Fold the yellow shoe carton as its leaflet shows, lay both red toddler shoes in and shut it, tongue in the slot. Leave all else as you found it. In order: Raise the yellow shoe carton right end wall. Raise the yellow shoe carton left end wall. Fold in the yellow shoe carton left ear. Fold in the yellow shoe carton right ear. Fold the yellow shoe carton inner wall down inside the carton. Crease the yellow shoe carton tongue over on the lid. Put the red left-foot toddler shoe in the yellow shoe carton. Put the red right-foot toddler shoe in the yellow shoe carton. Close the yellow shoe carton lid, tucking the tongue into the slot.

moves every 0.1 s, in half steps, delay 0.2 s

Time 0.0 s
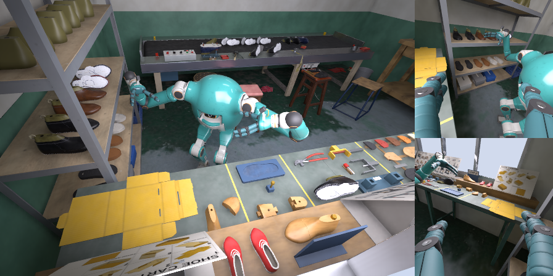C543 R420648482555521419422477441126t500425646i512574647m488574647e391703561 L544639429410533529528490596126t500575645i512426647m488426647e634672450

hold
R500496500 L500496500
R500488500e500486507 L501488502e492500493
R501478502e501474514 L501478502e489494491
R501470502e502462516 L500468503e487484492
R500460503e501456512 L498460501e488474494
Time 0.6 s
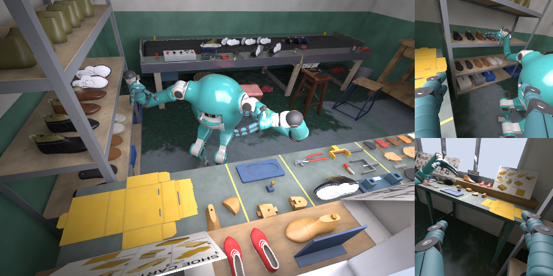C543 R420646482555521419422477441126t500425646i512574647m488574647e391701562 L545637429410533529528491596126t500575645i512426647m488426647e634672449

R498452501498500501500e498448511 L500452500498500501500e488464494
R500444500e494442509 L500446500e487458489
R502450499e496448505 L500450500e490462493
R500454500e499452506 L500454500e491462494
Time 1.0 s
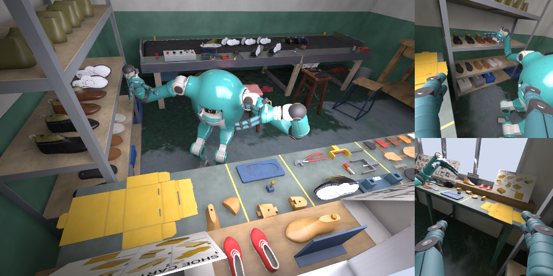C543 R420636482555520419422476441126t500425646i512574647m488574647e391692565 L545627430410533529528491596126t500575645i512426647m488426647e631666448

R500456500e499454506 L500456500e492462496
R500460500e501458504 L500458500e493464498
R500460500e501460504 L500460500e493464498
R500460500e501460504 L500462500e493464498
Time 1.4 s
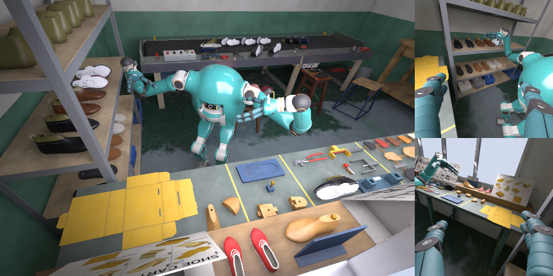C543 R420626482555520419423476441126t500425646i512574647m488574647e390680566 L545617430410533529528491596126t500575645i512426647m488426647e629658446

R500458500e501458504 L500458500e493462498
R500456500e501456504 L500456500e493460498
R500458500e502456506 L501458502e493460500
R501456502e502454506 L500454503e493458500
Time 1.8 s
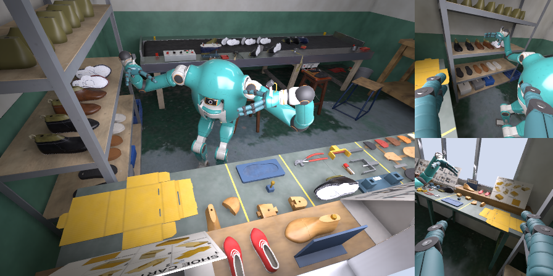C543 R420617482555520419422476441126t500425646i512574647m488574647e390671566 L545608430410533529528491596126t500575645i512426647m488426647e627650446

R500452503e502454506 L498452501e493456500
R498456501498500501500e502454506 L500456500497500500500e494458502
R500460500e505458506 L500460500e495460504
R500456500e505454506 L501456502e492458503
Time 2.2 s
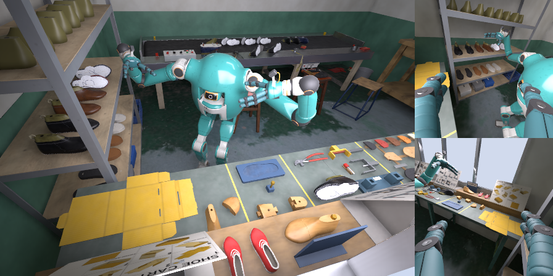C543 R420607483555520419423476441126t500425646i512574647m488574647e390661567 L545598430410533529528492596126t500575645i512426647m488426647e626641446

R500454500e503452508 L501456502e492456506
R500460500e504454509 L500460500e493458508
R500462500e507456510 L499462498e490460507
R499468498e508458511 L499468498502500499500e491464511
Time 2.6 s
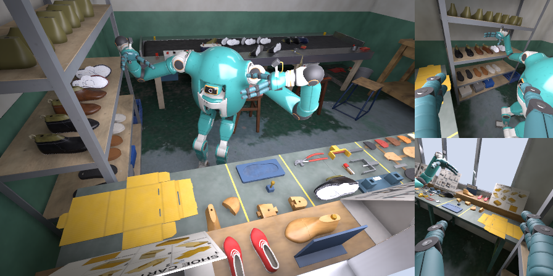C543 R420598483555520419423476441126t500425646i512574647m488574647e391651569 L545588430410533529528492596126t500575645i512426647m488426647e624632447

R498478497502500499500e512464513 L499478498e493470515
R499492496e508478511 L498492494502500499500e493484510
R499502496503502500500e504492505 L498504494e495498504
R499504498503502500500e498498501 L498506497502500499500e499504498
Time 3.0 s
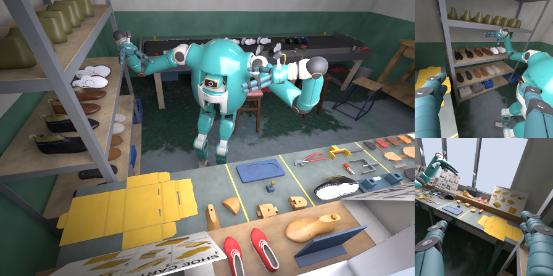C543 R420591482556520419423476441126t500425646i512574647m488574647e393642571 L545582430410533529528492596126t500575645i512426647m488426647e622624449

R501496502 Le499500498
hold
hold
hold
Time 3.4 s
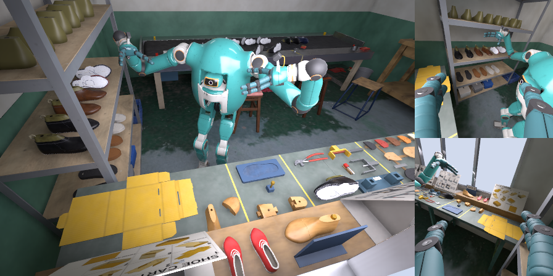C543 R420592482555521419422477441126t500425646i512574647m488574647e393641572 L544583429410533530528490595126t500575645i512426647m488426647e622624450

R500502497
R503514490502500503500
R507528482506498505500e501508487
R510542473509498509500e502512476
R514556465511498515500e503516473
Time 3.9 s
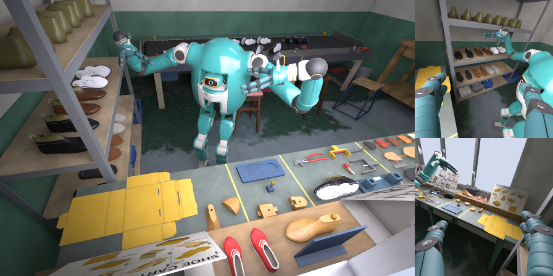C543 R420594481555522419422477441126t500425646i512574647m488574647e393641572 L544583429410533530528491595126t500575645i512426647m488426647e621624450

R521568460513498518500e506516471
R525580457514498519500e508520467
R531586455515496524500e509520461
R540596453517492527500e510522456
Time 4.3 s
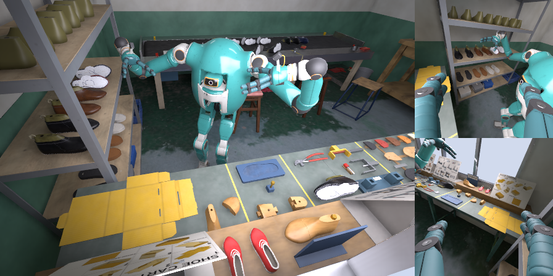C543 R423606474554533422426475438126t500425646i512574647m488574647e394644566 L544583429410533530528491595126t500575645i512426647m488426647e621624449

R549596455517490530500e512520449
R555598457516488535500e516520447
R559594462513488538500e516518444
R561590465511486539500e518516443
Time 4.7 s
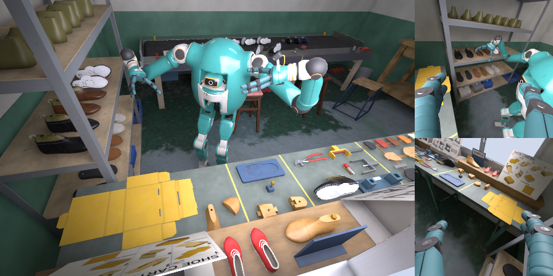C543 R431627464549552430435469431126t500425646i512574647m488574647e396649557 L544583429410533530528491595126t500575645i512426647m488426647e621624449

R565584470509484540500e521516440
R566570474506482542500e524512438
R566564482505482541500e525510442
R564554486501482539500e524508445
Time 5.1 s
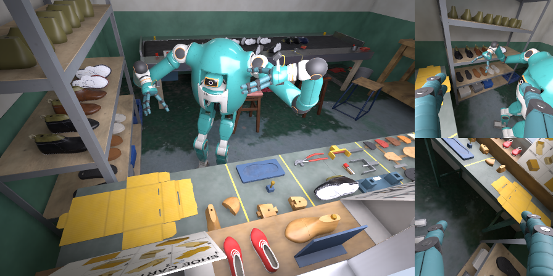C543 R444647456539570440453459422126t500425646i512574647m488574647e400653544 L544583429410533530528491595126t500575645i512426647m488426647e621624449

R561546488498482538500e526506447
R556536492497482537500e525504450
R551526492495484534500
R546522496494486529500
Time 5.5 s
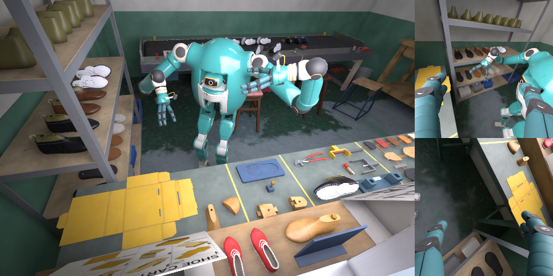C543 R458660453524581446478450416126t500425646i512574647m488574647e406655532 L544583429410533530528491595126t500575645i512426647m488426647e621624449

R540516498493486525500
R532510499493488520500
R524506500495492516500
R517504500497494512500
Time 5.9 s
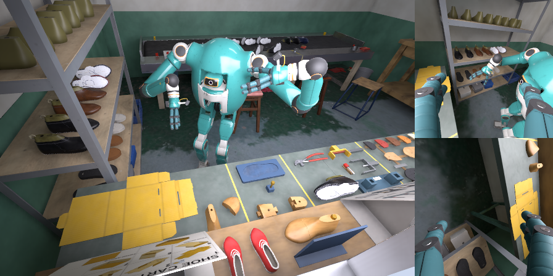C543 R467665451511582444500444417126t500425646i512574647m488574647e410655523 L544583429410533530528491595126t500575645i512426647m488426647e621624449

R512502499498496507500
R506500501
hold
R500500500
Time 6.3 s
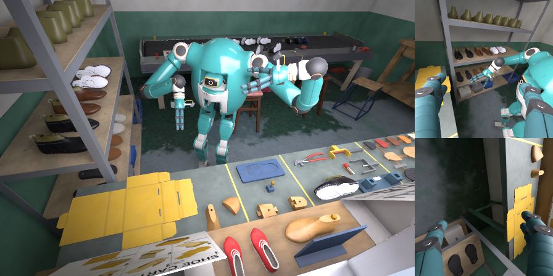C543 R471665451507581442509442419126t500425646i512574647m488574647e412655519 L544583429410533530528491595126t500575645i512426647m488426647e621624449

hold
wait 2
L496496501504498502500
L492492503511498505500
L486488505516500505500
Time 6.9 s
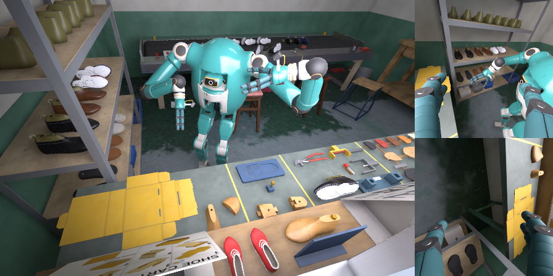C543 R472666451507581442509441419126t500425646i512574647m488574647e412655519 L544583429410533530528490596126t500575645i512426647m488426647e621624449

L480484507522500506500e500500500
L474478509529498509500e503500500
L473472510537498510500e500502500
L470468510544500513500e497506500
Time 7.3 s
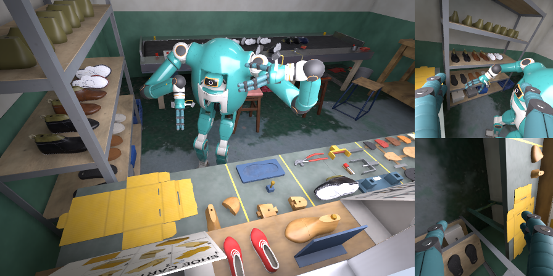C543 R472666451507581442509441419126t500425646i512574647m488574647e412655519 L541580430409526532528481594126t500575645i512426647m488426647e621624449

R500498500498500501500 L468462511549500513500e496506501
L466462508558500512500e494508499
L466456505567502513500e494508499
L466456498574506513500e493510498
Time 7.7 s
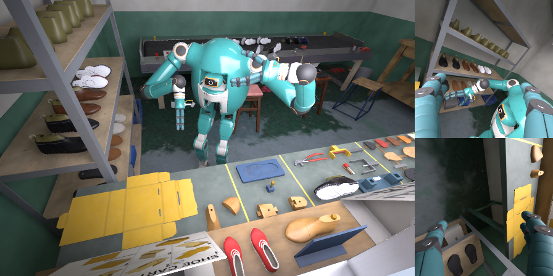C543 R472665451506581441509441420126t500425646i512574647m488574647e412655519 L534572433408505538531450581126t500575645i512426647m488426647e620625449

L469452491583508512500e493508498
L469456481589510510500e493510498
L467460472596512509500e493510500
L469468461603516509500e493512500
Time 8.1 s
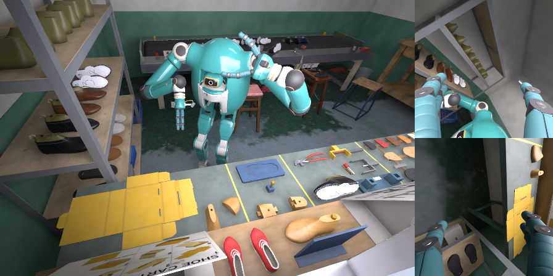C543 R472666451506581441509441420126t500425646i512574647m488574647e412655519 L527561432410476537538416539126t500575645i512426647m488426647e619626449

L468478449607518508500
L466496436614520506500
L465508429617522508500
L462530421623524509500
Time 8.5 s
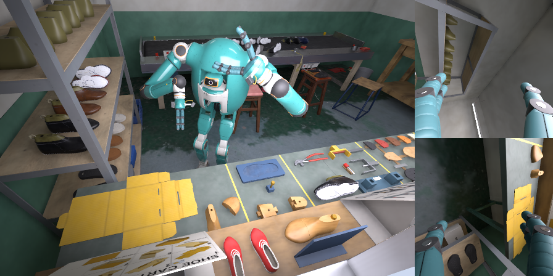C543 R472666451506581441510441420126t500425646i512574647m488574647e412655519 L521555424415452521543413474126t500575645i512426647m488426647e617628448

L459554416626524507500
L459574416627522509500
L459588421630520512500
L463598428629516515500
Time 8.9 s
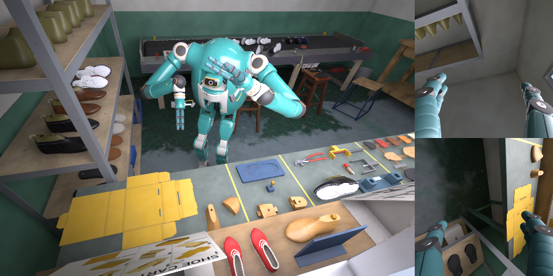C543 R472665451506581441509441420126t500425646i512574647m488574647e412655519 L511563404418445482532483407126t500575645i512426647m488426647e615631448

L468598439623512516500e486506495
L472598451619508520500e485502493
L477594462615504522500e484502492
L481594477611500523500e481502491
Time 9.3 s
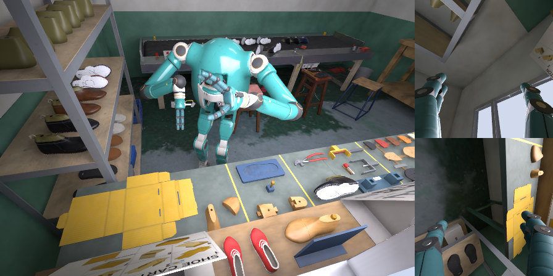C543 R472665451506581441510441420126t500425646i512574647m488574647e412655519 L503584388419470450517569430126t500575645i512426647m488426647e612633447

L481594491607496521500e481502491
L482592503605492518500e479500491
L483592515599490514500e479500491
L486590525593488512500e480500493
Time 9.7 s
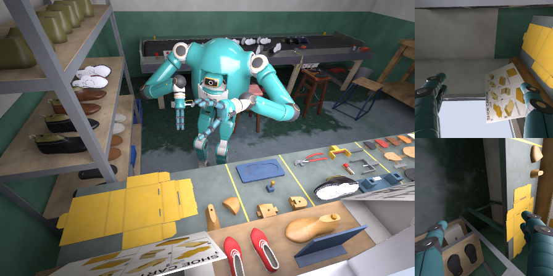C543 R472665451506581441509441420126t500425646i512574647m488574647e412655519 L499606384421505439503600504126t500575645i512426647m488426647e608634446

L490586534588484508500e481500494
L493578542580482504500e481500494
L495570548574482500500e482500493
L499566550568482498500e482500493
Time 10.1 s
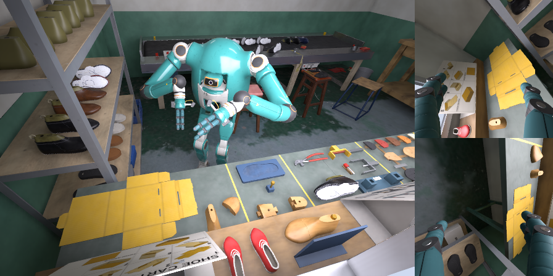C543 R472665451506581441510441420126t500425646i512574647m488574647e412655519 L496623389424536445493579561126t500575645i512426647m488426647e604635444

L504556549561482495500e485500493
L507548550554484493500e486498495
L507540547547484490500
L509532543540486491500
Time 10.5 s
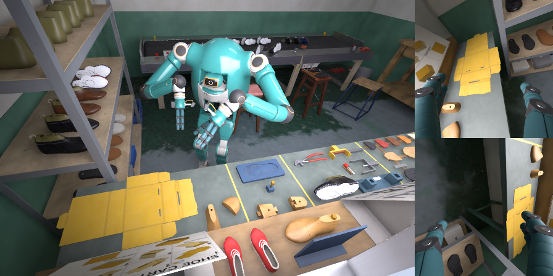C543 R472665451506581441510441420126t500425646i512574647m488574647e412655519 L496638400432562461484540590126t500575645i512426647m488426647e601635443

L508530539535488490500
L509522533529488492500
L506516525521490492500
L506512518515494494500
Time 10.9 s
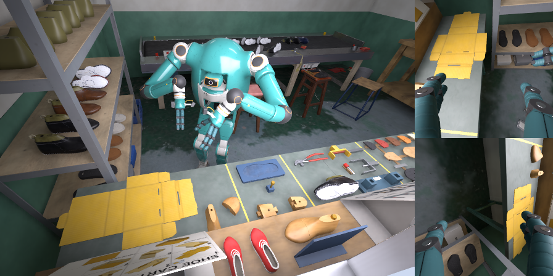C543 R472666451506581441510441420126t500425646i512574647m488574647e412655519 L499647411441578477474509596126t500575645i512426647m488426647e598635443

L504508512512496496500
L502504506
hold
hold
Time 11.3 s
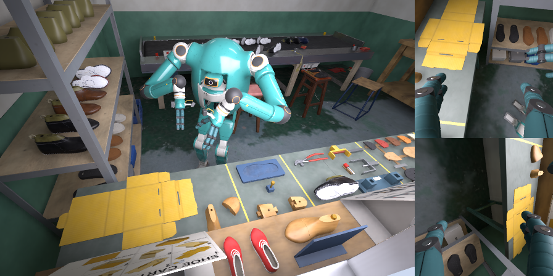C543 R472665451506581441510441420126t500425646i512574647m488574647e412655519 L500650415445582483470500595126t500575645i512426647m488426647e597636442

B503500498
B512501493
B525503486
B539504478
B551505472
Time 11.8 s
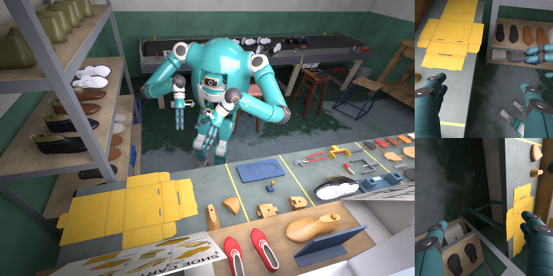C543 R471665451506581441509441420126t500425646i512574647m488574647e412655518 L499649414445582483471500596126t500575645i512426647m488426647e595636440

B558505468
B561505466
B560504466
B556504468
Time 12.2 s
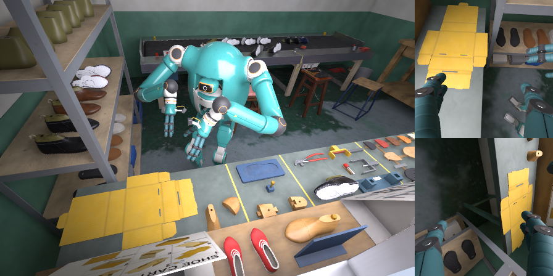C543 R458665435501581441503441419126t500425646i512574647m488574647e404655508 L483650396444582488478500598126t500575645i512426647m488426647e581636415

B548504472
B537504479
B525503486
B511501494
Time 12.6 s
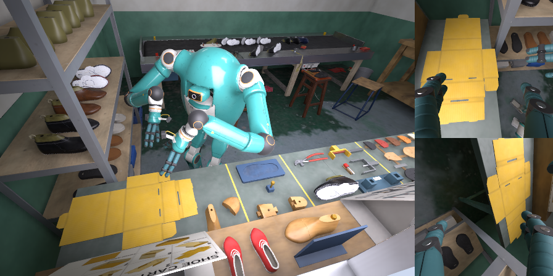C543 R440666418496581441495441419126t500425646i512574647m488574647e394655496 L461650377443582493488499599126t500575645i512426647m488426647e561636387

hold
hold
hold
hold
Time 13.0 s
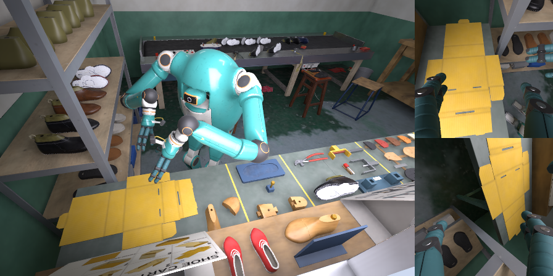C543 R435666414494581442493441419126t500425646i512574647m488574647e391655493 L455650372443582495490499600126t500575645i512426647m488426647e555636380

hold
hold
hold
R493506498500498500500t500507500i500493500m500493500 L487518462500492503500t500495500i500505500m500505500
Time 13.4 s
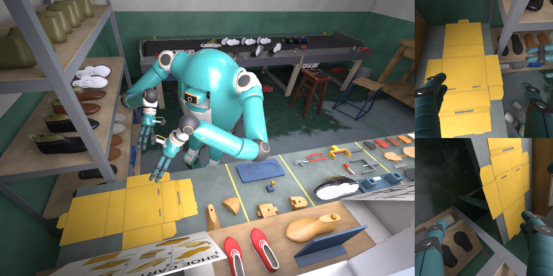C543 R435666415494581441493441420126t500425646i512574647m488574647e391655493 L456650373443582495490500600126t500575645i512426647m488426647e556636380

R486512495500496500500t500512500i500488500m500488500 L473538423499486508500
R481514494502494499500t500511500i500489500m500489500 L467546410500484510500t500495500i500505500m500505500
R482512496502494499500t500509499i500490499m500490499 L468542409497482510500t500498501i500502501m500502501
R482512496500496500500t500507500i500489500m500489500 L468542409497482510500t500489503i500508502m500508502
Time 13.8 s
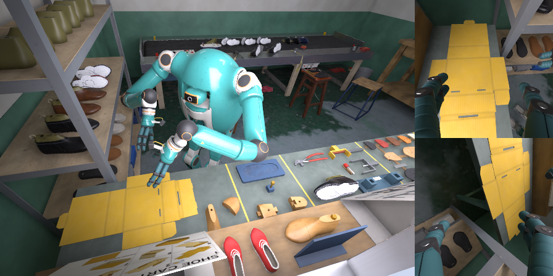C543 R434667414495581441494441419118t500432646i512567647m488567647e391655495 L453653365441580492485499599124t500571646i512430647m488430647e554637381

R484512495500496500500t500506500i500489500m500489500 L468542409497482510500t500498501i500502501m500502501
R484512495500494500500t500506500i500488500m500488500 L467542408495482511500t500491502i500508502m500508502
R484512495500494500500t500507500i500489500m500489500 L466544409495482511500t500505498i500496499m500496499
R484514495500494500500t500507500i500489500m500489500 L466548413497484510500t500497500i500502500m500502500
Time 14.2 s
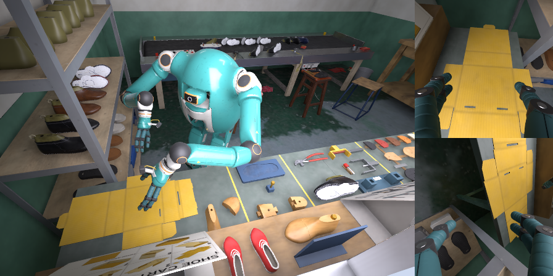C543 R430669413497581442497442419095t500442646i512553647m488553647e389654499 L446663346437576483473499596111t500564648i512436648m488436648e548640382

R484514495500494500500t500508500i500488500m500488500 L469550421497486510500t500506498i500496498m500496498
R482514496502496499500t500508500i500495500m500495500 L478556442498490507500
R481512494502496499500t500509500i500495500m500495500 L482558466
R484512495500494500500t500509500i500497500m500497500 L489554481i500498499m500498499
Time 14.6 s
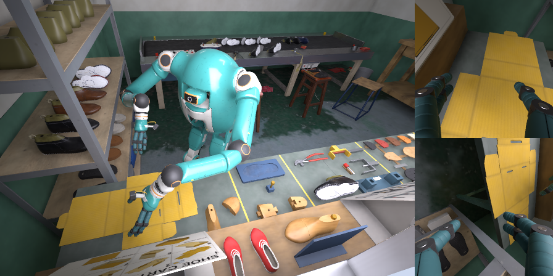C543 R427672412500581442501442419073t500450646i512540647m488540647e388654502 L438673327435572475462497593111t500564647i512436648m488436648e537641384

R484512495500494500500t500509500 L492546489
R484512495500496500500t500503499i500496499m500496499 L496538495
R484512495500496500500t500510498i500490498m500490498 L497530500
R490508497t500503500i500498500m500498500 L500518500
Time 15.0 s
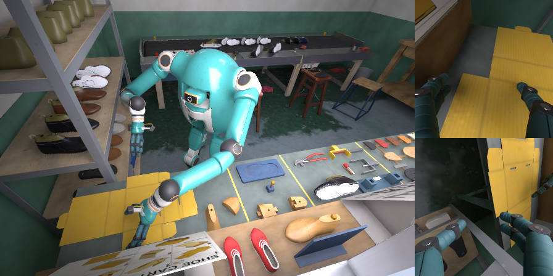C543 R423675411502582442503442418058t500461646i512536647m488536647e386653505 L436684322434571474460497592119t500569646i512433647m488433647e530643387

Rt500501501i500502501m500502501
Rt500498501i500505501m500505501
hold
L501504502m500501501
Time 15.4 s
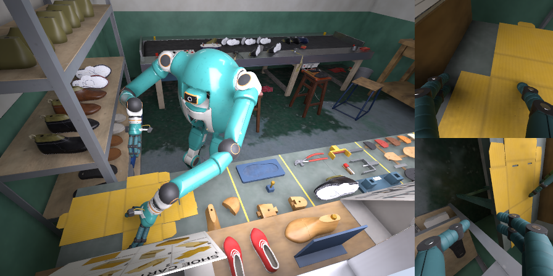C543 R421677410503582442505442418049t500466645i512531646m488531646e386653506 L435688322434570473460498592120t500569646i512433646m488432646e529644388

L500504507
L498504514
L497504520
L496502525m500504501
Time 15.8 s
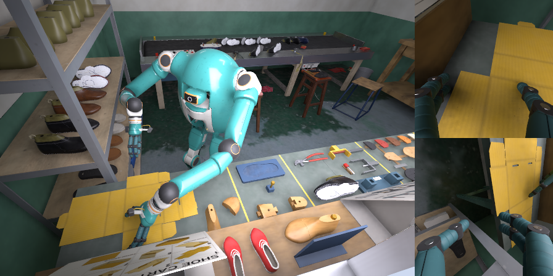C543 R421677410503582442505442418052t500465646i512534647m488534647e386653506 L435688322434570473460498592120t500569646i512433646m488431646e529644388

L491502539
L488502551m500505501
L487504557m500505501
L487504554
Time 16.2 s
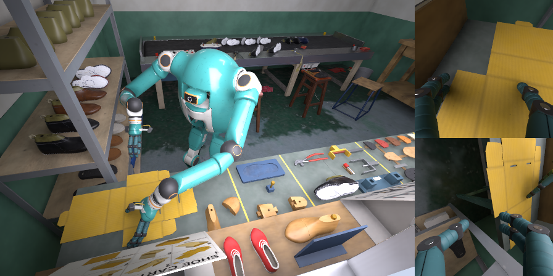C543 R421677410503582442505442418052t500465646i512534647m488534647e386653506 L434688327434570473460499592120t500569646i512433646m488431646e532647389

L489502543m500505501
L492502530
L495504516
L498504507
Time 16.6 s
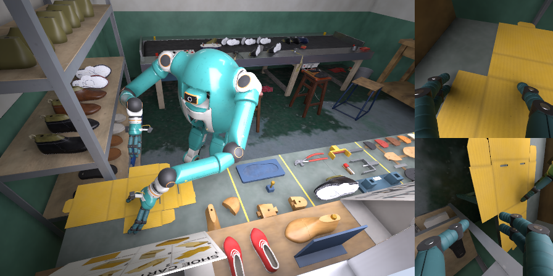C543 R421677410503582442505442418052t500465646i512534647m488534647e386653506 L432688338435570472460499592120t500569646i512433646m488432646e535651391

Lm500504502
hold
Lt500496499i500505500m500504501
L500504503t500488499i500512500m500501500
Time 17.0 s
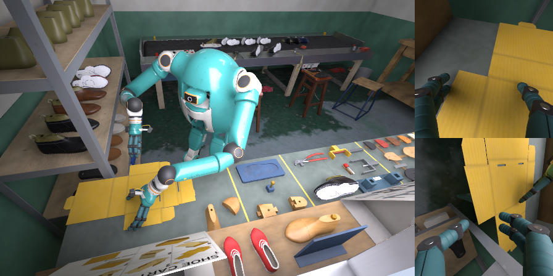C543 R421677410503582442505442418052t500465646i512534647m488534647e386653506 L431688340434570473460499592120t500569646i512433646m488432646e535652391

L499498508t500489500i500512500
L501476509t500491500i500505500m500501500
L505454511498504501500t500500501m500502501
L515464538494514502500t500500502i500505501m500508502
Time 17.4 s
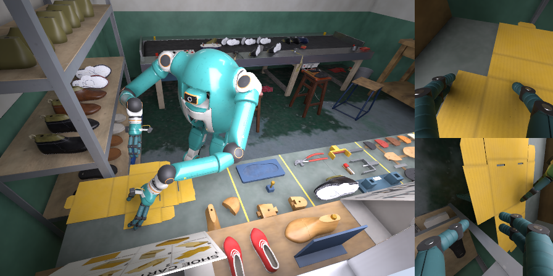C543 R421677410503582443505442418052t500465646i512534647m488534647e386653506 L431688341435571473460498592104t500558645i512444646m488432646e535652392

L528494569491524501500t500498502i500507501m500509502
L528516576490524503500t500499499i500502500m500507500
L522522563491520501500m500508499
L512534543496512501500t500500498m500501498e529518513
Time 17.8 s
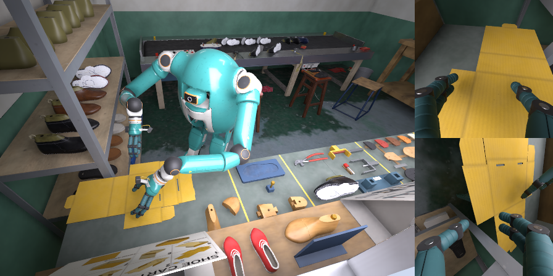C543 R421677410503582442505442418053t500465646i512534647m488534647e386653506 L435682351431569477471503596096t500557647i512448647m488439648e542654391

L504538522t500499499m500503499
L501526509t500494500i500505500m500504500
Lt500483501i500515500m500513501
Lt500490501i500510500m500510501
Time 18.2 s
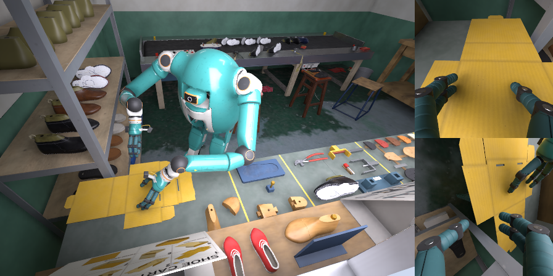C543 R421676410503582442505442418053t500465646i512534647m488534647e386653506 L437688359428567480478506597094t500556645i512446647m488443646e549659394

Lt500495501i500504500m500508501
R502506499 Lt500503500i500496500m500505501
R506534495 L501516502t500504500i500494500m500504501
R515564489500502500500 L501520502t500505500m500503501
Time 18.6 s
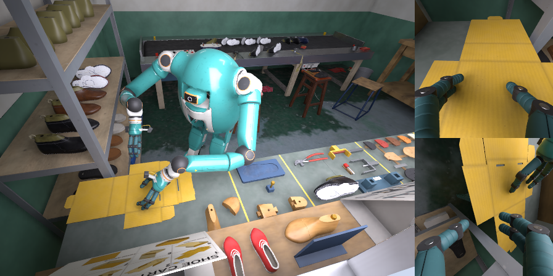C543 R421677410503582442505442418053t500465646i512534647m488534647e386653506 L437688359428567480478505597082t500549646i512456647m488443646e549659395

R517568480 L501520502t500506500i500496500
R518556470500502500500 Lm500502500
R515528457 Lt500507500i500498500m500501500
R512500449
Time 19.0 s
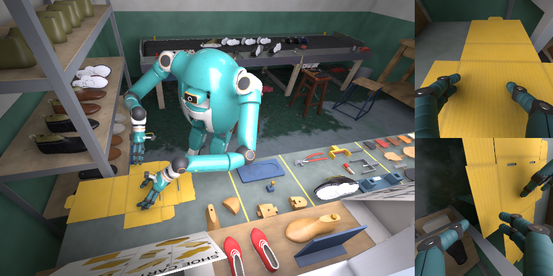C543 R424689407503582443504442418053t500465646i512534647m488534647e390658506 L437688359428566480478506597085t500549646i512451647m488443647e550659395

R506470464
R503450480 Li500499500
R503438478 Lt500507499
R507438465
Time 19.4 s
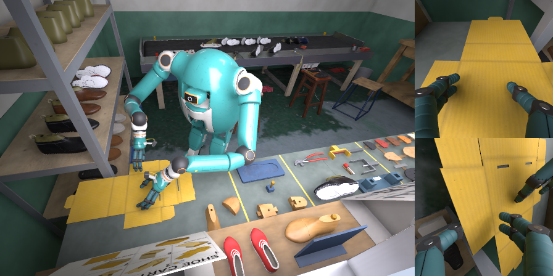C543 R427687399503582443504443418054t500463646i512534647m488534647e393659498 L437688359428566480478505597086t500550646i512450647m488444646e550659395

R512446449
R514458438t500503499 Li500499500
R516478434t500504499
R512496439t500505499
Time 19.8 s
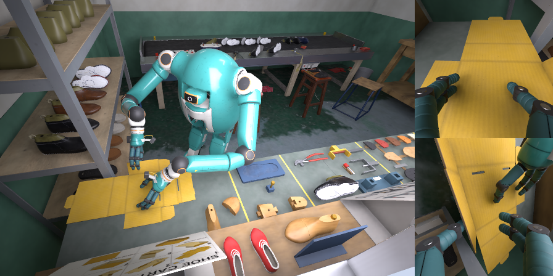C543 R428677392502582442504442418055t500462646i512534647m488534647e394654488 L437688359428566480478506597087t500550646i512449647m488444646e550659395

R507504462t500505499
hold
Rt500504500
R499500498
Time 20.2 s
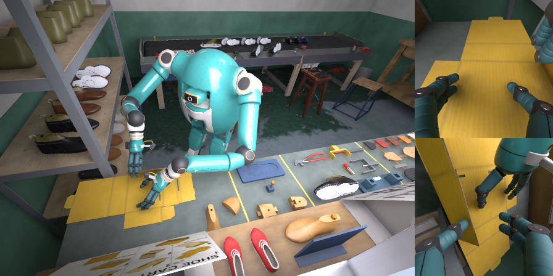C543 R431674381502582443504443418054t500464645i512534647m488534647e398651477 L437688359428566480478506597087t500551646i512449647m488444646e549659395

R499496498500502500500t500505500i500496500m500496500
R494468502501508494500t500505500i500495500m500495500 L502510503
R489444505501520487500t500505500i500495500m500495500 L502500503
R482462503500546473500t500503500i500498500m500498500 L501490502
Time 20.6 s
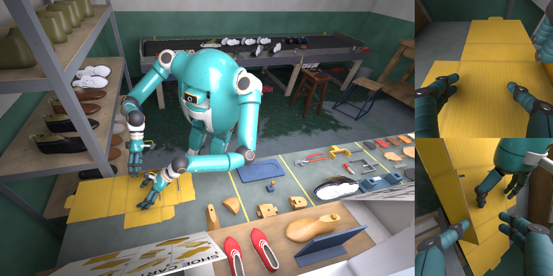C543 R431673381502582443502443418049t500467645i512533647m488533647e398651477 L437688359428566480478506597088t500551646i512449647m488443646e549660395

R478498501499572458500t500507499i500495499m500495499 L500478500
R474522499499586451500t500507499i500494499m500494499 L499472498t500499500i500497500m500503500
R476526498499588448500t500504499i500496499m500496499 L499474498m500502500
R507494500499478513500t500497501i500501501m500501501 L500506500
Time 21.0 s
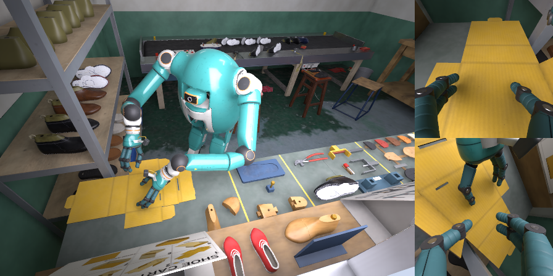C543 R426667381499582442457447426038t500473645i512528646m488528646e400652476 L438685360429567480478506597093t500556645i512449647m488444647e549659394

Ri500502501m500502501
hold
R501504502i500501500m500501500
hold
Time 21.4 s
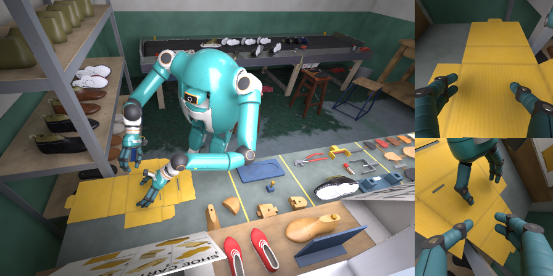C543 R426667381499581442459447426038t500472645i512527647m488527647e401653476 L438685359429567480478506597092t500555645i512446647m488445647e549658394

R497504500501510494500 L500500500
R490516500501542474500 L500492500
R482526499501574457500 L499484498498502501500
R476530498501588450500 L502480496500502500500
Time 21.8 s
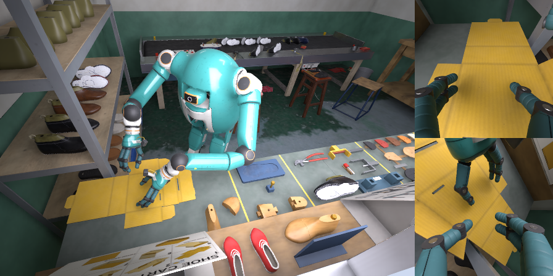C543 R426668381498582442452449429039t500471646i512528647m488528647e401654476 L438685360429567480478506597092t500555645i512446647m488445647e549658394

R478530497500584453500 L508478487503500498500
R480540493501576457500 L522474462511500492500
R485550486500562466500 L532472439519500486500
R493560480500534483500 L538472430524500485500
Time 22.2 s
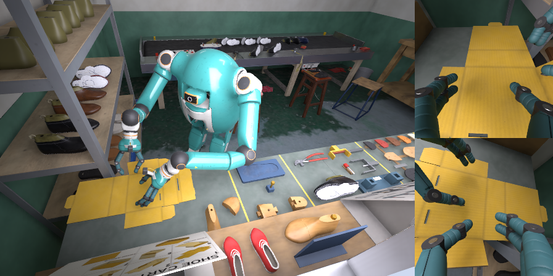C543 R421673381494583445409472468039t500471646i512528647m488528647e411662476 L438681358429568481479505598092t500555645i512446647m488445647e549656392

R500562480 L538474430524500485500
R501550487 L538474430524500485500
R499532496e499506508 L534476438519500486500
R500516500 L520488466511500492500
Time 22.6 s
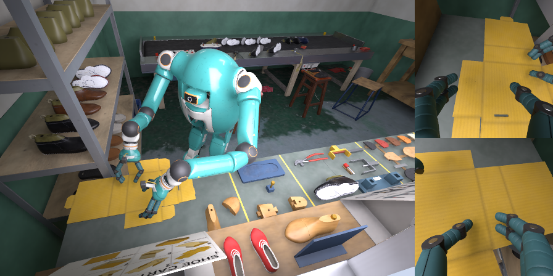C543 R419686376492585447401488495039t500471646i512528647m488528647e419666475 L447674343437578494479490597092t500555645i512446647m488445647e547646385

hold
L499502498
Rt500498501
R497514502t500497501
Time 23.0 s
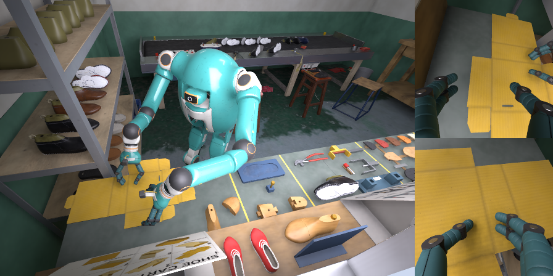C543 R420688376493584446401488495038t500473645i512528647m488528647e418667476 L450672337441581500478484596092t500555645i512446647m488445647e543638382

R497518502
R497524502t500496501
R497528502
R497530502
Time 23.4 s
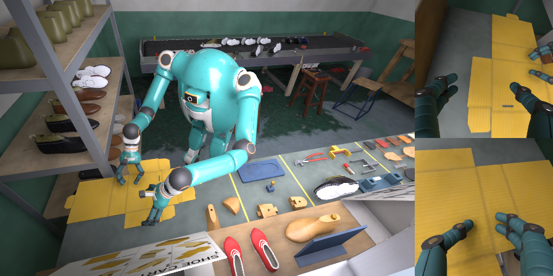C543 R420688376493584446401488495038t500473645i512528647m488528647e418667476 L450672337441581500478484596092t500555645i512446647m488445647e542638382

R497532502t500495502
R497534502t500494502
Rt500494503
Rt500493503
Rt500492503
hold
Rt500491503m500498500 L499500496
Rt500490504
Lt500501500
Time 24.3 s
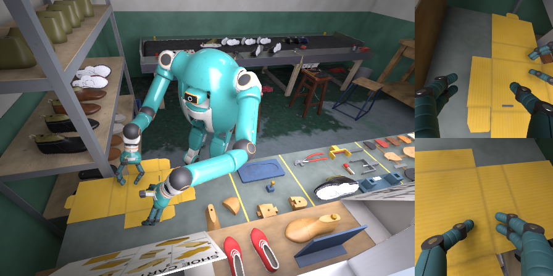C543 R420688376493583445401489495037t500474644i512528647m488529646e419667477 L451672337441581500478484596092t500555645i512446647m488445647e542639382

Rt500489504 Lt500504501i500496500m500496501
Lt500511502i500489501m500490501
R497536502t500488503 Lt500515501i500488501m500486501
Rm500499501 Lt500513500i500488500m500486499
Rt500487503 Li500490499m500490499
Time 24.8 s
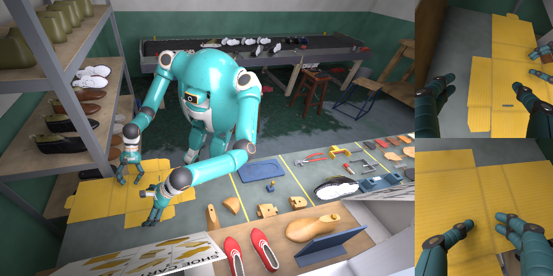C543 R420688376494583445401489495037t500474645i512528647m488527646e419667477 L451672337441581500478484596107t500563647i512439648m488438647e543639382

Lt500505499
Rt500487503
Rt500487503
Rt500486503m500501500 L498504497t500494500i500506500m500506500
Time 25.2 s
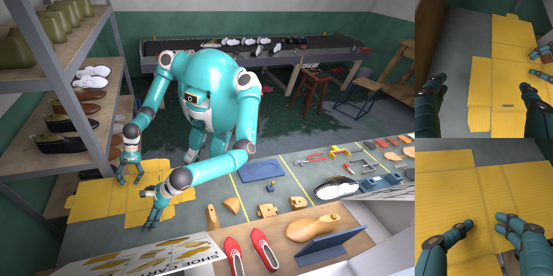C543 R420688376494583445401489495037t500473645i512528647m488527647e419667477 L451672337441581500478484596126t500574646i512427647m488426646e543639382

L495512496t500488500i500512500m500512500
L494518495t500489500i500511500m500512500
Rt500485503 L494520495t500491499i500510499m500511499
Rm500502500 L495520494t500493500i500510500m500511500
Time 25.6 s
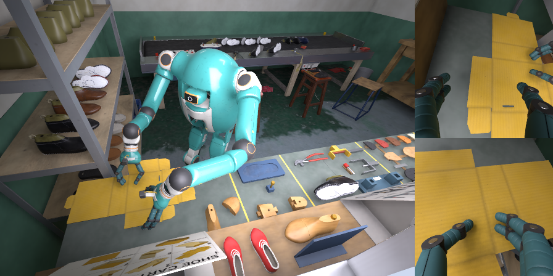C543 R420688376494583445401489495037t500473645i512528647m488527647e419667477 L450673337441581500478484596114t500566646i512435647m488435647e542639382

L494522492t500494500i500511500m500512500
L492522493500502500500t500494500i500512500m500512500
L494520495t500494500i500511499m500512497
Rm500501500 L495522494t500493500i500511494m500512492
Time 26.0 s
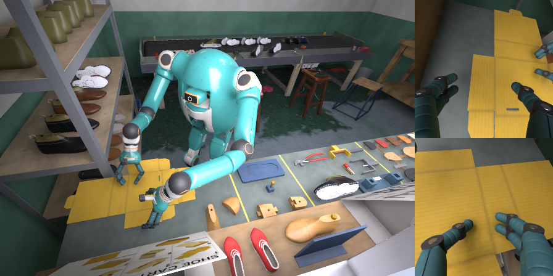C543 R420688376494583445401489495038t500472645i512528647m488528647e419667477 L449677336441581500478484596093t500557646i512447647m488448647e541640383

Rt500486503 L497526492t500492500i500512488m500513486
L499528491t500491498i500512485m500508489
L500528493t500491494i500504493
Rm500499500 L500528493t500491491i500503495m500502496
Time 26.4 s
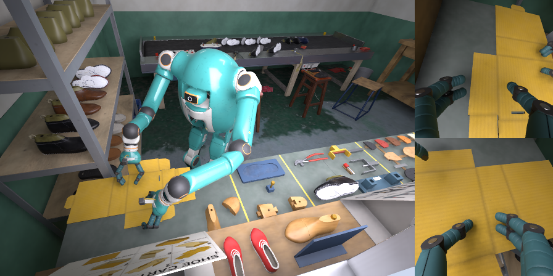C543 R420688376494583445401489495039t500472645i512528647m488528647e419667477 L449682335441581500479485597068t500549646i512464639m488465636e539641384

L500528493t500490488
L500526493t500496493
L499526496t500497495i500500499
L498522497t500498496
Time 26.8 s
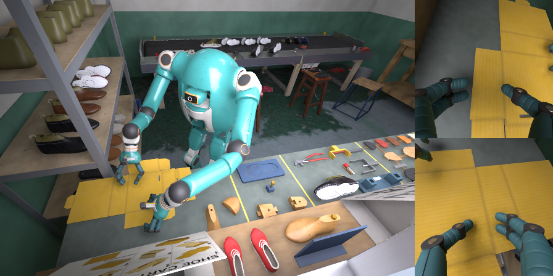C543 R420688376494583445401489495039t500472645i512528647m488528647e419667477 L449687334441581500479485597051t500536635i512468631m488468631e538642385

L499514498t500497499i500500499m500501500
Lt500497502i500503499m500503500
Lt500502502i500499500m500499500
Rt500487503 Lt500500497i500499500
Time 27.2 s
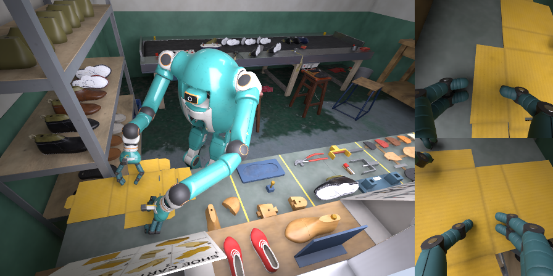C543 R419688376494583445401489495039t500472645i512528647m488528647e419667477 L449690334441581500479485597048t500534631i512468631m488469630e537644385

Lm500498501
L497504502t500499497m500498501
L495504511m500498501
L493506520m500498501
L492504523
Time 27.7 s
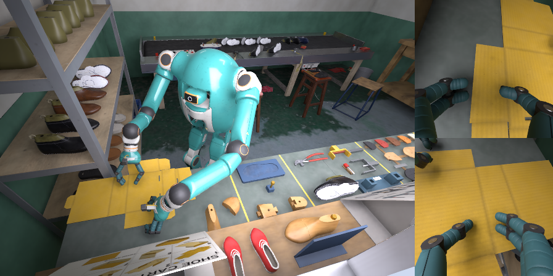C543 R419688376494583445401489495039t500472645i512528647m488528647e419667477 L449690334441581500479485597047t500533630i512468630m488469630e537644385

L495504516
L494504509
L495502504m500507500
L494500502506500501500m500508499
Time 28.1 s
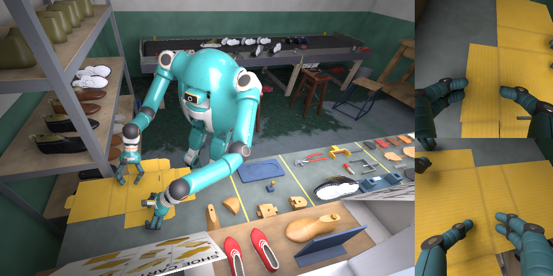C543 R420688376494583445401489495039t500472645i512528647m488528647e419667477 L448690338441581499479486597051t500533629i512468630m488462631e540646386

L494496502m500510499
Rt500487503 L495492504506500501500m500511498
L494486505507500502500m500512498
L494482505510500503500m500514497
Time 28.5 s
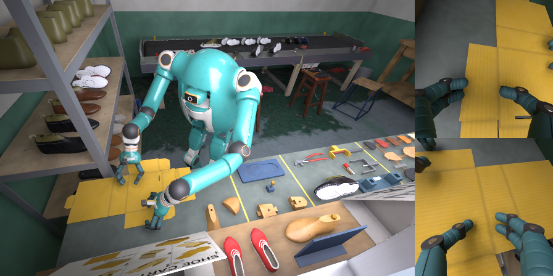C543 R420688376494583445401489495039t500472645i512528647m488528647e418667477 L448689338441581500479484596051t500533629i512468630m488461632e539645386

L493478508512500503500m500515497
Rt500488503 L491476511512500503500m500517496
L491476514514500502500m500518495
L489474518515500504500m500519495
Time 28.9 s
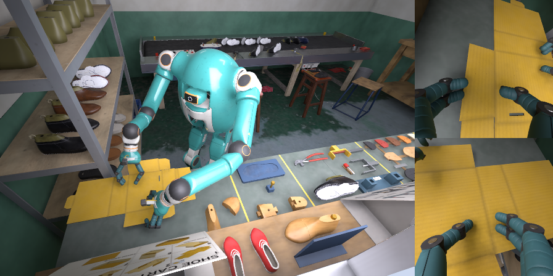C543 R420688376494583445401489495039t500472645i512528647m488528647e418667477 L448685339440580504479479595051t500533629i512468630m488461632e539644385

R498536501 L488478524515500504500m500520494e499492496
L487486527514502502500m500520494e500494497
L490498520511502502500m500519495
hold
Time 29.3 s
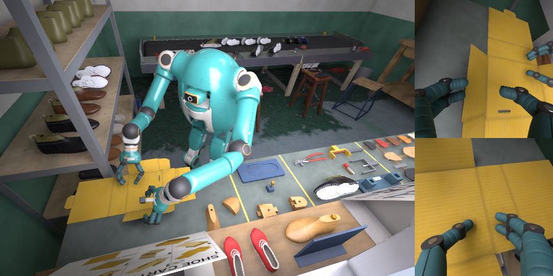C543 R420688376494583445401489495038t500472645i512528647m488528647e418667477 L448679341438578510478471593050t500533629i512468630m488464630e539641384

Lm500508501
Lm500503502
L499514506m500498503
Lm500495505
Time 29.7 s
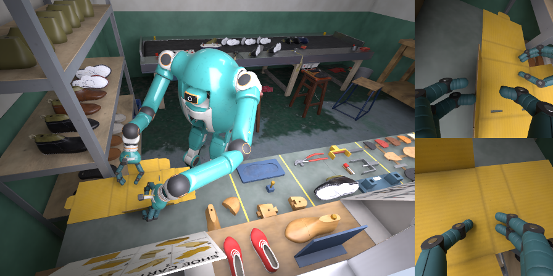C543 R420688376494583445401489495038t500472645i512528647m488528647e418667477 L447676343438577513480468593042t500533629i512468630m488481624e538640384

Lm500492506
L500516503m500490507
Lm500488508
Lm500487509
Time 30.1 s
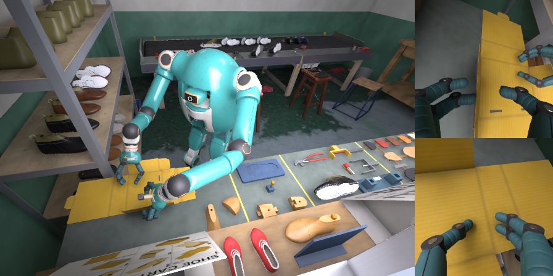C543 R420688376494583445401489495038t500472645i512528647m488528647e418667477 L447676343438577513480468592042t500533629i512468630m488481624e539641384

Lm500487509
L493518508504500499500m500490508
L490516507
Lm500504502
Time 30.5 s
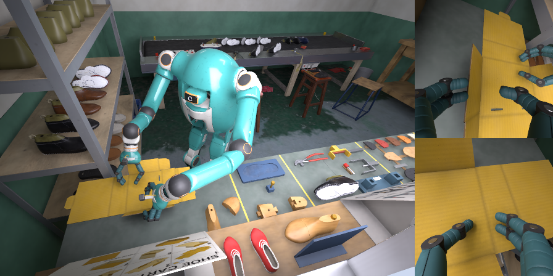C543 R420688376494583445401489495038t500473645i512528647m488528647e419667477 L448676342438577513479468592048t500533629i512468630m488468629e539640383

Lm500511500
Rt500488502 Lm500515499
Lm500517498
L492508503503502500500m500519497
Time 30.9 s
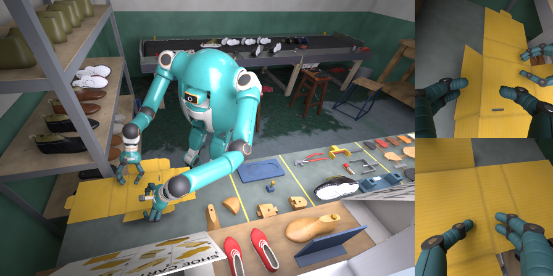C543 R420688376494583445401489495038t500473645i512528647m488528647e418667477 L447677343439578513479468592055t500533629i512468630m488454635e539641384

L497508485493502498500m500520496
Rt500489503m500501501 L502512466484502495500m500519495
R500536503 L507528458483502487500m500513496
L506546461486502481500m500501499
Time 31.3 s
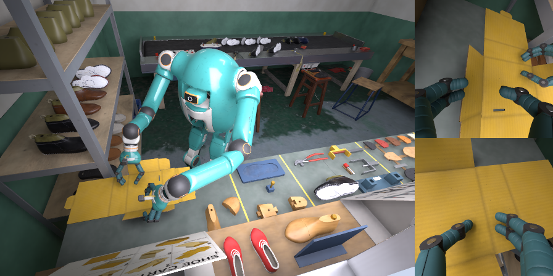C543 R419688376494583445401489495039t500472644i512528647m488527646e418667477 L447677342439578512479469593051t500533629i512468630m488462633e538640383

L501554477492502486500m500494501
Rt500489504 L499550496m500492501
R500538503m500502501 L495534516m500494501
Rt500490504 L492514530
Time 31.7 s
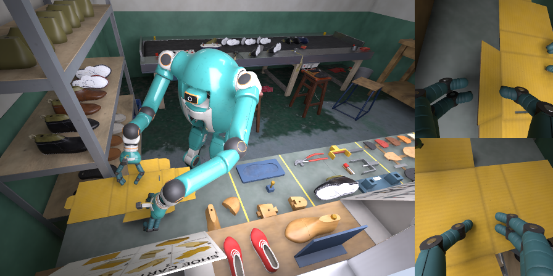C543 R419688376493583445401489495039t500472644i512528647m488527646e419667477 L449685334447585503479483596045t500533629i512468630m488474630e533638383

L491492529504500502500
L494478519508500504500
Rt500488503m500501500 L493470518509498506500
L491468521508498507500
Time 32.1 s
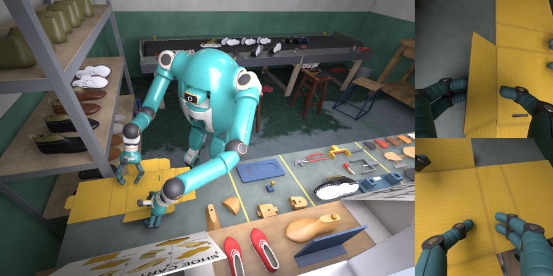C543 R420688376494583445401489495038t500473645i512528647m488528647e419667477 L448688340447585504478482596048t500533629i512468630m488469630e536641385

L490468527509498509500i500501500
L491472531510500507500
Rm500501500 L488480538509500506500i500502500
L488486541508500507500
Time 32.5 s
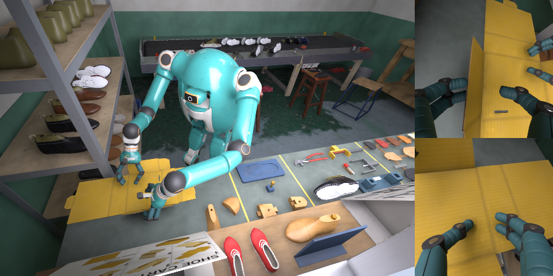C543 R420688376494583445401489495038t500473645i512528647m488528647e419667477 L446680345443582508478476595048t500533629i512467631m488469630e539642384

L488494541508500507500
Rt500487503 L488502538
L489510535504500502500m500503499
L491514529m500504499
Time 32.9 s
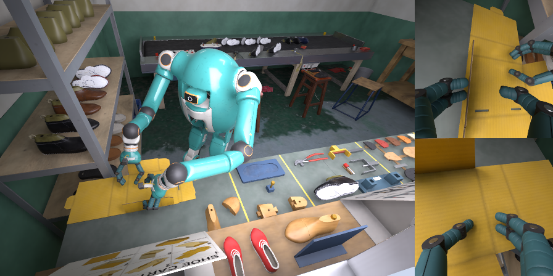C543 R420688376494583445401489495038t500473645i512528647m488528647e419667477 L445676354439578512479469593049t500533629i512468631m488466631e542645386

L493512515m500505499
Rt500487502
hold
Lm500503499
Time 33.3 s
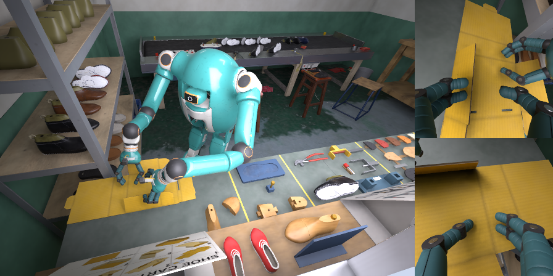C543 R420688376494583445401489495038t500473645i512528647m488528647e419667477 L443677360438577513480468592048t500533629i512469631m488466631e543648387

Rm500501500 L501502494498498497500
L513496473476494480500e503472480
L528488450457490465500m500502500
L550492436462492468500
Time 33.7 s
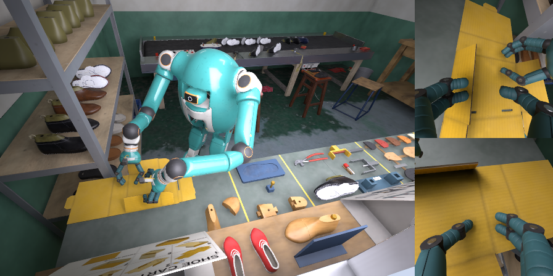C543 R420688376494583445401489495039t500472644i512528647m488528646e419667477 L443678360438578513479468592047t500533629i512469631m488469630e543648387

L570506437476494480500m500500501
L583526452m500499501
Rt500488504 L584540473m500498501
L573554499m500498500
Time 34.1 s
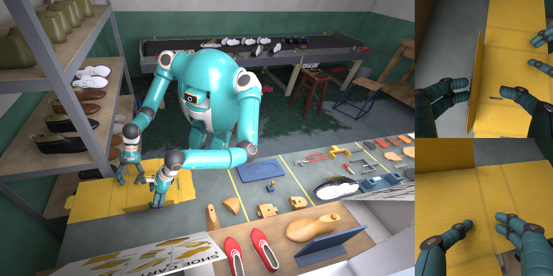C543 R419688376494583445401489495039t500472644i512528647m488528646e419667477 L454677348456589487470499595046t500533629i512469631m488471630e547641382

L553556521
Rm500500501 L524544540
L499528550
Rm500499500 L487516549
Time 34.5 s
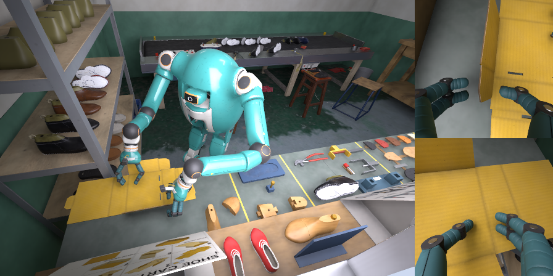C543 R420688376494583445401489495038t500473645i512528647m488528646e419668477 L468685346456589486470500595047t500533629i512469631m488469631e562646385

Rt500487503 L482508543e498506504
L477502536
L470500530
L459498522
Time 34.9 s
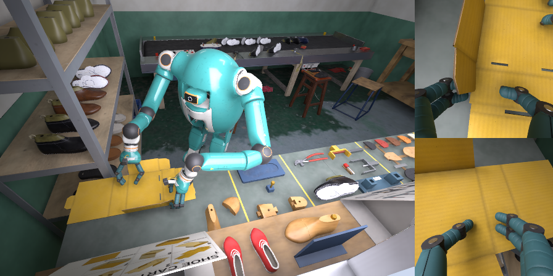C543 R420688376494583445401489495038t500473645i512528647m488528647e418667477 L468690358456589486470500595048t500533629i512468631m488468631e564649388

L448494513
L438492500i500503499
L442490492i500504499
L491486511i500504499
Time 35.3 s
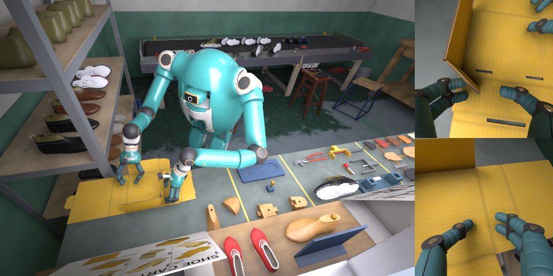C543 R420688376494583445401489495038t500473645i512528647m488528647e418667477 L461689363457589486469500595049t500533629i512466631m488468631e558650388

L542484541494502499500
Rt500487503 L561488574481506494500
L549492601465510489500
L528500616458512486500i500499500e502516513
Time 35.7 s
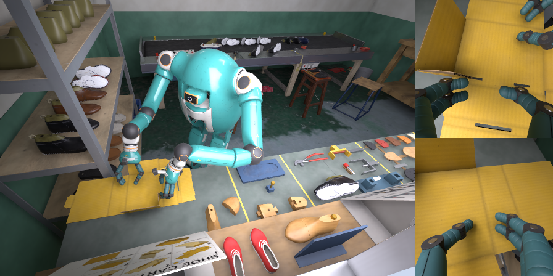C543 R419688376494583444401490495038t500472645i512528647m488527646e419667477 L458686365457589486469500595047t500533629i512469630m488468631e557650388

L508506616459510488500e466524515
L481512596475506493500e441532518
L460518571e433530519
L456514517
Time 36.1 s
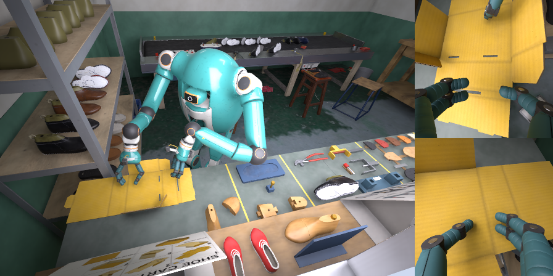C543 R420688376494583444401489495038t500473645i512528647m488527646e419667477 L467685387461586466477527593047t500533629i512470630m488468631e559654391

L465508469
L485504439
L497498428
L485492429
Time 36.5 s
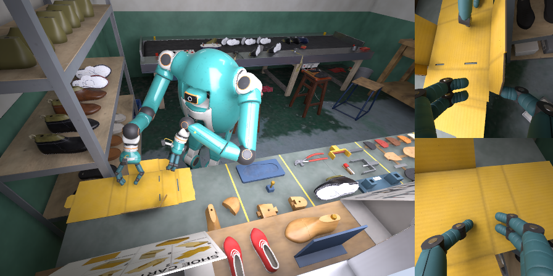C543 R420688376494583444401489495038t500473645i512528647m488527646e419667477 L460687396462584460479535591048t500533629i512469630m488468631e549657393

Rt500486503m500501501 L466488436e481474481
L447488452t500498500
L440492469
Rm500501500 L459498485
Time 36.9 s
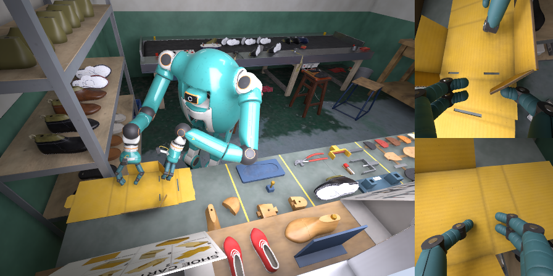C543 R420688376494583444401489495038t500473645i512528647m488528646e419667477 L457686384462584460479534592049t500534629i512469630m488468631e549653390

L482500493500500500500
L496504498
hold
hold
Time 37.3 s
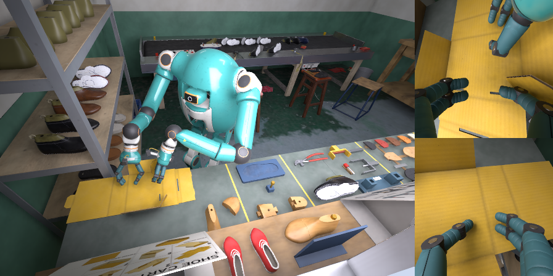C543 R419688376494583444401489495038t500473645i512528647m488527647e419667477 L448684379462584460480534592047t500532629i512469630m488468631e542651389

Lt500500501
L500502497
L524488500493502500500
Rt500486502 L555470504484504502500
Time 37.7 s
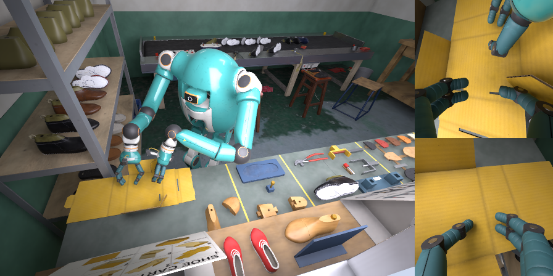C543 R420688376494583444401489495038t500473645i512528647m488527647e419667477 L448684379462584460480534592047t500532629i512469630m488468631e542651389

L575472522481504501500t500501500
L582486537480504503500e570502501
Rt500487503m500502500 L581508553480504503500e568512512
L578524562481502501500e561524522
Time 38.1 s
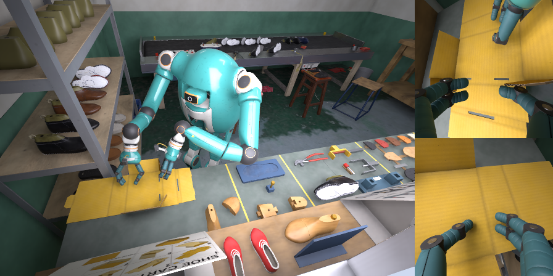C543 R419688376494583444401489495038t500472644i512528647m488527646e419667477 L458679381460579454481543589047t500532630i512469630m488468631e551651388

L570536563484502502500e554530530
Rm500502501 L560544555487502502500e549532533
L540552535493502500500e540526531
L519556513497500500500e528518524
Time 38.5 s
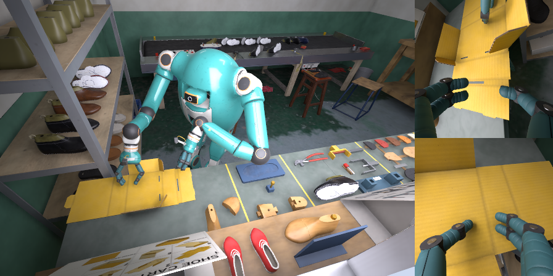C543 R419688376494583444401489495039t500472644i512528647m488528646e419667477 L476682394457571444482555582047t500533630i512469630m488468631e565655392

L508544487
Rt500487504 L507524472
L506502471
L504484475
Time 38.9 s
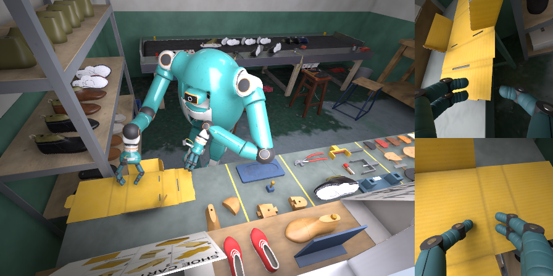C543 R419688376493583444401489495039t500472644i512528647m488528646e419667477 L481692398457568441482558580047t500533630i512469630m488468631e572658397

L499466481
L493452488t500500499e489478478
L483434487e469474471
L469422488t500499499e449476468
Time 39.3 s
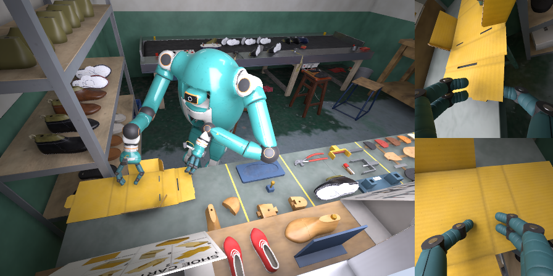C543 R420688376494583444401489495038t500473645i512528647m488528647e419667477 L483689393457568441482558580048t500533630i512469630m488468631e575655395

L449422485t500498499e429478470
Rm500500501 L434430481t500497499e416480472
L422444478e410482479
L414460476e409484487
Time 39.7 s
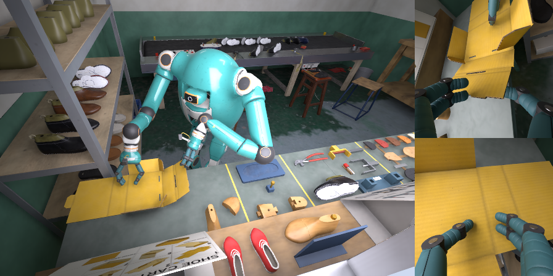C543 R420688376494583444401489495038t500473645i512528647m488528647e419667477 L478676391457568441483558580049t500535630i512469630m488468631e565650388

L416476477e419486495
Rm500500499 L426486480500500500500t500499501
L477480492
L537462503
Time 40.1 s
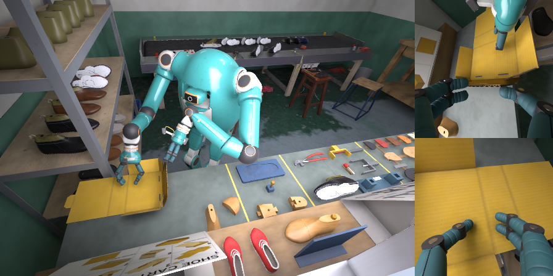C543 R420688376493583444401489495039t500473645i512528647m488528647e419667477 L462664388457568441483558580047t500532629i512469630m488468631e546646385

L565452490504498499500
L563454464509496499500e556468482
Rt500486502 L539470425515492494500t500501500e554462483
L513488389521490492500e539466486
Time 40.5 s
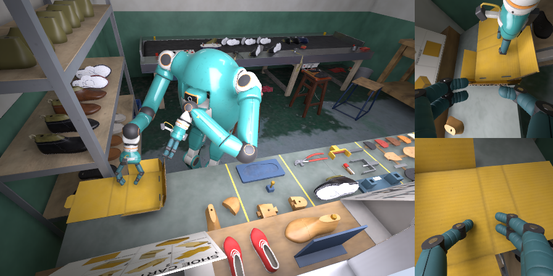C543 R420688376494583444401489495038t500473645i512528647m488528646e419667477 L463656386457569442483557580046t500532629i512469630m488468631e547643383

L498494368524490492500e523468488
Rt500487503 L498496368522490494500e508470487
Rm500499500 L498496410515492497500
L497502462
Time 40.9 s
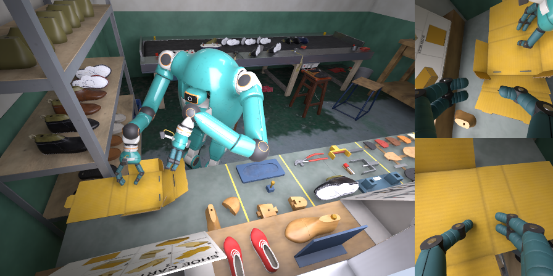C543 R419688376494583444401489495039t500472644i512528647m488528646e419667477 L468651366464579450480546587047t500532629i512469630m488468631e555635380

Rm500499501 L497502492500500500500
L499502498
hold
Lt500503504i500496504m500497504
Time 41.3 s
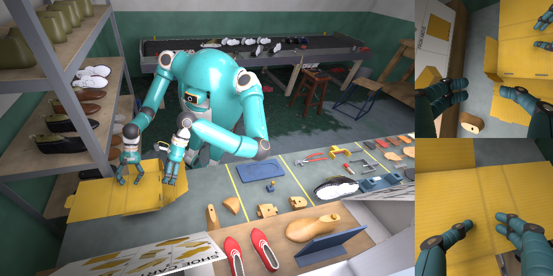C543 R419688376494583444401489495039t500472644i512528647m488528646e419667477 L468651355467583454478540589047t500533629i512469630m488468631e555633379

Rt500488503 Lt500513512i500485513m500485512
Lt500527516i500470516m500470516
Lt500533512i500468512m500468512
Rt500488504 Lt500525505i500474504m500474504
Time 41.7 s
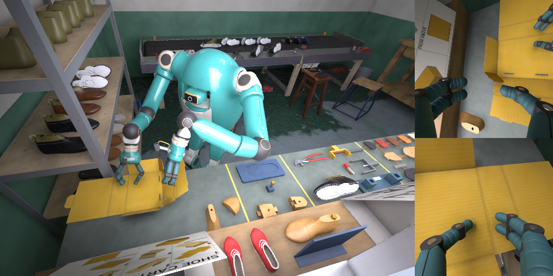C543 R419688376493583444401489495039t500472645i512528647m488528647e419667477 L468651355467582454478541589057t500537634i512463635m488463636e555633379

Lt500516500m500487500
Lt500508499i500494500m500494500
Rt500488503 Lt500505499m500498500
L496504495t500499500i500503500m500503500
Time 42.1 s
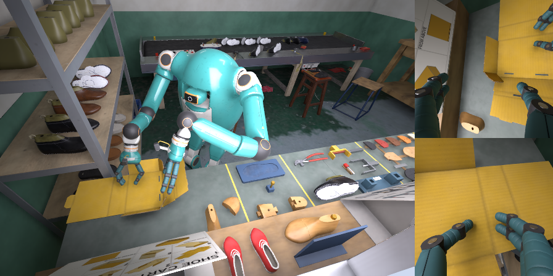C543 R419688376493583444401489495039t500472645i512528647m488528647e419667477 L468651355467582454478541589122t500569646i512430647m488429647e555633379

Rm500499499 L467516482504498499500t500488500i500512500m500512500
L428534463509496496500
L405542455512496496500t500490499i500511499m500511499
L403544455510496497500t500493499i500511499m500510499
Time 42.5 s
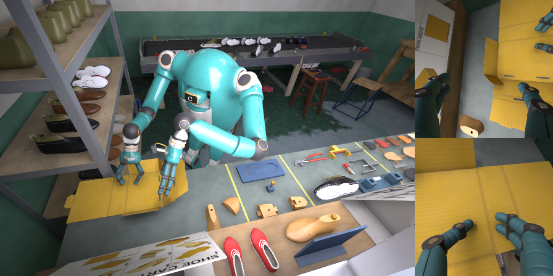C543 R420688376494583444401489495038t500473645i512528647m488528647e419667477 L465652354467583455477540589122t500571646i512431647m488431647e553633379

R498538504 L406544452510496497500t500494500i500511500m500511500
L407546454510496497500t500494500i500505500m500510500
L421558463508496497500t500494500i500506500m500506500
L441574474504498499500t500493500m500504500
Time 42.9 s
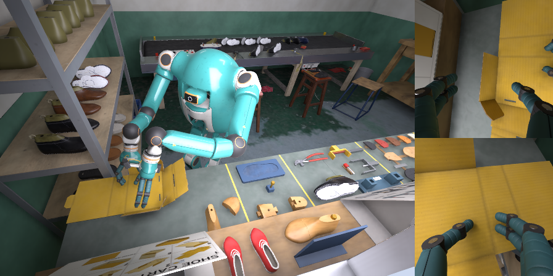C543 R420688376494583444401489495038t500473645i512528647m488527646e419667477 L443662344471588462475531592094t500558646i512447646m488447647e532632381

L463584483t500501500i500503500
L476590495500500500500t500493501i500509500m500510500
Rt500487502 L483568517t500497500i500501500m500501500e493524515
L487534539t500497500i500502500m500502500
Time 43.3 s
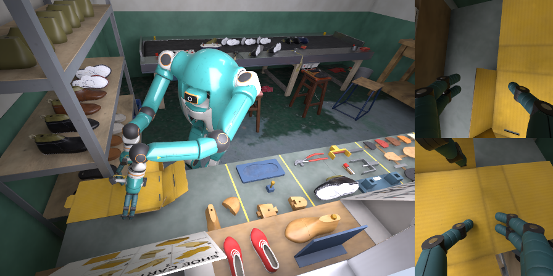C543 R420688376494583444401489495038t500473645i512528647m488527646e419667477 L432677340473590465474528592085t500553646i512451646m488452647e517632387

L487514549t500499499i500497500m500496500
Rm500501501 L487514549
L491522531
L497534512
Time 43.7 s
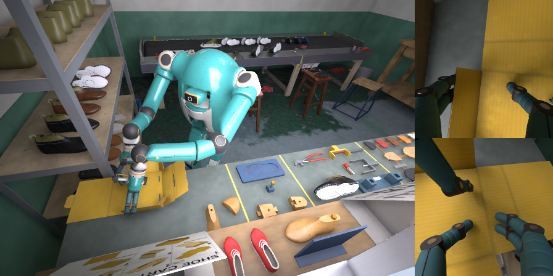C543 R419688376494583444401489495038t500472644i512528647m488527646e419667477 L429684348473590465474529592079t500549646i512452646m488454647e516637390

Rt500488503m500502501 L498528501
L499528498t500502501m500504501
Li500503501
R498540504m500502501 Lt500504501i500504501m500506501
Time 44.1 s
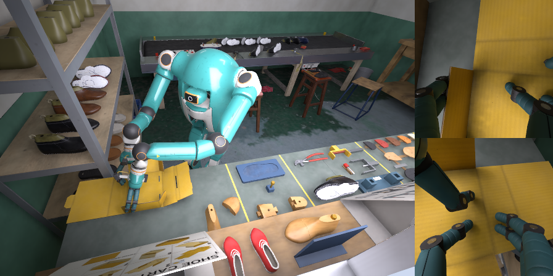C543 R420688376493583444401489496038t500472644i512528647m488527646e419667477 L428686351472589465475528593080t500546645i512450646m488449646e516639391

Lt500505501i500505501
R498538504t500487504m500503501 Lt500501501i500503501m500504501
L499526498t500495500i500506500m500506500
Lt500491500i500509500m500509500
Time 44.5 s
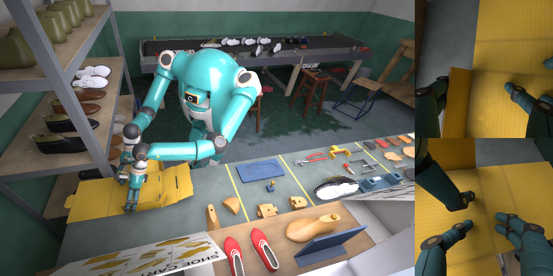C543 R420688376493583444401489496038t500473644i512528647m488527646e419667477 L428686352472590466475527593079t500546645i512450647m488450646e516639391

R497538502507500502500 L499526498t500490500i500511500m500511500
L500524497t500495501i500507500m500506501
Lt500500501i500504500m500503501
Lt500504501i500502500m500501501
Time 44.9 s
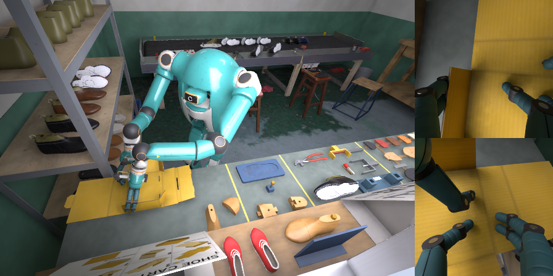C543 R420688376494583444401489496038t500473645i512528647m488528647e419668477 L428686352472590466474527593070t500539644i512452647m488452646e516639391

Rt500486503 Lt500506501i500501500m500501500
L501522494t500507501i500501500m500500501
L501522492t500508501i500501500
Rm500503500
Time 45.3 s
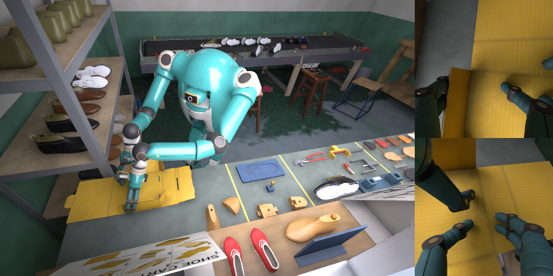C543 R420688376494583444401489495038t500473645i512528647m488528647e419667477 L428686352472590466474527593070t500539645i512451647m488451647e516639391

Li500501500m500501500
Lt500507501i500500501
Rm500501500
Rm500499500 Lt500508501m500501500
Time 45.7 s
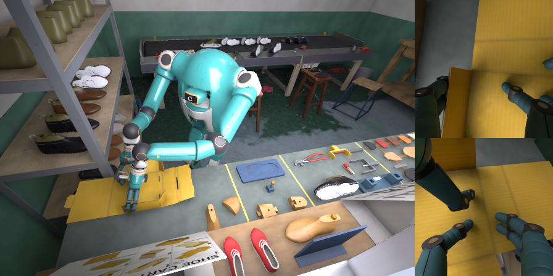C543 R420688376494583444401489495039t500473645i512528647m488530647e419667477 L428686352472590466474527593073t500540644i512451647m488449647e516639391

Rt500485503m500498500
R497534502t500485502 Li500500499
R498508501m500498500 L501528494
R501482502m500498500 L502532496
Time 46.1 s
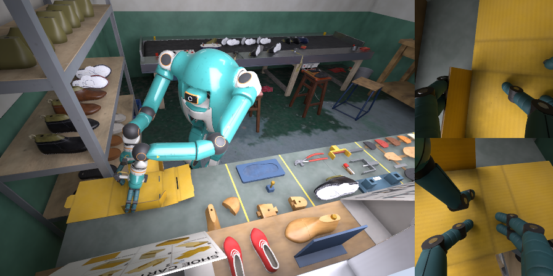C543 R420688376494583444401489495039t500473645i512528647m488529647e419667477 L428686352472590466474527593074t500540644i512450647m488449647e516639391

R502478499t500489502m500499500 L502532496m500501500
Rt500504500
Rt500510499
R499504498t500511498
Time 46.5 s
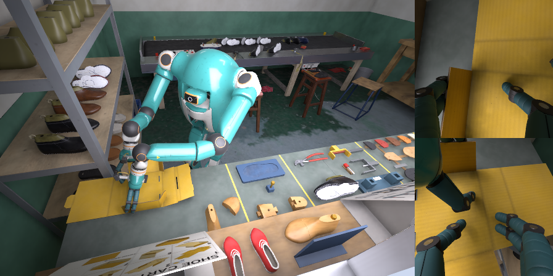C543 R420684376493584446401488495052t500459647i512528647m488528647e418666475 L428686352471590467475527593074t500541644i512450646m488449647e516639391

hold
R498500501t500498499i500505500m500505500
R490476517t500488500i500513500m500514500
R483448537500502500500t500480500i500521500m500521500
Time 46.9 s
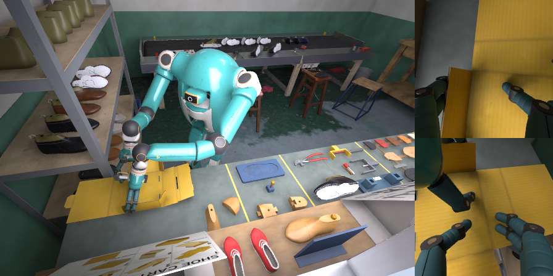C543 R420684376492584446401488495041t500470646i512528647m488528647e418666475 L428686352471590467475527593074t500541644i512450646m488449647e516639391

R485438561t500483500
R493442579502502499500
R504452591501508492500e484514536
R522464591499516486500m500502500
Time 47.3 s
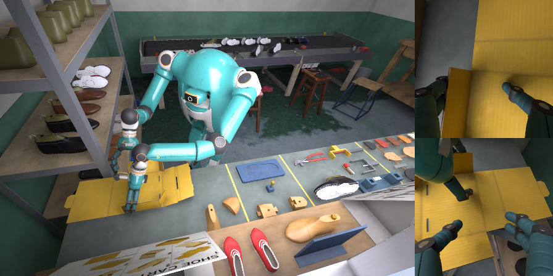C543 R417672387491584446401487496078t500452646i512547647m488547647e415666478 L428686352471590467475527593074t500541644i512450646m488449647e516639391

R550496575496530471500
R577526558494546458500
R593544549493554450500
R597546545491554450500
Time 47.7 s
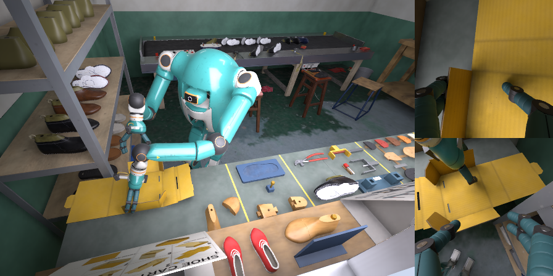C543 R425667405495583444401503513083t500449646i512549647m488549647e417672486 L428686352471590467475526593074t500541644i512450646m488449647e516639391

R594548540491550454500
R590550536493544460500e611534577
R584556520496530474500e586520571
R577558503501514487500e559510554
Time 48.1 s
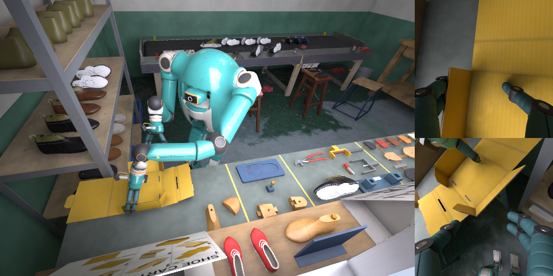C543 R446676414502579439420538547083t500449646i512549647m488549647e443684498 L428686352471590467475526593074t500541644i512450646m488449647e516639391

R567552483502506496500e540502525
R560538466e532498499
R539512455e518494467
R513484446e493490443
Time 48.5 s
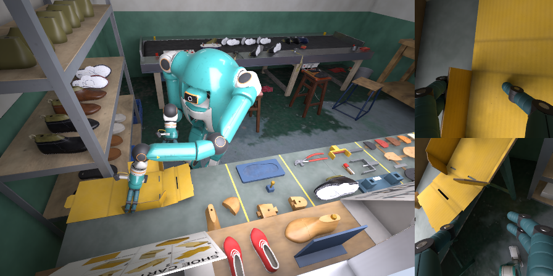C543 R462686414502578438430546555083t500449646i512549647m488549647e457687508 L428686352471590467475526593074t500541644i512450646m488449647e516639391

R479460458e477486438
R454446474499498498500e473486446
R442452478496490501500e452490461
R439468470491480504500e433492472
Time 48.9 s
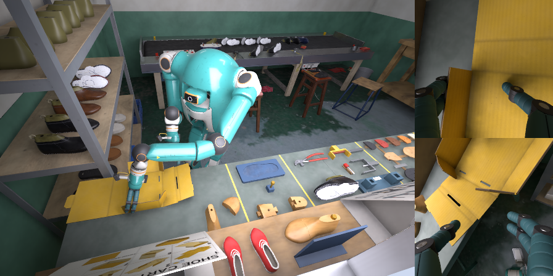C543 R463681405502578438430546555083t500449646i512549647m488549647e457685498 L428686352471590467475526593074t500541644i512450646m488449647e516639391

R442482465489476505500e435492483
R450490465490478503500e447492489
R457494465491482501500
R464498467494488502500
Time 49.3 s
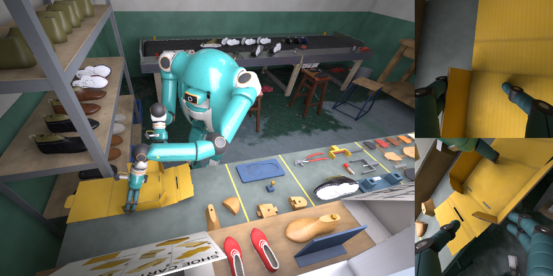C543 R452675400508575434423546543083t500449646i512550647m488549647e445683492 L428686352471590467475526593074t500540644i512450646m488448647e516639391

R477500479497494502500
hold
hold
hold
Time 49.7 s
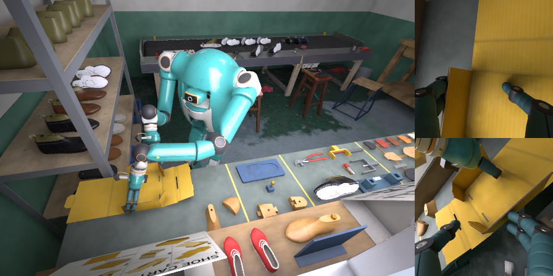C543 R445673394513572432418547534083t500449646i512550647m488549647e439681490 L428686352471590467475526593074t500540644i512450646m488448647e516639391

hold
R498504497
R498506494
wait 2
R498504497 Lt500501500i500492500m500492500
Lt500499500i500493501m500493501
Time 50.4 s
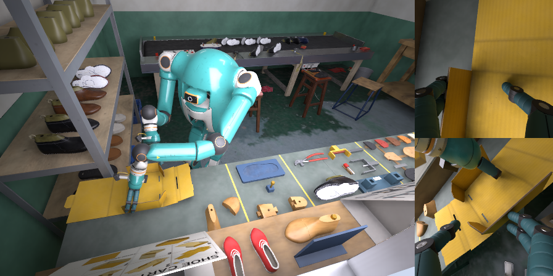C543 R445674394513572432418546534084t500449646i512550647m488549647e439681490 L428686352471590467475526593074t500540644i512450646m488448647e516639391

Ri500499500 Lt500501500i500492500m500493500
Lt500502501i500493500m500494500
Li500493500
Li500494500m500498501
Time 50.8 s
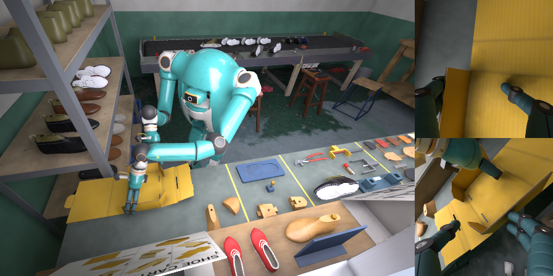C543 R445674394513572432418546534083t500449646i512550647m488549647e439681490 L428687352471590467475526593081t500538643i512442647m488439647e516639391

Ri500499500 Li500494500m500500502
Li500494500m500502503
hold
hold
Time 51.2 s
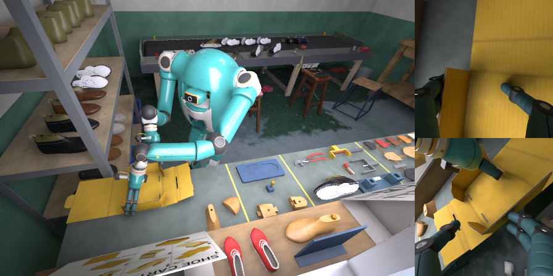C543 R445674394513572432418546534083t500449646i512550647m488549647e439681490 L428687352471590467475526593088t500538642i512434647m488434647e516639391

Ri500498500 Li500493499m500490497
Li500493498m500487495
R500502503502500499500 L504528492498498497500i500493498m500485494
R509498536505510496500 L505528489502498499500m500488495
R517496571509520496500 L506530488507498500500m500495498
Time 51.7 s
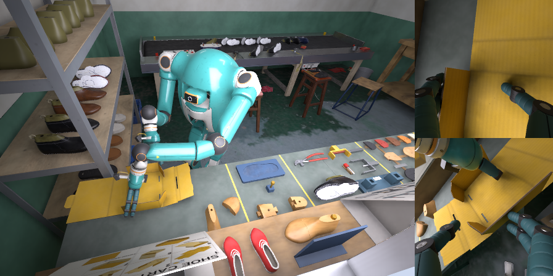C543 R445674394513572432418546534083t500449646i512550646m488549647e439681490 L427687352471590467475527593096t500538642i512425646m488425646e516639391

R532514588511524495500i500499500 L506530488509498499500m500503502
R541538584512524496500i500501500e546524570 L506530488509498499500m500511506
R550560562510518497500e543520575 L506530491507498500500
R555572534508512497500e538514569 L506530491506498498500
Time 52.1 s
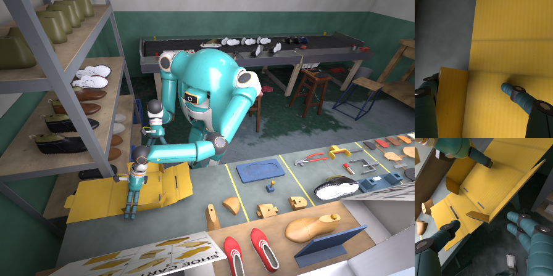C543 R449674407507575434424547545083t500449646i512549647m488549647e445684497 L427687352470591473475520595103t500539642i512422645m488415641e515639391

R556576509 L505530494503498498500
R551568485502502499500
R542544462
R528512447
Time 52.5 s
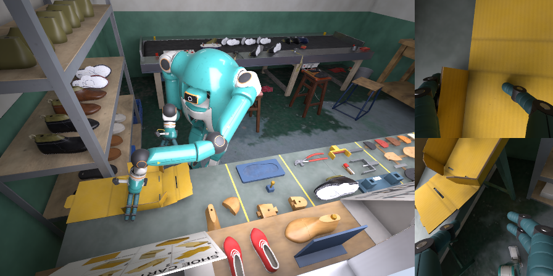C543 R461688416502578438430546555083t500449646i512549647m488549647e454688511 L428688351469593478475514596102t500540643i512422645m488421645e515638391

R509476454e503492446
R487448472e493490443
R465432479e486488443
R450432479e479484444
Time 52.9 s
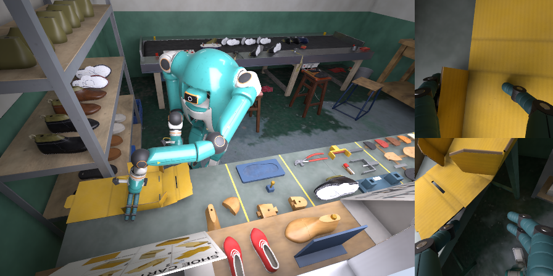C543 R467693408502578438431546555083t500449646i512549647m488549647e457686505 L428688351469592478475514596102t500540643i512422645m488421645e515638391

R442444475496492501500
R438460469491482504500t500497500
R440476465489478505500
R443486462489478505500
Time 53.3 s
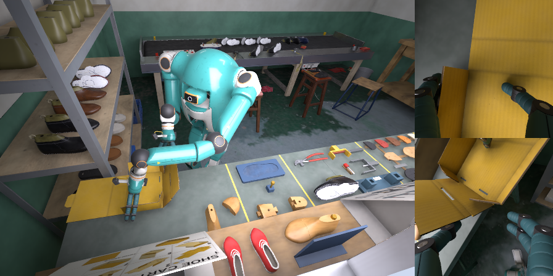C543 R460679404503578437430546554081t500451646i512549647m488549647e452684495 L428688351469593478475514596101t500540643i512422645m488421645e515638391

R453494463492482503500t500498500
R461498467494486502500
R475500479
Rt500502500
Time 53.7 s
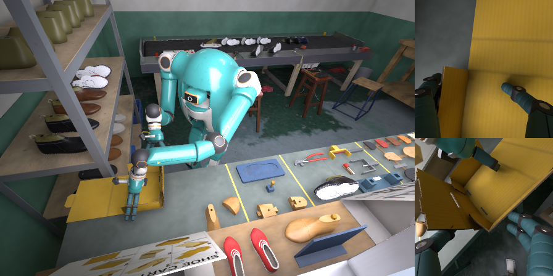C543 R448674398510573432420547538085t500448646i512550646m488549647e443682491 L428688351469593478475514596101t500539643i512422645m488421645e515638391

R496502495
Rt500503500
Rt500503500 Lt500515503i500509502
Rt500503500 L504528495496498498500t500508503i500517502
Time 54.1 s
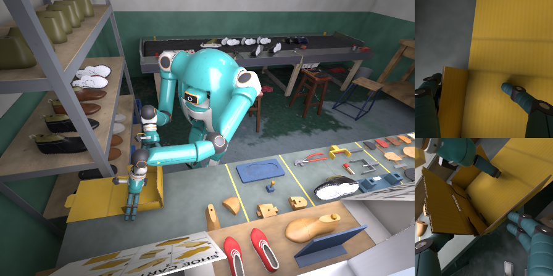C543 R444674394513572432418547534086t500447645i512550646m488549647e440681490 L428688351469593478475514596101t500539643i512422645m488421645e515638391

Rt500503500 L503528498492498496500t500508503
Rt500503500 L503528500489498495500i500513500
Rt500503500 L502528499489498495500t500508502i500512500
Rt500503500i500499501 L503528498486498495500i500512500m500502500
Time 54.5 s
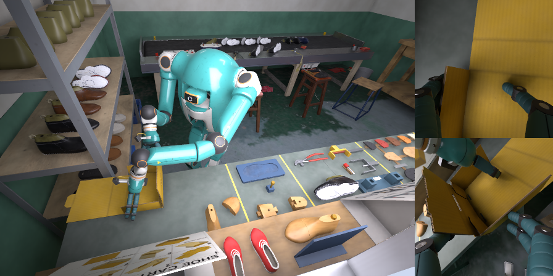C543 R445674394513572431418547534085t500448645i512550646m488549647e440681490 L428687351469592476475516595094t500541643i512436647m488424646e515638391

Rt500503500 L503526498485498493500t500519502i500500501m500503500
Rt500503500 L503526498486498495500t500509503i500504501m500510503
L502528499488498494500t500495502i500515500m500521504
Ri500498500 L502530499491498494500t500485500i500523499m500526505
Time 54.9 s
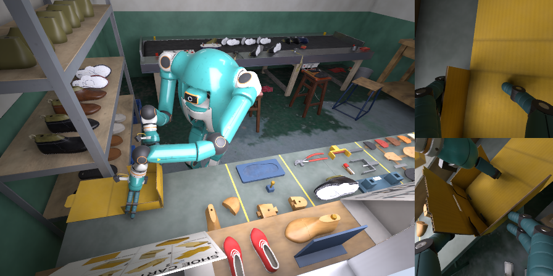C543 R445674394513572431418547534084t500449645i512550647m488549647e440681490 L428687351470591470475522594086t500540644i512448647m488427647e516639391

hold
Lt500486498i500520498m500516500
Lt500484496i500527495m500520496
Lt500490497i500523496m500516495
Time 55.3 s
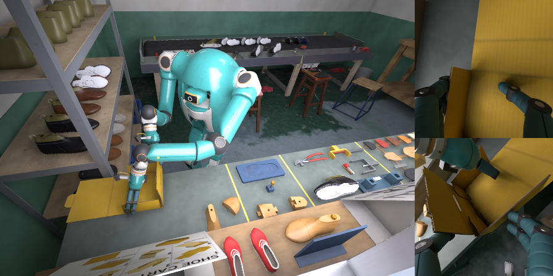C543 R444674394513572431418547534083t500449645i512549647m488549647e440681490 L428687351471590466474527593062t500531644i512456647m488447651e516640391

Rt500503501i500499500 Lt500498500i500519497m500508496
Ri500499499 Lt500500503i500518499m500504498
Lt500516501i500499500m500500501
Lt500521503i500499500
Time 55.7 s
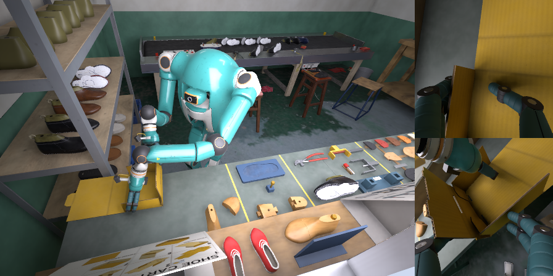C543 R444674394513572432418547534083t500450645i512550647m488549647e440681490 L428689350472589465474529592034t500517640i512466646m488465647e516640391

Ri500497500 Lt500522503
Rt500501500 Lt500524503
Lt500524503
Lt500524502
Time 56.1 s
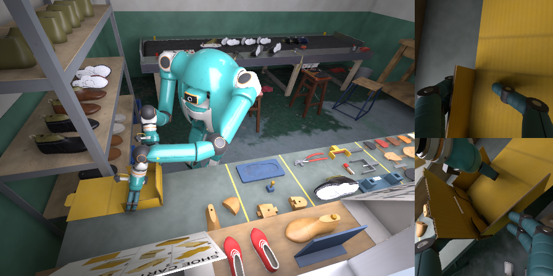C543 R444674394513572431418547534083t500451646i512551646m488549647e440681490 L428688351472589464474529592041t500522640i512465646m488465648e516640391

Ri500496501 Lt500524502
Rt500500499 Lt500525501
L499520506t500525501
Lt500525501
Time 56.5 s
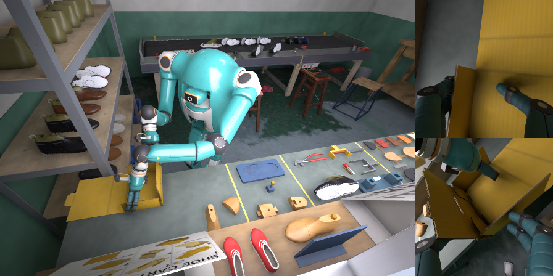C543 R444674394512572431418547534083t500450646i512551646m488549647e440681490 L428688350472589464474529592049t500531640i512465646m488465648e516640391

Lt500524500
Rt500500501i500496501
Lt500520502
L499524506t500515503
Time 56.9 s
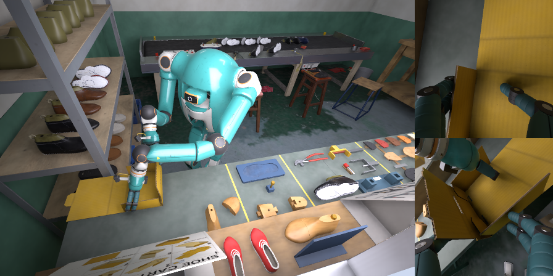C543 R444674394512572432418546534083t500449645i512550646m488549647e440681490 L428687350472589465474528592055t500537640i512465646m488465648e516640391

R500502500t500501500i500496500 L501528504t500511504
R496502501499502498500 L501530502t500508505
R486502498t500502500 L502530499t500506505
R478500494 Lt500506505
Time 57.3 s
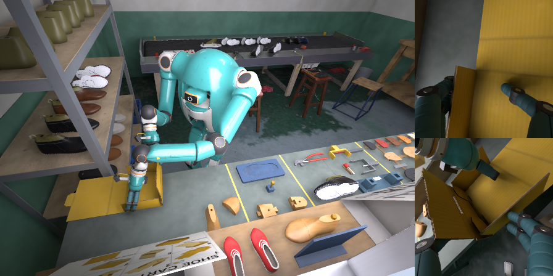C543 R444674394512572432418546534084t500449646i512550647m488549647e440681490 L428687350472589465474528592056t500538640i512464646m488465648e516640391

R472502493
R472506493t500503500e480498500 L504532495
R472510493i500501500
R474514492500498500500t500504500
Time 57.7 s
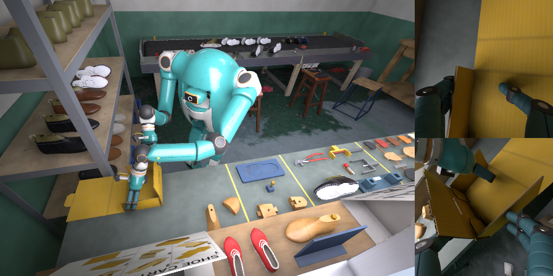C543 R441674394512571431419547534083t500448646i512547647m488549647e439681490 L428687351471590467474526593054t500534642i512462646m488463648e516640391

R474518492t500506500
R476524490500498500500t500508501i500501500
R479528491500498500500t500510501i500501500
R483532490501498502500t500513501
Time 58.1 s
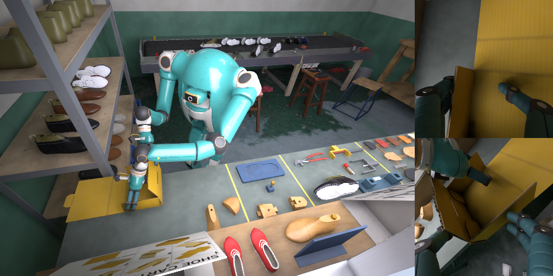C543 R438675393513571431418547532088t500444645i512548647m488549647e436681491 L428687351470590467474526593054t500534643i512462646m488463648e516640391

R489536491502498503500t500515501
R493540490502496503500t500518502
R496544491504494505500t500516502
R494542492t500515502i500493501m500497500
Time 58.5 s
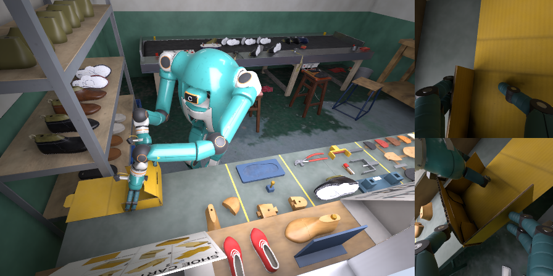C543 R436677393515569429417548529093t500440644i512551646m488549647e435682493 L428687351470589467474526593054t500534643i512462646m488463648e516640391

R493538490505498504500t500521502i500487501m500493500
Rt500528501i500482501m500488499
Rt500536500i500477500m500486499
Rt500534501i500478501m500491500
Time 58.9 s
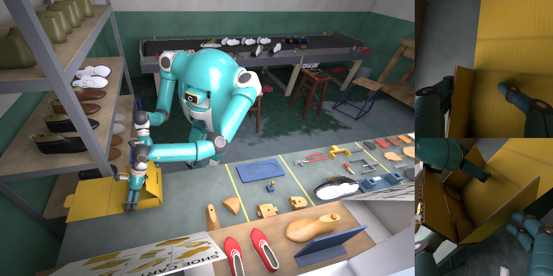C543 R437681393517568429416548526099t500435643i512556645m488547647e435682495 L428687351470589467474526593054t500533643i512462646m488463648e516640391

R491516491506502501500t500529501i500481501m500499500
R497502500508508501500t500524502i500484502m500505501
R504488502510512500500t500520502i500488501m500508500
R508478504507512500500t500515502i500493501m500508501
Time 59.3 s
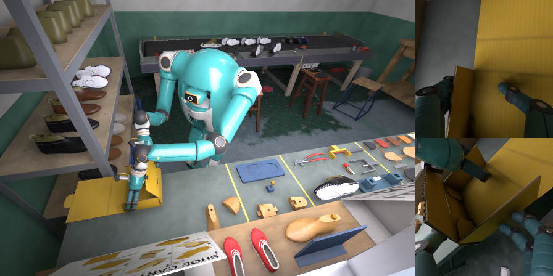C543 R437681393517568429416548526091t500437643i512555645m488535646e436682495 L428687351470589466474526593054t500533643i512462646m488463648e516640391

R511474505506510501500t500509501i500498500m500507500
R510476503t500503500i500501500m500505500
R507482500502502499500t500503500i500499500m500501500
Rt500502500
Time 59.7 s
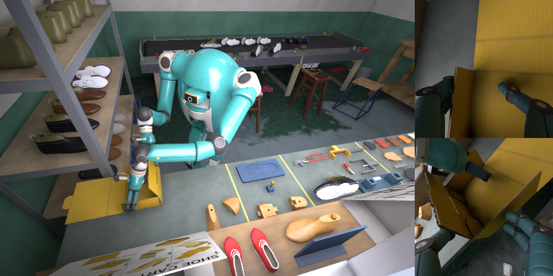C543 R439677394513571431419547534078t500449646i512546647m488543647e438682492 L427687351470589467474526593054t500534643i512462646m488463648e516640391

R500500497i500498500
Rt500501500
Ri500499500m500501500
Lt500507500i500501500m500498500
Lt500513499i500501500m500497500
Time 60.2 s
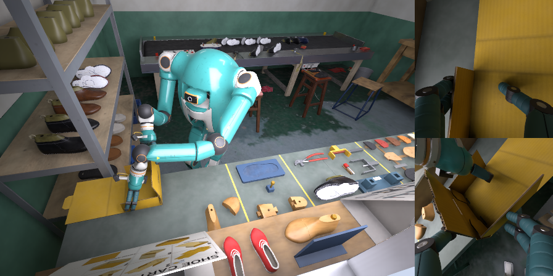C543 R440673395511572432419547536078t500451646i512547647m488545647e439681490 L427687351470589466474526593054t500534643i512462646m488463648e516640391

Lt500518498i500501500m500495500
Lt500523499m500498500
Lt500522500m500501500
Lt500518501i500501500
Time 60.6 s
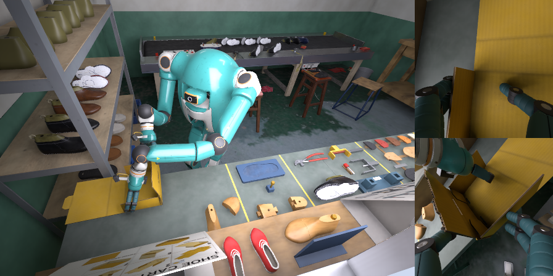C543 R440673395512572432419547536079t500451646i512547647m488546647e439681490 L427687351470589466474527593057t500535640i512462646m488461648e516640391

Lt500513502i500499500
Lt500508504
Lt500504505
Lt500501505i500501500
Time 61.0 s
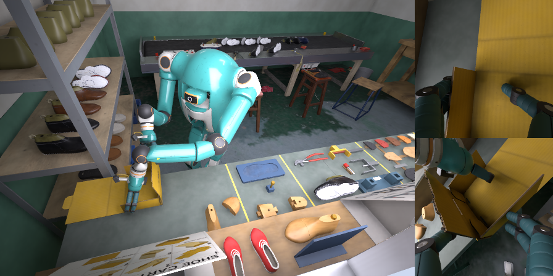C543 R441673395512572432419547536079t500451646i512548647m488546647e439681490 L427687350471589465473527592060t500538639i512462646m488461648e516640391

Lt500502505i500503500
R498504497 Lt500505504i500505499
Rt500501500 Lt500510504i500507499
Lt500516503i500508499m500501500
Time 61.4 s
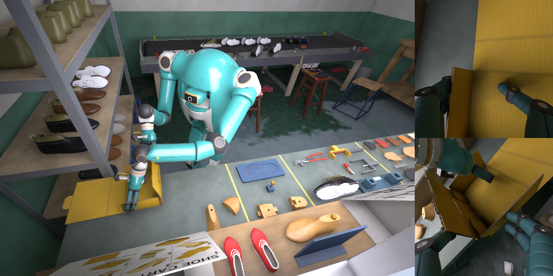C543 R441673395512572432419547536079t500451646i512547647m488546647e439681490 L427687351470589466474526593055t500533642i512460647m488461648e516640391

Lt500521501i500502500m500496500
Lt500524499i500497500m500495500
Lt500524499i500492500
Lt500524499i500491500
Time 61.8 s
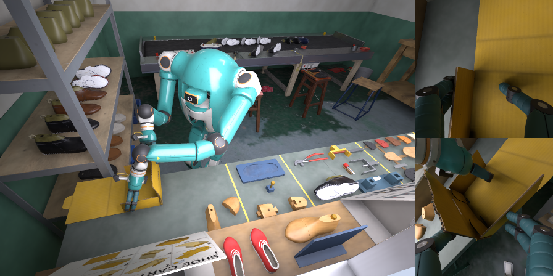C543 R441673395512572432419547536079t500451645i512547647m488546647e439681490 L427687351470589466474527593058t500536642i512462646m488460648e516640391

Lt500522499i500496500
Lt500520500i500501500
Lt500516501i500502500
Lt500512502
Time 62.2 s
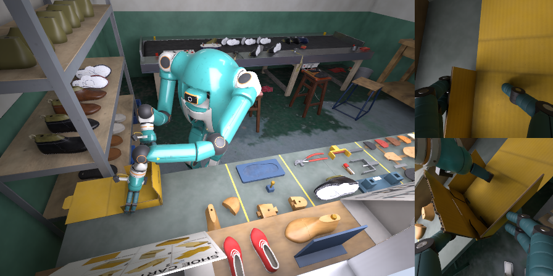C543 R441674395512572432419547536079t500450645i512547647m488546647e439681490 L427687350470589466473527593066t500539640i512455646m488457648e516640391

Lt500508503
Lt500505504
Lt500503505
Lt500504505
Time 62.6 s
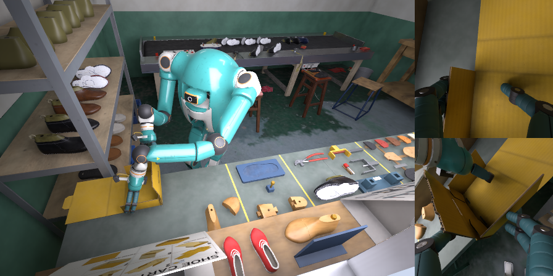C543 R440674395512572432419547536079t500450645i512547647m488546647e439681490 L427687350470589466473527593063t500537640i512456646m488456648e516640391

Lt500507504
Lt500512503i500501500
Lt500518502i500502500
L507532492499498488500t500522501
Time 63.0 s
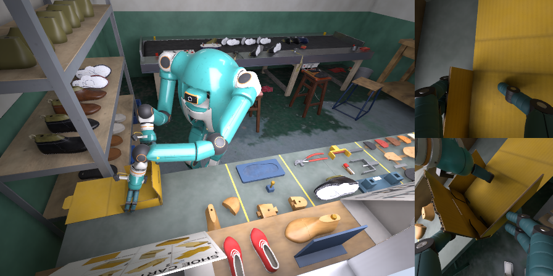C543 R440673395512572432419547536079t500450645i512547647m488546647e439681490 L427687351470589466474526593060t500533642i512456646m488456648e516640391

L505532494500498480500t500525499i500501500
R498502497 L499502498500500500500t500525499
Lt500525499
Lt500518499i500499500
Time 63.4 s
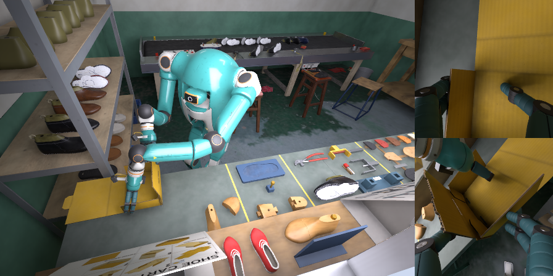C543 R441673395512572432419547536079t500450645i512547647m488546647e439681490 L427687350475591467475527593063t500537642i512458647m488456648e513637392

Lt500503501
L498510501t500489504
Lt500483503
R498502501500498500500 L503522498501500484500t500480501i500501500
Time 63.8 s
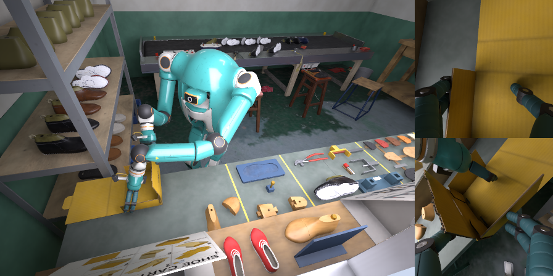C543 R440673395512572432419547536079t500450645i512548647m488546647e439681490 L427686350471590467474526593081t500554642i512457647m488456648e515639391

R497500502500496500500 L505536496502500466500t500476498i500503500
R491502501500494500500 L505540494504498458500t500478496i500505500
R484506499 L509536491503498463500t500487497i500506500
R479508495 L509526491501500477500t500504501i500507500
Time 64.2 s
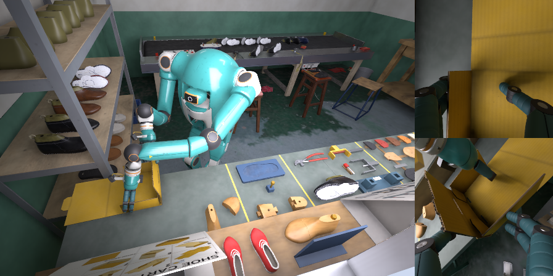C543 R440673395513572432418547534079t500450645i512547647m488546647e438681490 L426687352483594470478527594058t500531642i512455647m488456648e508635394

R477512492 L508518494499500488500t500523503i500507499
R477516492500498500500
R480520493 L509518499t500520505i500497500
R482524493500498500500 Lt500525504i500492501
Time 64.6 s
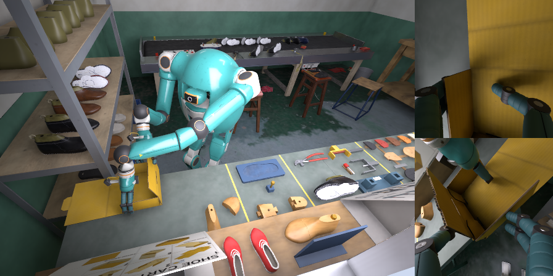C543 R436674395514572432418547533081t500448645i512547647m488546647e436681490 L427689350496595471481528594048t500523638i512460646m488456648e496627401

R484528492500498500500 Lt500528503i500491501
R488530494501498502500 Lt500529503i500497500
R494534495501498502500 Lt500529503i500502500
R498536494502498503500 Lt500529502
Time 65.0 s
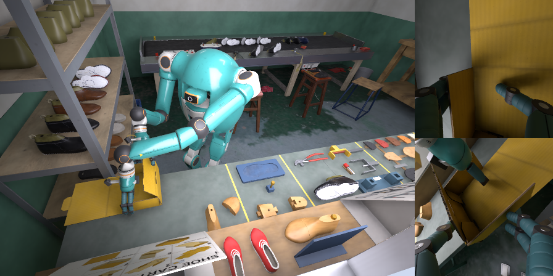C543 R434676394516570431417548530087t500443644i512547646m488546647e435681492 L427689350496595470481529594056t500528638i512455647m488456648e496627401

R499534496
R496530495 Lt500527502
R494524495504500502500 Lt500523503
hold
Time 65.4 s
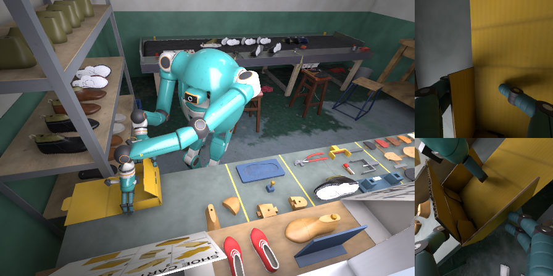C543 R435680394518570430417548527093t500437643i512549646m488546647e435682494 L428688350496595470481528594060t500534638i512456647m488456648e496626400

R491516494
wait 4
Li500506499m500504498
Li500507499m500508498
Li500506500m500507499
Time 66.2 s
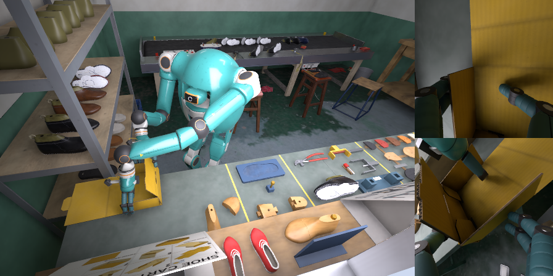C543 R435681394518569430417549526095t500436643i512550646m488546647e436682495 L428688350496596471481528594061t500534638i512457647m488456648e496627400

hold
hold
Li500501500
hold
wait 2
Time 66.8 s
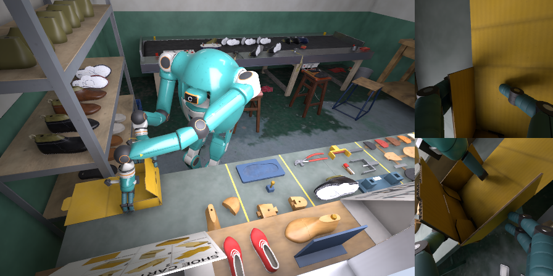C543 R435681394518569430417549526095t500436643i512550646m488546647e435682495 L428688350496595471481528594054t500534638i512463647m488464647e496627400

hold
R502498499 L500530503
R513482501 L500534503
R513470501506506501500
R508462501505508496500
R503468500501510484500 L501534502i500501500
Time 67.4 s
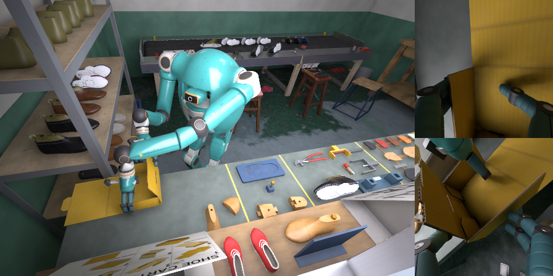C543 R437678395517571431417548528085t500445645i512549646m488546647e436682494 L427688350496596471482528594053t500534638i512463647m488464647e495626401

R499480498496512474500 Li500502500
R498492497495510479500 Li500503500
hold
Li500503500
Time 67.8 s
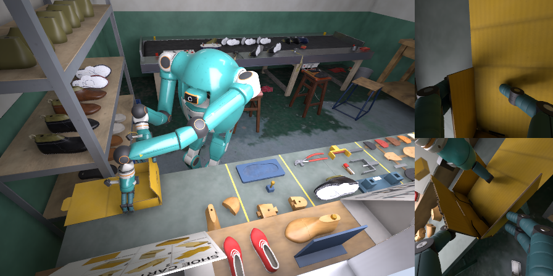C543 R438672395520568429426558534080t500450645i512547647m488546647e439681491 L427688350496596472482527594054t500534638i512463647m488464647e495626401

hold
hold
R486502495500498500500 L502534503
R478502494501496502500 L504534505
R473504490502496506500e471492494
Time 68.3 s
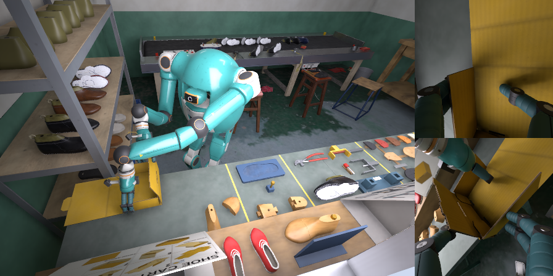C543 R437672395520567429427559534080t500450645i512548647m488546647e440682491 L427688350496596472482527594054t500535638i512464647m488464647e495626401

R470506490503494510500 L506534505
R470508490505494516500
R470510490504494519500 L508534504
R476514490504496512500
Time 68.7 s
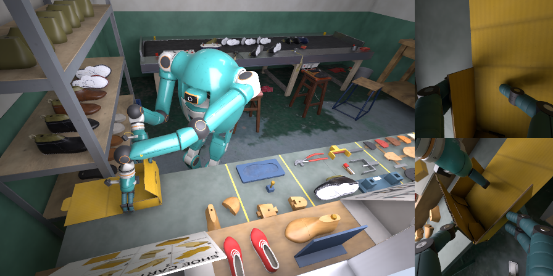C543 R433672394520569431422554532081t500449645i512547647m488546647e435680490 L428688350496596471482528594053t500534638i512464647m488464647e496627400

R479520491501498504500
hold
hold
R494508495
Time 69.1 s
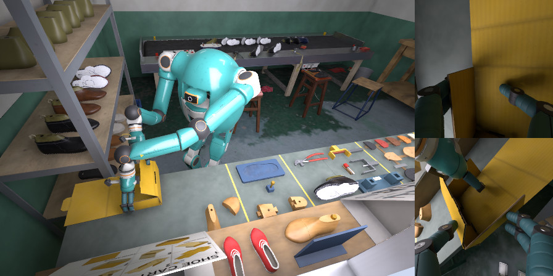C543 R429674393517571432417547529084t500446645i512547647m488546647e431679489 L428688350495596471481528594053t500534638i512464647m488464647e497627400

hold
hold
hold
hold
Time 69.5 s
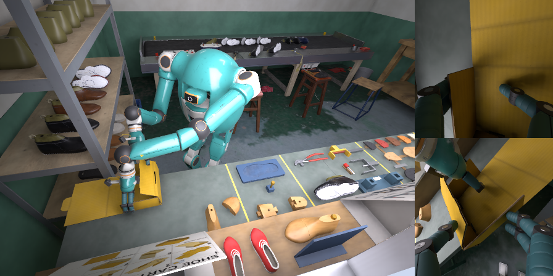C543 R429674393517571432417547529084t500446645i512547646m488546647e431679490 L428688350495596471481528594053t500534638i512464647m488464647e497627400

hold
R494516495
R494524495
R496528495501500502500
R499530496501498502500
R503530498502496503500
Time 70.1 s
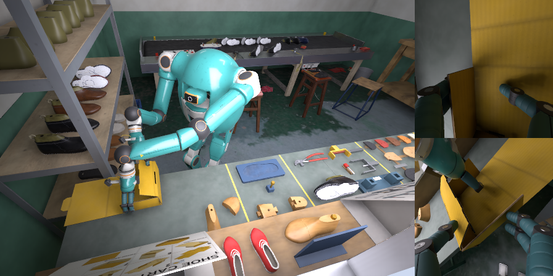C543 R428676393517571431417548529083t500446645i512547646m488546647e431680490 L428688350495596471481528594053t500534638i512464647m488464647e497627400

R507530500504496505500
R510526500503494508500
R510524500503494508500
R509520499503496508500
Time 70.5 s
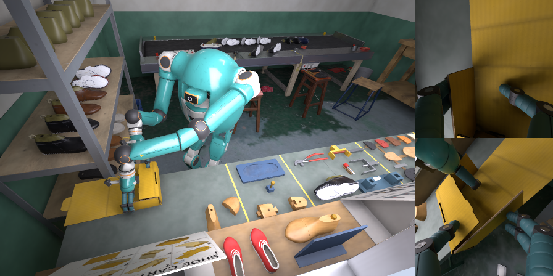C543 R429680392516571431416547528082t500448645i512547647m488546647e432681492 L428688350496596471481528594053t500534638i512464647m488464647e497627400

R510520500
R510520500504496505500
hold
R507520500
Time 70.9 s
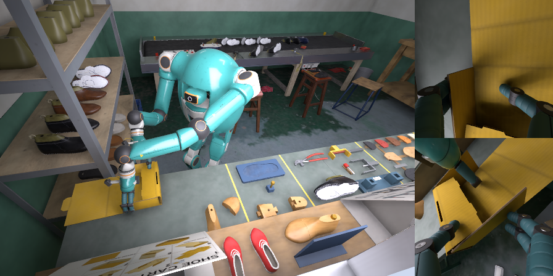C543 R429681393515571431414544527082t500448645i512549646m488546647e432681493 L428688350496596471481528594053t500534638i512464647m488464647e497627400

Rt500502500i500501500m500503499
hold
R502520499506494505500 L508534504
R496520498508494507500t500502501
R492520496506496508500
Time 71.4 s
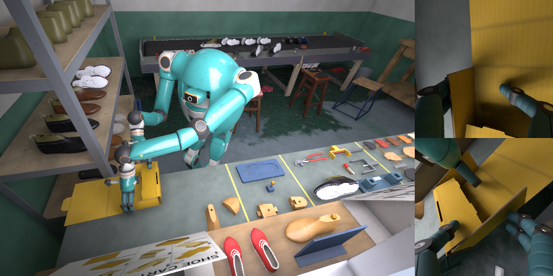C543 R430681393515570431415545526084t500448645i512549646m488548646e433681494 L428688350496596471481528594053t500534637i512464647m488464647e497627400

R492520496506498508500
R494518495
Rm500501500
R499518496505500506500t500508501
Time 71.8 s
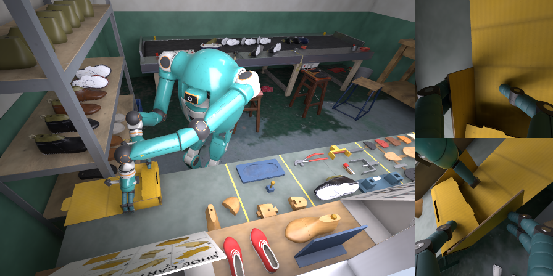C543 R428681392516571432413543525090t500443645i512550646m488549646e431681493 L428688350495596471481528594053t500534638i512464647m488464647e497627400

Rt500510501
R499518498t500512501 L508528504t500516503i500500499
R498518501t500513501 L508496501t500505502i500500499
R500518503t500514501 L509460499499500498500t500501500i500499500m500499500
Rt500516501 L507430492494500509500t500499499i500499500m500497500
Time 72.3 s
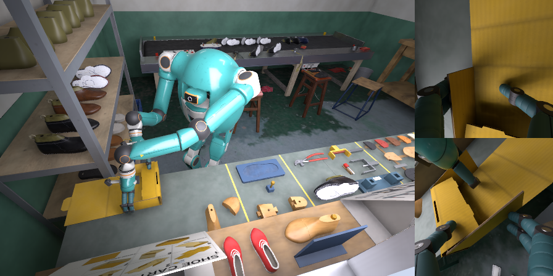C543 R428681392516571432413543525090t500442645i512550646m488549646e431681493 L428688350496596471481527594055t500535638i512463647m488464647e497627400

R498518504t500517501 L510420493493500520500t500499499i500496500m500495500
Rt500517501 L518430494492502530500t500512504i500488500m500487500e587518449
Rt500517501 L524438495489502540500t500516506i500484500m500484500e603530452
Rt500517500 L526444496489502545500t500512505
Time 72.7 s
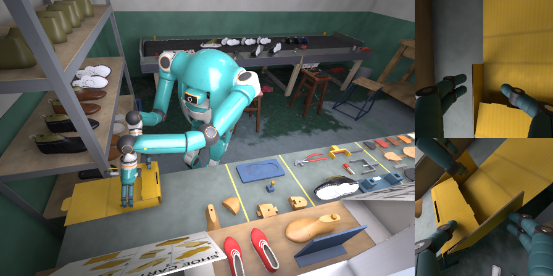C543 R428681392515571431413543525089t500444645i512550646m488549646e431681493 L430675349489594468479529593058t500537638i512462646m488462647e506628392

Rt500518500 L544462500489508545500t500508504
L573488501487514547500t500504502
Rt500516500 L597512504487518547500
L602520505487520544500
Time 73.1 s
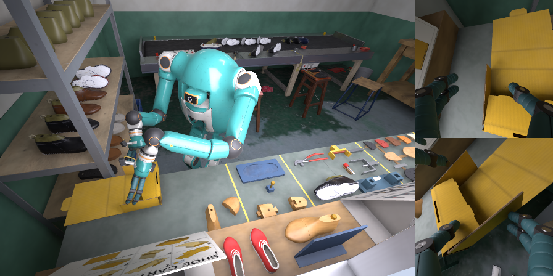C543 R428681392515571431413543525083t500450645i512550646m488549646e431681493 L438662349456581461472529591090t500553645i512447647m488447647e529636384

Rt500511500 L579518507491516531500
Rt500507500 L537512503496508515500
R500516503t500504500 L506506501498502504500
Rt500502500
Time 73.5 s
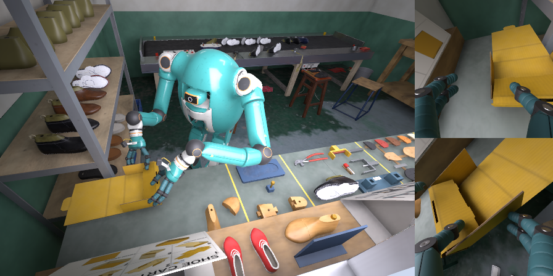C543 R428682392515572432413542525076t500457646i512550646m488549646e431681493 L455664349433563461475530592092t500555645i512446646m488446647e564649388

Rt500500501 L499506498
Rt500499500
Rt500498500
Rt500497500 L500504500
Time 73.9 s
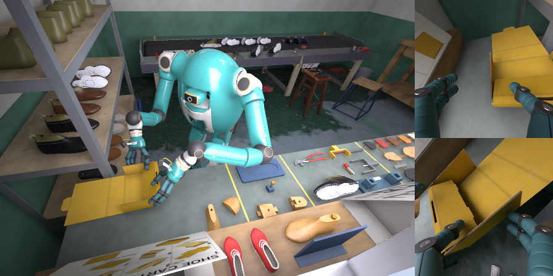C543 R427682392514572432413541526076t500456646i512550646m488549646e431681493 L456664349431561461475530592092t500555645i512446646m488446647e565650389

Rt500497500 L502506499
Rt500497500 L510516497
Rt500498500 L519528496503500500500
Rt500499500 L518534497
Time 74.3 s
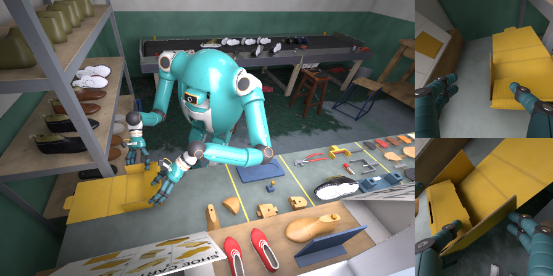C543 R427682393514572432413541526080t500452646i512550646m488549646e431681493 L456664349431561461475530592092t500555645i512446646m488446647e566650389

L509532499
Rt500499500 L503532500e508506507
L501530502
L504530499t500501500
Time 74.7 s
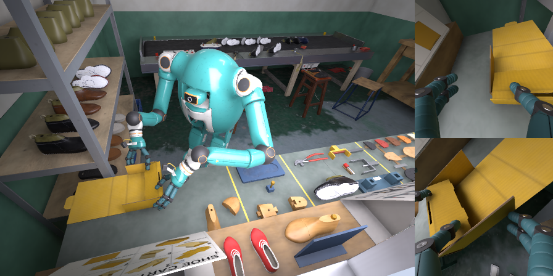C543 R427682393514572432412541526083t500450646i512550646m488549646e431681493 L459670349431561462475529592091t500555645i512446646m488446647e569652391

L504530499t500502500
hold
Lt500504500
Lt500505501
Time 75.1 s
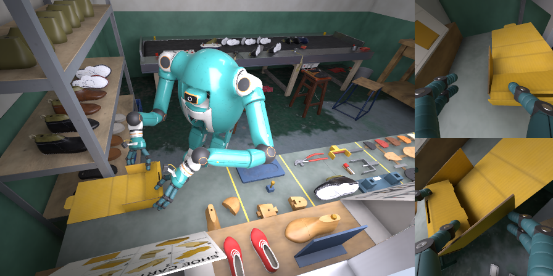C543 R428683393514573433412541526084t500449646i512550646m488549646e431681494 L458671349429560463474527593089t500552645i512446646m488446647e570653391

Rt500501500 Lt500506501
L505524496497500492500
R500486503t500508500i500492500m500491500 Lt500507500
R498454514501498502500t500512500i500488500m500487500 L504524499
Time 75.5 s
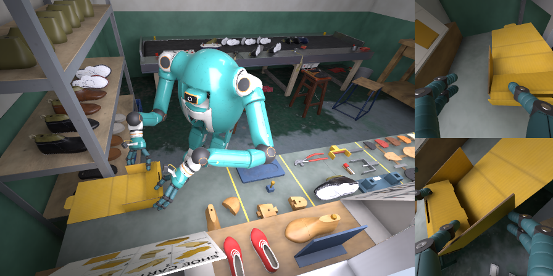C543 R428683393514573433412541526084t500449646i512550646m488549646e431681494 L458671349429560463474527593089t500553646i512446646m488446647e570653391

R510428510507486512500i500488500m500487500 Lt500507499
R537424493517464530500t500507500i500488500m500488500
R562434472523448542500t500506500i500489500m500494500 Lt500508499
R573452461525444544500t500509500i500495500m500495500e458414395
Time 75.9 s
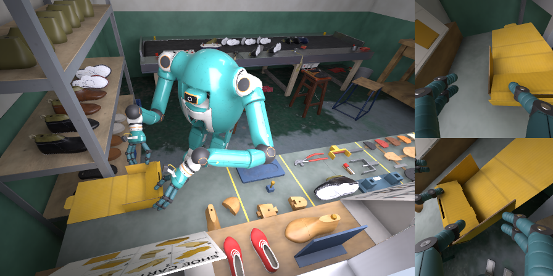C543 R430673395514576437408534520062t500460646i512539646m488537646e428679490 L458671349429560463474527593090t500553646i512446646m488446647e569653391

R573476454523452538500t500505500i500495500m500496500e468414409 Lt500507499
R567500449516468525500t500505500e497434428
R550512456508482514500t500505499i500495500m500496500
R525510477504490505500t500502500i500499500m500499500
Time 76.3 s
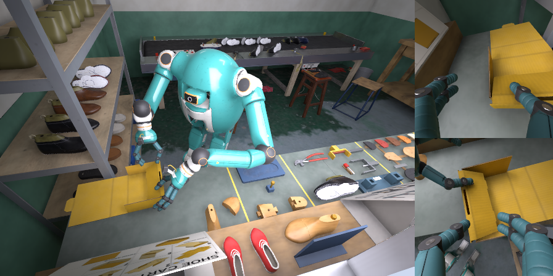C543 R443665388510588454401506490048t500467646i512532647m488532646e419662469 L459672349430561463474527593092t500555646i512446646m488446647e569653391

Rt500507498i500495499m500495499
R500502500500500500500t500499500i500501500m500500501
R500502500t500499500m500501500
Rt500497501
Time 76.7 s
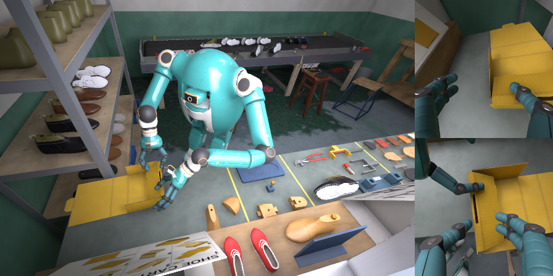C543 R450667383508591459402500481038t500472645i512527646m488528646e422657463 L459672349430561463474527593092t500555645i512446646m488446647e569653391

Rm500501500
hold
R500498500
hold
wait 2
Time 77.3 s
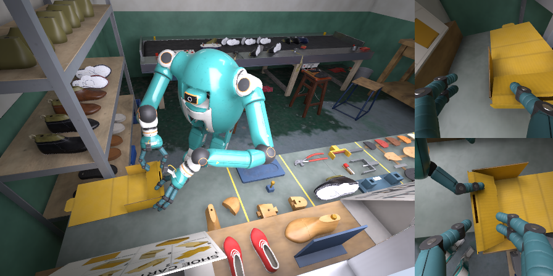C543 R450667383507591459402500482043t500470645i512529646m488529646e422657463 L459672349430561463474527593092t500555645i512446646m488446647e569653391

R507506500500494500500
R514512502500490500500
R512528503
R506540501
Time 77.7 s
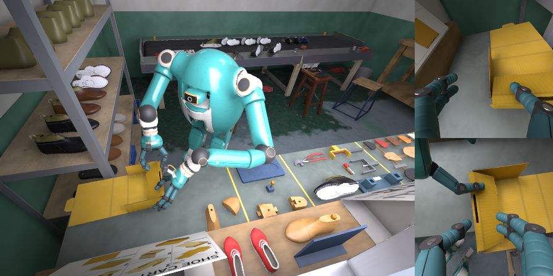C543 R451667383508591459402500480043t500470645i512529646m488529647e422657463 L459672349430561463474527593092t500555645i512446646m488446647e569653391

R499542498
R496538498 L503518500
R496532498 L503508500
R497528500 L506496501
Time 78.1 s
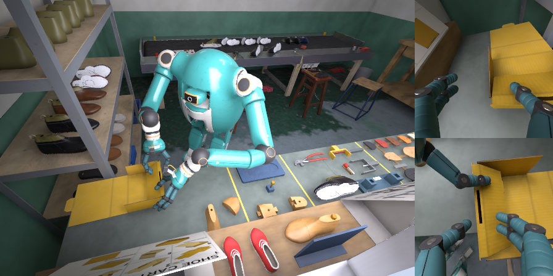C543 R452674383509591459403500477043t500470645i512529646m488529647e423660466 L459672349430561463474527593092t500555645i512446646m488446647e569653391

R497530500 L511478505
R496528501 L516464505t500499500
Rt500501500 L512474503t500496501
R498512501m500499500 Lt500495501
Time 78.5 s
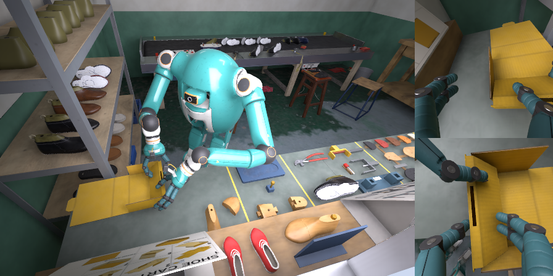C543 R452679383509591459403499477044t500469646i512529646m488531646e423662468 L460670349431562462475528593098t500561645i512446646m488446647e570652391

Rt500505499i500497500m500496500
Rt500507498i500496499 Lt500498500
hold
Rt500506499m500495499
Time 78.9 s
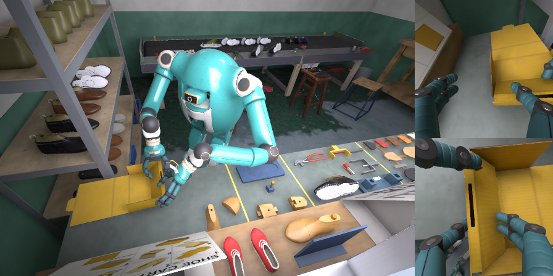C543 R451681383509591458403499477045t500468646i512529646m488531646e423663469 L462667349431562462475529592093t500556646i512446646m488446647e571650390

Rt500506499i500498500m500494499
Rt500507499i500498500m500493499 L499504498
hold
Rt500506499m500494499
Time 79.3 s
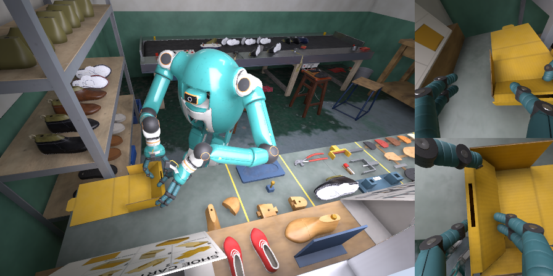C543 R452681383509591459403499477041t500470645i512525646m488531646e423663469 L462667349431562462475529592092t500555646i512446646m488446647e571650390

Rt500504499i500501500m500495499
Rt500503500i500502501m500496500
Rt500508499i500498500m500492499
R500510500t500513497i500494499m500489498
R501512502t500514496i500493498m500487498
R501514502t500514496i500493498m500485497
R501514502t500514497i500493498m500484497
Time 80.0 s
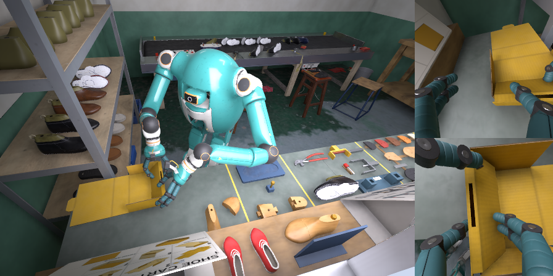C543 R452681383509591459403499477040t500470645i512524646m488531646e423663469 L461667349431562462475529592092t500555646i512446646m488446647e571650390

R501514502t500513497i500492498
R501512502t500514497i500491498m500486497
R501512502t500514496i500490497m500486496
R501512502t500515495i500489497m500486496
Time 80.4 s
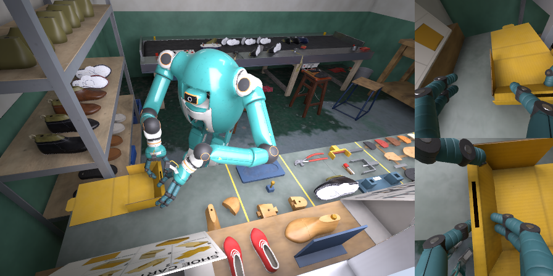C543 R453683383509590458403500477028t500477644i512519645m488525646e424664469 L462667349431562462475529592092t500555646i512446646m488446647e571650390

R501510502t500515495i500488496m500487496
R502510503m500486496
R504510502t500515495i500487496m500485496
R504510502t500516494i500486495m500484495
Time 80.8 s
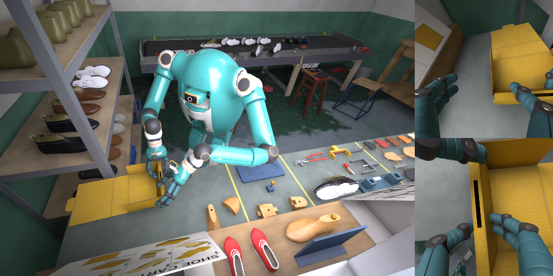C543 R453683383509590458403500477022t500481643i512517644m488522646e424664470 L461667349431562462475529592092t500555646i512446646m488446647e571650390

hold
Rt500517493i500484494m500483494
hold
Rt500518493i500483494m500481494
R504508502
R504506502t500520492i500482493m500480493
R504504502
R501502502
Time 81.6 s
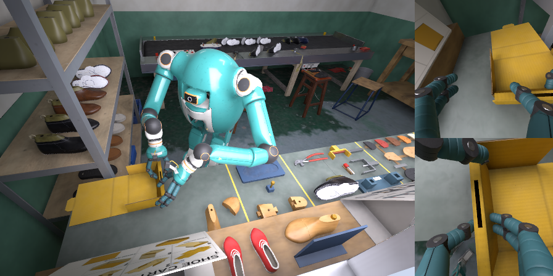C543 R453683383509590458403499478021t500482643i512517645m488522646e424664470 L461667349431562462475529592092t500555646i512446646m488446647e571650390

R501500502
hold
hold
Rt500515495i500487496m500485495
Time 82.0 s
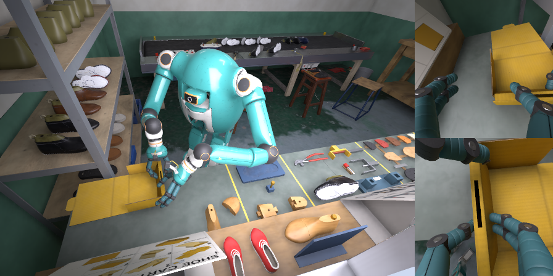C543 R454683384509591459403500478021t500481644i512517645m488521646e424664469 L461667349431562462475529592092t500555646i512446646m488446647e571650390

Rt500513495i500489496m500487495
hold
Rm500487496
hold
hold
R501502502
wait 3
R503500500499500506500
R503500500497500510500t500516494i500486495m500485494
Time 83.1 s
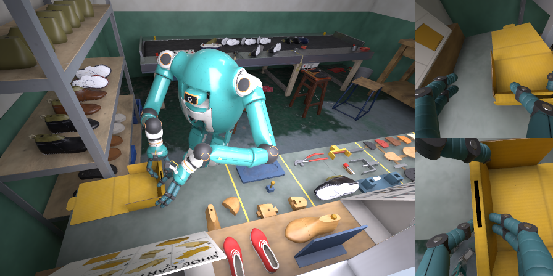C543 R454683384509591459403500477021t500481644i512517645m488521646e424664469 L461667349431562462475529592092t500555646i512446646m488446647e571650390

R502498499495500514500t500514495i500487496m500486495
R500498500495500514500i500487495
Rt500513495i500488495m500488496
hold
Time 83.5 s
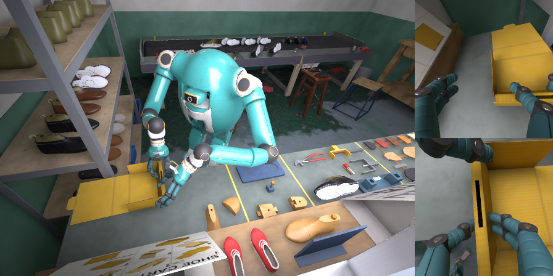C543 R454683384504590457403493478021t500481644i512517645m488520646e424664469 L461667349431562462475529592092t500555646i512446646m488446647e571650390

hold
hold
hold
R497500500502500493500t500507498i500494498m500494498
R493502498503500488500t500501500i500499500m500499500
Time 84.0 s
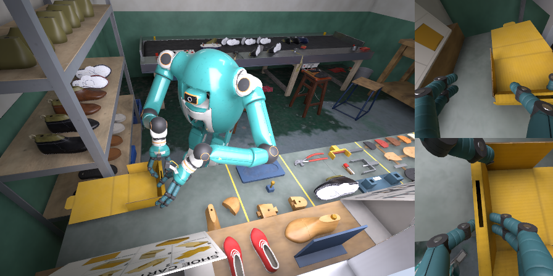C543 R454683384501590456403490478021t500481644i512517645m488520646e424664469 L461667349431562462475529592092t500555646i512446646m488446647e571650390

R492510499503500488500t500498500i500501500m500502500
R492516499505500489500t500498500i500503500m500503500
R494524499t500498500i500503500m500503500
R497524500
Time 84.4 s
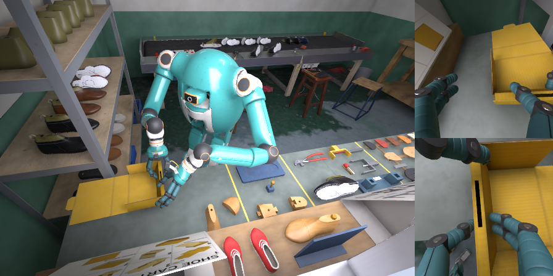C543 R453683384507590457403497477024t500479645i512518646m488522646e424664470 L461667349431562462475529592092t500555646i512446646m488446647e571650390

R500518500t500501499i500501500
R501512502
R501506502
R503500500t500502499m500498499
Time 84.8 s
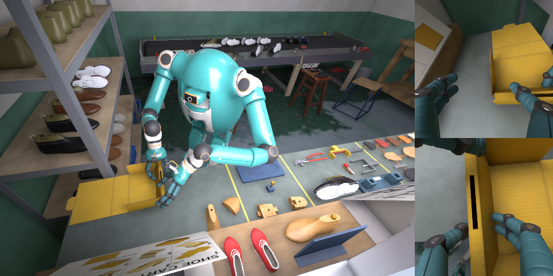C543 R453686383509591459403500477031t500476645i512522646m488526646e424665471 L461667349431562462475529592092t500555646i512446646m488446647e571650390

Ri500499499m500497499
Ri500498499
Rt500503499
Rm500496500
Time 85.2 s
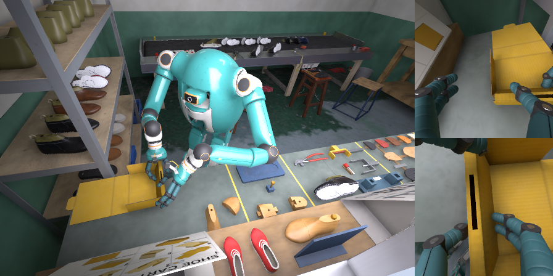C543 R453686383509591459403500477032t500475644i512522646m488526646e424665471 L461667349431562462475529592092t500555646i512446646m488446647e571650390

hold
R501500502t500504500i500498500
Rt500511497i500493498m500492498
R503500500t500517494i500488497m500487496
R504500502m500487496
Rt500515495i500487496m500486496
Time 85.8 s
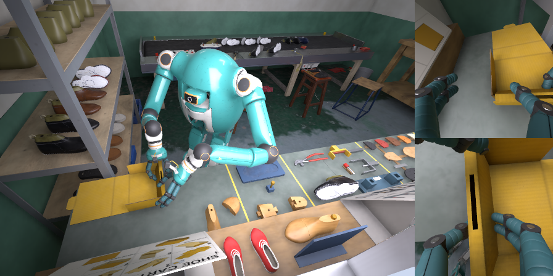C543 R453686384509591459403500477030t500476645i512521645m488526646e424666471 L461667349431562462475529592092t500555646i512446646m488446647e571650390

R503500500
R503498500
R503498500
R503500500
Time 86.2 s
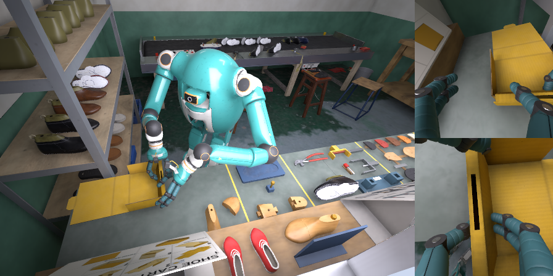C543 R454686384509591459403500477025t500479644i512519645m488523646e425666471 L461667349431562462475529592092t500555646i512446646m488446647e571650390

R504500502t500515495i500487497m500487497
R504500502
hold
hold
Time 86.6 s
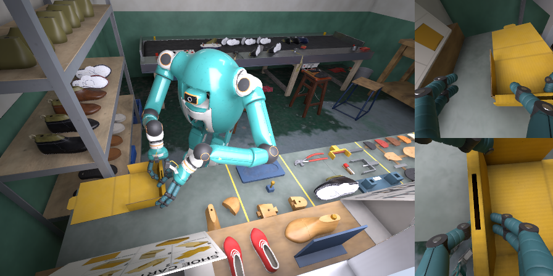C543 R455686384509591459403500477022t500481644i512518645m488521646e425666471 L461667349431562462475529592092t500555646i512446646m488446647e571650390

hold
hold
hold
L464488499508490477500
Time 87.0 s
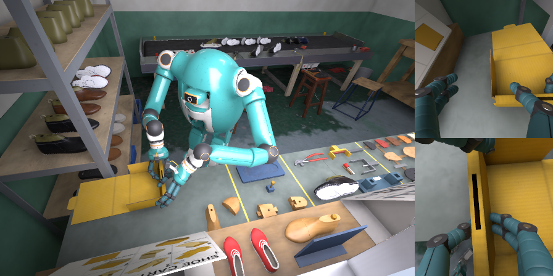C543 R455686384509591459403500477021t500481644i512517646m488520646e425666471 L461667349431562462475529592092t500555646i512446646m488446647e571650390

L428476500516478454500
Rt500516494i500487495m500487496 L410480502517476445500
R497502500 L409504504515480449500
L415524505513484456500
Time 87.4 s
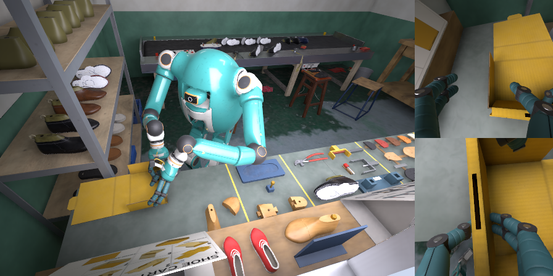C543 R455686384509591459403500478020t500481644i512517646m488520646e425666471 L452665349450577461472528592092t500555646i512446646m488446647e556645385

L428538506510486466500
L451554504505492479500
Rt500515494i500487496 L475566503501496492500
L491566501e491518511
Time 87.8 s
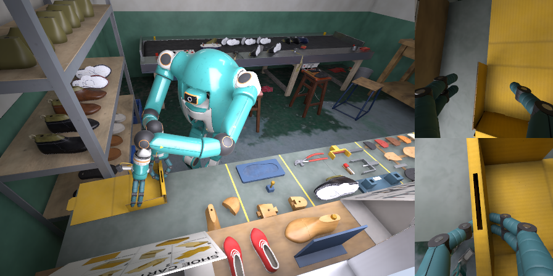C543 R455686384509591459403500477017t500483644i512516645m488518646e425666471 L437670350477591465470528591092t500555646i512446646m488446647e522634386

Re493496500 L497556500
L499546498
L498536501
Rt500516494i500486495m500488496 L501528502
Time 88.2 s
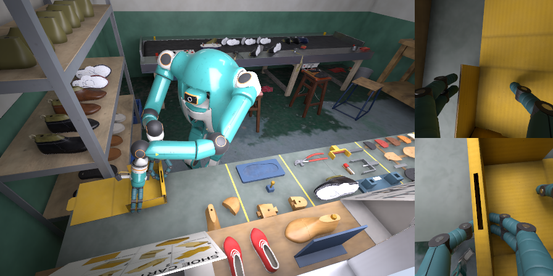C543 R455686384509591459403500477016t500484644i512515645m488517646e425666471 L434684351482592465469528591092t500555646i512446646m488446647e516637389

Rt500517492i500484493m500486494
Rt500519491i500482493m500485494 Lt500504501
Rt500519490i500482492m500485494 Lt500505501
Rt500520490i500481492m500484494 Lt500506501
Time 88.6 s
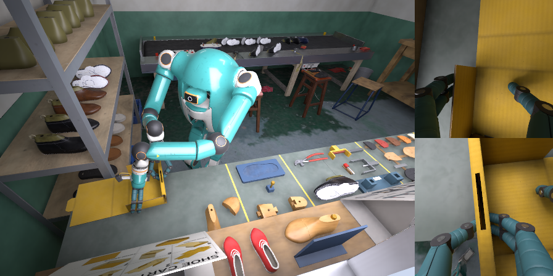C543 R455687384509591459403500477011t500486644i512513645m488515645e424665471 L433685351480592467470526592089t500552645i512446646m488446647e517638390

R499498498501500494500t500515493i500485494m500489496 Lt500507500
R499502498501500492500t500513495i500487495m500490497
R499504498503500490500 Lt500508500
R499506498504500492500t500514494 Lt500508500
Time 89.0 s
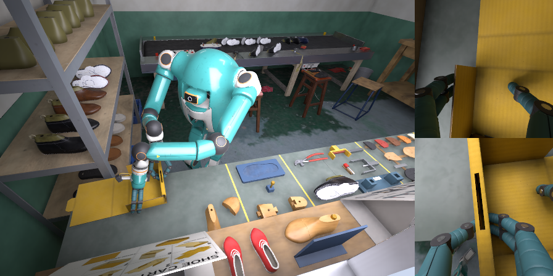C543 R455687384511591459403501478011t500486644i512513645m488515645e424666471 L433685351480592468470526592089t500552645i512446646m488446647e517638390

R499508498504500492500t500516492i500485494m500488495 Lt500509500
R499510498502500493500t500519491i500483493m500486495
Rt500521489i500481492m500484493 Lt500510500
Ri500482492
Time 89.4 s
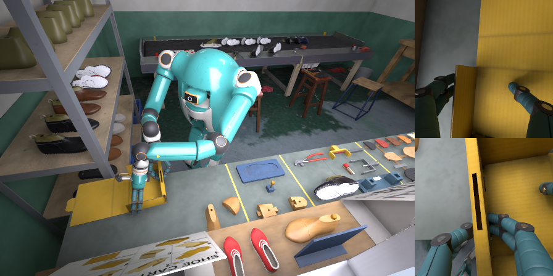C543 R455687384517590461403508478011t500486644i512513645m488515645e424666471 L433685351480592467470526592089t500553645i512446646m488446647e517638390

Rm500485494 Lt500511500
hold
L503518500t500511499
R500506500501500504500 L502488499t500511499
R502504499499500508500 L505454496495500496500t500511499
R502502499498500511500 L510420493492502506500t500503499
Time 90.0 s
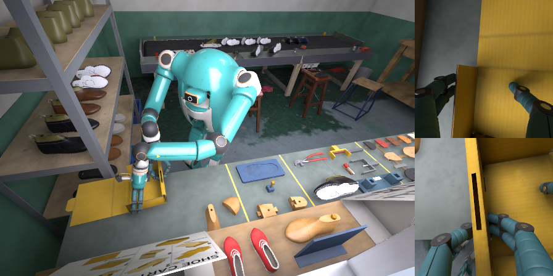C543 R455687384517590461403509478010t500486644i512512645m488515645e424666471 L433685351480592467469526592090t500554646i512446646m488446647e517638390

R500500500498500511500 L520412493492506516500t500494500
R500500500498500507500t500519491i500483493m500487495 L542424494491512529500t500492500
Rt500514494i500487495m500491497 L566442496487516539500
L583472502486518542500e659548491
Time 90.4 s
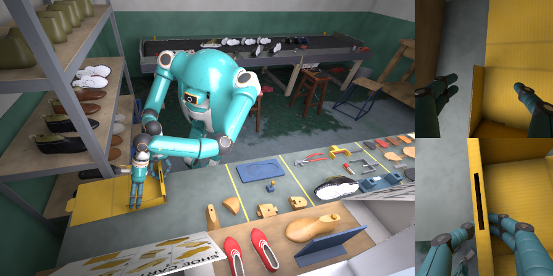C543 R455687384512591460403502477010t500486644i512513645m488514645e424666471 L435673350477591464470528591099t500563645i512446646m488446647e522635386

L592500507488516541500e665552513
L595518512488516538500
L588520512489516535500
R500502500501500502500 L556516509492510523500
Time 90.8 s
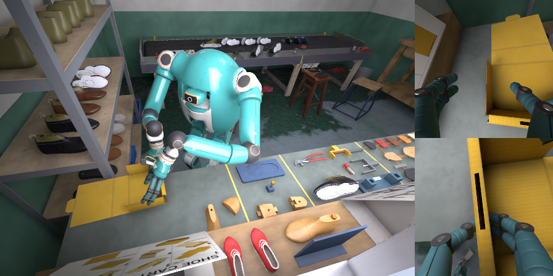C543 R455687384510590459403501477011t500486644i512513646m488515645e424666471 L452663350446574461472528592093t500556645i512446646m488446647e553644384

R500502500
hold
hold
hold
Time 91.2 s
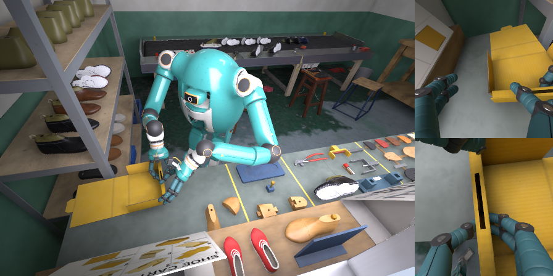C543 R455686384509591459403500477011t500486644i512513646m488515645e424666471 L464665352431561461474530592093t500556645i512446646m488446647e574650390

hold
hold
L501502502
L503502500
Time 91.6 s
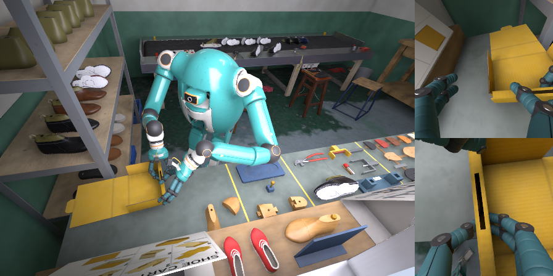C543 R455687384509591459403500477011t500486644i512513646m488515645e424666471 L463665351431561461474529592093t500556645i512446646m488446647e574650390

hold
hold
hold
Rt500512495i500487495m500492497 L502516499500496500500
Rt500510496i500489495m500493498 L503528500500494500500
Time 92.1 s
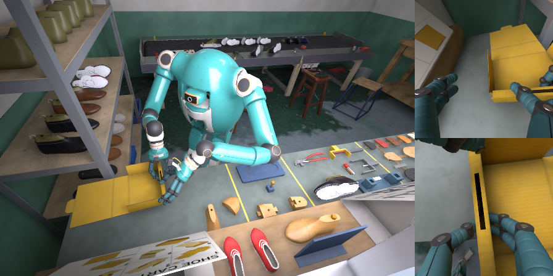C543 R455687384509591459403500477011t500486644i512513646m488515645e424666471 L464665351431561461474529592093t500556645i512446646m488446647e574650390

R500502500t500509497i500489496m500494499 L503530500
R500504500t500508497i500490496m500495498 L503524500
Ri500491496m500495498 L503526500
Rt500508497m500496498 L503530500
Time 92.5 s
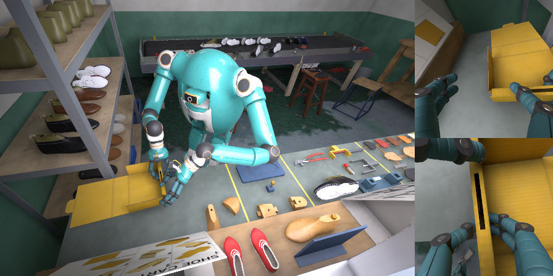C543 R455687384510591459403500477012t500486644i512513646m488515646e424666471 L464669351432561459471529591092t500555645i512446646m488446647e574652392

R500504500t500509497i500490496m500494498 L504530499t500502501
Rt500510496i500489495 Lt500504501
Rt500511495i500487495m500492497
Lt500506500
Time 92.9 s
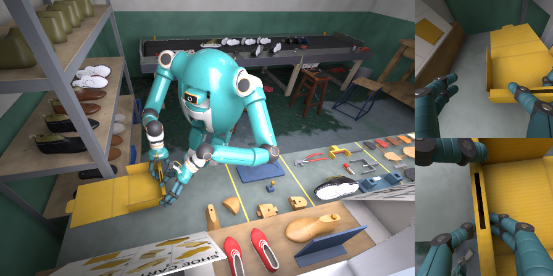C543 R455687384510591459403500477012t500486644i512514646m488516646e424666471 L463670352430560460471527592089t500552645i512446646m488446647e574653393

Rt500513494i500485494m500490496 L505522496t500507500
R500500500t500519491i500480491m500485494 L505498496
R500498500t500520490i500480490m500484493 L508470497t500508499
R506498501t500521489i500479490m500483493 L512446503e509468481
R517498503 L523436511t500501499
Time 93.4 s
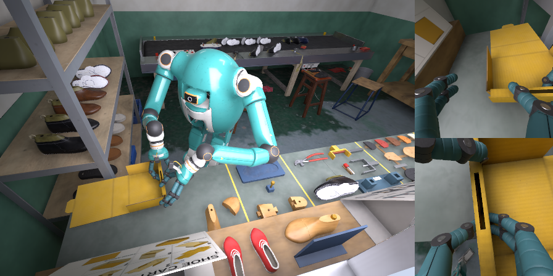C543 R455687384510591459403500477011t500486644i512513645m488515645e425666471 L464670351431561460471527592090t500554646i512446646m488446647e574653393

R535498507500502500500t500516493i500483493m500488496 L543448518499502498500t500497500
R550500511t500514495i500485494m500490497 L559460524
R564502513500502500500t500514494 L570478521500502500500t500497500
R572502514500504500500 L573494516500504500500
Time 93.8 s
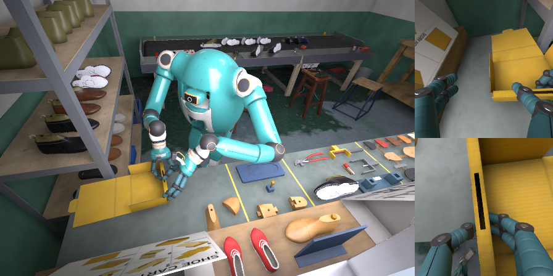C543 R458687385509591459402500478010t500486644i512513645m488515645e427666470 L469658354432562460472529591095t500558645i512446646m488446647e579646390

R581500515500504500500 L578502512500504500500t500499500
R583500516500504500500 L579502514500504500500
R582502517500504500500e546502491 L577502513500504500500
R576502516500504500500e543498491 L574502513502504499500
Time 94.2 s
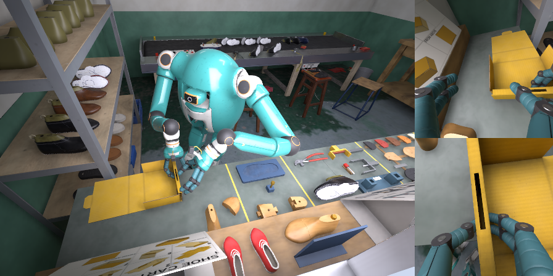C543 R474687388509591459402500480011t500486644i512513646m488515646e435668469 L485655357432561461474529592092t500555645i512446646m488446647e595640396

R567500513 L564502510502504499500
R555502512500502500500 L551500509
R539502509 L535502507500502500500
R524500505500502500500 L522500503
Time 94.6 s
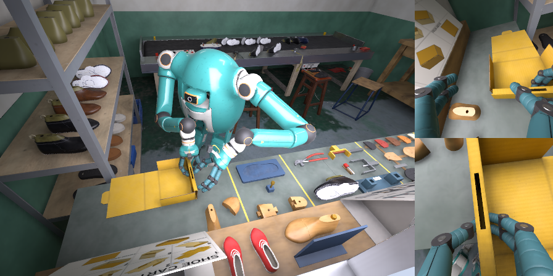C543 R490686391508591458402500483011t500486644i512513646m488515646e445668467 L501655360431562463477529593092t500555645i512446646m488446647e611631405

R511502502 L511500502
hold
L500502500
hold
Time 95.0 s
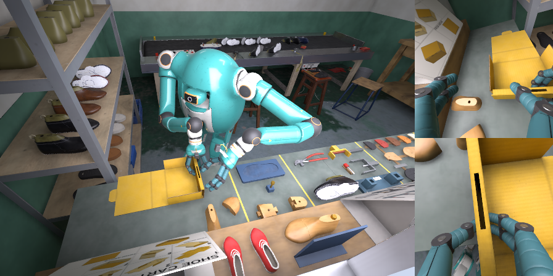C543 R496687392507591458401500484011t500486644i512513646m488515646e449668467 L506655361430562464477529593092t500555645i512446646m488446647e616628409

Rt500511496i500488495m500492497 Lt500496500i500505500m500504500
Rt500504499i500496499m500497499 Lt500488500i500512500m500512500
Rt500499500i500501500m500501500 Li500512500m500512500
Rt500498500i500502500m500502500 Lt500491500i500512500m500512500
Rt500497500i500503500m500503500 Lt500495500i500505500m500505500
Rt500496500i500504500m500504500 Lt500496500i500505500m500505500
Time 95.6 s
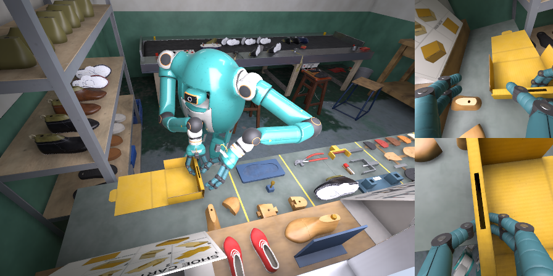C543 R496687392507591458401500484013t500485645i512514646m488516646e449668467 L506655361430562464477529593074t500546645i512455646m488455647e616628409

Rt500486500i500514500m500513500 Lt500495500i500504500m500504500
Rt500482500i500518500m500516500 Lm500504500
hold
Rt500492500i500508500m500507500 Lt500490499i500508499m500508499
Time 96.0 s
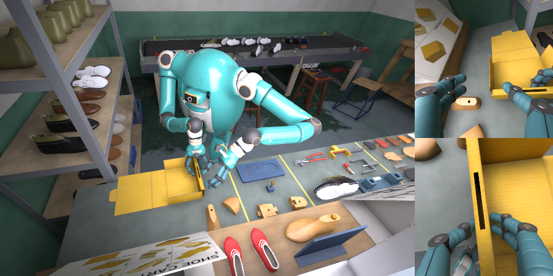C543 R496687392507591458401500484024t500479645i512520646m488521646e449668467 L506656361430562464477529593062t500541645i512462646m488462647e616628409

Lt500497500i500503500m500503500
Lt500500501i500499500m500499500
hold
Lt500502500
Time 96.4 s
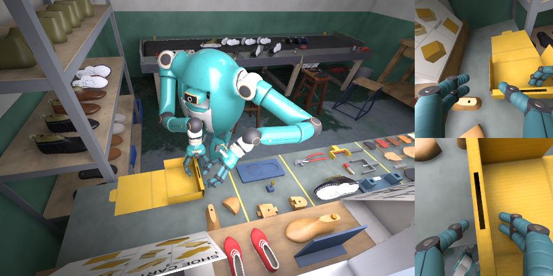C543 R496687392507591458401500484052t500465645i512534646m488534646e449668467 L506655361430562464477529593049t500533645i512468646m488468646e616628409

R500498500
R500488500
R500472500
R502444499
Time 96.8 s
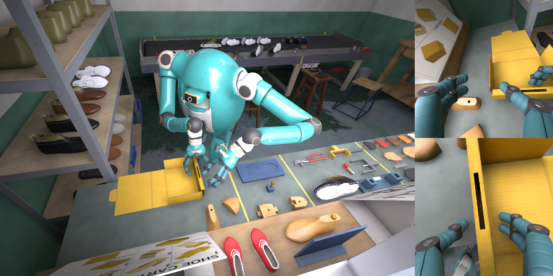C543 R496687392507591458401500484052t500465645i512534646m488534646e449668467 L506656361430562464477529593055t500536646i512465646m488465647e616628409

R497420500e493462460 L496502501502500499500
R482414503499504498500e475460459 L466510505504498492500
R460424507496510495500e470474475 L434518511508494484500
R429456512494516492500 L418520513510494480500
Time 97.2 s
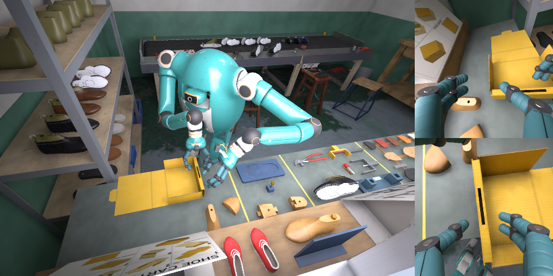C543 R496673392507590458401500484052t500465645i512534646m488534646e449664462 L505656361431563464477529593055t500537645i512464646m488464647e616628409

R406484517490522490500 L419518515509494479500
R395502522491524487500 L419520517509494479500
R397504521489524485500 L420520516509494479500
R394506521488524487500e445532560 L428532513507494482500
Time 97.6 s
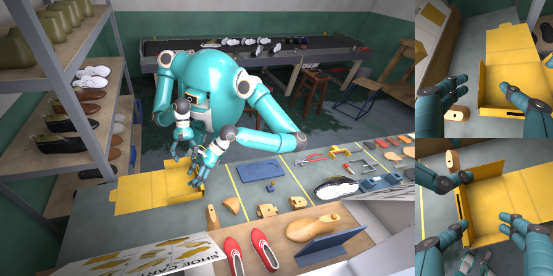C543 R479665395507587452400507497052t500465645i512534646m488534646e440664463 L489661364443574466477526594055t500537645i512464646m488464647e597635394

R394506518488526487500e448528561 L438544510505496486500
R397504515490530483500 L453556507
R399502511489536478500 L464564504
R404502504487540472500 L471568504500500500500
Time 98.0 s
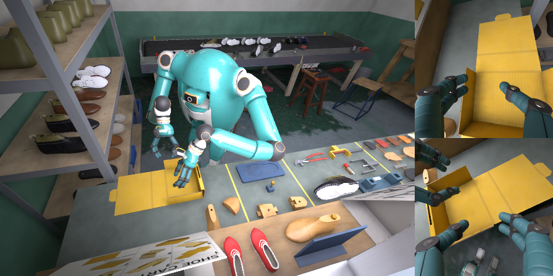C543 R456666399507582443403518515052t500465645i512534646m488534646e429671476 L474669367453582468477524594055t500537645i512464646m488464647e575641386

R406502500485546469500 L474566504e479530513
R406502497485548466500 L482556503e490522510
R415500495486546468500 L493542500e498516511
R449500498491528481500 L498536501
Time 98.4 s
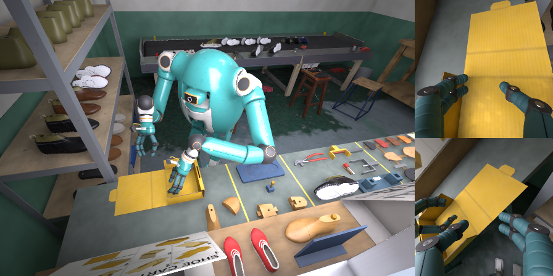C543 R438666400505576435415538537052t500465645i512534646m488534646e427677487 L469681368454583468477524594055t500537645i512464646m488464647e569649388

R483500500496510495500 L500530500
L504530499t500502501
Lt500504502
Lt500506502
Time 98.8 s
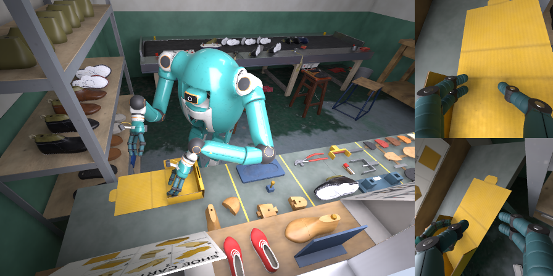C543 R426665400502571429432553551052t500465645i512534646m488534646e430679491 L467687369452582468477523594051t500533644i512464646m488464647e569651390

L505526494t500508502
Lt500509503
Lt500509503
R498498494 Lt500510503
R499496491 Lt500511503
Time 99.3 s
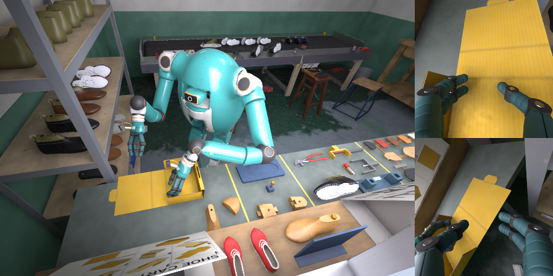C543 R426666400501571429432552551052t500465645i512534646m488534646e430679491 L467687369451582469477522595051t500532644i512464646m488464647e569652391

Lt500512503
Lt500512503
Lt500512503
Lt500513502
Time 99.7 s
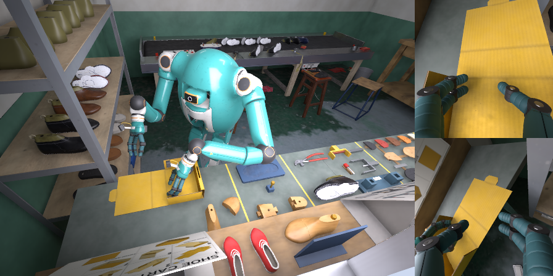C543 R426665399501571429432552551052t500465645i512534646m488534646e430679490 L467687368451582469477522595052t500533645i512464646m488464647e569651390

R487510492500510490500 Lt500513502
R457534479496532468500 Lt500514502
R436556467494546455500e537514510 Lt500514502
R440568465494546458500e536512508 Lt500514502
R456570470496536468500 Lt500515502
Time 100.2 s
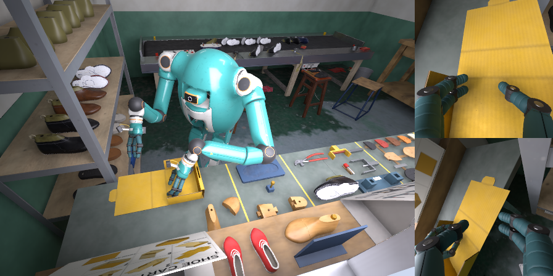C543 R422668398501570428443560557052t500465645i512534646m488534646e432680491 L467687368451582469477522595053t500534645i512464646m488464647e569651390

R481570477497518482500
R498560477 Lt500516502
R505542469
R507520462 Lt500516502
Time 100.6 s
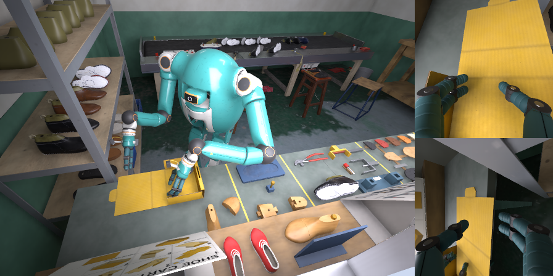C543 R413683392500567426475572565052t500465645i512534646m488534646e439682492 L467687368451582469477522595054t500535645i512464646m488464647e569651390

R508506460
R507496465500500503500
R508482477500494507500
R507464490502484513500 Lt500515501
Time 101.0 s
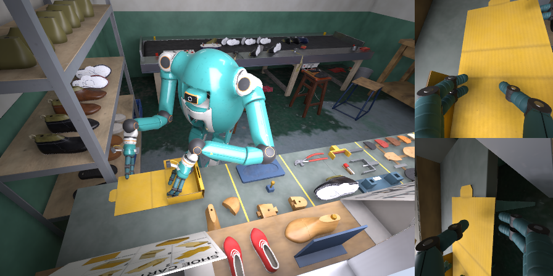C543 R414689385500567426475572565052t500465645i512534646m488534646e441681490 L467687368451582469477522595054t500536646i512464646m488464647e569651390

R510442497502472523500e457486485
R520428503502462533500
R530420508503456538500
R538418512503452538500
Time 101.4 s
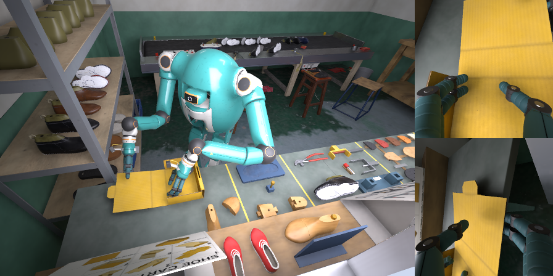C543 R416681382502568426460568562053t500465645i512535646m488534646e436679486 L467687368451582469477522595055t500536645i512464646m488464647e569651390

R543428515502454536500
R546438519501458532500i500498500 Lt500514501
R543444525501462529500i500499500e465476483
R530456535501472522500m500498500e468484494 Lt500513501
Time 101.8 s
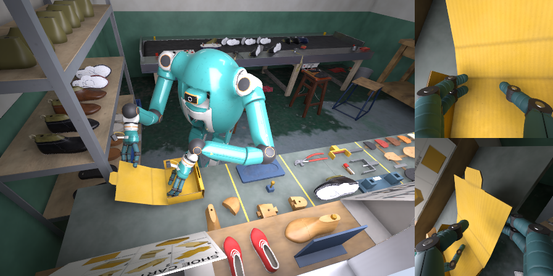C543 R425664385506570429425551543054t500465645i512535646m488536647e427674481 L467687368451582469477522595055t500536645i512464646m488464647e569651390

R505476548501490509500
R484490539502516493500 Lt500513502
R472482498503548480500 Lt500513502
R469476458506572474500
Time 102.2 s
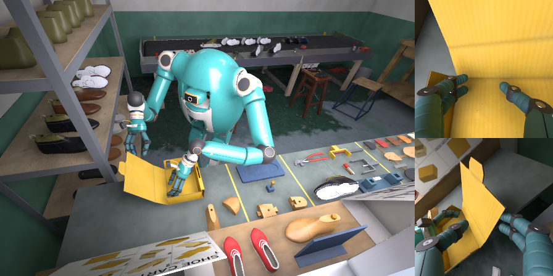C543 R431655393508571430411537527053t500465645i512535647m488534647e421671481 L467687368451582469477522595055t500536645i512464646m488464647e569651390

R469476434507580472500
R467488420507572480500
R467510410511548495500e516448437
R468530405513528508500e499448448
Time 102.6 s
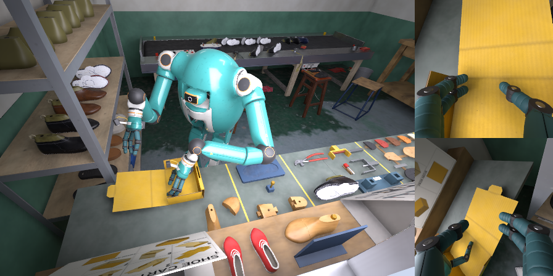C543 R425651388490573433440549563053t500465645i512535647m488534647e428668471 L467687368451582469477522595054t500536645i512464646m488464647e569651390

R466538403514518512500e499446451 Lt500512502
R461540412513512511500e500446456
R444540430509508509500e489456471
R425540448
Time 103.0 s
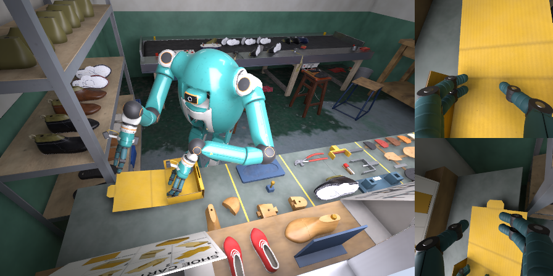C543 R417655369473579445459542581053t500465645i512535647m488534647e430656458 L467687368451582469477522595054t500536645i512464646m488464647e569651390

R415540461m500501500
R424532471
R457518485
Lt500512503
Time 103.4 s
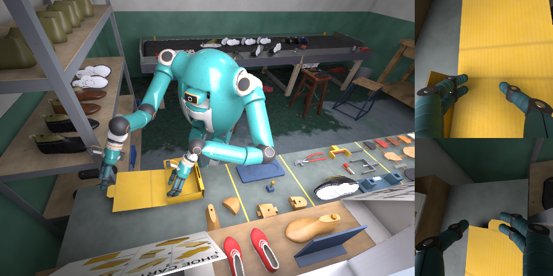C543 R403663357468580450460537584053t500465645i512534647m488534647e426647453 L467687368451582469477522595054t500536645i512464646m488464647e569651390

R498504497
hold
R499516496
R500542490
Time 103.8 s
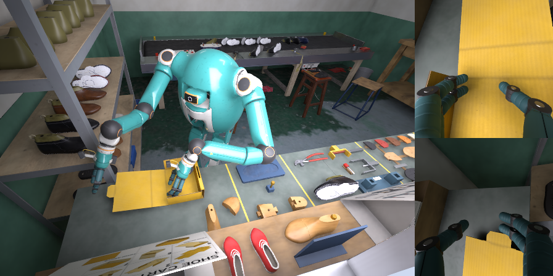C543 R398665355468580449460537584053t500465645i512535647m488535647e424646453 L467687368451582469477522595054t500535645i512464646m488464647e569651390

R499562488501498502500
R501562492 Lt500512501
R504552495
R507538500
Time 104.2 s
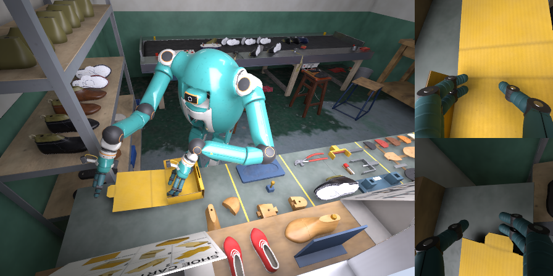C543 R398670354468580449460537584053t500465645i512535647m488535647e425648454 L467687368451582469477522595054t500535646i512464646m488464647e569651390

R512526503
R517514503
R521508502502494503500
R521508502509480513500
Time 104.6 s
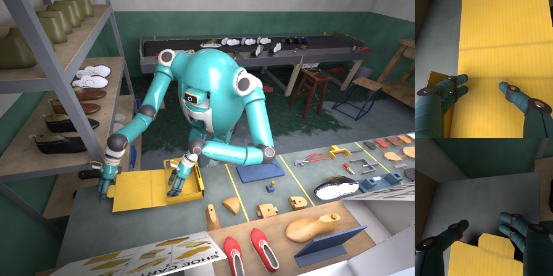C543 R400680354468580449459537583053t500465645i512535647m488535647e427651456 L467687368451582469477522595054t500535645i512464646m488464647e569651390

R521508502515466521500m500499500e489502505
R520510500517456527500
R518514501518452529500m500498500
R514520502518454529500m500497500
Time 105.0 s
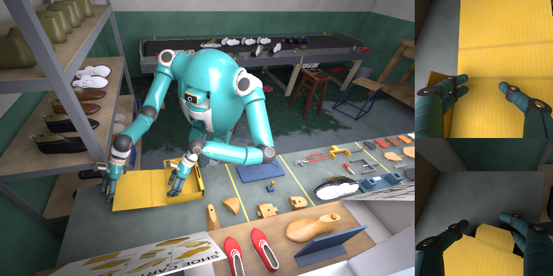C543 R404681355468580449445528579054t500465645i512535647m488536647e427653457 L467687368451582469477522595054t500535645i512464646m488464647e569651390

R518526504519456526500t500499501
R518526507519458526500t500498501
R516518505518462524500m500495499
R518508507515466521500m500494499
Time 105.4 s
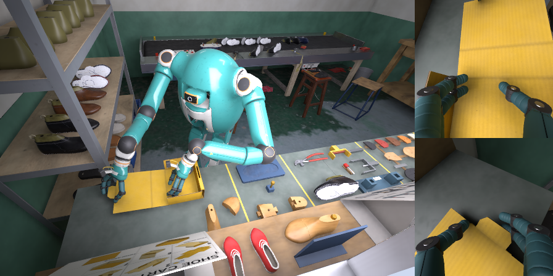C543 R407684356468579449420507560053t500466645i512535647m488538647e425654459 L467687368451582469477522595054t500535645i512464646m488464647e569651390

R520498507512474516500m500494499 Lt500513501
R523496508507484510500
R525496504502496503500t500498500m500495499e503500500
R527500503497514492500m500494499e510502497 Lt500512502
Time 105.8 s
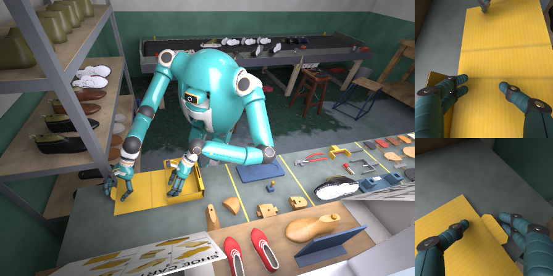C543 R412686358468580449407485535053t500465645i512535647m488536647e423655460 L467687368451582469477522595054t500535645i512464646m488464647e569651390

R523504498490528483500t500499500
R516512495486540473500t500501500
R507512492484542472500m500492499
R502508496490526483500
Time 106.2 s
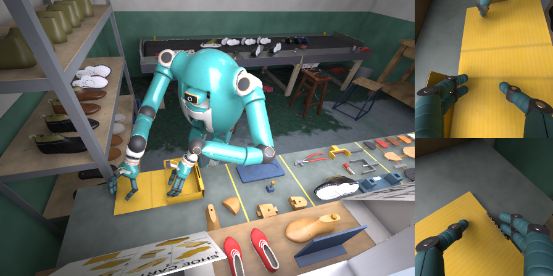C543 R417686359467579449409489541055t500464645i512535647m488537647e425656460 L467687368451582469477522595054t500536644i512464646m488464647e569651390

hold
R502508499m500491499
Lt500512503
Rm500493500
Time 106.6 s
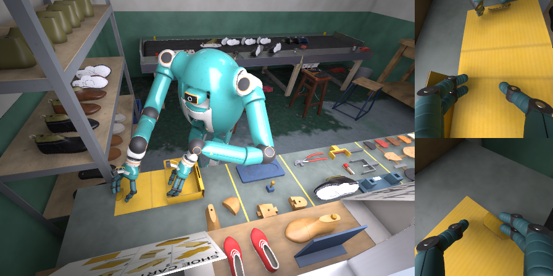C543 R417686358468580449418503557054t500464646i512535647m488535646e428657460 L467687368451582469477522595054t500535644i512464646m488464647e569651390

hold
Rm500496500
R498504497m500497500
R496484495m500498500
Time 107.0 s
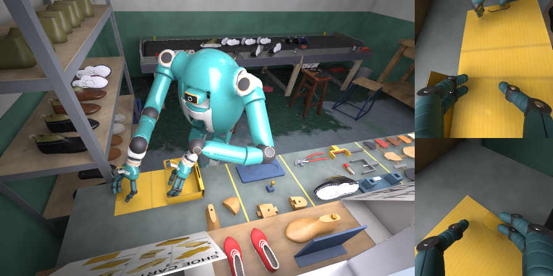C543 R417686358468580449418503557052t500464646i512535647m488531646e428657460 L467687368451582469477522595054t500535645i512464646m488464647e569651390

R494456495
R498430497498504497500m500499500
R508418504498506494500m500501500 L504528499
R517420530493508488500m500502500 L507498500t500512501
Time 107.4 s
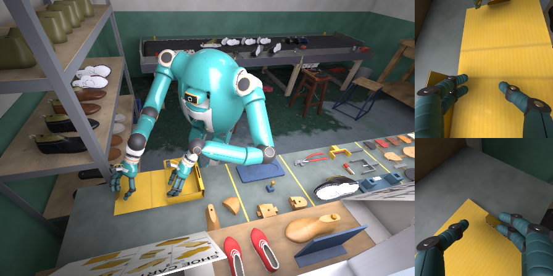C543 R417680358468580449418504558051t500464646i512535647m488530646e428656459 L467687368451582469477522595054t500535645i512464646m488464647e569651390

R518436559487508479500m500503500e487530529 L514458502
R514454584483510473500m500503500 L515420504
R512468598479510468500 L515400504t500496499
R510492602481504467500m500502500 L524410500500494500500t500492499e509452479
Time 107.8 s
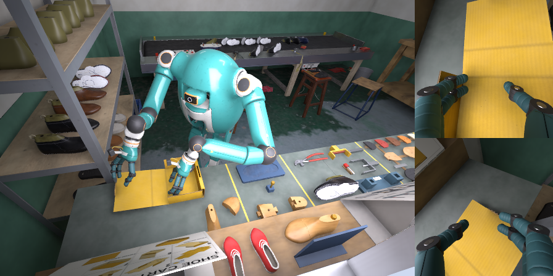C543 R420664367474579444423518561052t500464646i512534647m488532646e427657460 L469681368453582468477523595064t500546647i512464646m488464647e569650389

R509510600483498470500 L536416491502488503500t500492499
R506526597486494473500e510564595 L561432478506474505500
R506538592487490475500 L590452467510458510500t500497500
R503530562493490483500 L605468458512450513500
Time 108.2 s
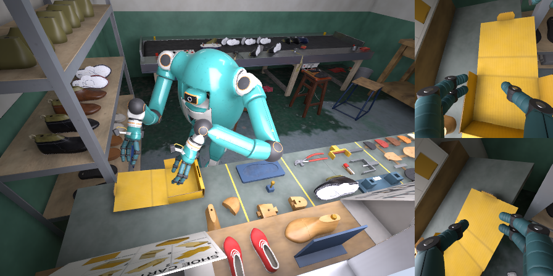C543 R423661388490574433430543557053t500465646i512534647m488534646e428671476 L475661367454582465470522593057t500539646i512464646m488464647e572640384

R500514524 L610478454513446515500
L611480451513446515500
L611482451512446513500
L608482451512444513500
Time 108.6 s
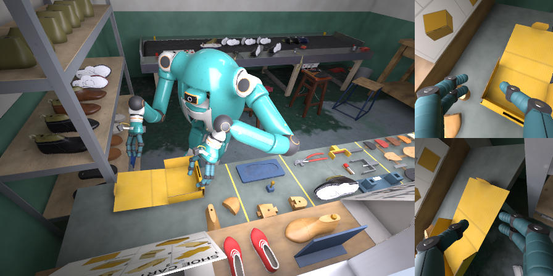C543 R424665399501571429432552551053t500465646i512535647m488534646e430679490 L498653358460581457436509576055t500537646i512464646m488464647e588636389

L606482448512442513500e555482534
L601486441511442515500e541486529
L595492433512440516500e527494520
L587500426513440515500
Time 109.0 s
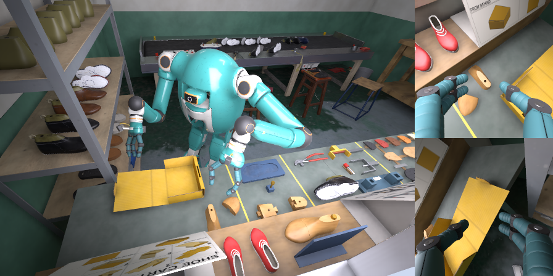C543 R424666399501571430432552551053t500465646i512535647m488534646e430679490 L522649346471581450410495544055t500537646i512464646m488464647e602632397

L580502419513440515500
L575504416513438515500
L573508420512440513500
L549506445507460510500
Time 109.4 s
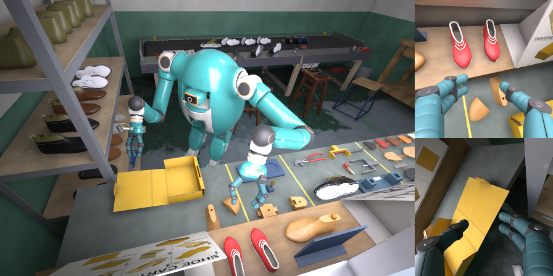C543 R424666399501571430432552552053t500465646i512535647m488534646e430679489 L540648330483584448402481500055t500537646i512464646m488464647e606631399

L519504479502484503500
hold
R500502500
hold
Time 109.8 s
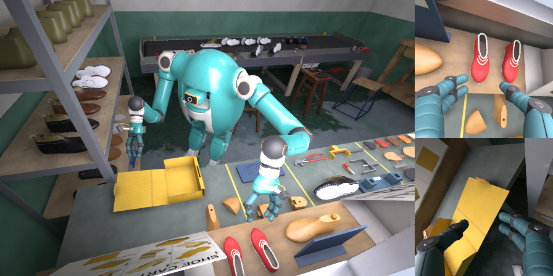C543 R424666398501571430432552552053t500465646i512534647m488534646e430679490 L549649320491586450406475475055t500537646i512464646m488464647e603631396

hold
R501502502
R501504502 L497500500
R501504502
L499500498
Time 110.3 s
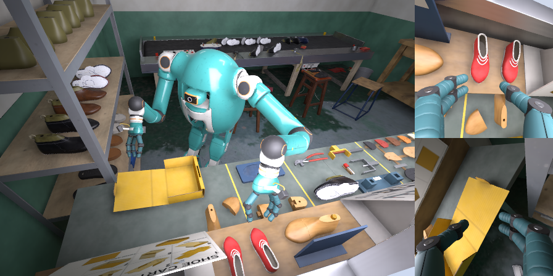C543 R424666399501571430432552552053t500465646i512534647m488534646e430679490 L549649320491586449406476475055t500537646i512464646m488464647e602631396

hold
hold
L507514475
L515530449
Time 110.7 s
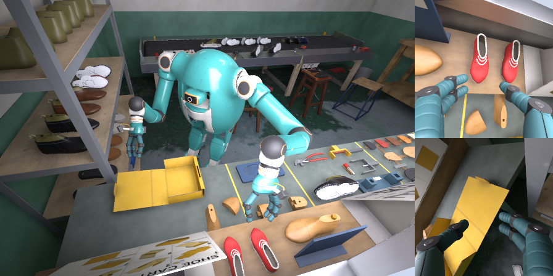C543 R424666399501571430432552552053t500465646i512534647m488534646e430679490 L548649320491586449406476475055t500537646i512464646m488464647e602631396

L518538443500502500500
L515536449
L512536462
L508534474
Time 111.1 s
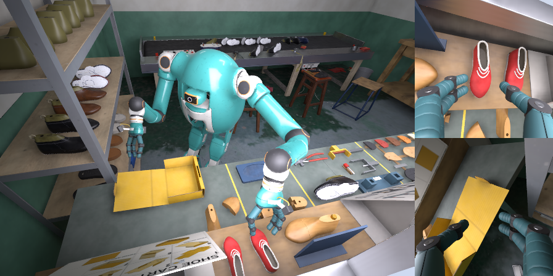C543 R424667399501571430432552552053t500465646i512535647m488534646e430680490 L551654312491586450406476476055t500537646i512464646m488464647e600633395

L507534482
L505534484
L503522490
L500506497
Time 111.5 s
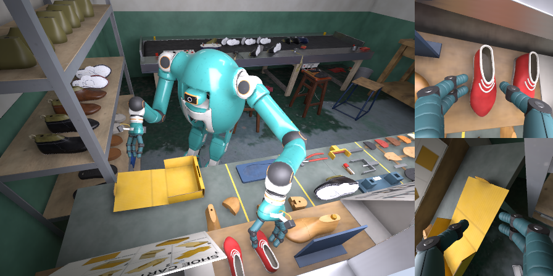C543 R424666399501571430432552552053t500465646i512534647m488534646e430679490 L553662305491586450406476476055t500537646i512464646m488464647e597635394

hold
hold
L497502500t500491500i500508500m500508500
L493498498t500488500i500512500m500512500
Lt500489500i500512500
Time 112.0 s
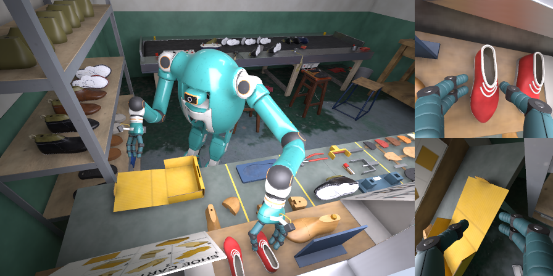C543 R424667399501571430432552552053t500465646i512535647m488534646e430679490 L553663304491586449406476476055t500536646i512465646m488465646e596636394

Lt500499499i500499500m500499500
Lt500490496i500503498m500508497
Lt500480492i500511496m500516495
Lt500476491i500516495m500520494
Lt500475491i500517495m500524493
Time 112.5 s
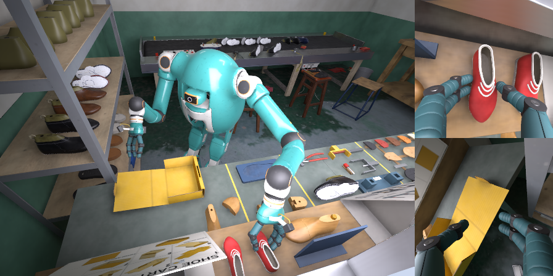C543 R424667399501571430432552552053t500465646i512534647m488534646e430680490 L552663303491586449406476476041t500529645i512473646m488470647e596636393

hold
L501498502i500517495m500524493
hold
hold
hold
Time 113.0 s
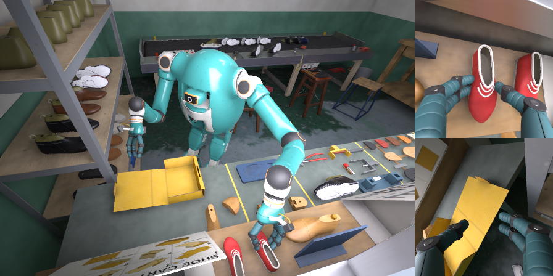C543 R424666399501571430432552552053t500465646i512535647m488534646e430679490 L552663304491586449406476476036t500526644i512476645m488471646e596636393

L499474516500502500500e512482503
L497452537500504500500
L495452571500512500500
L491472600503520500500
L488476613500526500500
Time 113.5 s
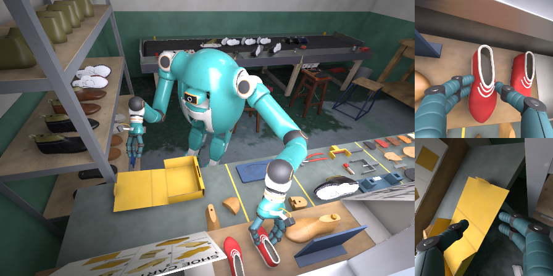C543 R424666399501571430432552552053t500465646i512535647m488534646e430679490 L552659306490586449406476477036t500526644i512476645m488471646e599633394

L481480613500530500500
L458488605503536500500
L434496593503542500500
L418502577501544502500
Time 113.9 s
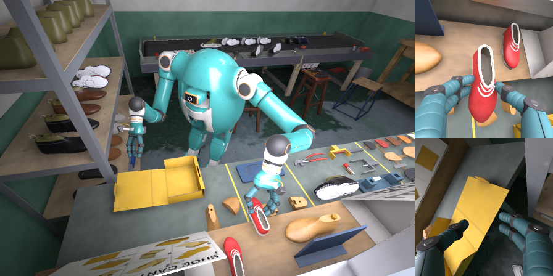C543 R424667399501571430432552552053t500465646i512535647m488534646e430679491 L549652330481585451403476495036t500526644i512476645m488471646e610633405

L406506568501548502500
L401508565501550502500
L401506565501548502500
L401506565500548500500
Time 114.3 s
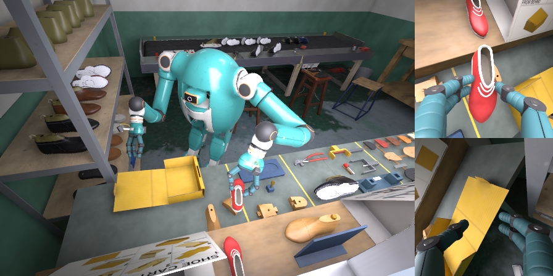C543 R424667399501571430432552552053t500465646i512534647m488534646e430679491 L533652348467586460406476526036t500526644i512476645m488471646e610636405

L403506564500548500500
L400508563501548502500
L402508562501548502500
L403508564501548502500
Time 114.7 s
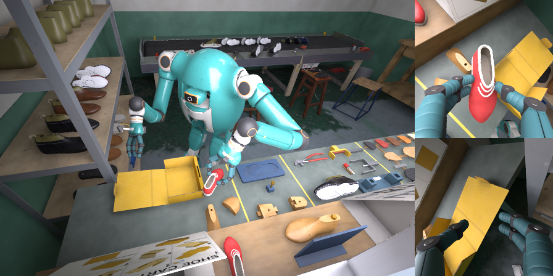C543 R424667399501571430432552552053t500465646i512535647m488534646e430679490 L511654363455586474421476557036t500526644i512476645m488471646e601638398

L403506564501548502500
L403508564500548500500
L406514561500546500500
L428536547500534500500
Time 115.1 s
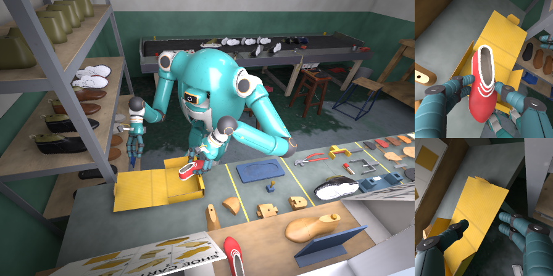C543 R424667399501571430432552552053t500465646i512534647m488534646e430679490 L490656377449586492447476581035t500526644i512476645m488471646e585641390

L455560530501522502500
L482574516501512502500
L499578506
L506572501
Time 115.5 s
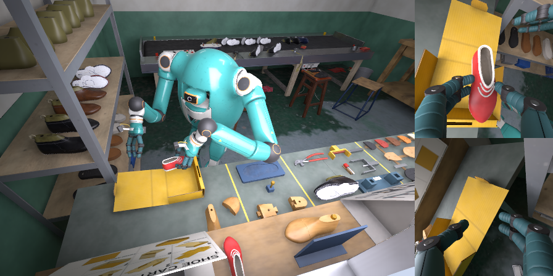C543 R424667399501571430432552552053t500465646i512535647m488534646e430679490 L474664388449586506470476592035t500526644i512477645m488471646e571646388

L506566501
L504552502
L504540502
L503522500
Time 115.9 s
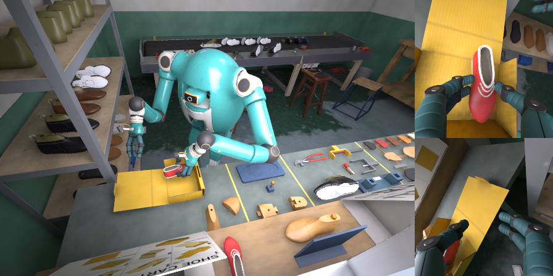C543 R424667399501571430432552552053t500465646i512535647m488534646e430679490 L475679389449586507471475593035t500526644i512477645m488471646e575653394

hold
hold
L502504503
L502508506
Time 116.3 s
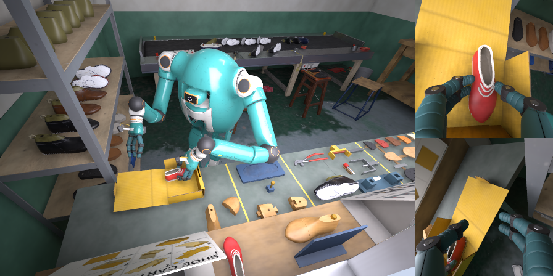C543 R424666399501571430432552552053t500465646i512535647m488534646e430679490 L475685389449586507471475593035t500526644i512477645m488471646e576656396

hold
hold
hold
Lt500482495i500512497m500518495
L502496503t500494499i500504499m500506499
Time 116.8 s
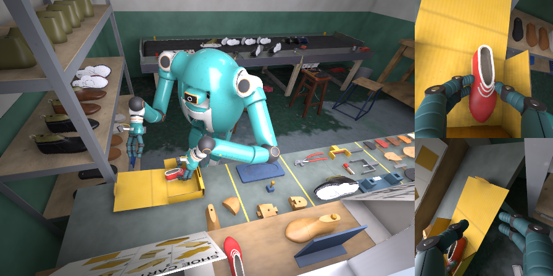C543 R424667399501571430432552552053t500465646i512534647m488534646e430679491 L475685389448585506471476593035t500526644i512477645m488471646e576656396

L505460504t500501500i500499500m500499500
L509422499t500502500i500498500m500498500
L517404490500494500500t500503499i500497500m500497500
L528410477500484500500t500504500i500495500m500496500
L548428450500470500500t500507500i500491501m500495500
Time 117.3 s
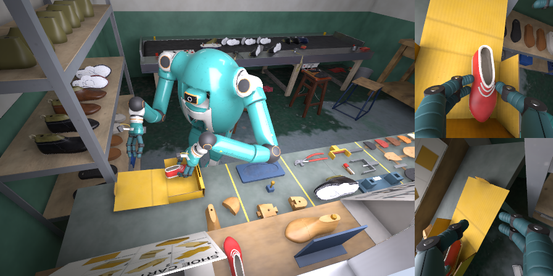C543 R424666399501571430432552552053t500465646i512534647m488534646e430679490 L476677390449586506471476593039t500528645i512475645m488470646e576653393

L565446426502456499500t500506501i500492501
L575456413502448499500i500494501
L577460412500446500500
L574462411500446500500t500501500i500498500
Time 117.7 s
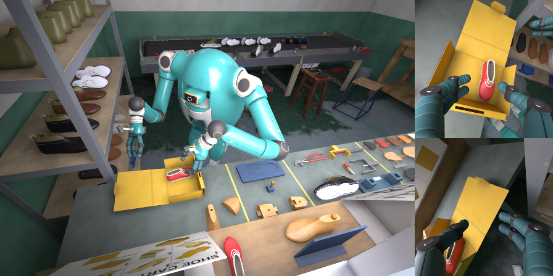C543 R424667399501571430432552552053t500465646i512535647m488534646e430679491 L484662382448586498456476587049t500533645i512469646m488466646e582644390

L573462410500446500500
L572466408499446498500
L569474405499446498500
L561484401499448498500
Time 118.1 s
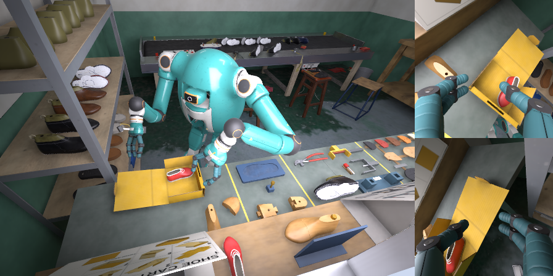C543 R424667399501571430432552552053t500465646i512535647m488534646e430679491 L502652359454586476423475558055t500536645i512465646m488465646e592637392

L555492398499450498500
L550500399499452498500
L549502397499452498500
L548504396499454498500e477486479
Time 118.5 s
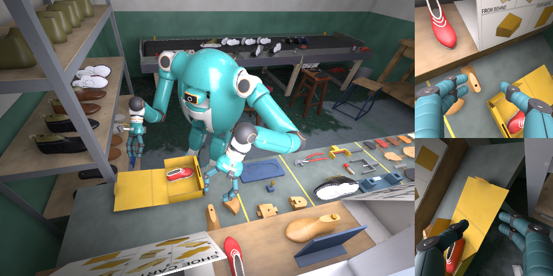C543 R424667399501571430432552552053t500465646i512535647m488534646e430679491 L516648338467586461406475525055t500537645i512464646m488465646e594632391

L542504405497458500500e472486478
L526504441497472500500e481492487
L509500479
hold
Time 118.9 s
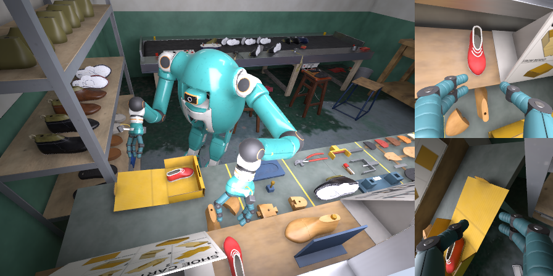C543 R424667399501571430432552552053t500465646i512535647m488534646e430679490 L526649316482586452403476492055t500537645i512464646m488465646e589630387

hold
hold
hold
L503512473
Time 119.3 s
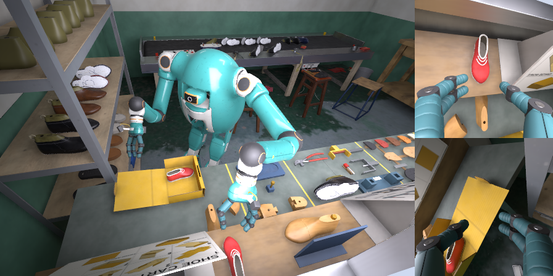C543 R424667399501571430432552552053t500465646i512534647m488534646e430679490 L527649313485586451404476487055t500537645i512464646m488465646e588629386

L504526448
L505534442
L505534449
L506532461
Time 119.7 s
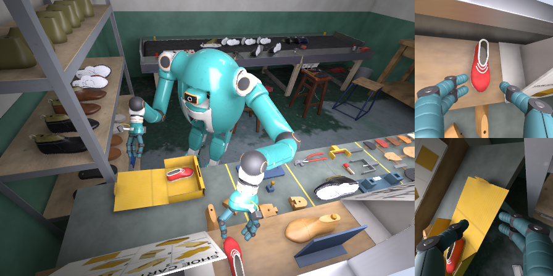C543 R424667399501571430432552552053t500465646i512535647m488534646e430679490 L528652306485586451404476487055t500537645i512464646m488465646e585630385

L504532475
L503534480
L503532483
L503520490
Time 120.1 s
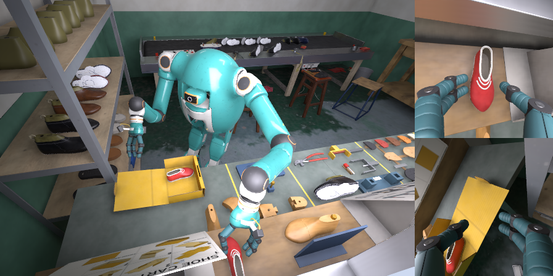C543 R424667399501571430432552552053t500465646i512535647m488534646e430679490 L529659298485586451404475487055t500537645i512464646m488465646e581631384

hold
L500500500
hold
Lt500496500i500504500m500504500
L496500498t500488500i500512500m500512500
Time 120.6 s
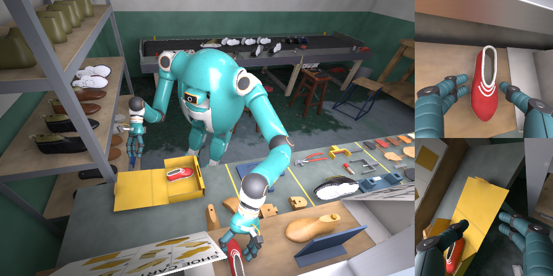C543 R424666399501571430432552552053t500465646i512535647m488534646e430679490 L529663296485586451404475487055t500537645i512464646m488465646e580633384

L493500498t500488500
L494500499t500498500i500502500m500501500
Lt500493497i500503498m500506498
Lt500483494i500510497m500515496
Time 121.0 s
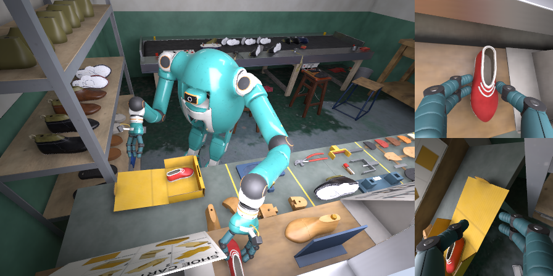C543 R424667399501571430432552552053t500465646i512535647m488534646e430679490 L529663296485586451404475487039t500528646i512474646m488471647e579633384

Lt500476491i500516495m500520494
Lt500479492m500520494
Lt500476491i500516495m500525493
Lt500476491
hold
L500498500
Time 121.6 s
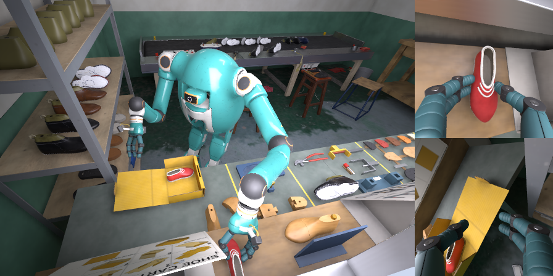C543 R424667399501571430432552552053t500465646i512535647m488534646e430679490 L528663296485586451404475487035t500525644i512477645m488471646e579633384

L500490500
L500480503
L499470516500502500500
L500466527
L501476522
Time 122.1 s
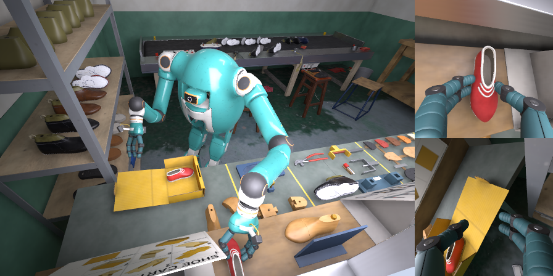C543 R424667399501571430432552552053t500465646i512535647m488534646e430679490 L528661296484586451404475488034t500526644i512478645m488472646e579632383

hold
hold
hold
L498490548500510500500
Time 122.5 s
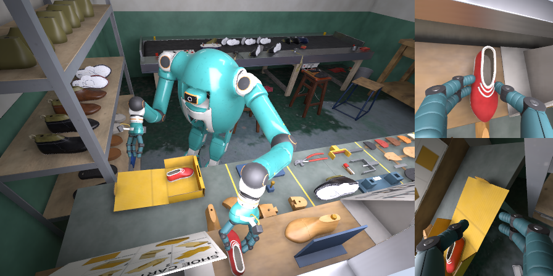C543 R424666399501571430432552552053t500465646i512535647m488534646e430679490 L528656300484586451404475488034t500526644i512478645m488472646e581631384

L496480597500520500500e568500532
L494476618500526500500
L486480617503530500500
L464490610503538500500
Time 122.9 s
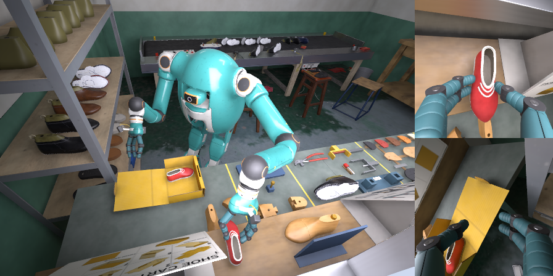C543 R424667399501571430432552552053t500465646i512535647m488534646e430679490 L528655307482586452403476493034t500526644i512478645m488472646e588632387

L443500598503548500500
L426506589501556502500
L417508583501560502500
L412510579500562500500
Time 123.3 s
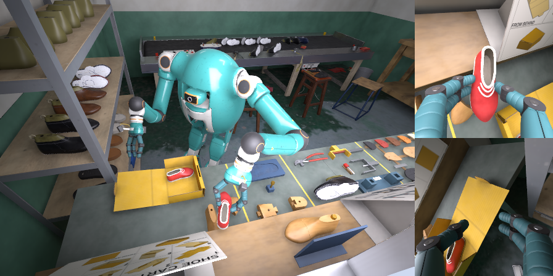C543 R424666399501571430432552552053t500465646i512535647m488534646e430679490 L521652334469586459405476522034t500526644i512478645m488472646e597632393

L412510576500562500500
L412510576503560500500
L412510576503560500500
L412512576501560502500
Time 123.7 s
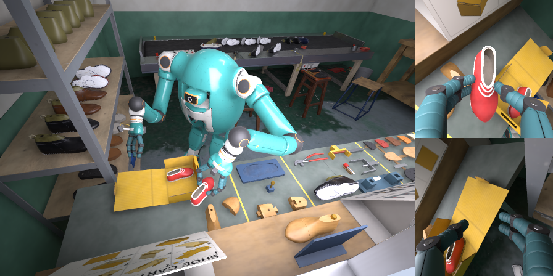C543 R424667399501571430432552552053t500465646i512535647m488534646e430679490 L502654352454586477425476561034t500526644i512478645m488472646e592636391

L417518573501558502500
L437538556500544500500
L459560539500530500500
L483574520501514502500
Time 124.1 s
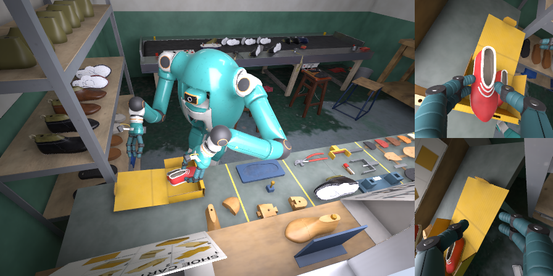C543 R424667399501571430432552552053t500465646i512534647m488534646e430679490 L484657369448586499458476587034t500526644i512478645m488472646e579640387

L498578507501504502500
L504576502
L506566501
L504554502
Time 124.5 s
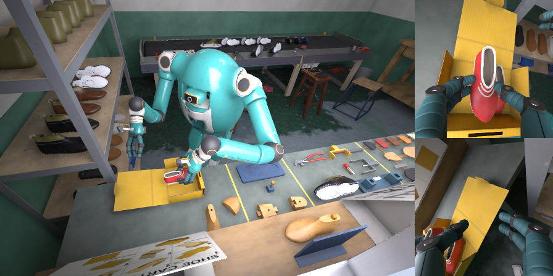C543 R424667399501571430432552552053t500465646i512534647m488534646e430679490 L479672374449586507471475592034t500526644i512478645m488472646e576648390

L503540500
L503522500
L503508500
hold
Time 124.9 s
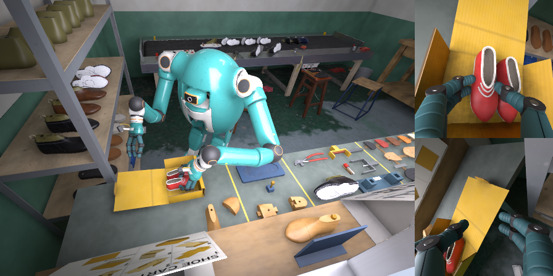C543 R424667399501571430432552552053t500465646i512535647m488534646e430679490 L479684374448585507471475592034t500526644i512478645m488472646e578653394

hold
R481516494497516485500 Lt500488497i500508498m500513497
R461532487495530469500 L500494500t500499500i500501500m500501500
R455540483494536465500 L503462500t500501500i500498500m500499500
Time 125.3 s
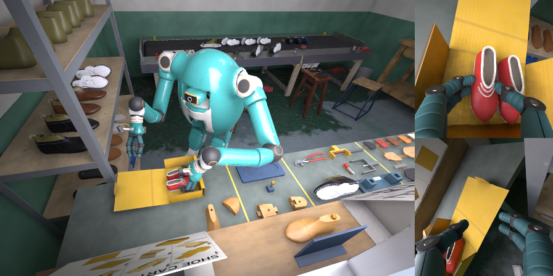C543 R424667399501571430432552552053t500465646i512534647m488534646e430679490 L479685374448585506470475592034t500526644i512478645m488472646e578653394

R460538482495534466500 L507430500498500501500t500502500i500497500m500497500
R473540483497526475500 L519420489498500507500t500503500i500496500m500496500
R485542483498514487500 L534432475496498515500t500506500i500492501m500495500
R497542482498506494500 L551460461493498525500t500506500i500492501
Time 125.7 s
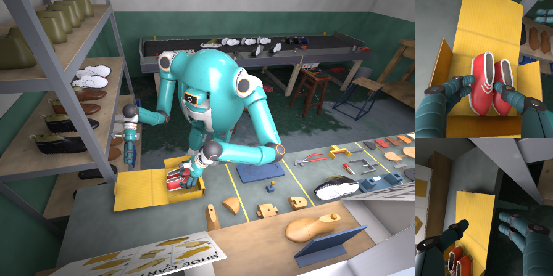C543 R415674395501568427460567562053t500465646i512534647m488534646e437681491 L480677374448585506470476592037t500527645i512476645m488470647e579650392

R506538481e508504507 L559486449491498531500t500505500i500493501m500498500
R509526479 L559506445490498534500
R505512476 L548516447491496531500t500502501
R506502474 L521532465494498519500
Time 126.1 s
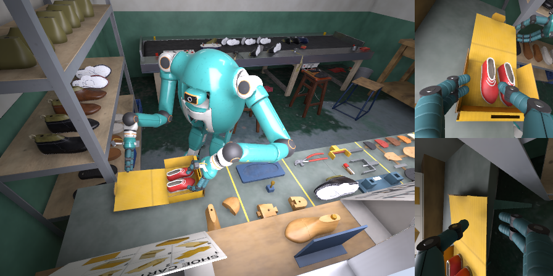C543 R414684391501567426469571564053t500465646i512535647m488534646e440682492 L491667365432574501474475593050t500534645i512468646m488466647e591648397

R506500474 L495542484i500499500
R507500472 L481548494
R507500475 L481544494
R504498485 L489530498
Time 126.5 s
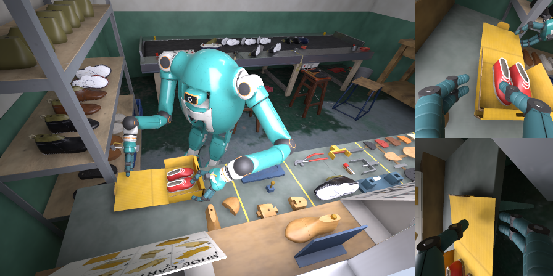C543 R415684385501567426469571564053t500465646i512535647m488534646e441681489 L494674358424565498476475594053t500536646i512466646m488466647e596653405

hold
R500500500
hold
L499500498t500495500i500504500m500504500
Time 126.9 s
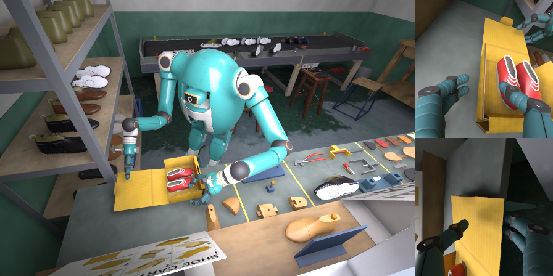C543 R416684382501567426469571564053t500465646i512534647m488534646e441680487 L492679358424565498476475594053t500536646i512466646m488466647e593656405

L498502497i500505500m500505500
L498502497t500495500m500505500
Lt500494500i500505500m500505500
L499502498t500494500i500505500m500505500
L500506500t500494500m500505500
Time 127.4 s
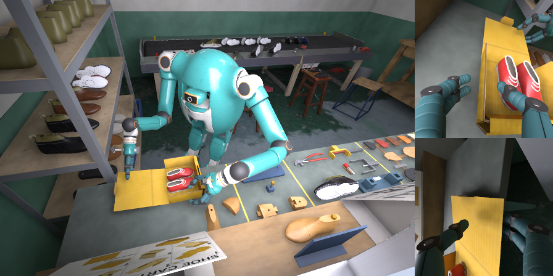C543 R416684382501567426469571564053t500465646i512534647m488534646e441680487 L492679357424565498476475594044t500531646i512470646m488470647e593656405

L500510500t500494500i500504500m500505500
L500514500t500494500i500504500m500505500
L500516500t500494500i500504500m500505500
L500512500t500494500i500504500m500505500
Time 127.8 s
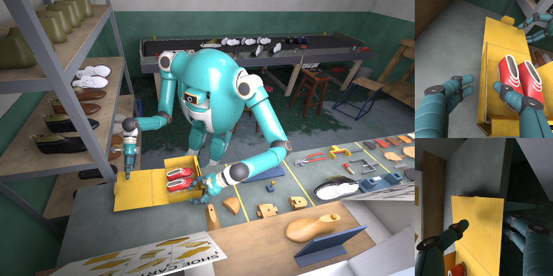C543 R416684382501567426469571564053t500465646i512534647m488534646e441680487 L492681357424565498476475594032t500524646i512475646m488475647e593657405

Lt500494500i500504500m500505500
Lt500494500i500504500m500505500
Lt500494500i500504500m500505500
Lt500494500i500504500m500505500
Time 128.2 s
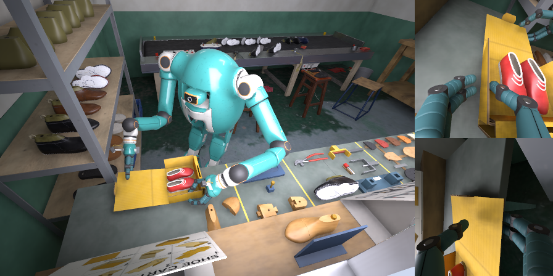C543 R416684382501567426469571564053t500465646i512534647m488534646e441680487 L491683357424565498476475594020t500517646i512479646m488481647e592658406

Lt500494500i500504500m500505500
Lt500494500i500504501m500505500
Lt500499500i500504501m500505500
Lt500500499i500505500m500505500
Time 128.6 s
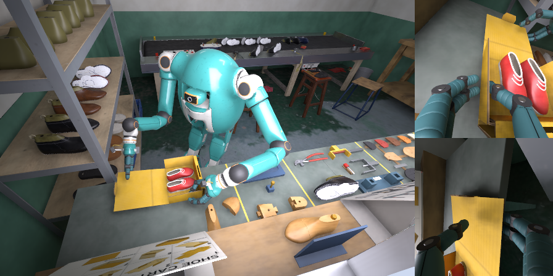C543 R416684382501567426469571564053t500465646i512534647m488534646e441680487 L491683357424565498476475594009t500511646i512483646m488486647e592658406

L502500499i500506499m500501499
R500494500500498503500 L500502500i500506499m500500499
R500482500501492509500 L501508502i500506500
R503468500501484514500 L501514502
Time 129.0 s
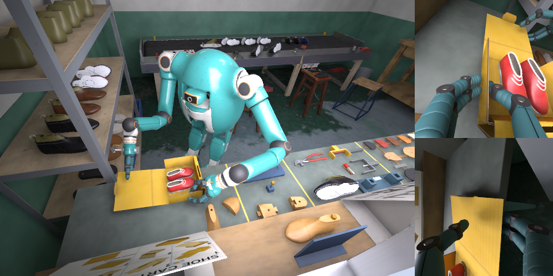C543 R416684382501567426469571564053t500465646i512534647m488534646e441680487 L492683357424565498476475594003t500510646i512489647m488490647e592657406

R507460500501478519500 L500514500t500493497i500504498m500506498
R513452498501474522500 L500510500t500483492i500511494m500513495
R525446497500468524500e459480481 L500506500t500475485i500517490m500519491
R531442495501466529500
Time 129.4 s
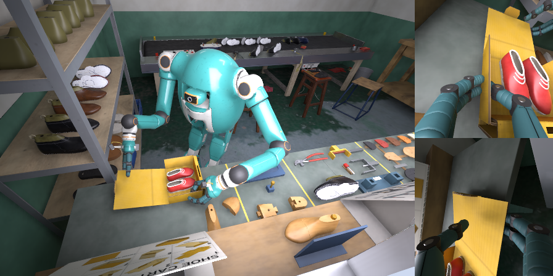C543 R416680383501567426459568561053t500465646i512535647m488534646e437679485 L492685357424565498476475594002t500510646i512493647m488489646e592658407

R540440493502462530500 Lt500476486i500517491m500518491
R550438493501460532500
R558438495501458532500
R565442497499458533500
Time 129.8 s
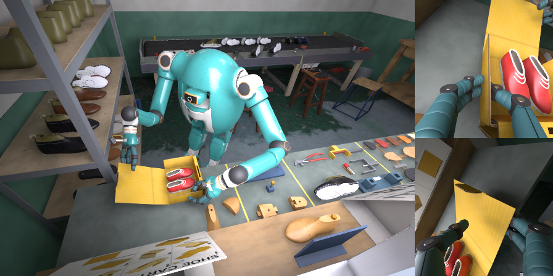C543 R422668382505569428433556549053t500465646i512535646m488534646e429674480 L492685357424565497476475594000t500507644i512494646m488492646e592658407

R570448498499458533500
R577454501499456533500i500498500
R580460504499456533500 Li500519490m500518491
R579468507498458531500e494468468
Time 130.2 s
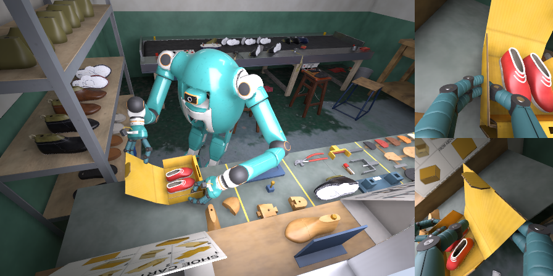C543 R437654381510571430408533521054t500465646i512536646m488535646e424667472 L492685357424565497475475594000t500507644i512493646m488492646e592658407

R583478509498460528500m500498500e498470470 L496506505498502501500
R585488508500466527500i500498500
R584494506500474524500i500498500m500497500 L498506507
R581498503501482522500
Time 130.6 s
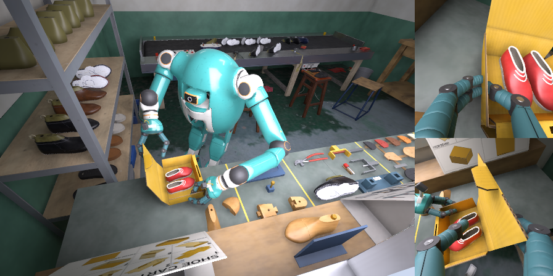C543 R455647383513573433401509490054t500465646i512535646m488536647e423660465 L492685357424565497475475594000t500506644i512493646m488492646e592658406

R577508501503492518500
R573516499503498518500
R568524502503500520500i500500501
R566532506501502522500i500501500m500497500
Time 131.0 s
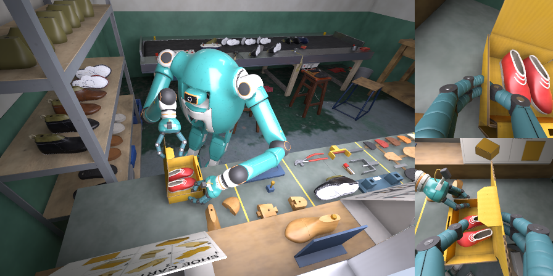C543 R472647384510576436403493477053t500465646i512534647m488535647e430656459 L492685357424565497476476594000t500507644i512494646m488491646e592658407

R559540509499502523500
R549544509498500524500m500495500e526494491
R543544508498500524500
R532536506497500520500m500494500
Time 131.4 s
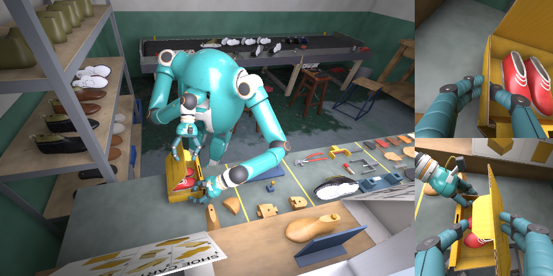C543 R486654385496577436405477478054t500465646i512535647m488537647e438654455 L492685357424565497476476594000t500507644i512494645m488491646e592658407

R517522503m500494499
Rm500493499
hold
L499504498
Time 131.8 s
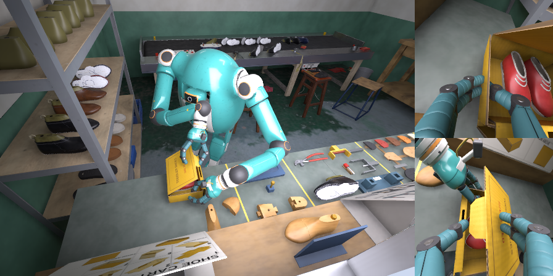C543 R492661386486574435409464479054t500465646i512535647m488536647e442654454 L492685357424565497476476594000t500507644i512494645m488491646e592658407

Rm500494499 Lt500486493i500511495m500512495
L499500498t500498499i500502499m500502499
Rm500494499 L498498501t500501500i500499500m500499500
L498496501t500502500i500497500m500498500
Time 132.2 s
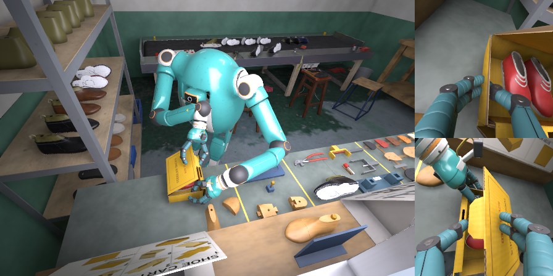C543 R492661386486575435409464478053t500465646i512535647m488535647e442654454 L492685357424565497476476594000t500507645i512494646m488491646e592658407

Rm500495500 L500488500t500503500i500497500m500497500
Rm500496500 L505468496t500507500i500493500m500494500
L515452497t500512500i500488500m500488500
Rm500497500 L530446498m500491500
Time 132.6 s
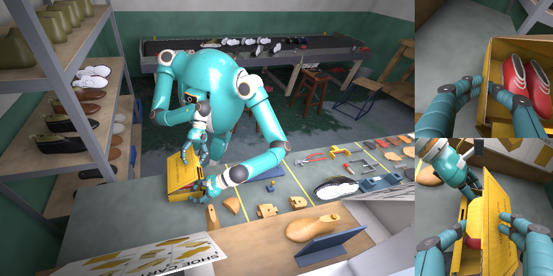C543 R492661386486575435409464478052t500465646i512535647m488532646e442654454 L492683357424565497476476594004t500511645i512491646m488488646e593658407

Rm500498500 L544450500500502500500m500495500
L556452496498506501500i500497500
Rm500499500 L562462487497516500500i500498501
L566476474493530498500
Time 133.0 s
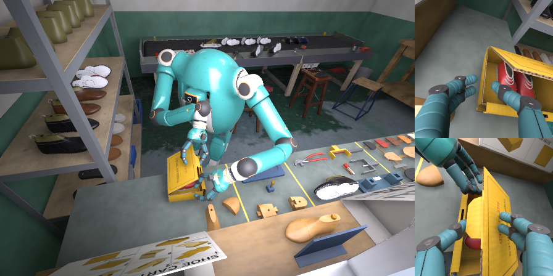C543 R492661386486575435409464478052t500465646i512535647m488532646e442654454 L498673357424565498476476594025t500521645i512481646m488479646e597653406

Rm500499500 L566486464489542498500
Rm500499500 L566492462487546499500
L556492469489540498500
Rm500500501 L530496483494522499500
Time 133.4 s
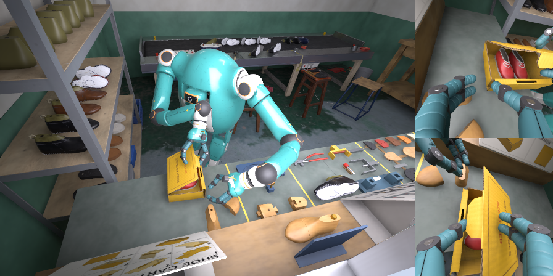C543 R492661386486575435409464478052t500465646i512535647m488533646e442654454 L513667351425566512500483598026t500522645i512478647m488479646e601646404

hold
hold
hold
Rm500500499
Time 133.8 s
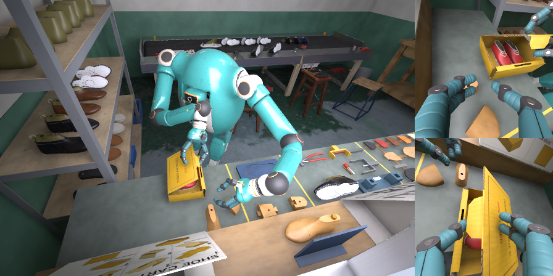C543 R492661386486575435409464478053t500465646i512535647m488534647e442654454 L519666348428566520514486598026t500522645i512478647m488479646e599643400

hold
hold
Rm500499500
hold
hold
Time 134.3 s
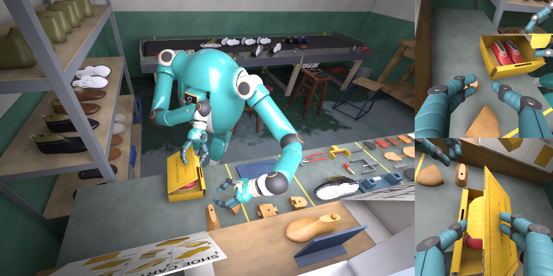C543 R492661386486575435409464478054t500465646i512535647m488535646e442654454 L519666348428566519514486598026t500522645i512478647m488479646e599643400

R511510502503502498500t500493500i500507500m500506500
R521518502505506494500t500489500i500510500m500511500
R523522501506506491500m500512500
R514522499506506491500m500508500
R510522500506506491500t500498500m500504500
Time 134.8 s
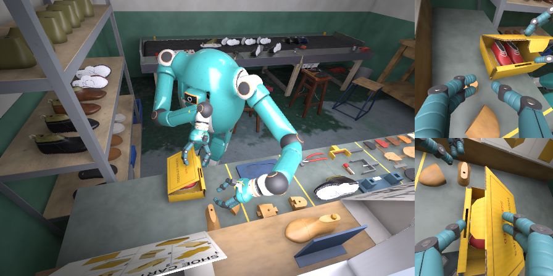C543 R495663387487577437408467480068t500457646i512542647m488543646e445654454 L519666348428566519514486598026t500522645i512478647m488479646e599643400

R507520500504506492500
R504516499504504495500m500499500
R502514499502502496500m500498501
R502514499m500496501
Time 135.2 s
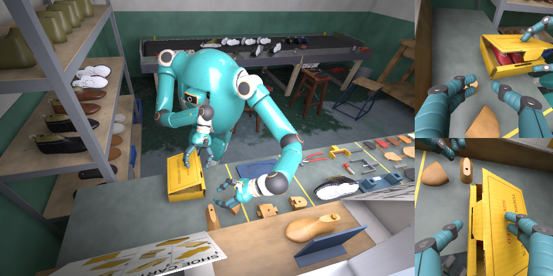C543 R497667387488579440405473483076t500454646i512544647m488550646e448656455 L519666348428566519514486598026t500522645i512478647m488479646e599643400

R502512499m500496501
R502508499m500495500
Rm500495500
R500502500m500494500
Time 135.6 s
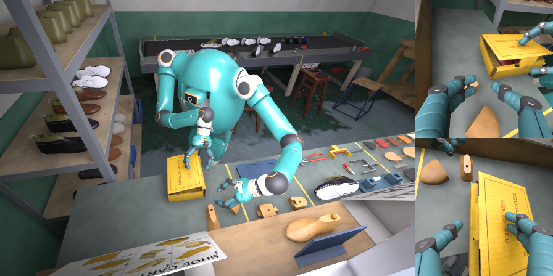C543 R498670386489580441405474483076t500454646i512545647m488549647e448657456 L519666348428566519514486598026t500522645i512478647m488479646e599643400

Rm500494500
R500502500500500497500m500494500
R500504500502500496500m500493500
R500508500501500494500m500493500
Rm500492500
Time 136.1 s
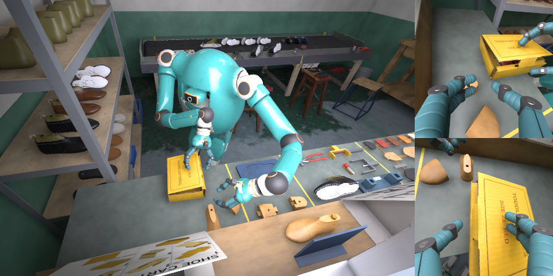C543 R498670386489580441405474483075t500454646i512545647m488548647e448658456 L519666348428566519514486598026t500522645i512478647m488479646e599643400

hold
Rm500490501
hold
Rt500509500m500489501
Rt500520500
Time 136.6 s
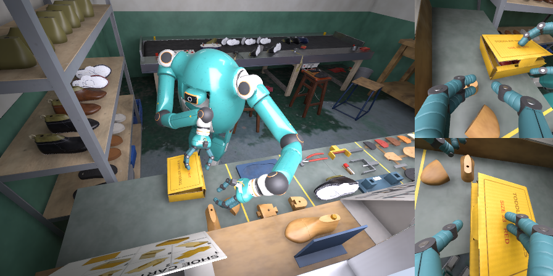C543 R498670386490580441404476483076t500454646i512545647m488548646e448658457 L519666348428566519514486598026t500522645i512478647m488479646e599643400

Rt500519500
Rt500517500
hold
hold
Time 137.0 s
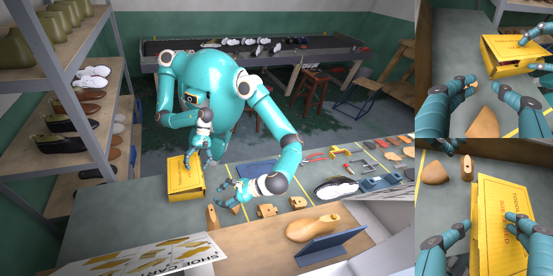C543 R498670386490580441405476483058t500472646i512545647m488548647e448658457 L519666348428566519514486598026t500522645i512478647m488479646e599643400

Rt500506499
Rt500509498m500489500
Rt500511497
Rt500512496
Rt500511496
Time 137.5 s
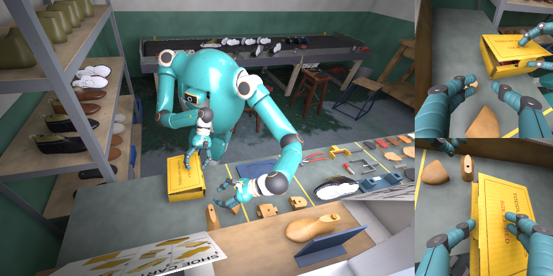C543 R498670387490580441405476483052t500477646i512545647m488549647e448658457 L519666348428566519514486598026t500522645i512478647m488479646e599643400

Rt500508496
hold
Rt500498500m500492500
R497510500t500499501m500497500
R499516498502500496500i500501500m500501500
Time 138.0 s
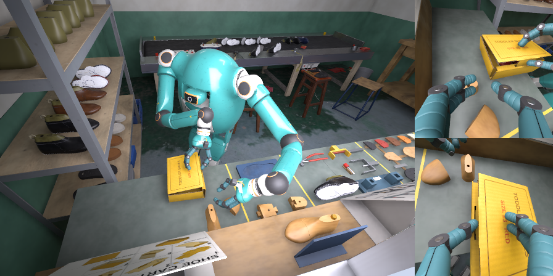C543 R498670387490580441404476483048t500482645i512545647m488549647e448658457 L519666348428566519514486598026t500522645i512478647m488479646e599643400

R499516498t500499500i500503500m500503500
R499514498t500498499i500504500m500505500
R497518500t500496500i500505500m500505500
R497518500t500477500i500510500m500512500e494502502
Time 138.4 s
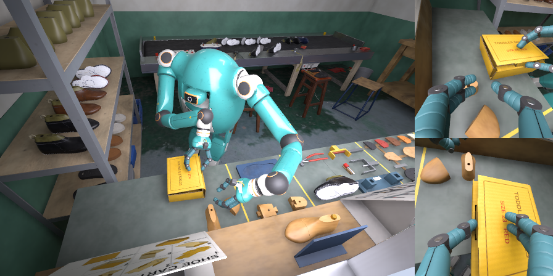C543 R498672387492580441404477483050t500480645i512545647m488549646e448659458 L519666348428566519514487598026t500522645i512478647m488479646e599643400

R496520501t500465501i500507500m500513500
R496520501t500460500i500502500m500511500
R501522502t500460500i500496500m500506500
R500512497t500481499i500494500
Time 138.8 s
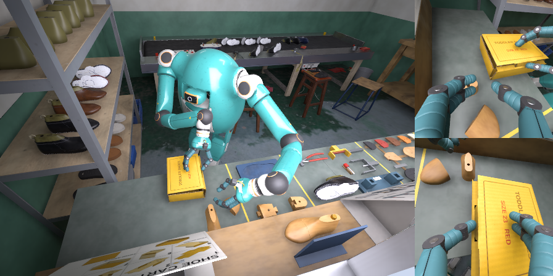C543 R498672386492580441404478483060t500478643i512553647m488558646e447659458 L519666348428566519514486598026t500522645i512478647m488479646e599643400

Rt500505501i500493500m500499501
Rt500513502i500494500m500497501
Rt500511502m500496501
Rm500495500
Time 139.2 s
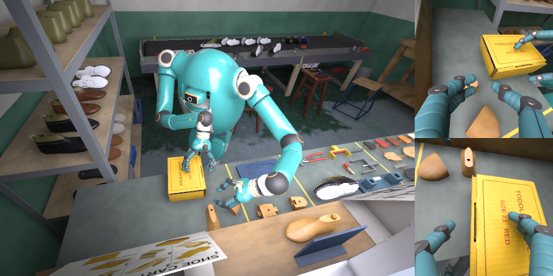C543 R498675387492581442404477483098t500443644i512549647m488567646e447660458 L519666348428566519514486598026t500522645i512478647m488479646e599643400

Rt500503500m500494500
Rt500501500 L500502500
Rm500494501
Rm500494501
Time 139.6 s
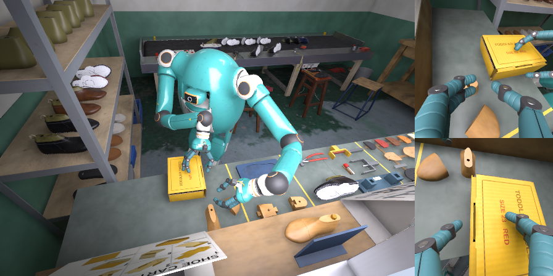C543 R498675386491581442404477483085t500453646i512545647m488565646e447660458 L519666348428566519514486598026t500522645i512478647m488479646e599643400

Rm500493501
hold
Rm500493502
Rm500493502
Rm500492502
hold
hold
Rm500492502
Rm500491502
hold
hold
Rm500491502
hold
Rm500490502
Rm500490501
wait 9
Rm500491502
hold
hold
hold
hold
hold
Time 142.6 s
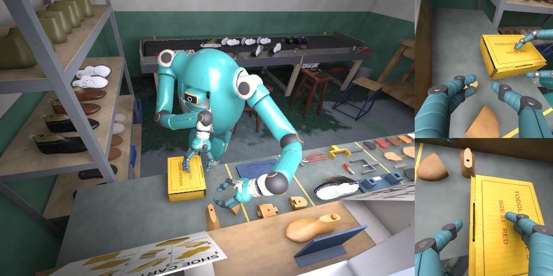C543 R498675387491580441404477483083t500454646i512545647m488561647e447660458 L519666348428566519514486598026t500522645i512478647m488479646e599643400

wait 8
R502510499
R502516499
R499516491
R494516482m500489502
R490514465
R487512458m500488502
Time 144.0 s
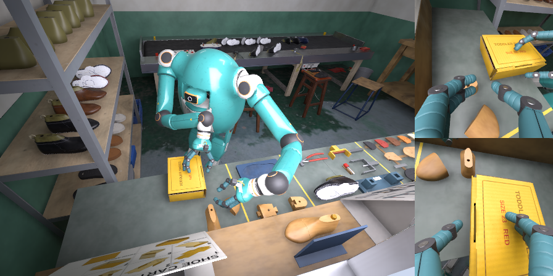C543 R498675386490580441404476483084t500454646i512545647m488563646e447659458 L519666349428566519514487598026t500522645i512478647m488479646e599643400

R487512458
R487512462m500488502
R492512471
R493510483t500495500m500488502
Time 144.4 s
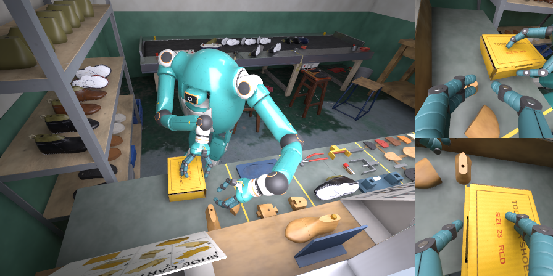C543 R496675379489580441405475484083t500454646i512545647m488562646e448657456 L519666349428566519514486598026t500522645i512478647m488479646e599643400

R496498491m500484501
R495480494m500485501e491490491
R499460496m500487501e494482485
R499448498t500508500i500494500m500498501e501478484
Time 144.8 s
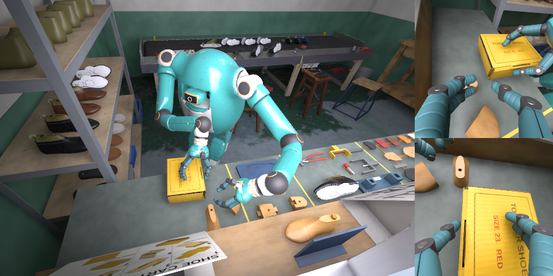C543 R495674376490581442404476483084t500450646i512545647m488556646e448656455 L519666348428566519514486598026t500522645i512478647m488479646e599643400

R501464502t500521499i500485499m500491501e503484490
Rt500503500i500501500m500497500
R500500500t500502500i500499500m500495499
Rt500492500i500508500m500501499
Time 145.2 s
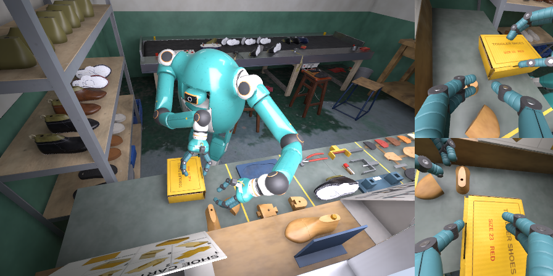C543 R495666376492581442404478483063t500461645i512537646m488545648e448652452 L519666348428566519514487598026t500522645i512478647m488479646e599643400

R500500500i500505500
hold
R500500500t500498500i500503500m500502500 Lt500504501i500497500m500497501
R496480515500502500500t500490500i500510500m500510500 L513488508t500512501i500489500m500489501
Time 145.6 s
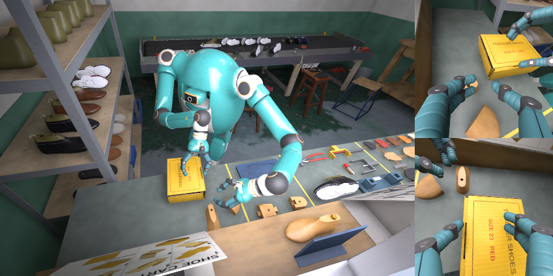C543 R495666376492581442404478483071t500456646i512543647m488544647e448652452 L519666348428566519514486598026t500522645i512478647m488479646e599643400

R493456535499502498500t500484500i500516500m500516500 L529470516t500520500i500481500m500481500
R488446555497506492500 L540460521t500525500i500475500m500475500
R483452569497510485500 L541460522t500527500i500473500m500473500
R479460573494514482500t500497500e480522517 L538462522t500521500i500477500m500477500
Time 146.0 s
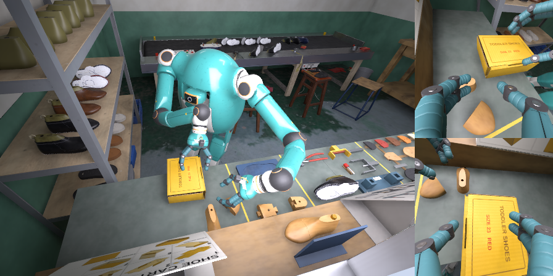C543 R494660381492580441404479484095t500443646i512555647m488555647e447652452 L523662350428566519514487598053t500536646i512466647m488466647e602641401

R479460570493514480500e432480492 L534462520t500514499i500486499m500486499
R479458573493514480500m500501500e393432472 L536462518
R475458575493516480500e392408470 L537462520
R481472559497512485500e428430483 L529472516t500501500
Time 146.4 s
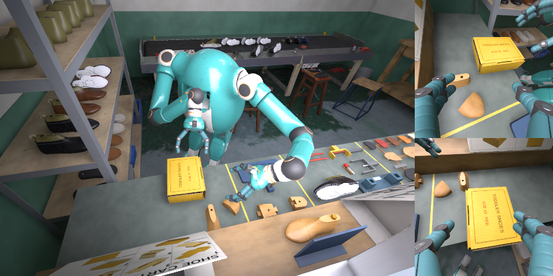C543 R490650396498578437401492494105t500438646i512560647m488560647e440653454 L531653355428566519514487598103t500561646i512440647m488441647e609637405

R493488528500506493500e470468492
hold
hold
R499500498 L500500500
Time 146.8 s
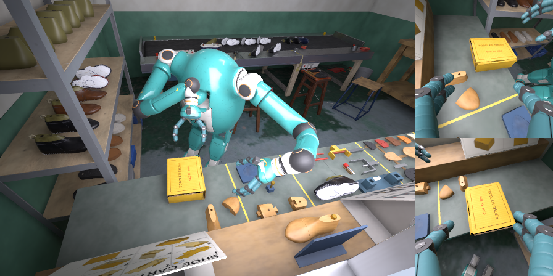C543 R487646406500576435400500501106t500438646i512560647m488561647e424640450 L536649358428566519514487598106t500562645i512439647m488439647e613634408

hold
hold
R500498500
hold
hold
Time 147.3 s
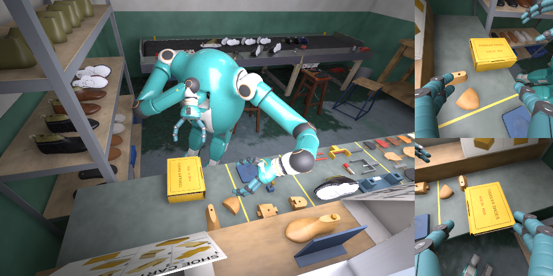C543 R487646406500576435400500501106t500438646i512560647m488561647e424640450 L536649358428566520514487598106t500562645i512439647m488439647e613634408

hold
hold
hold
hold
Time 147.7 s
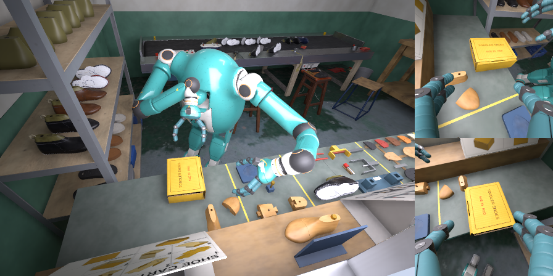C543 R487645406500576435400500501106t500438646i512560647m488561647e424639450 L536649358428566520514487598106t500562645i512439647m488439647e613634408

hold
hold
hold
hold
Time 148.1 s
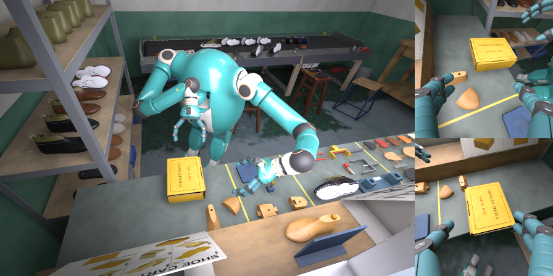C543 R487645406500576435400500501106t500438646i512560647m488561647e424639450 L536649358428566520514487598106t500562645i512439647m488439647e613634408

done
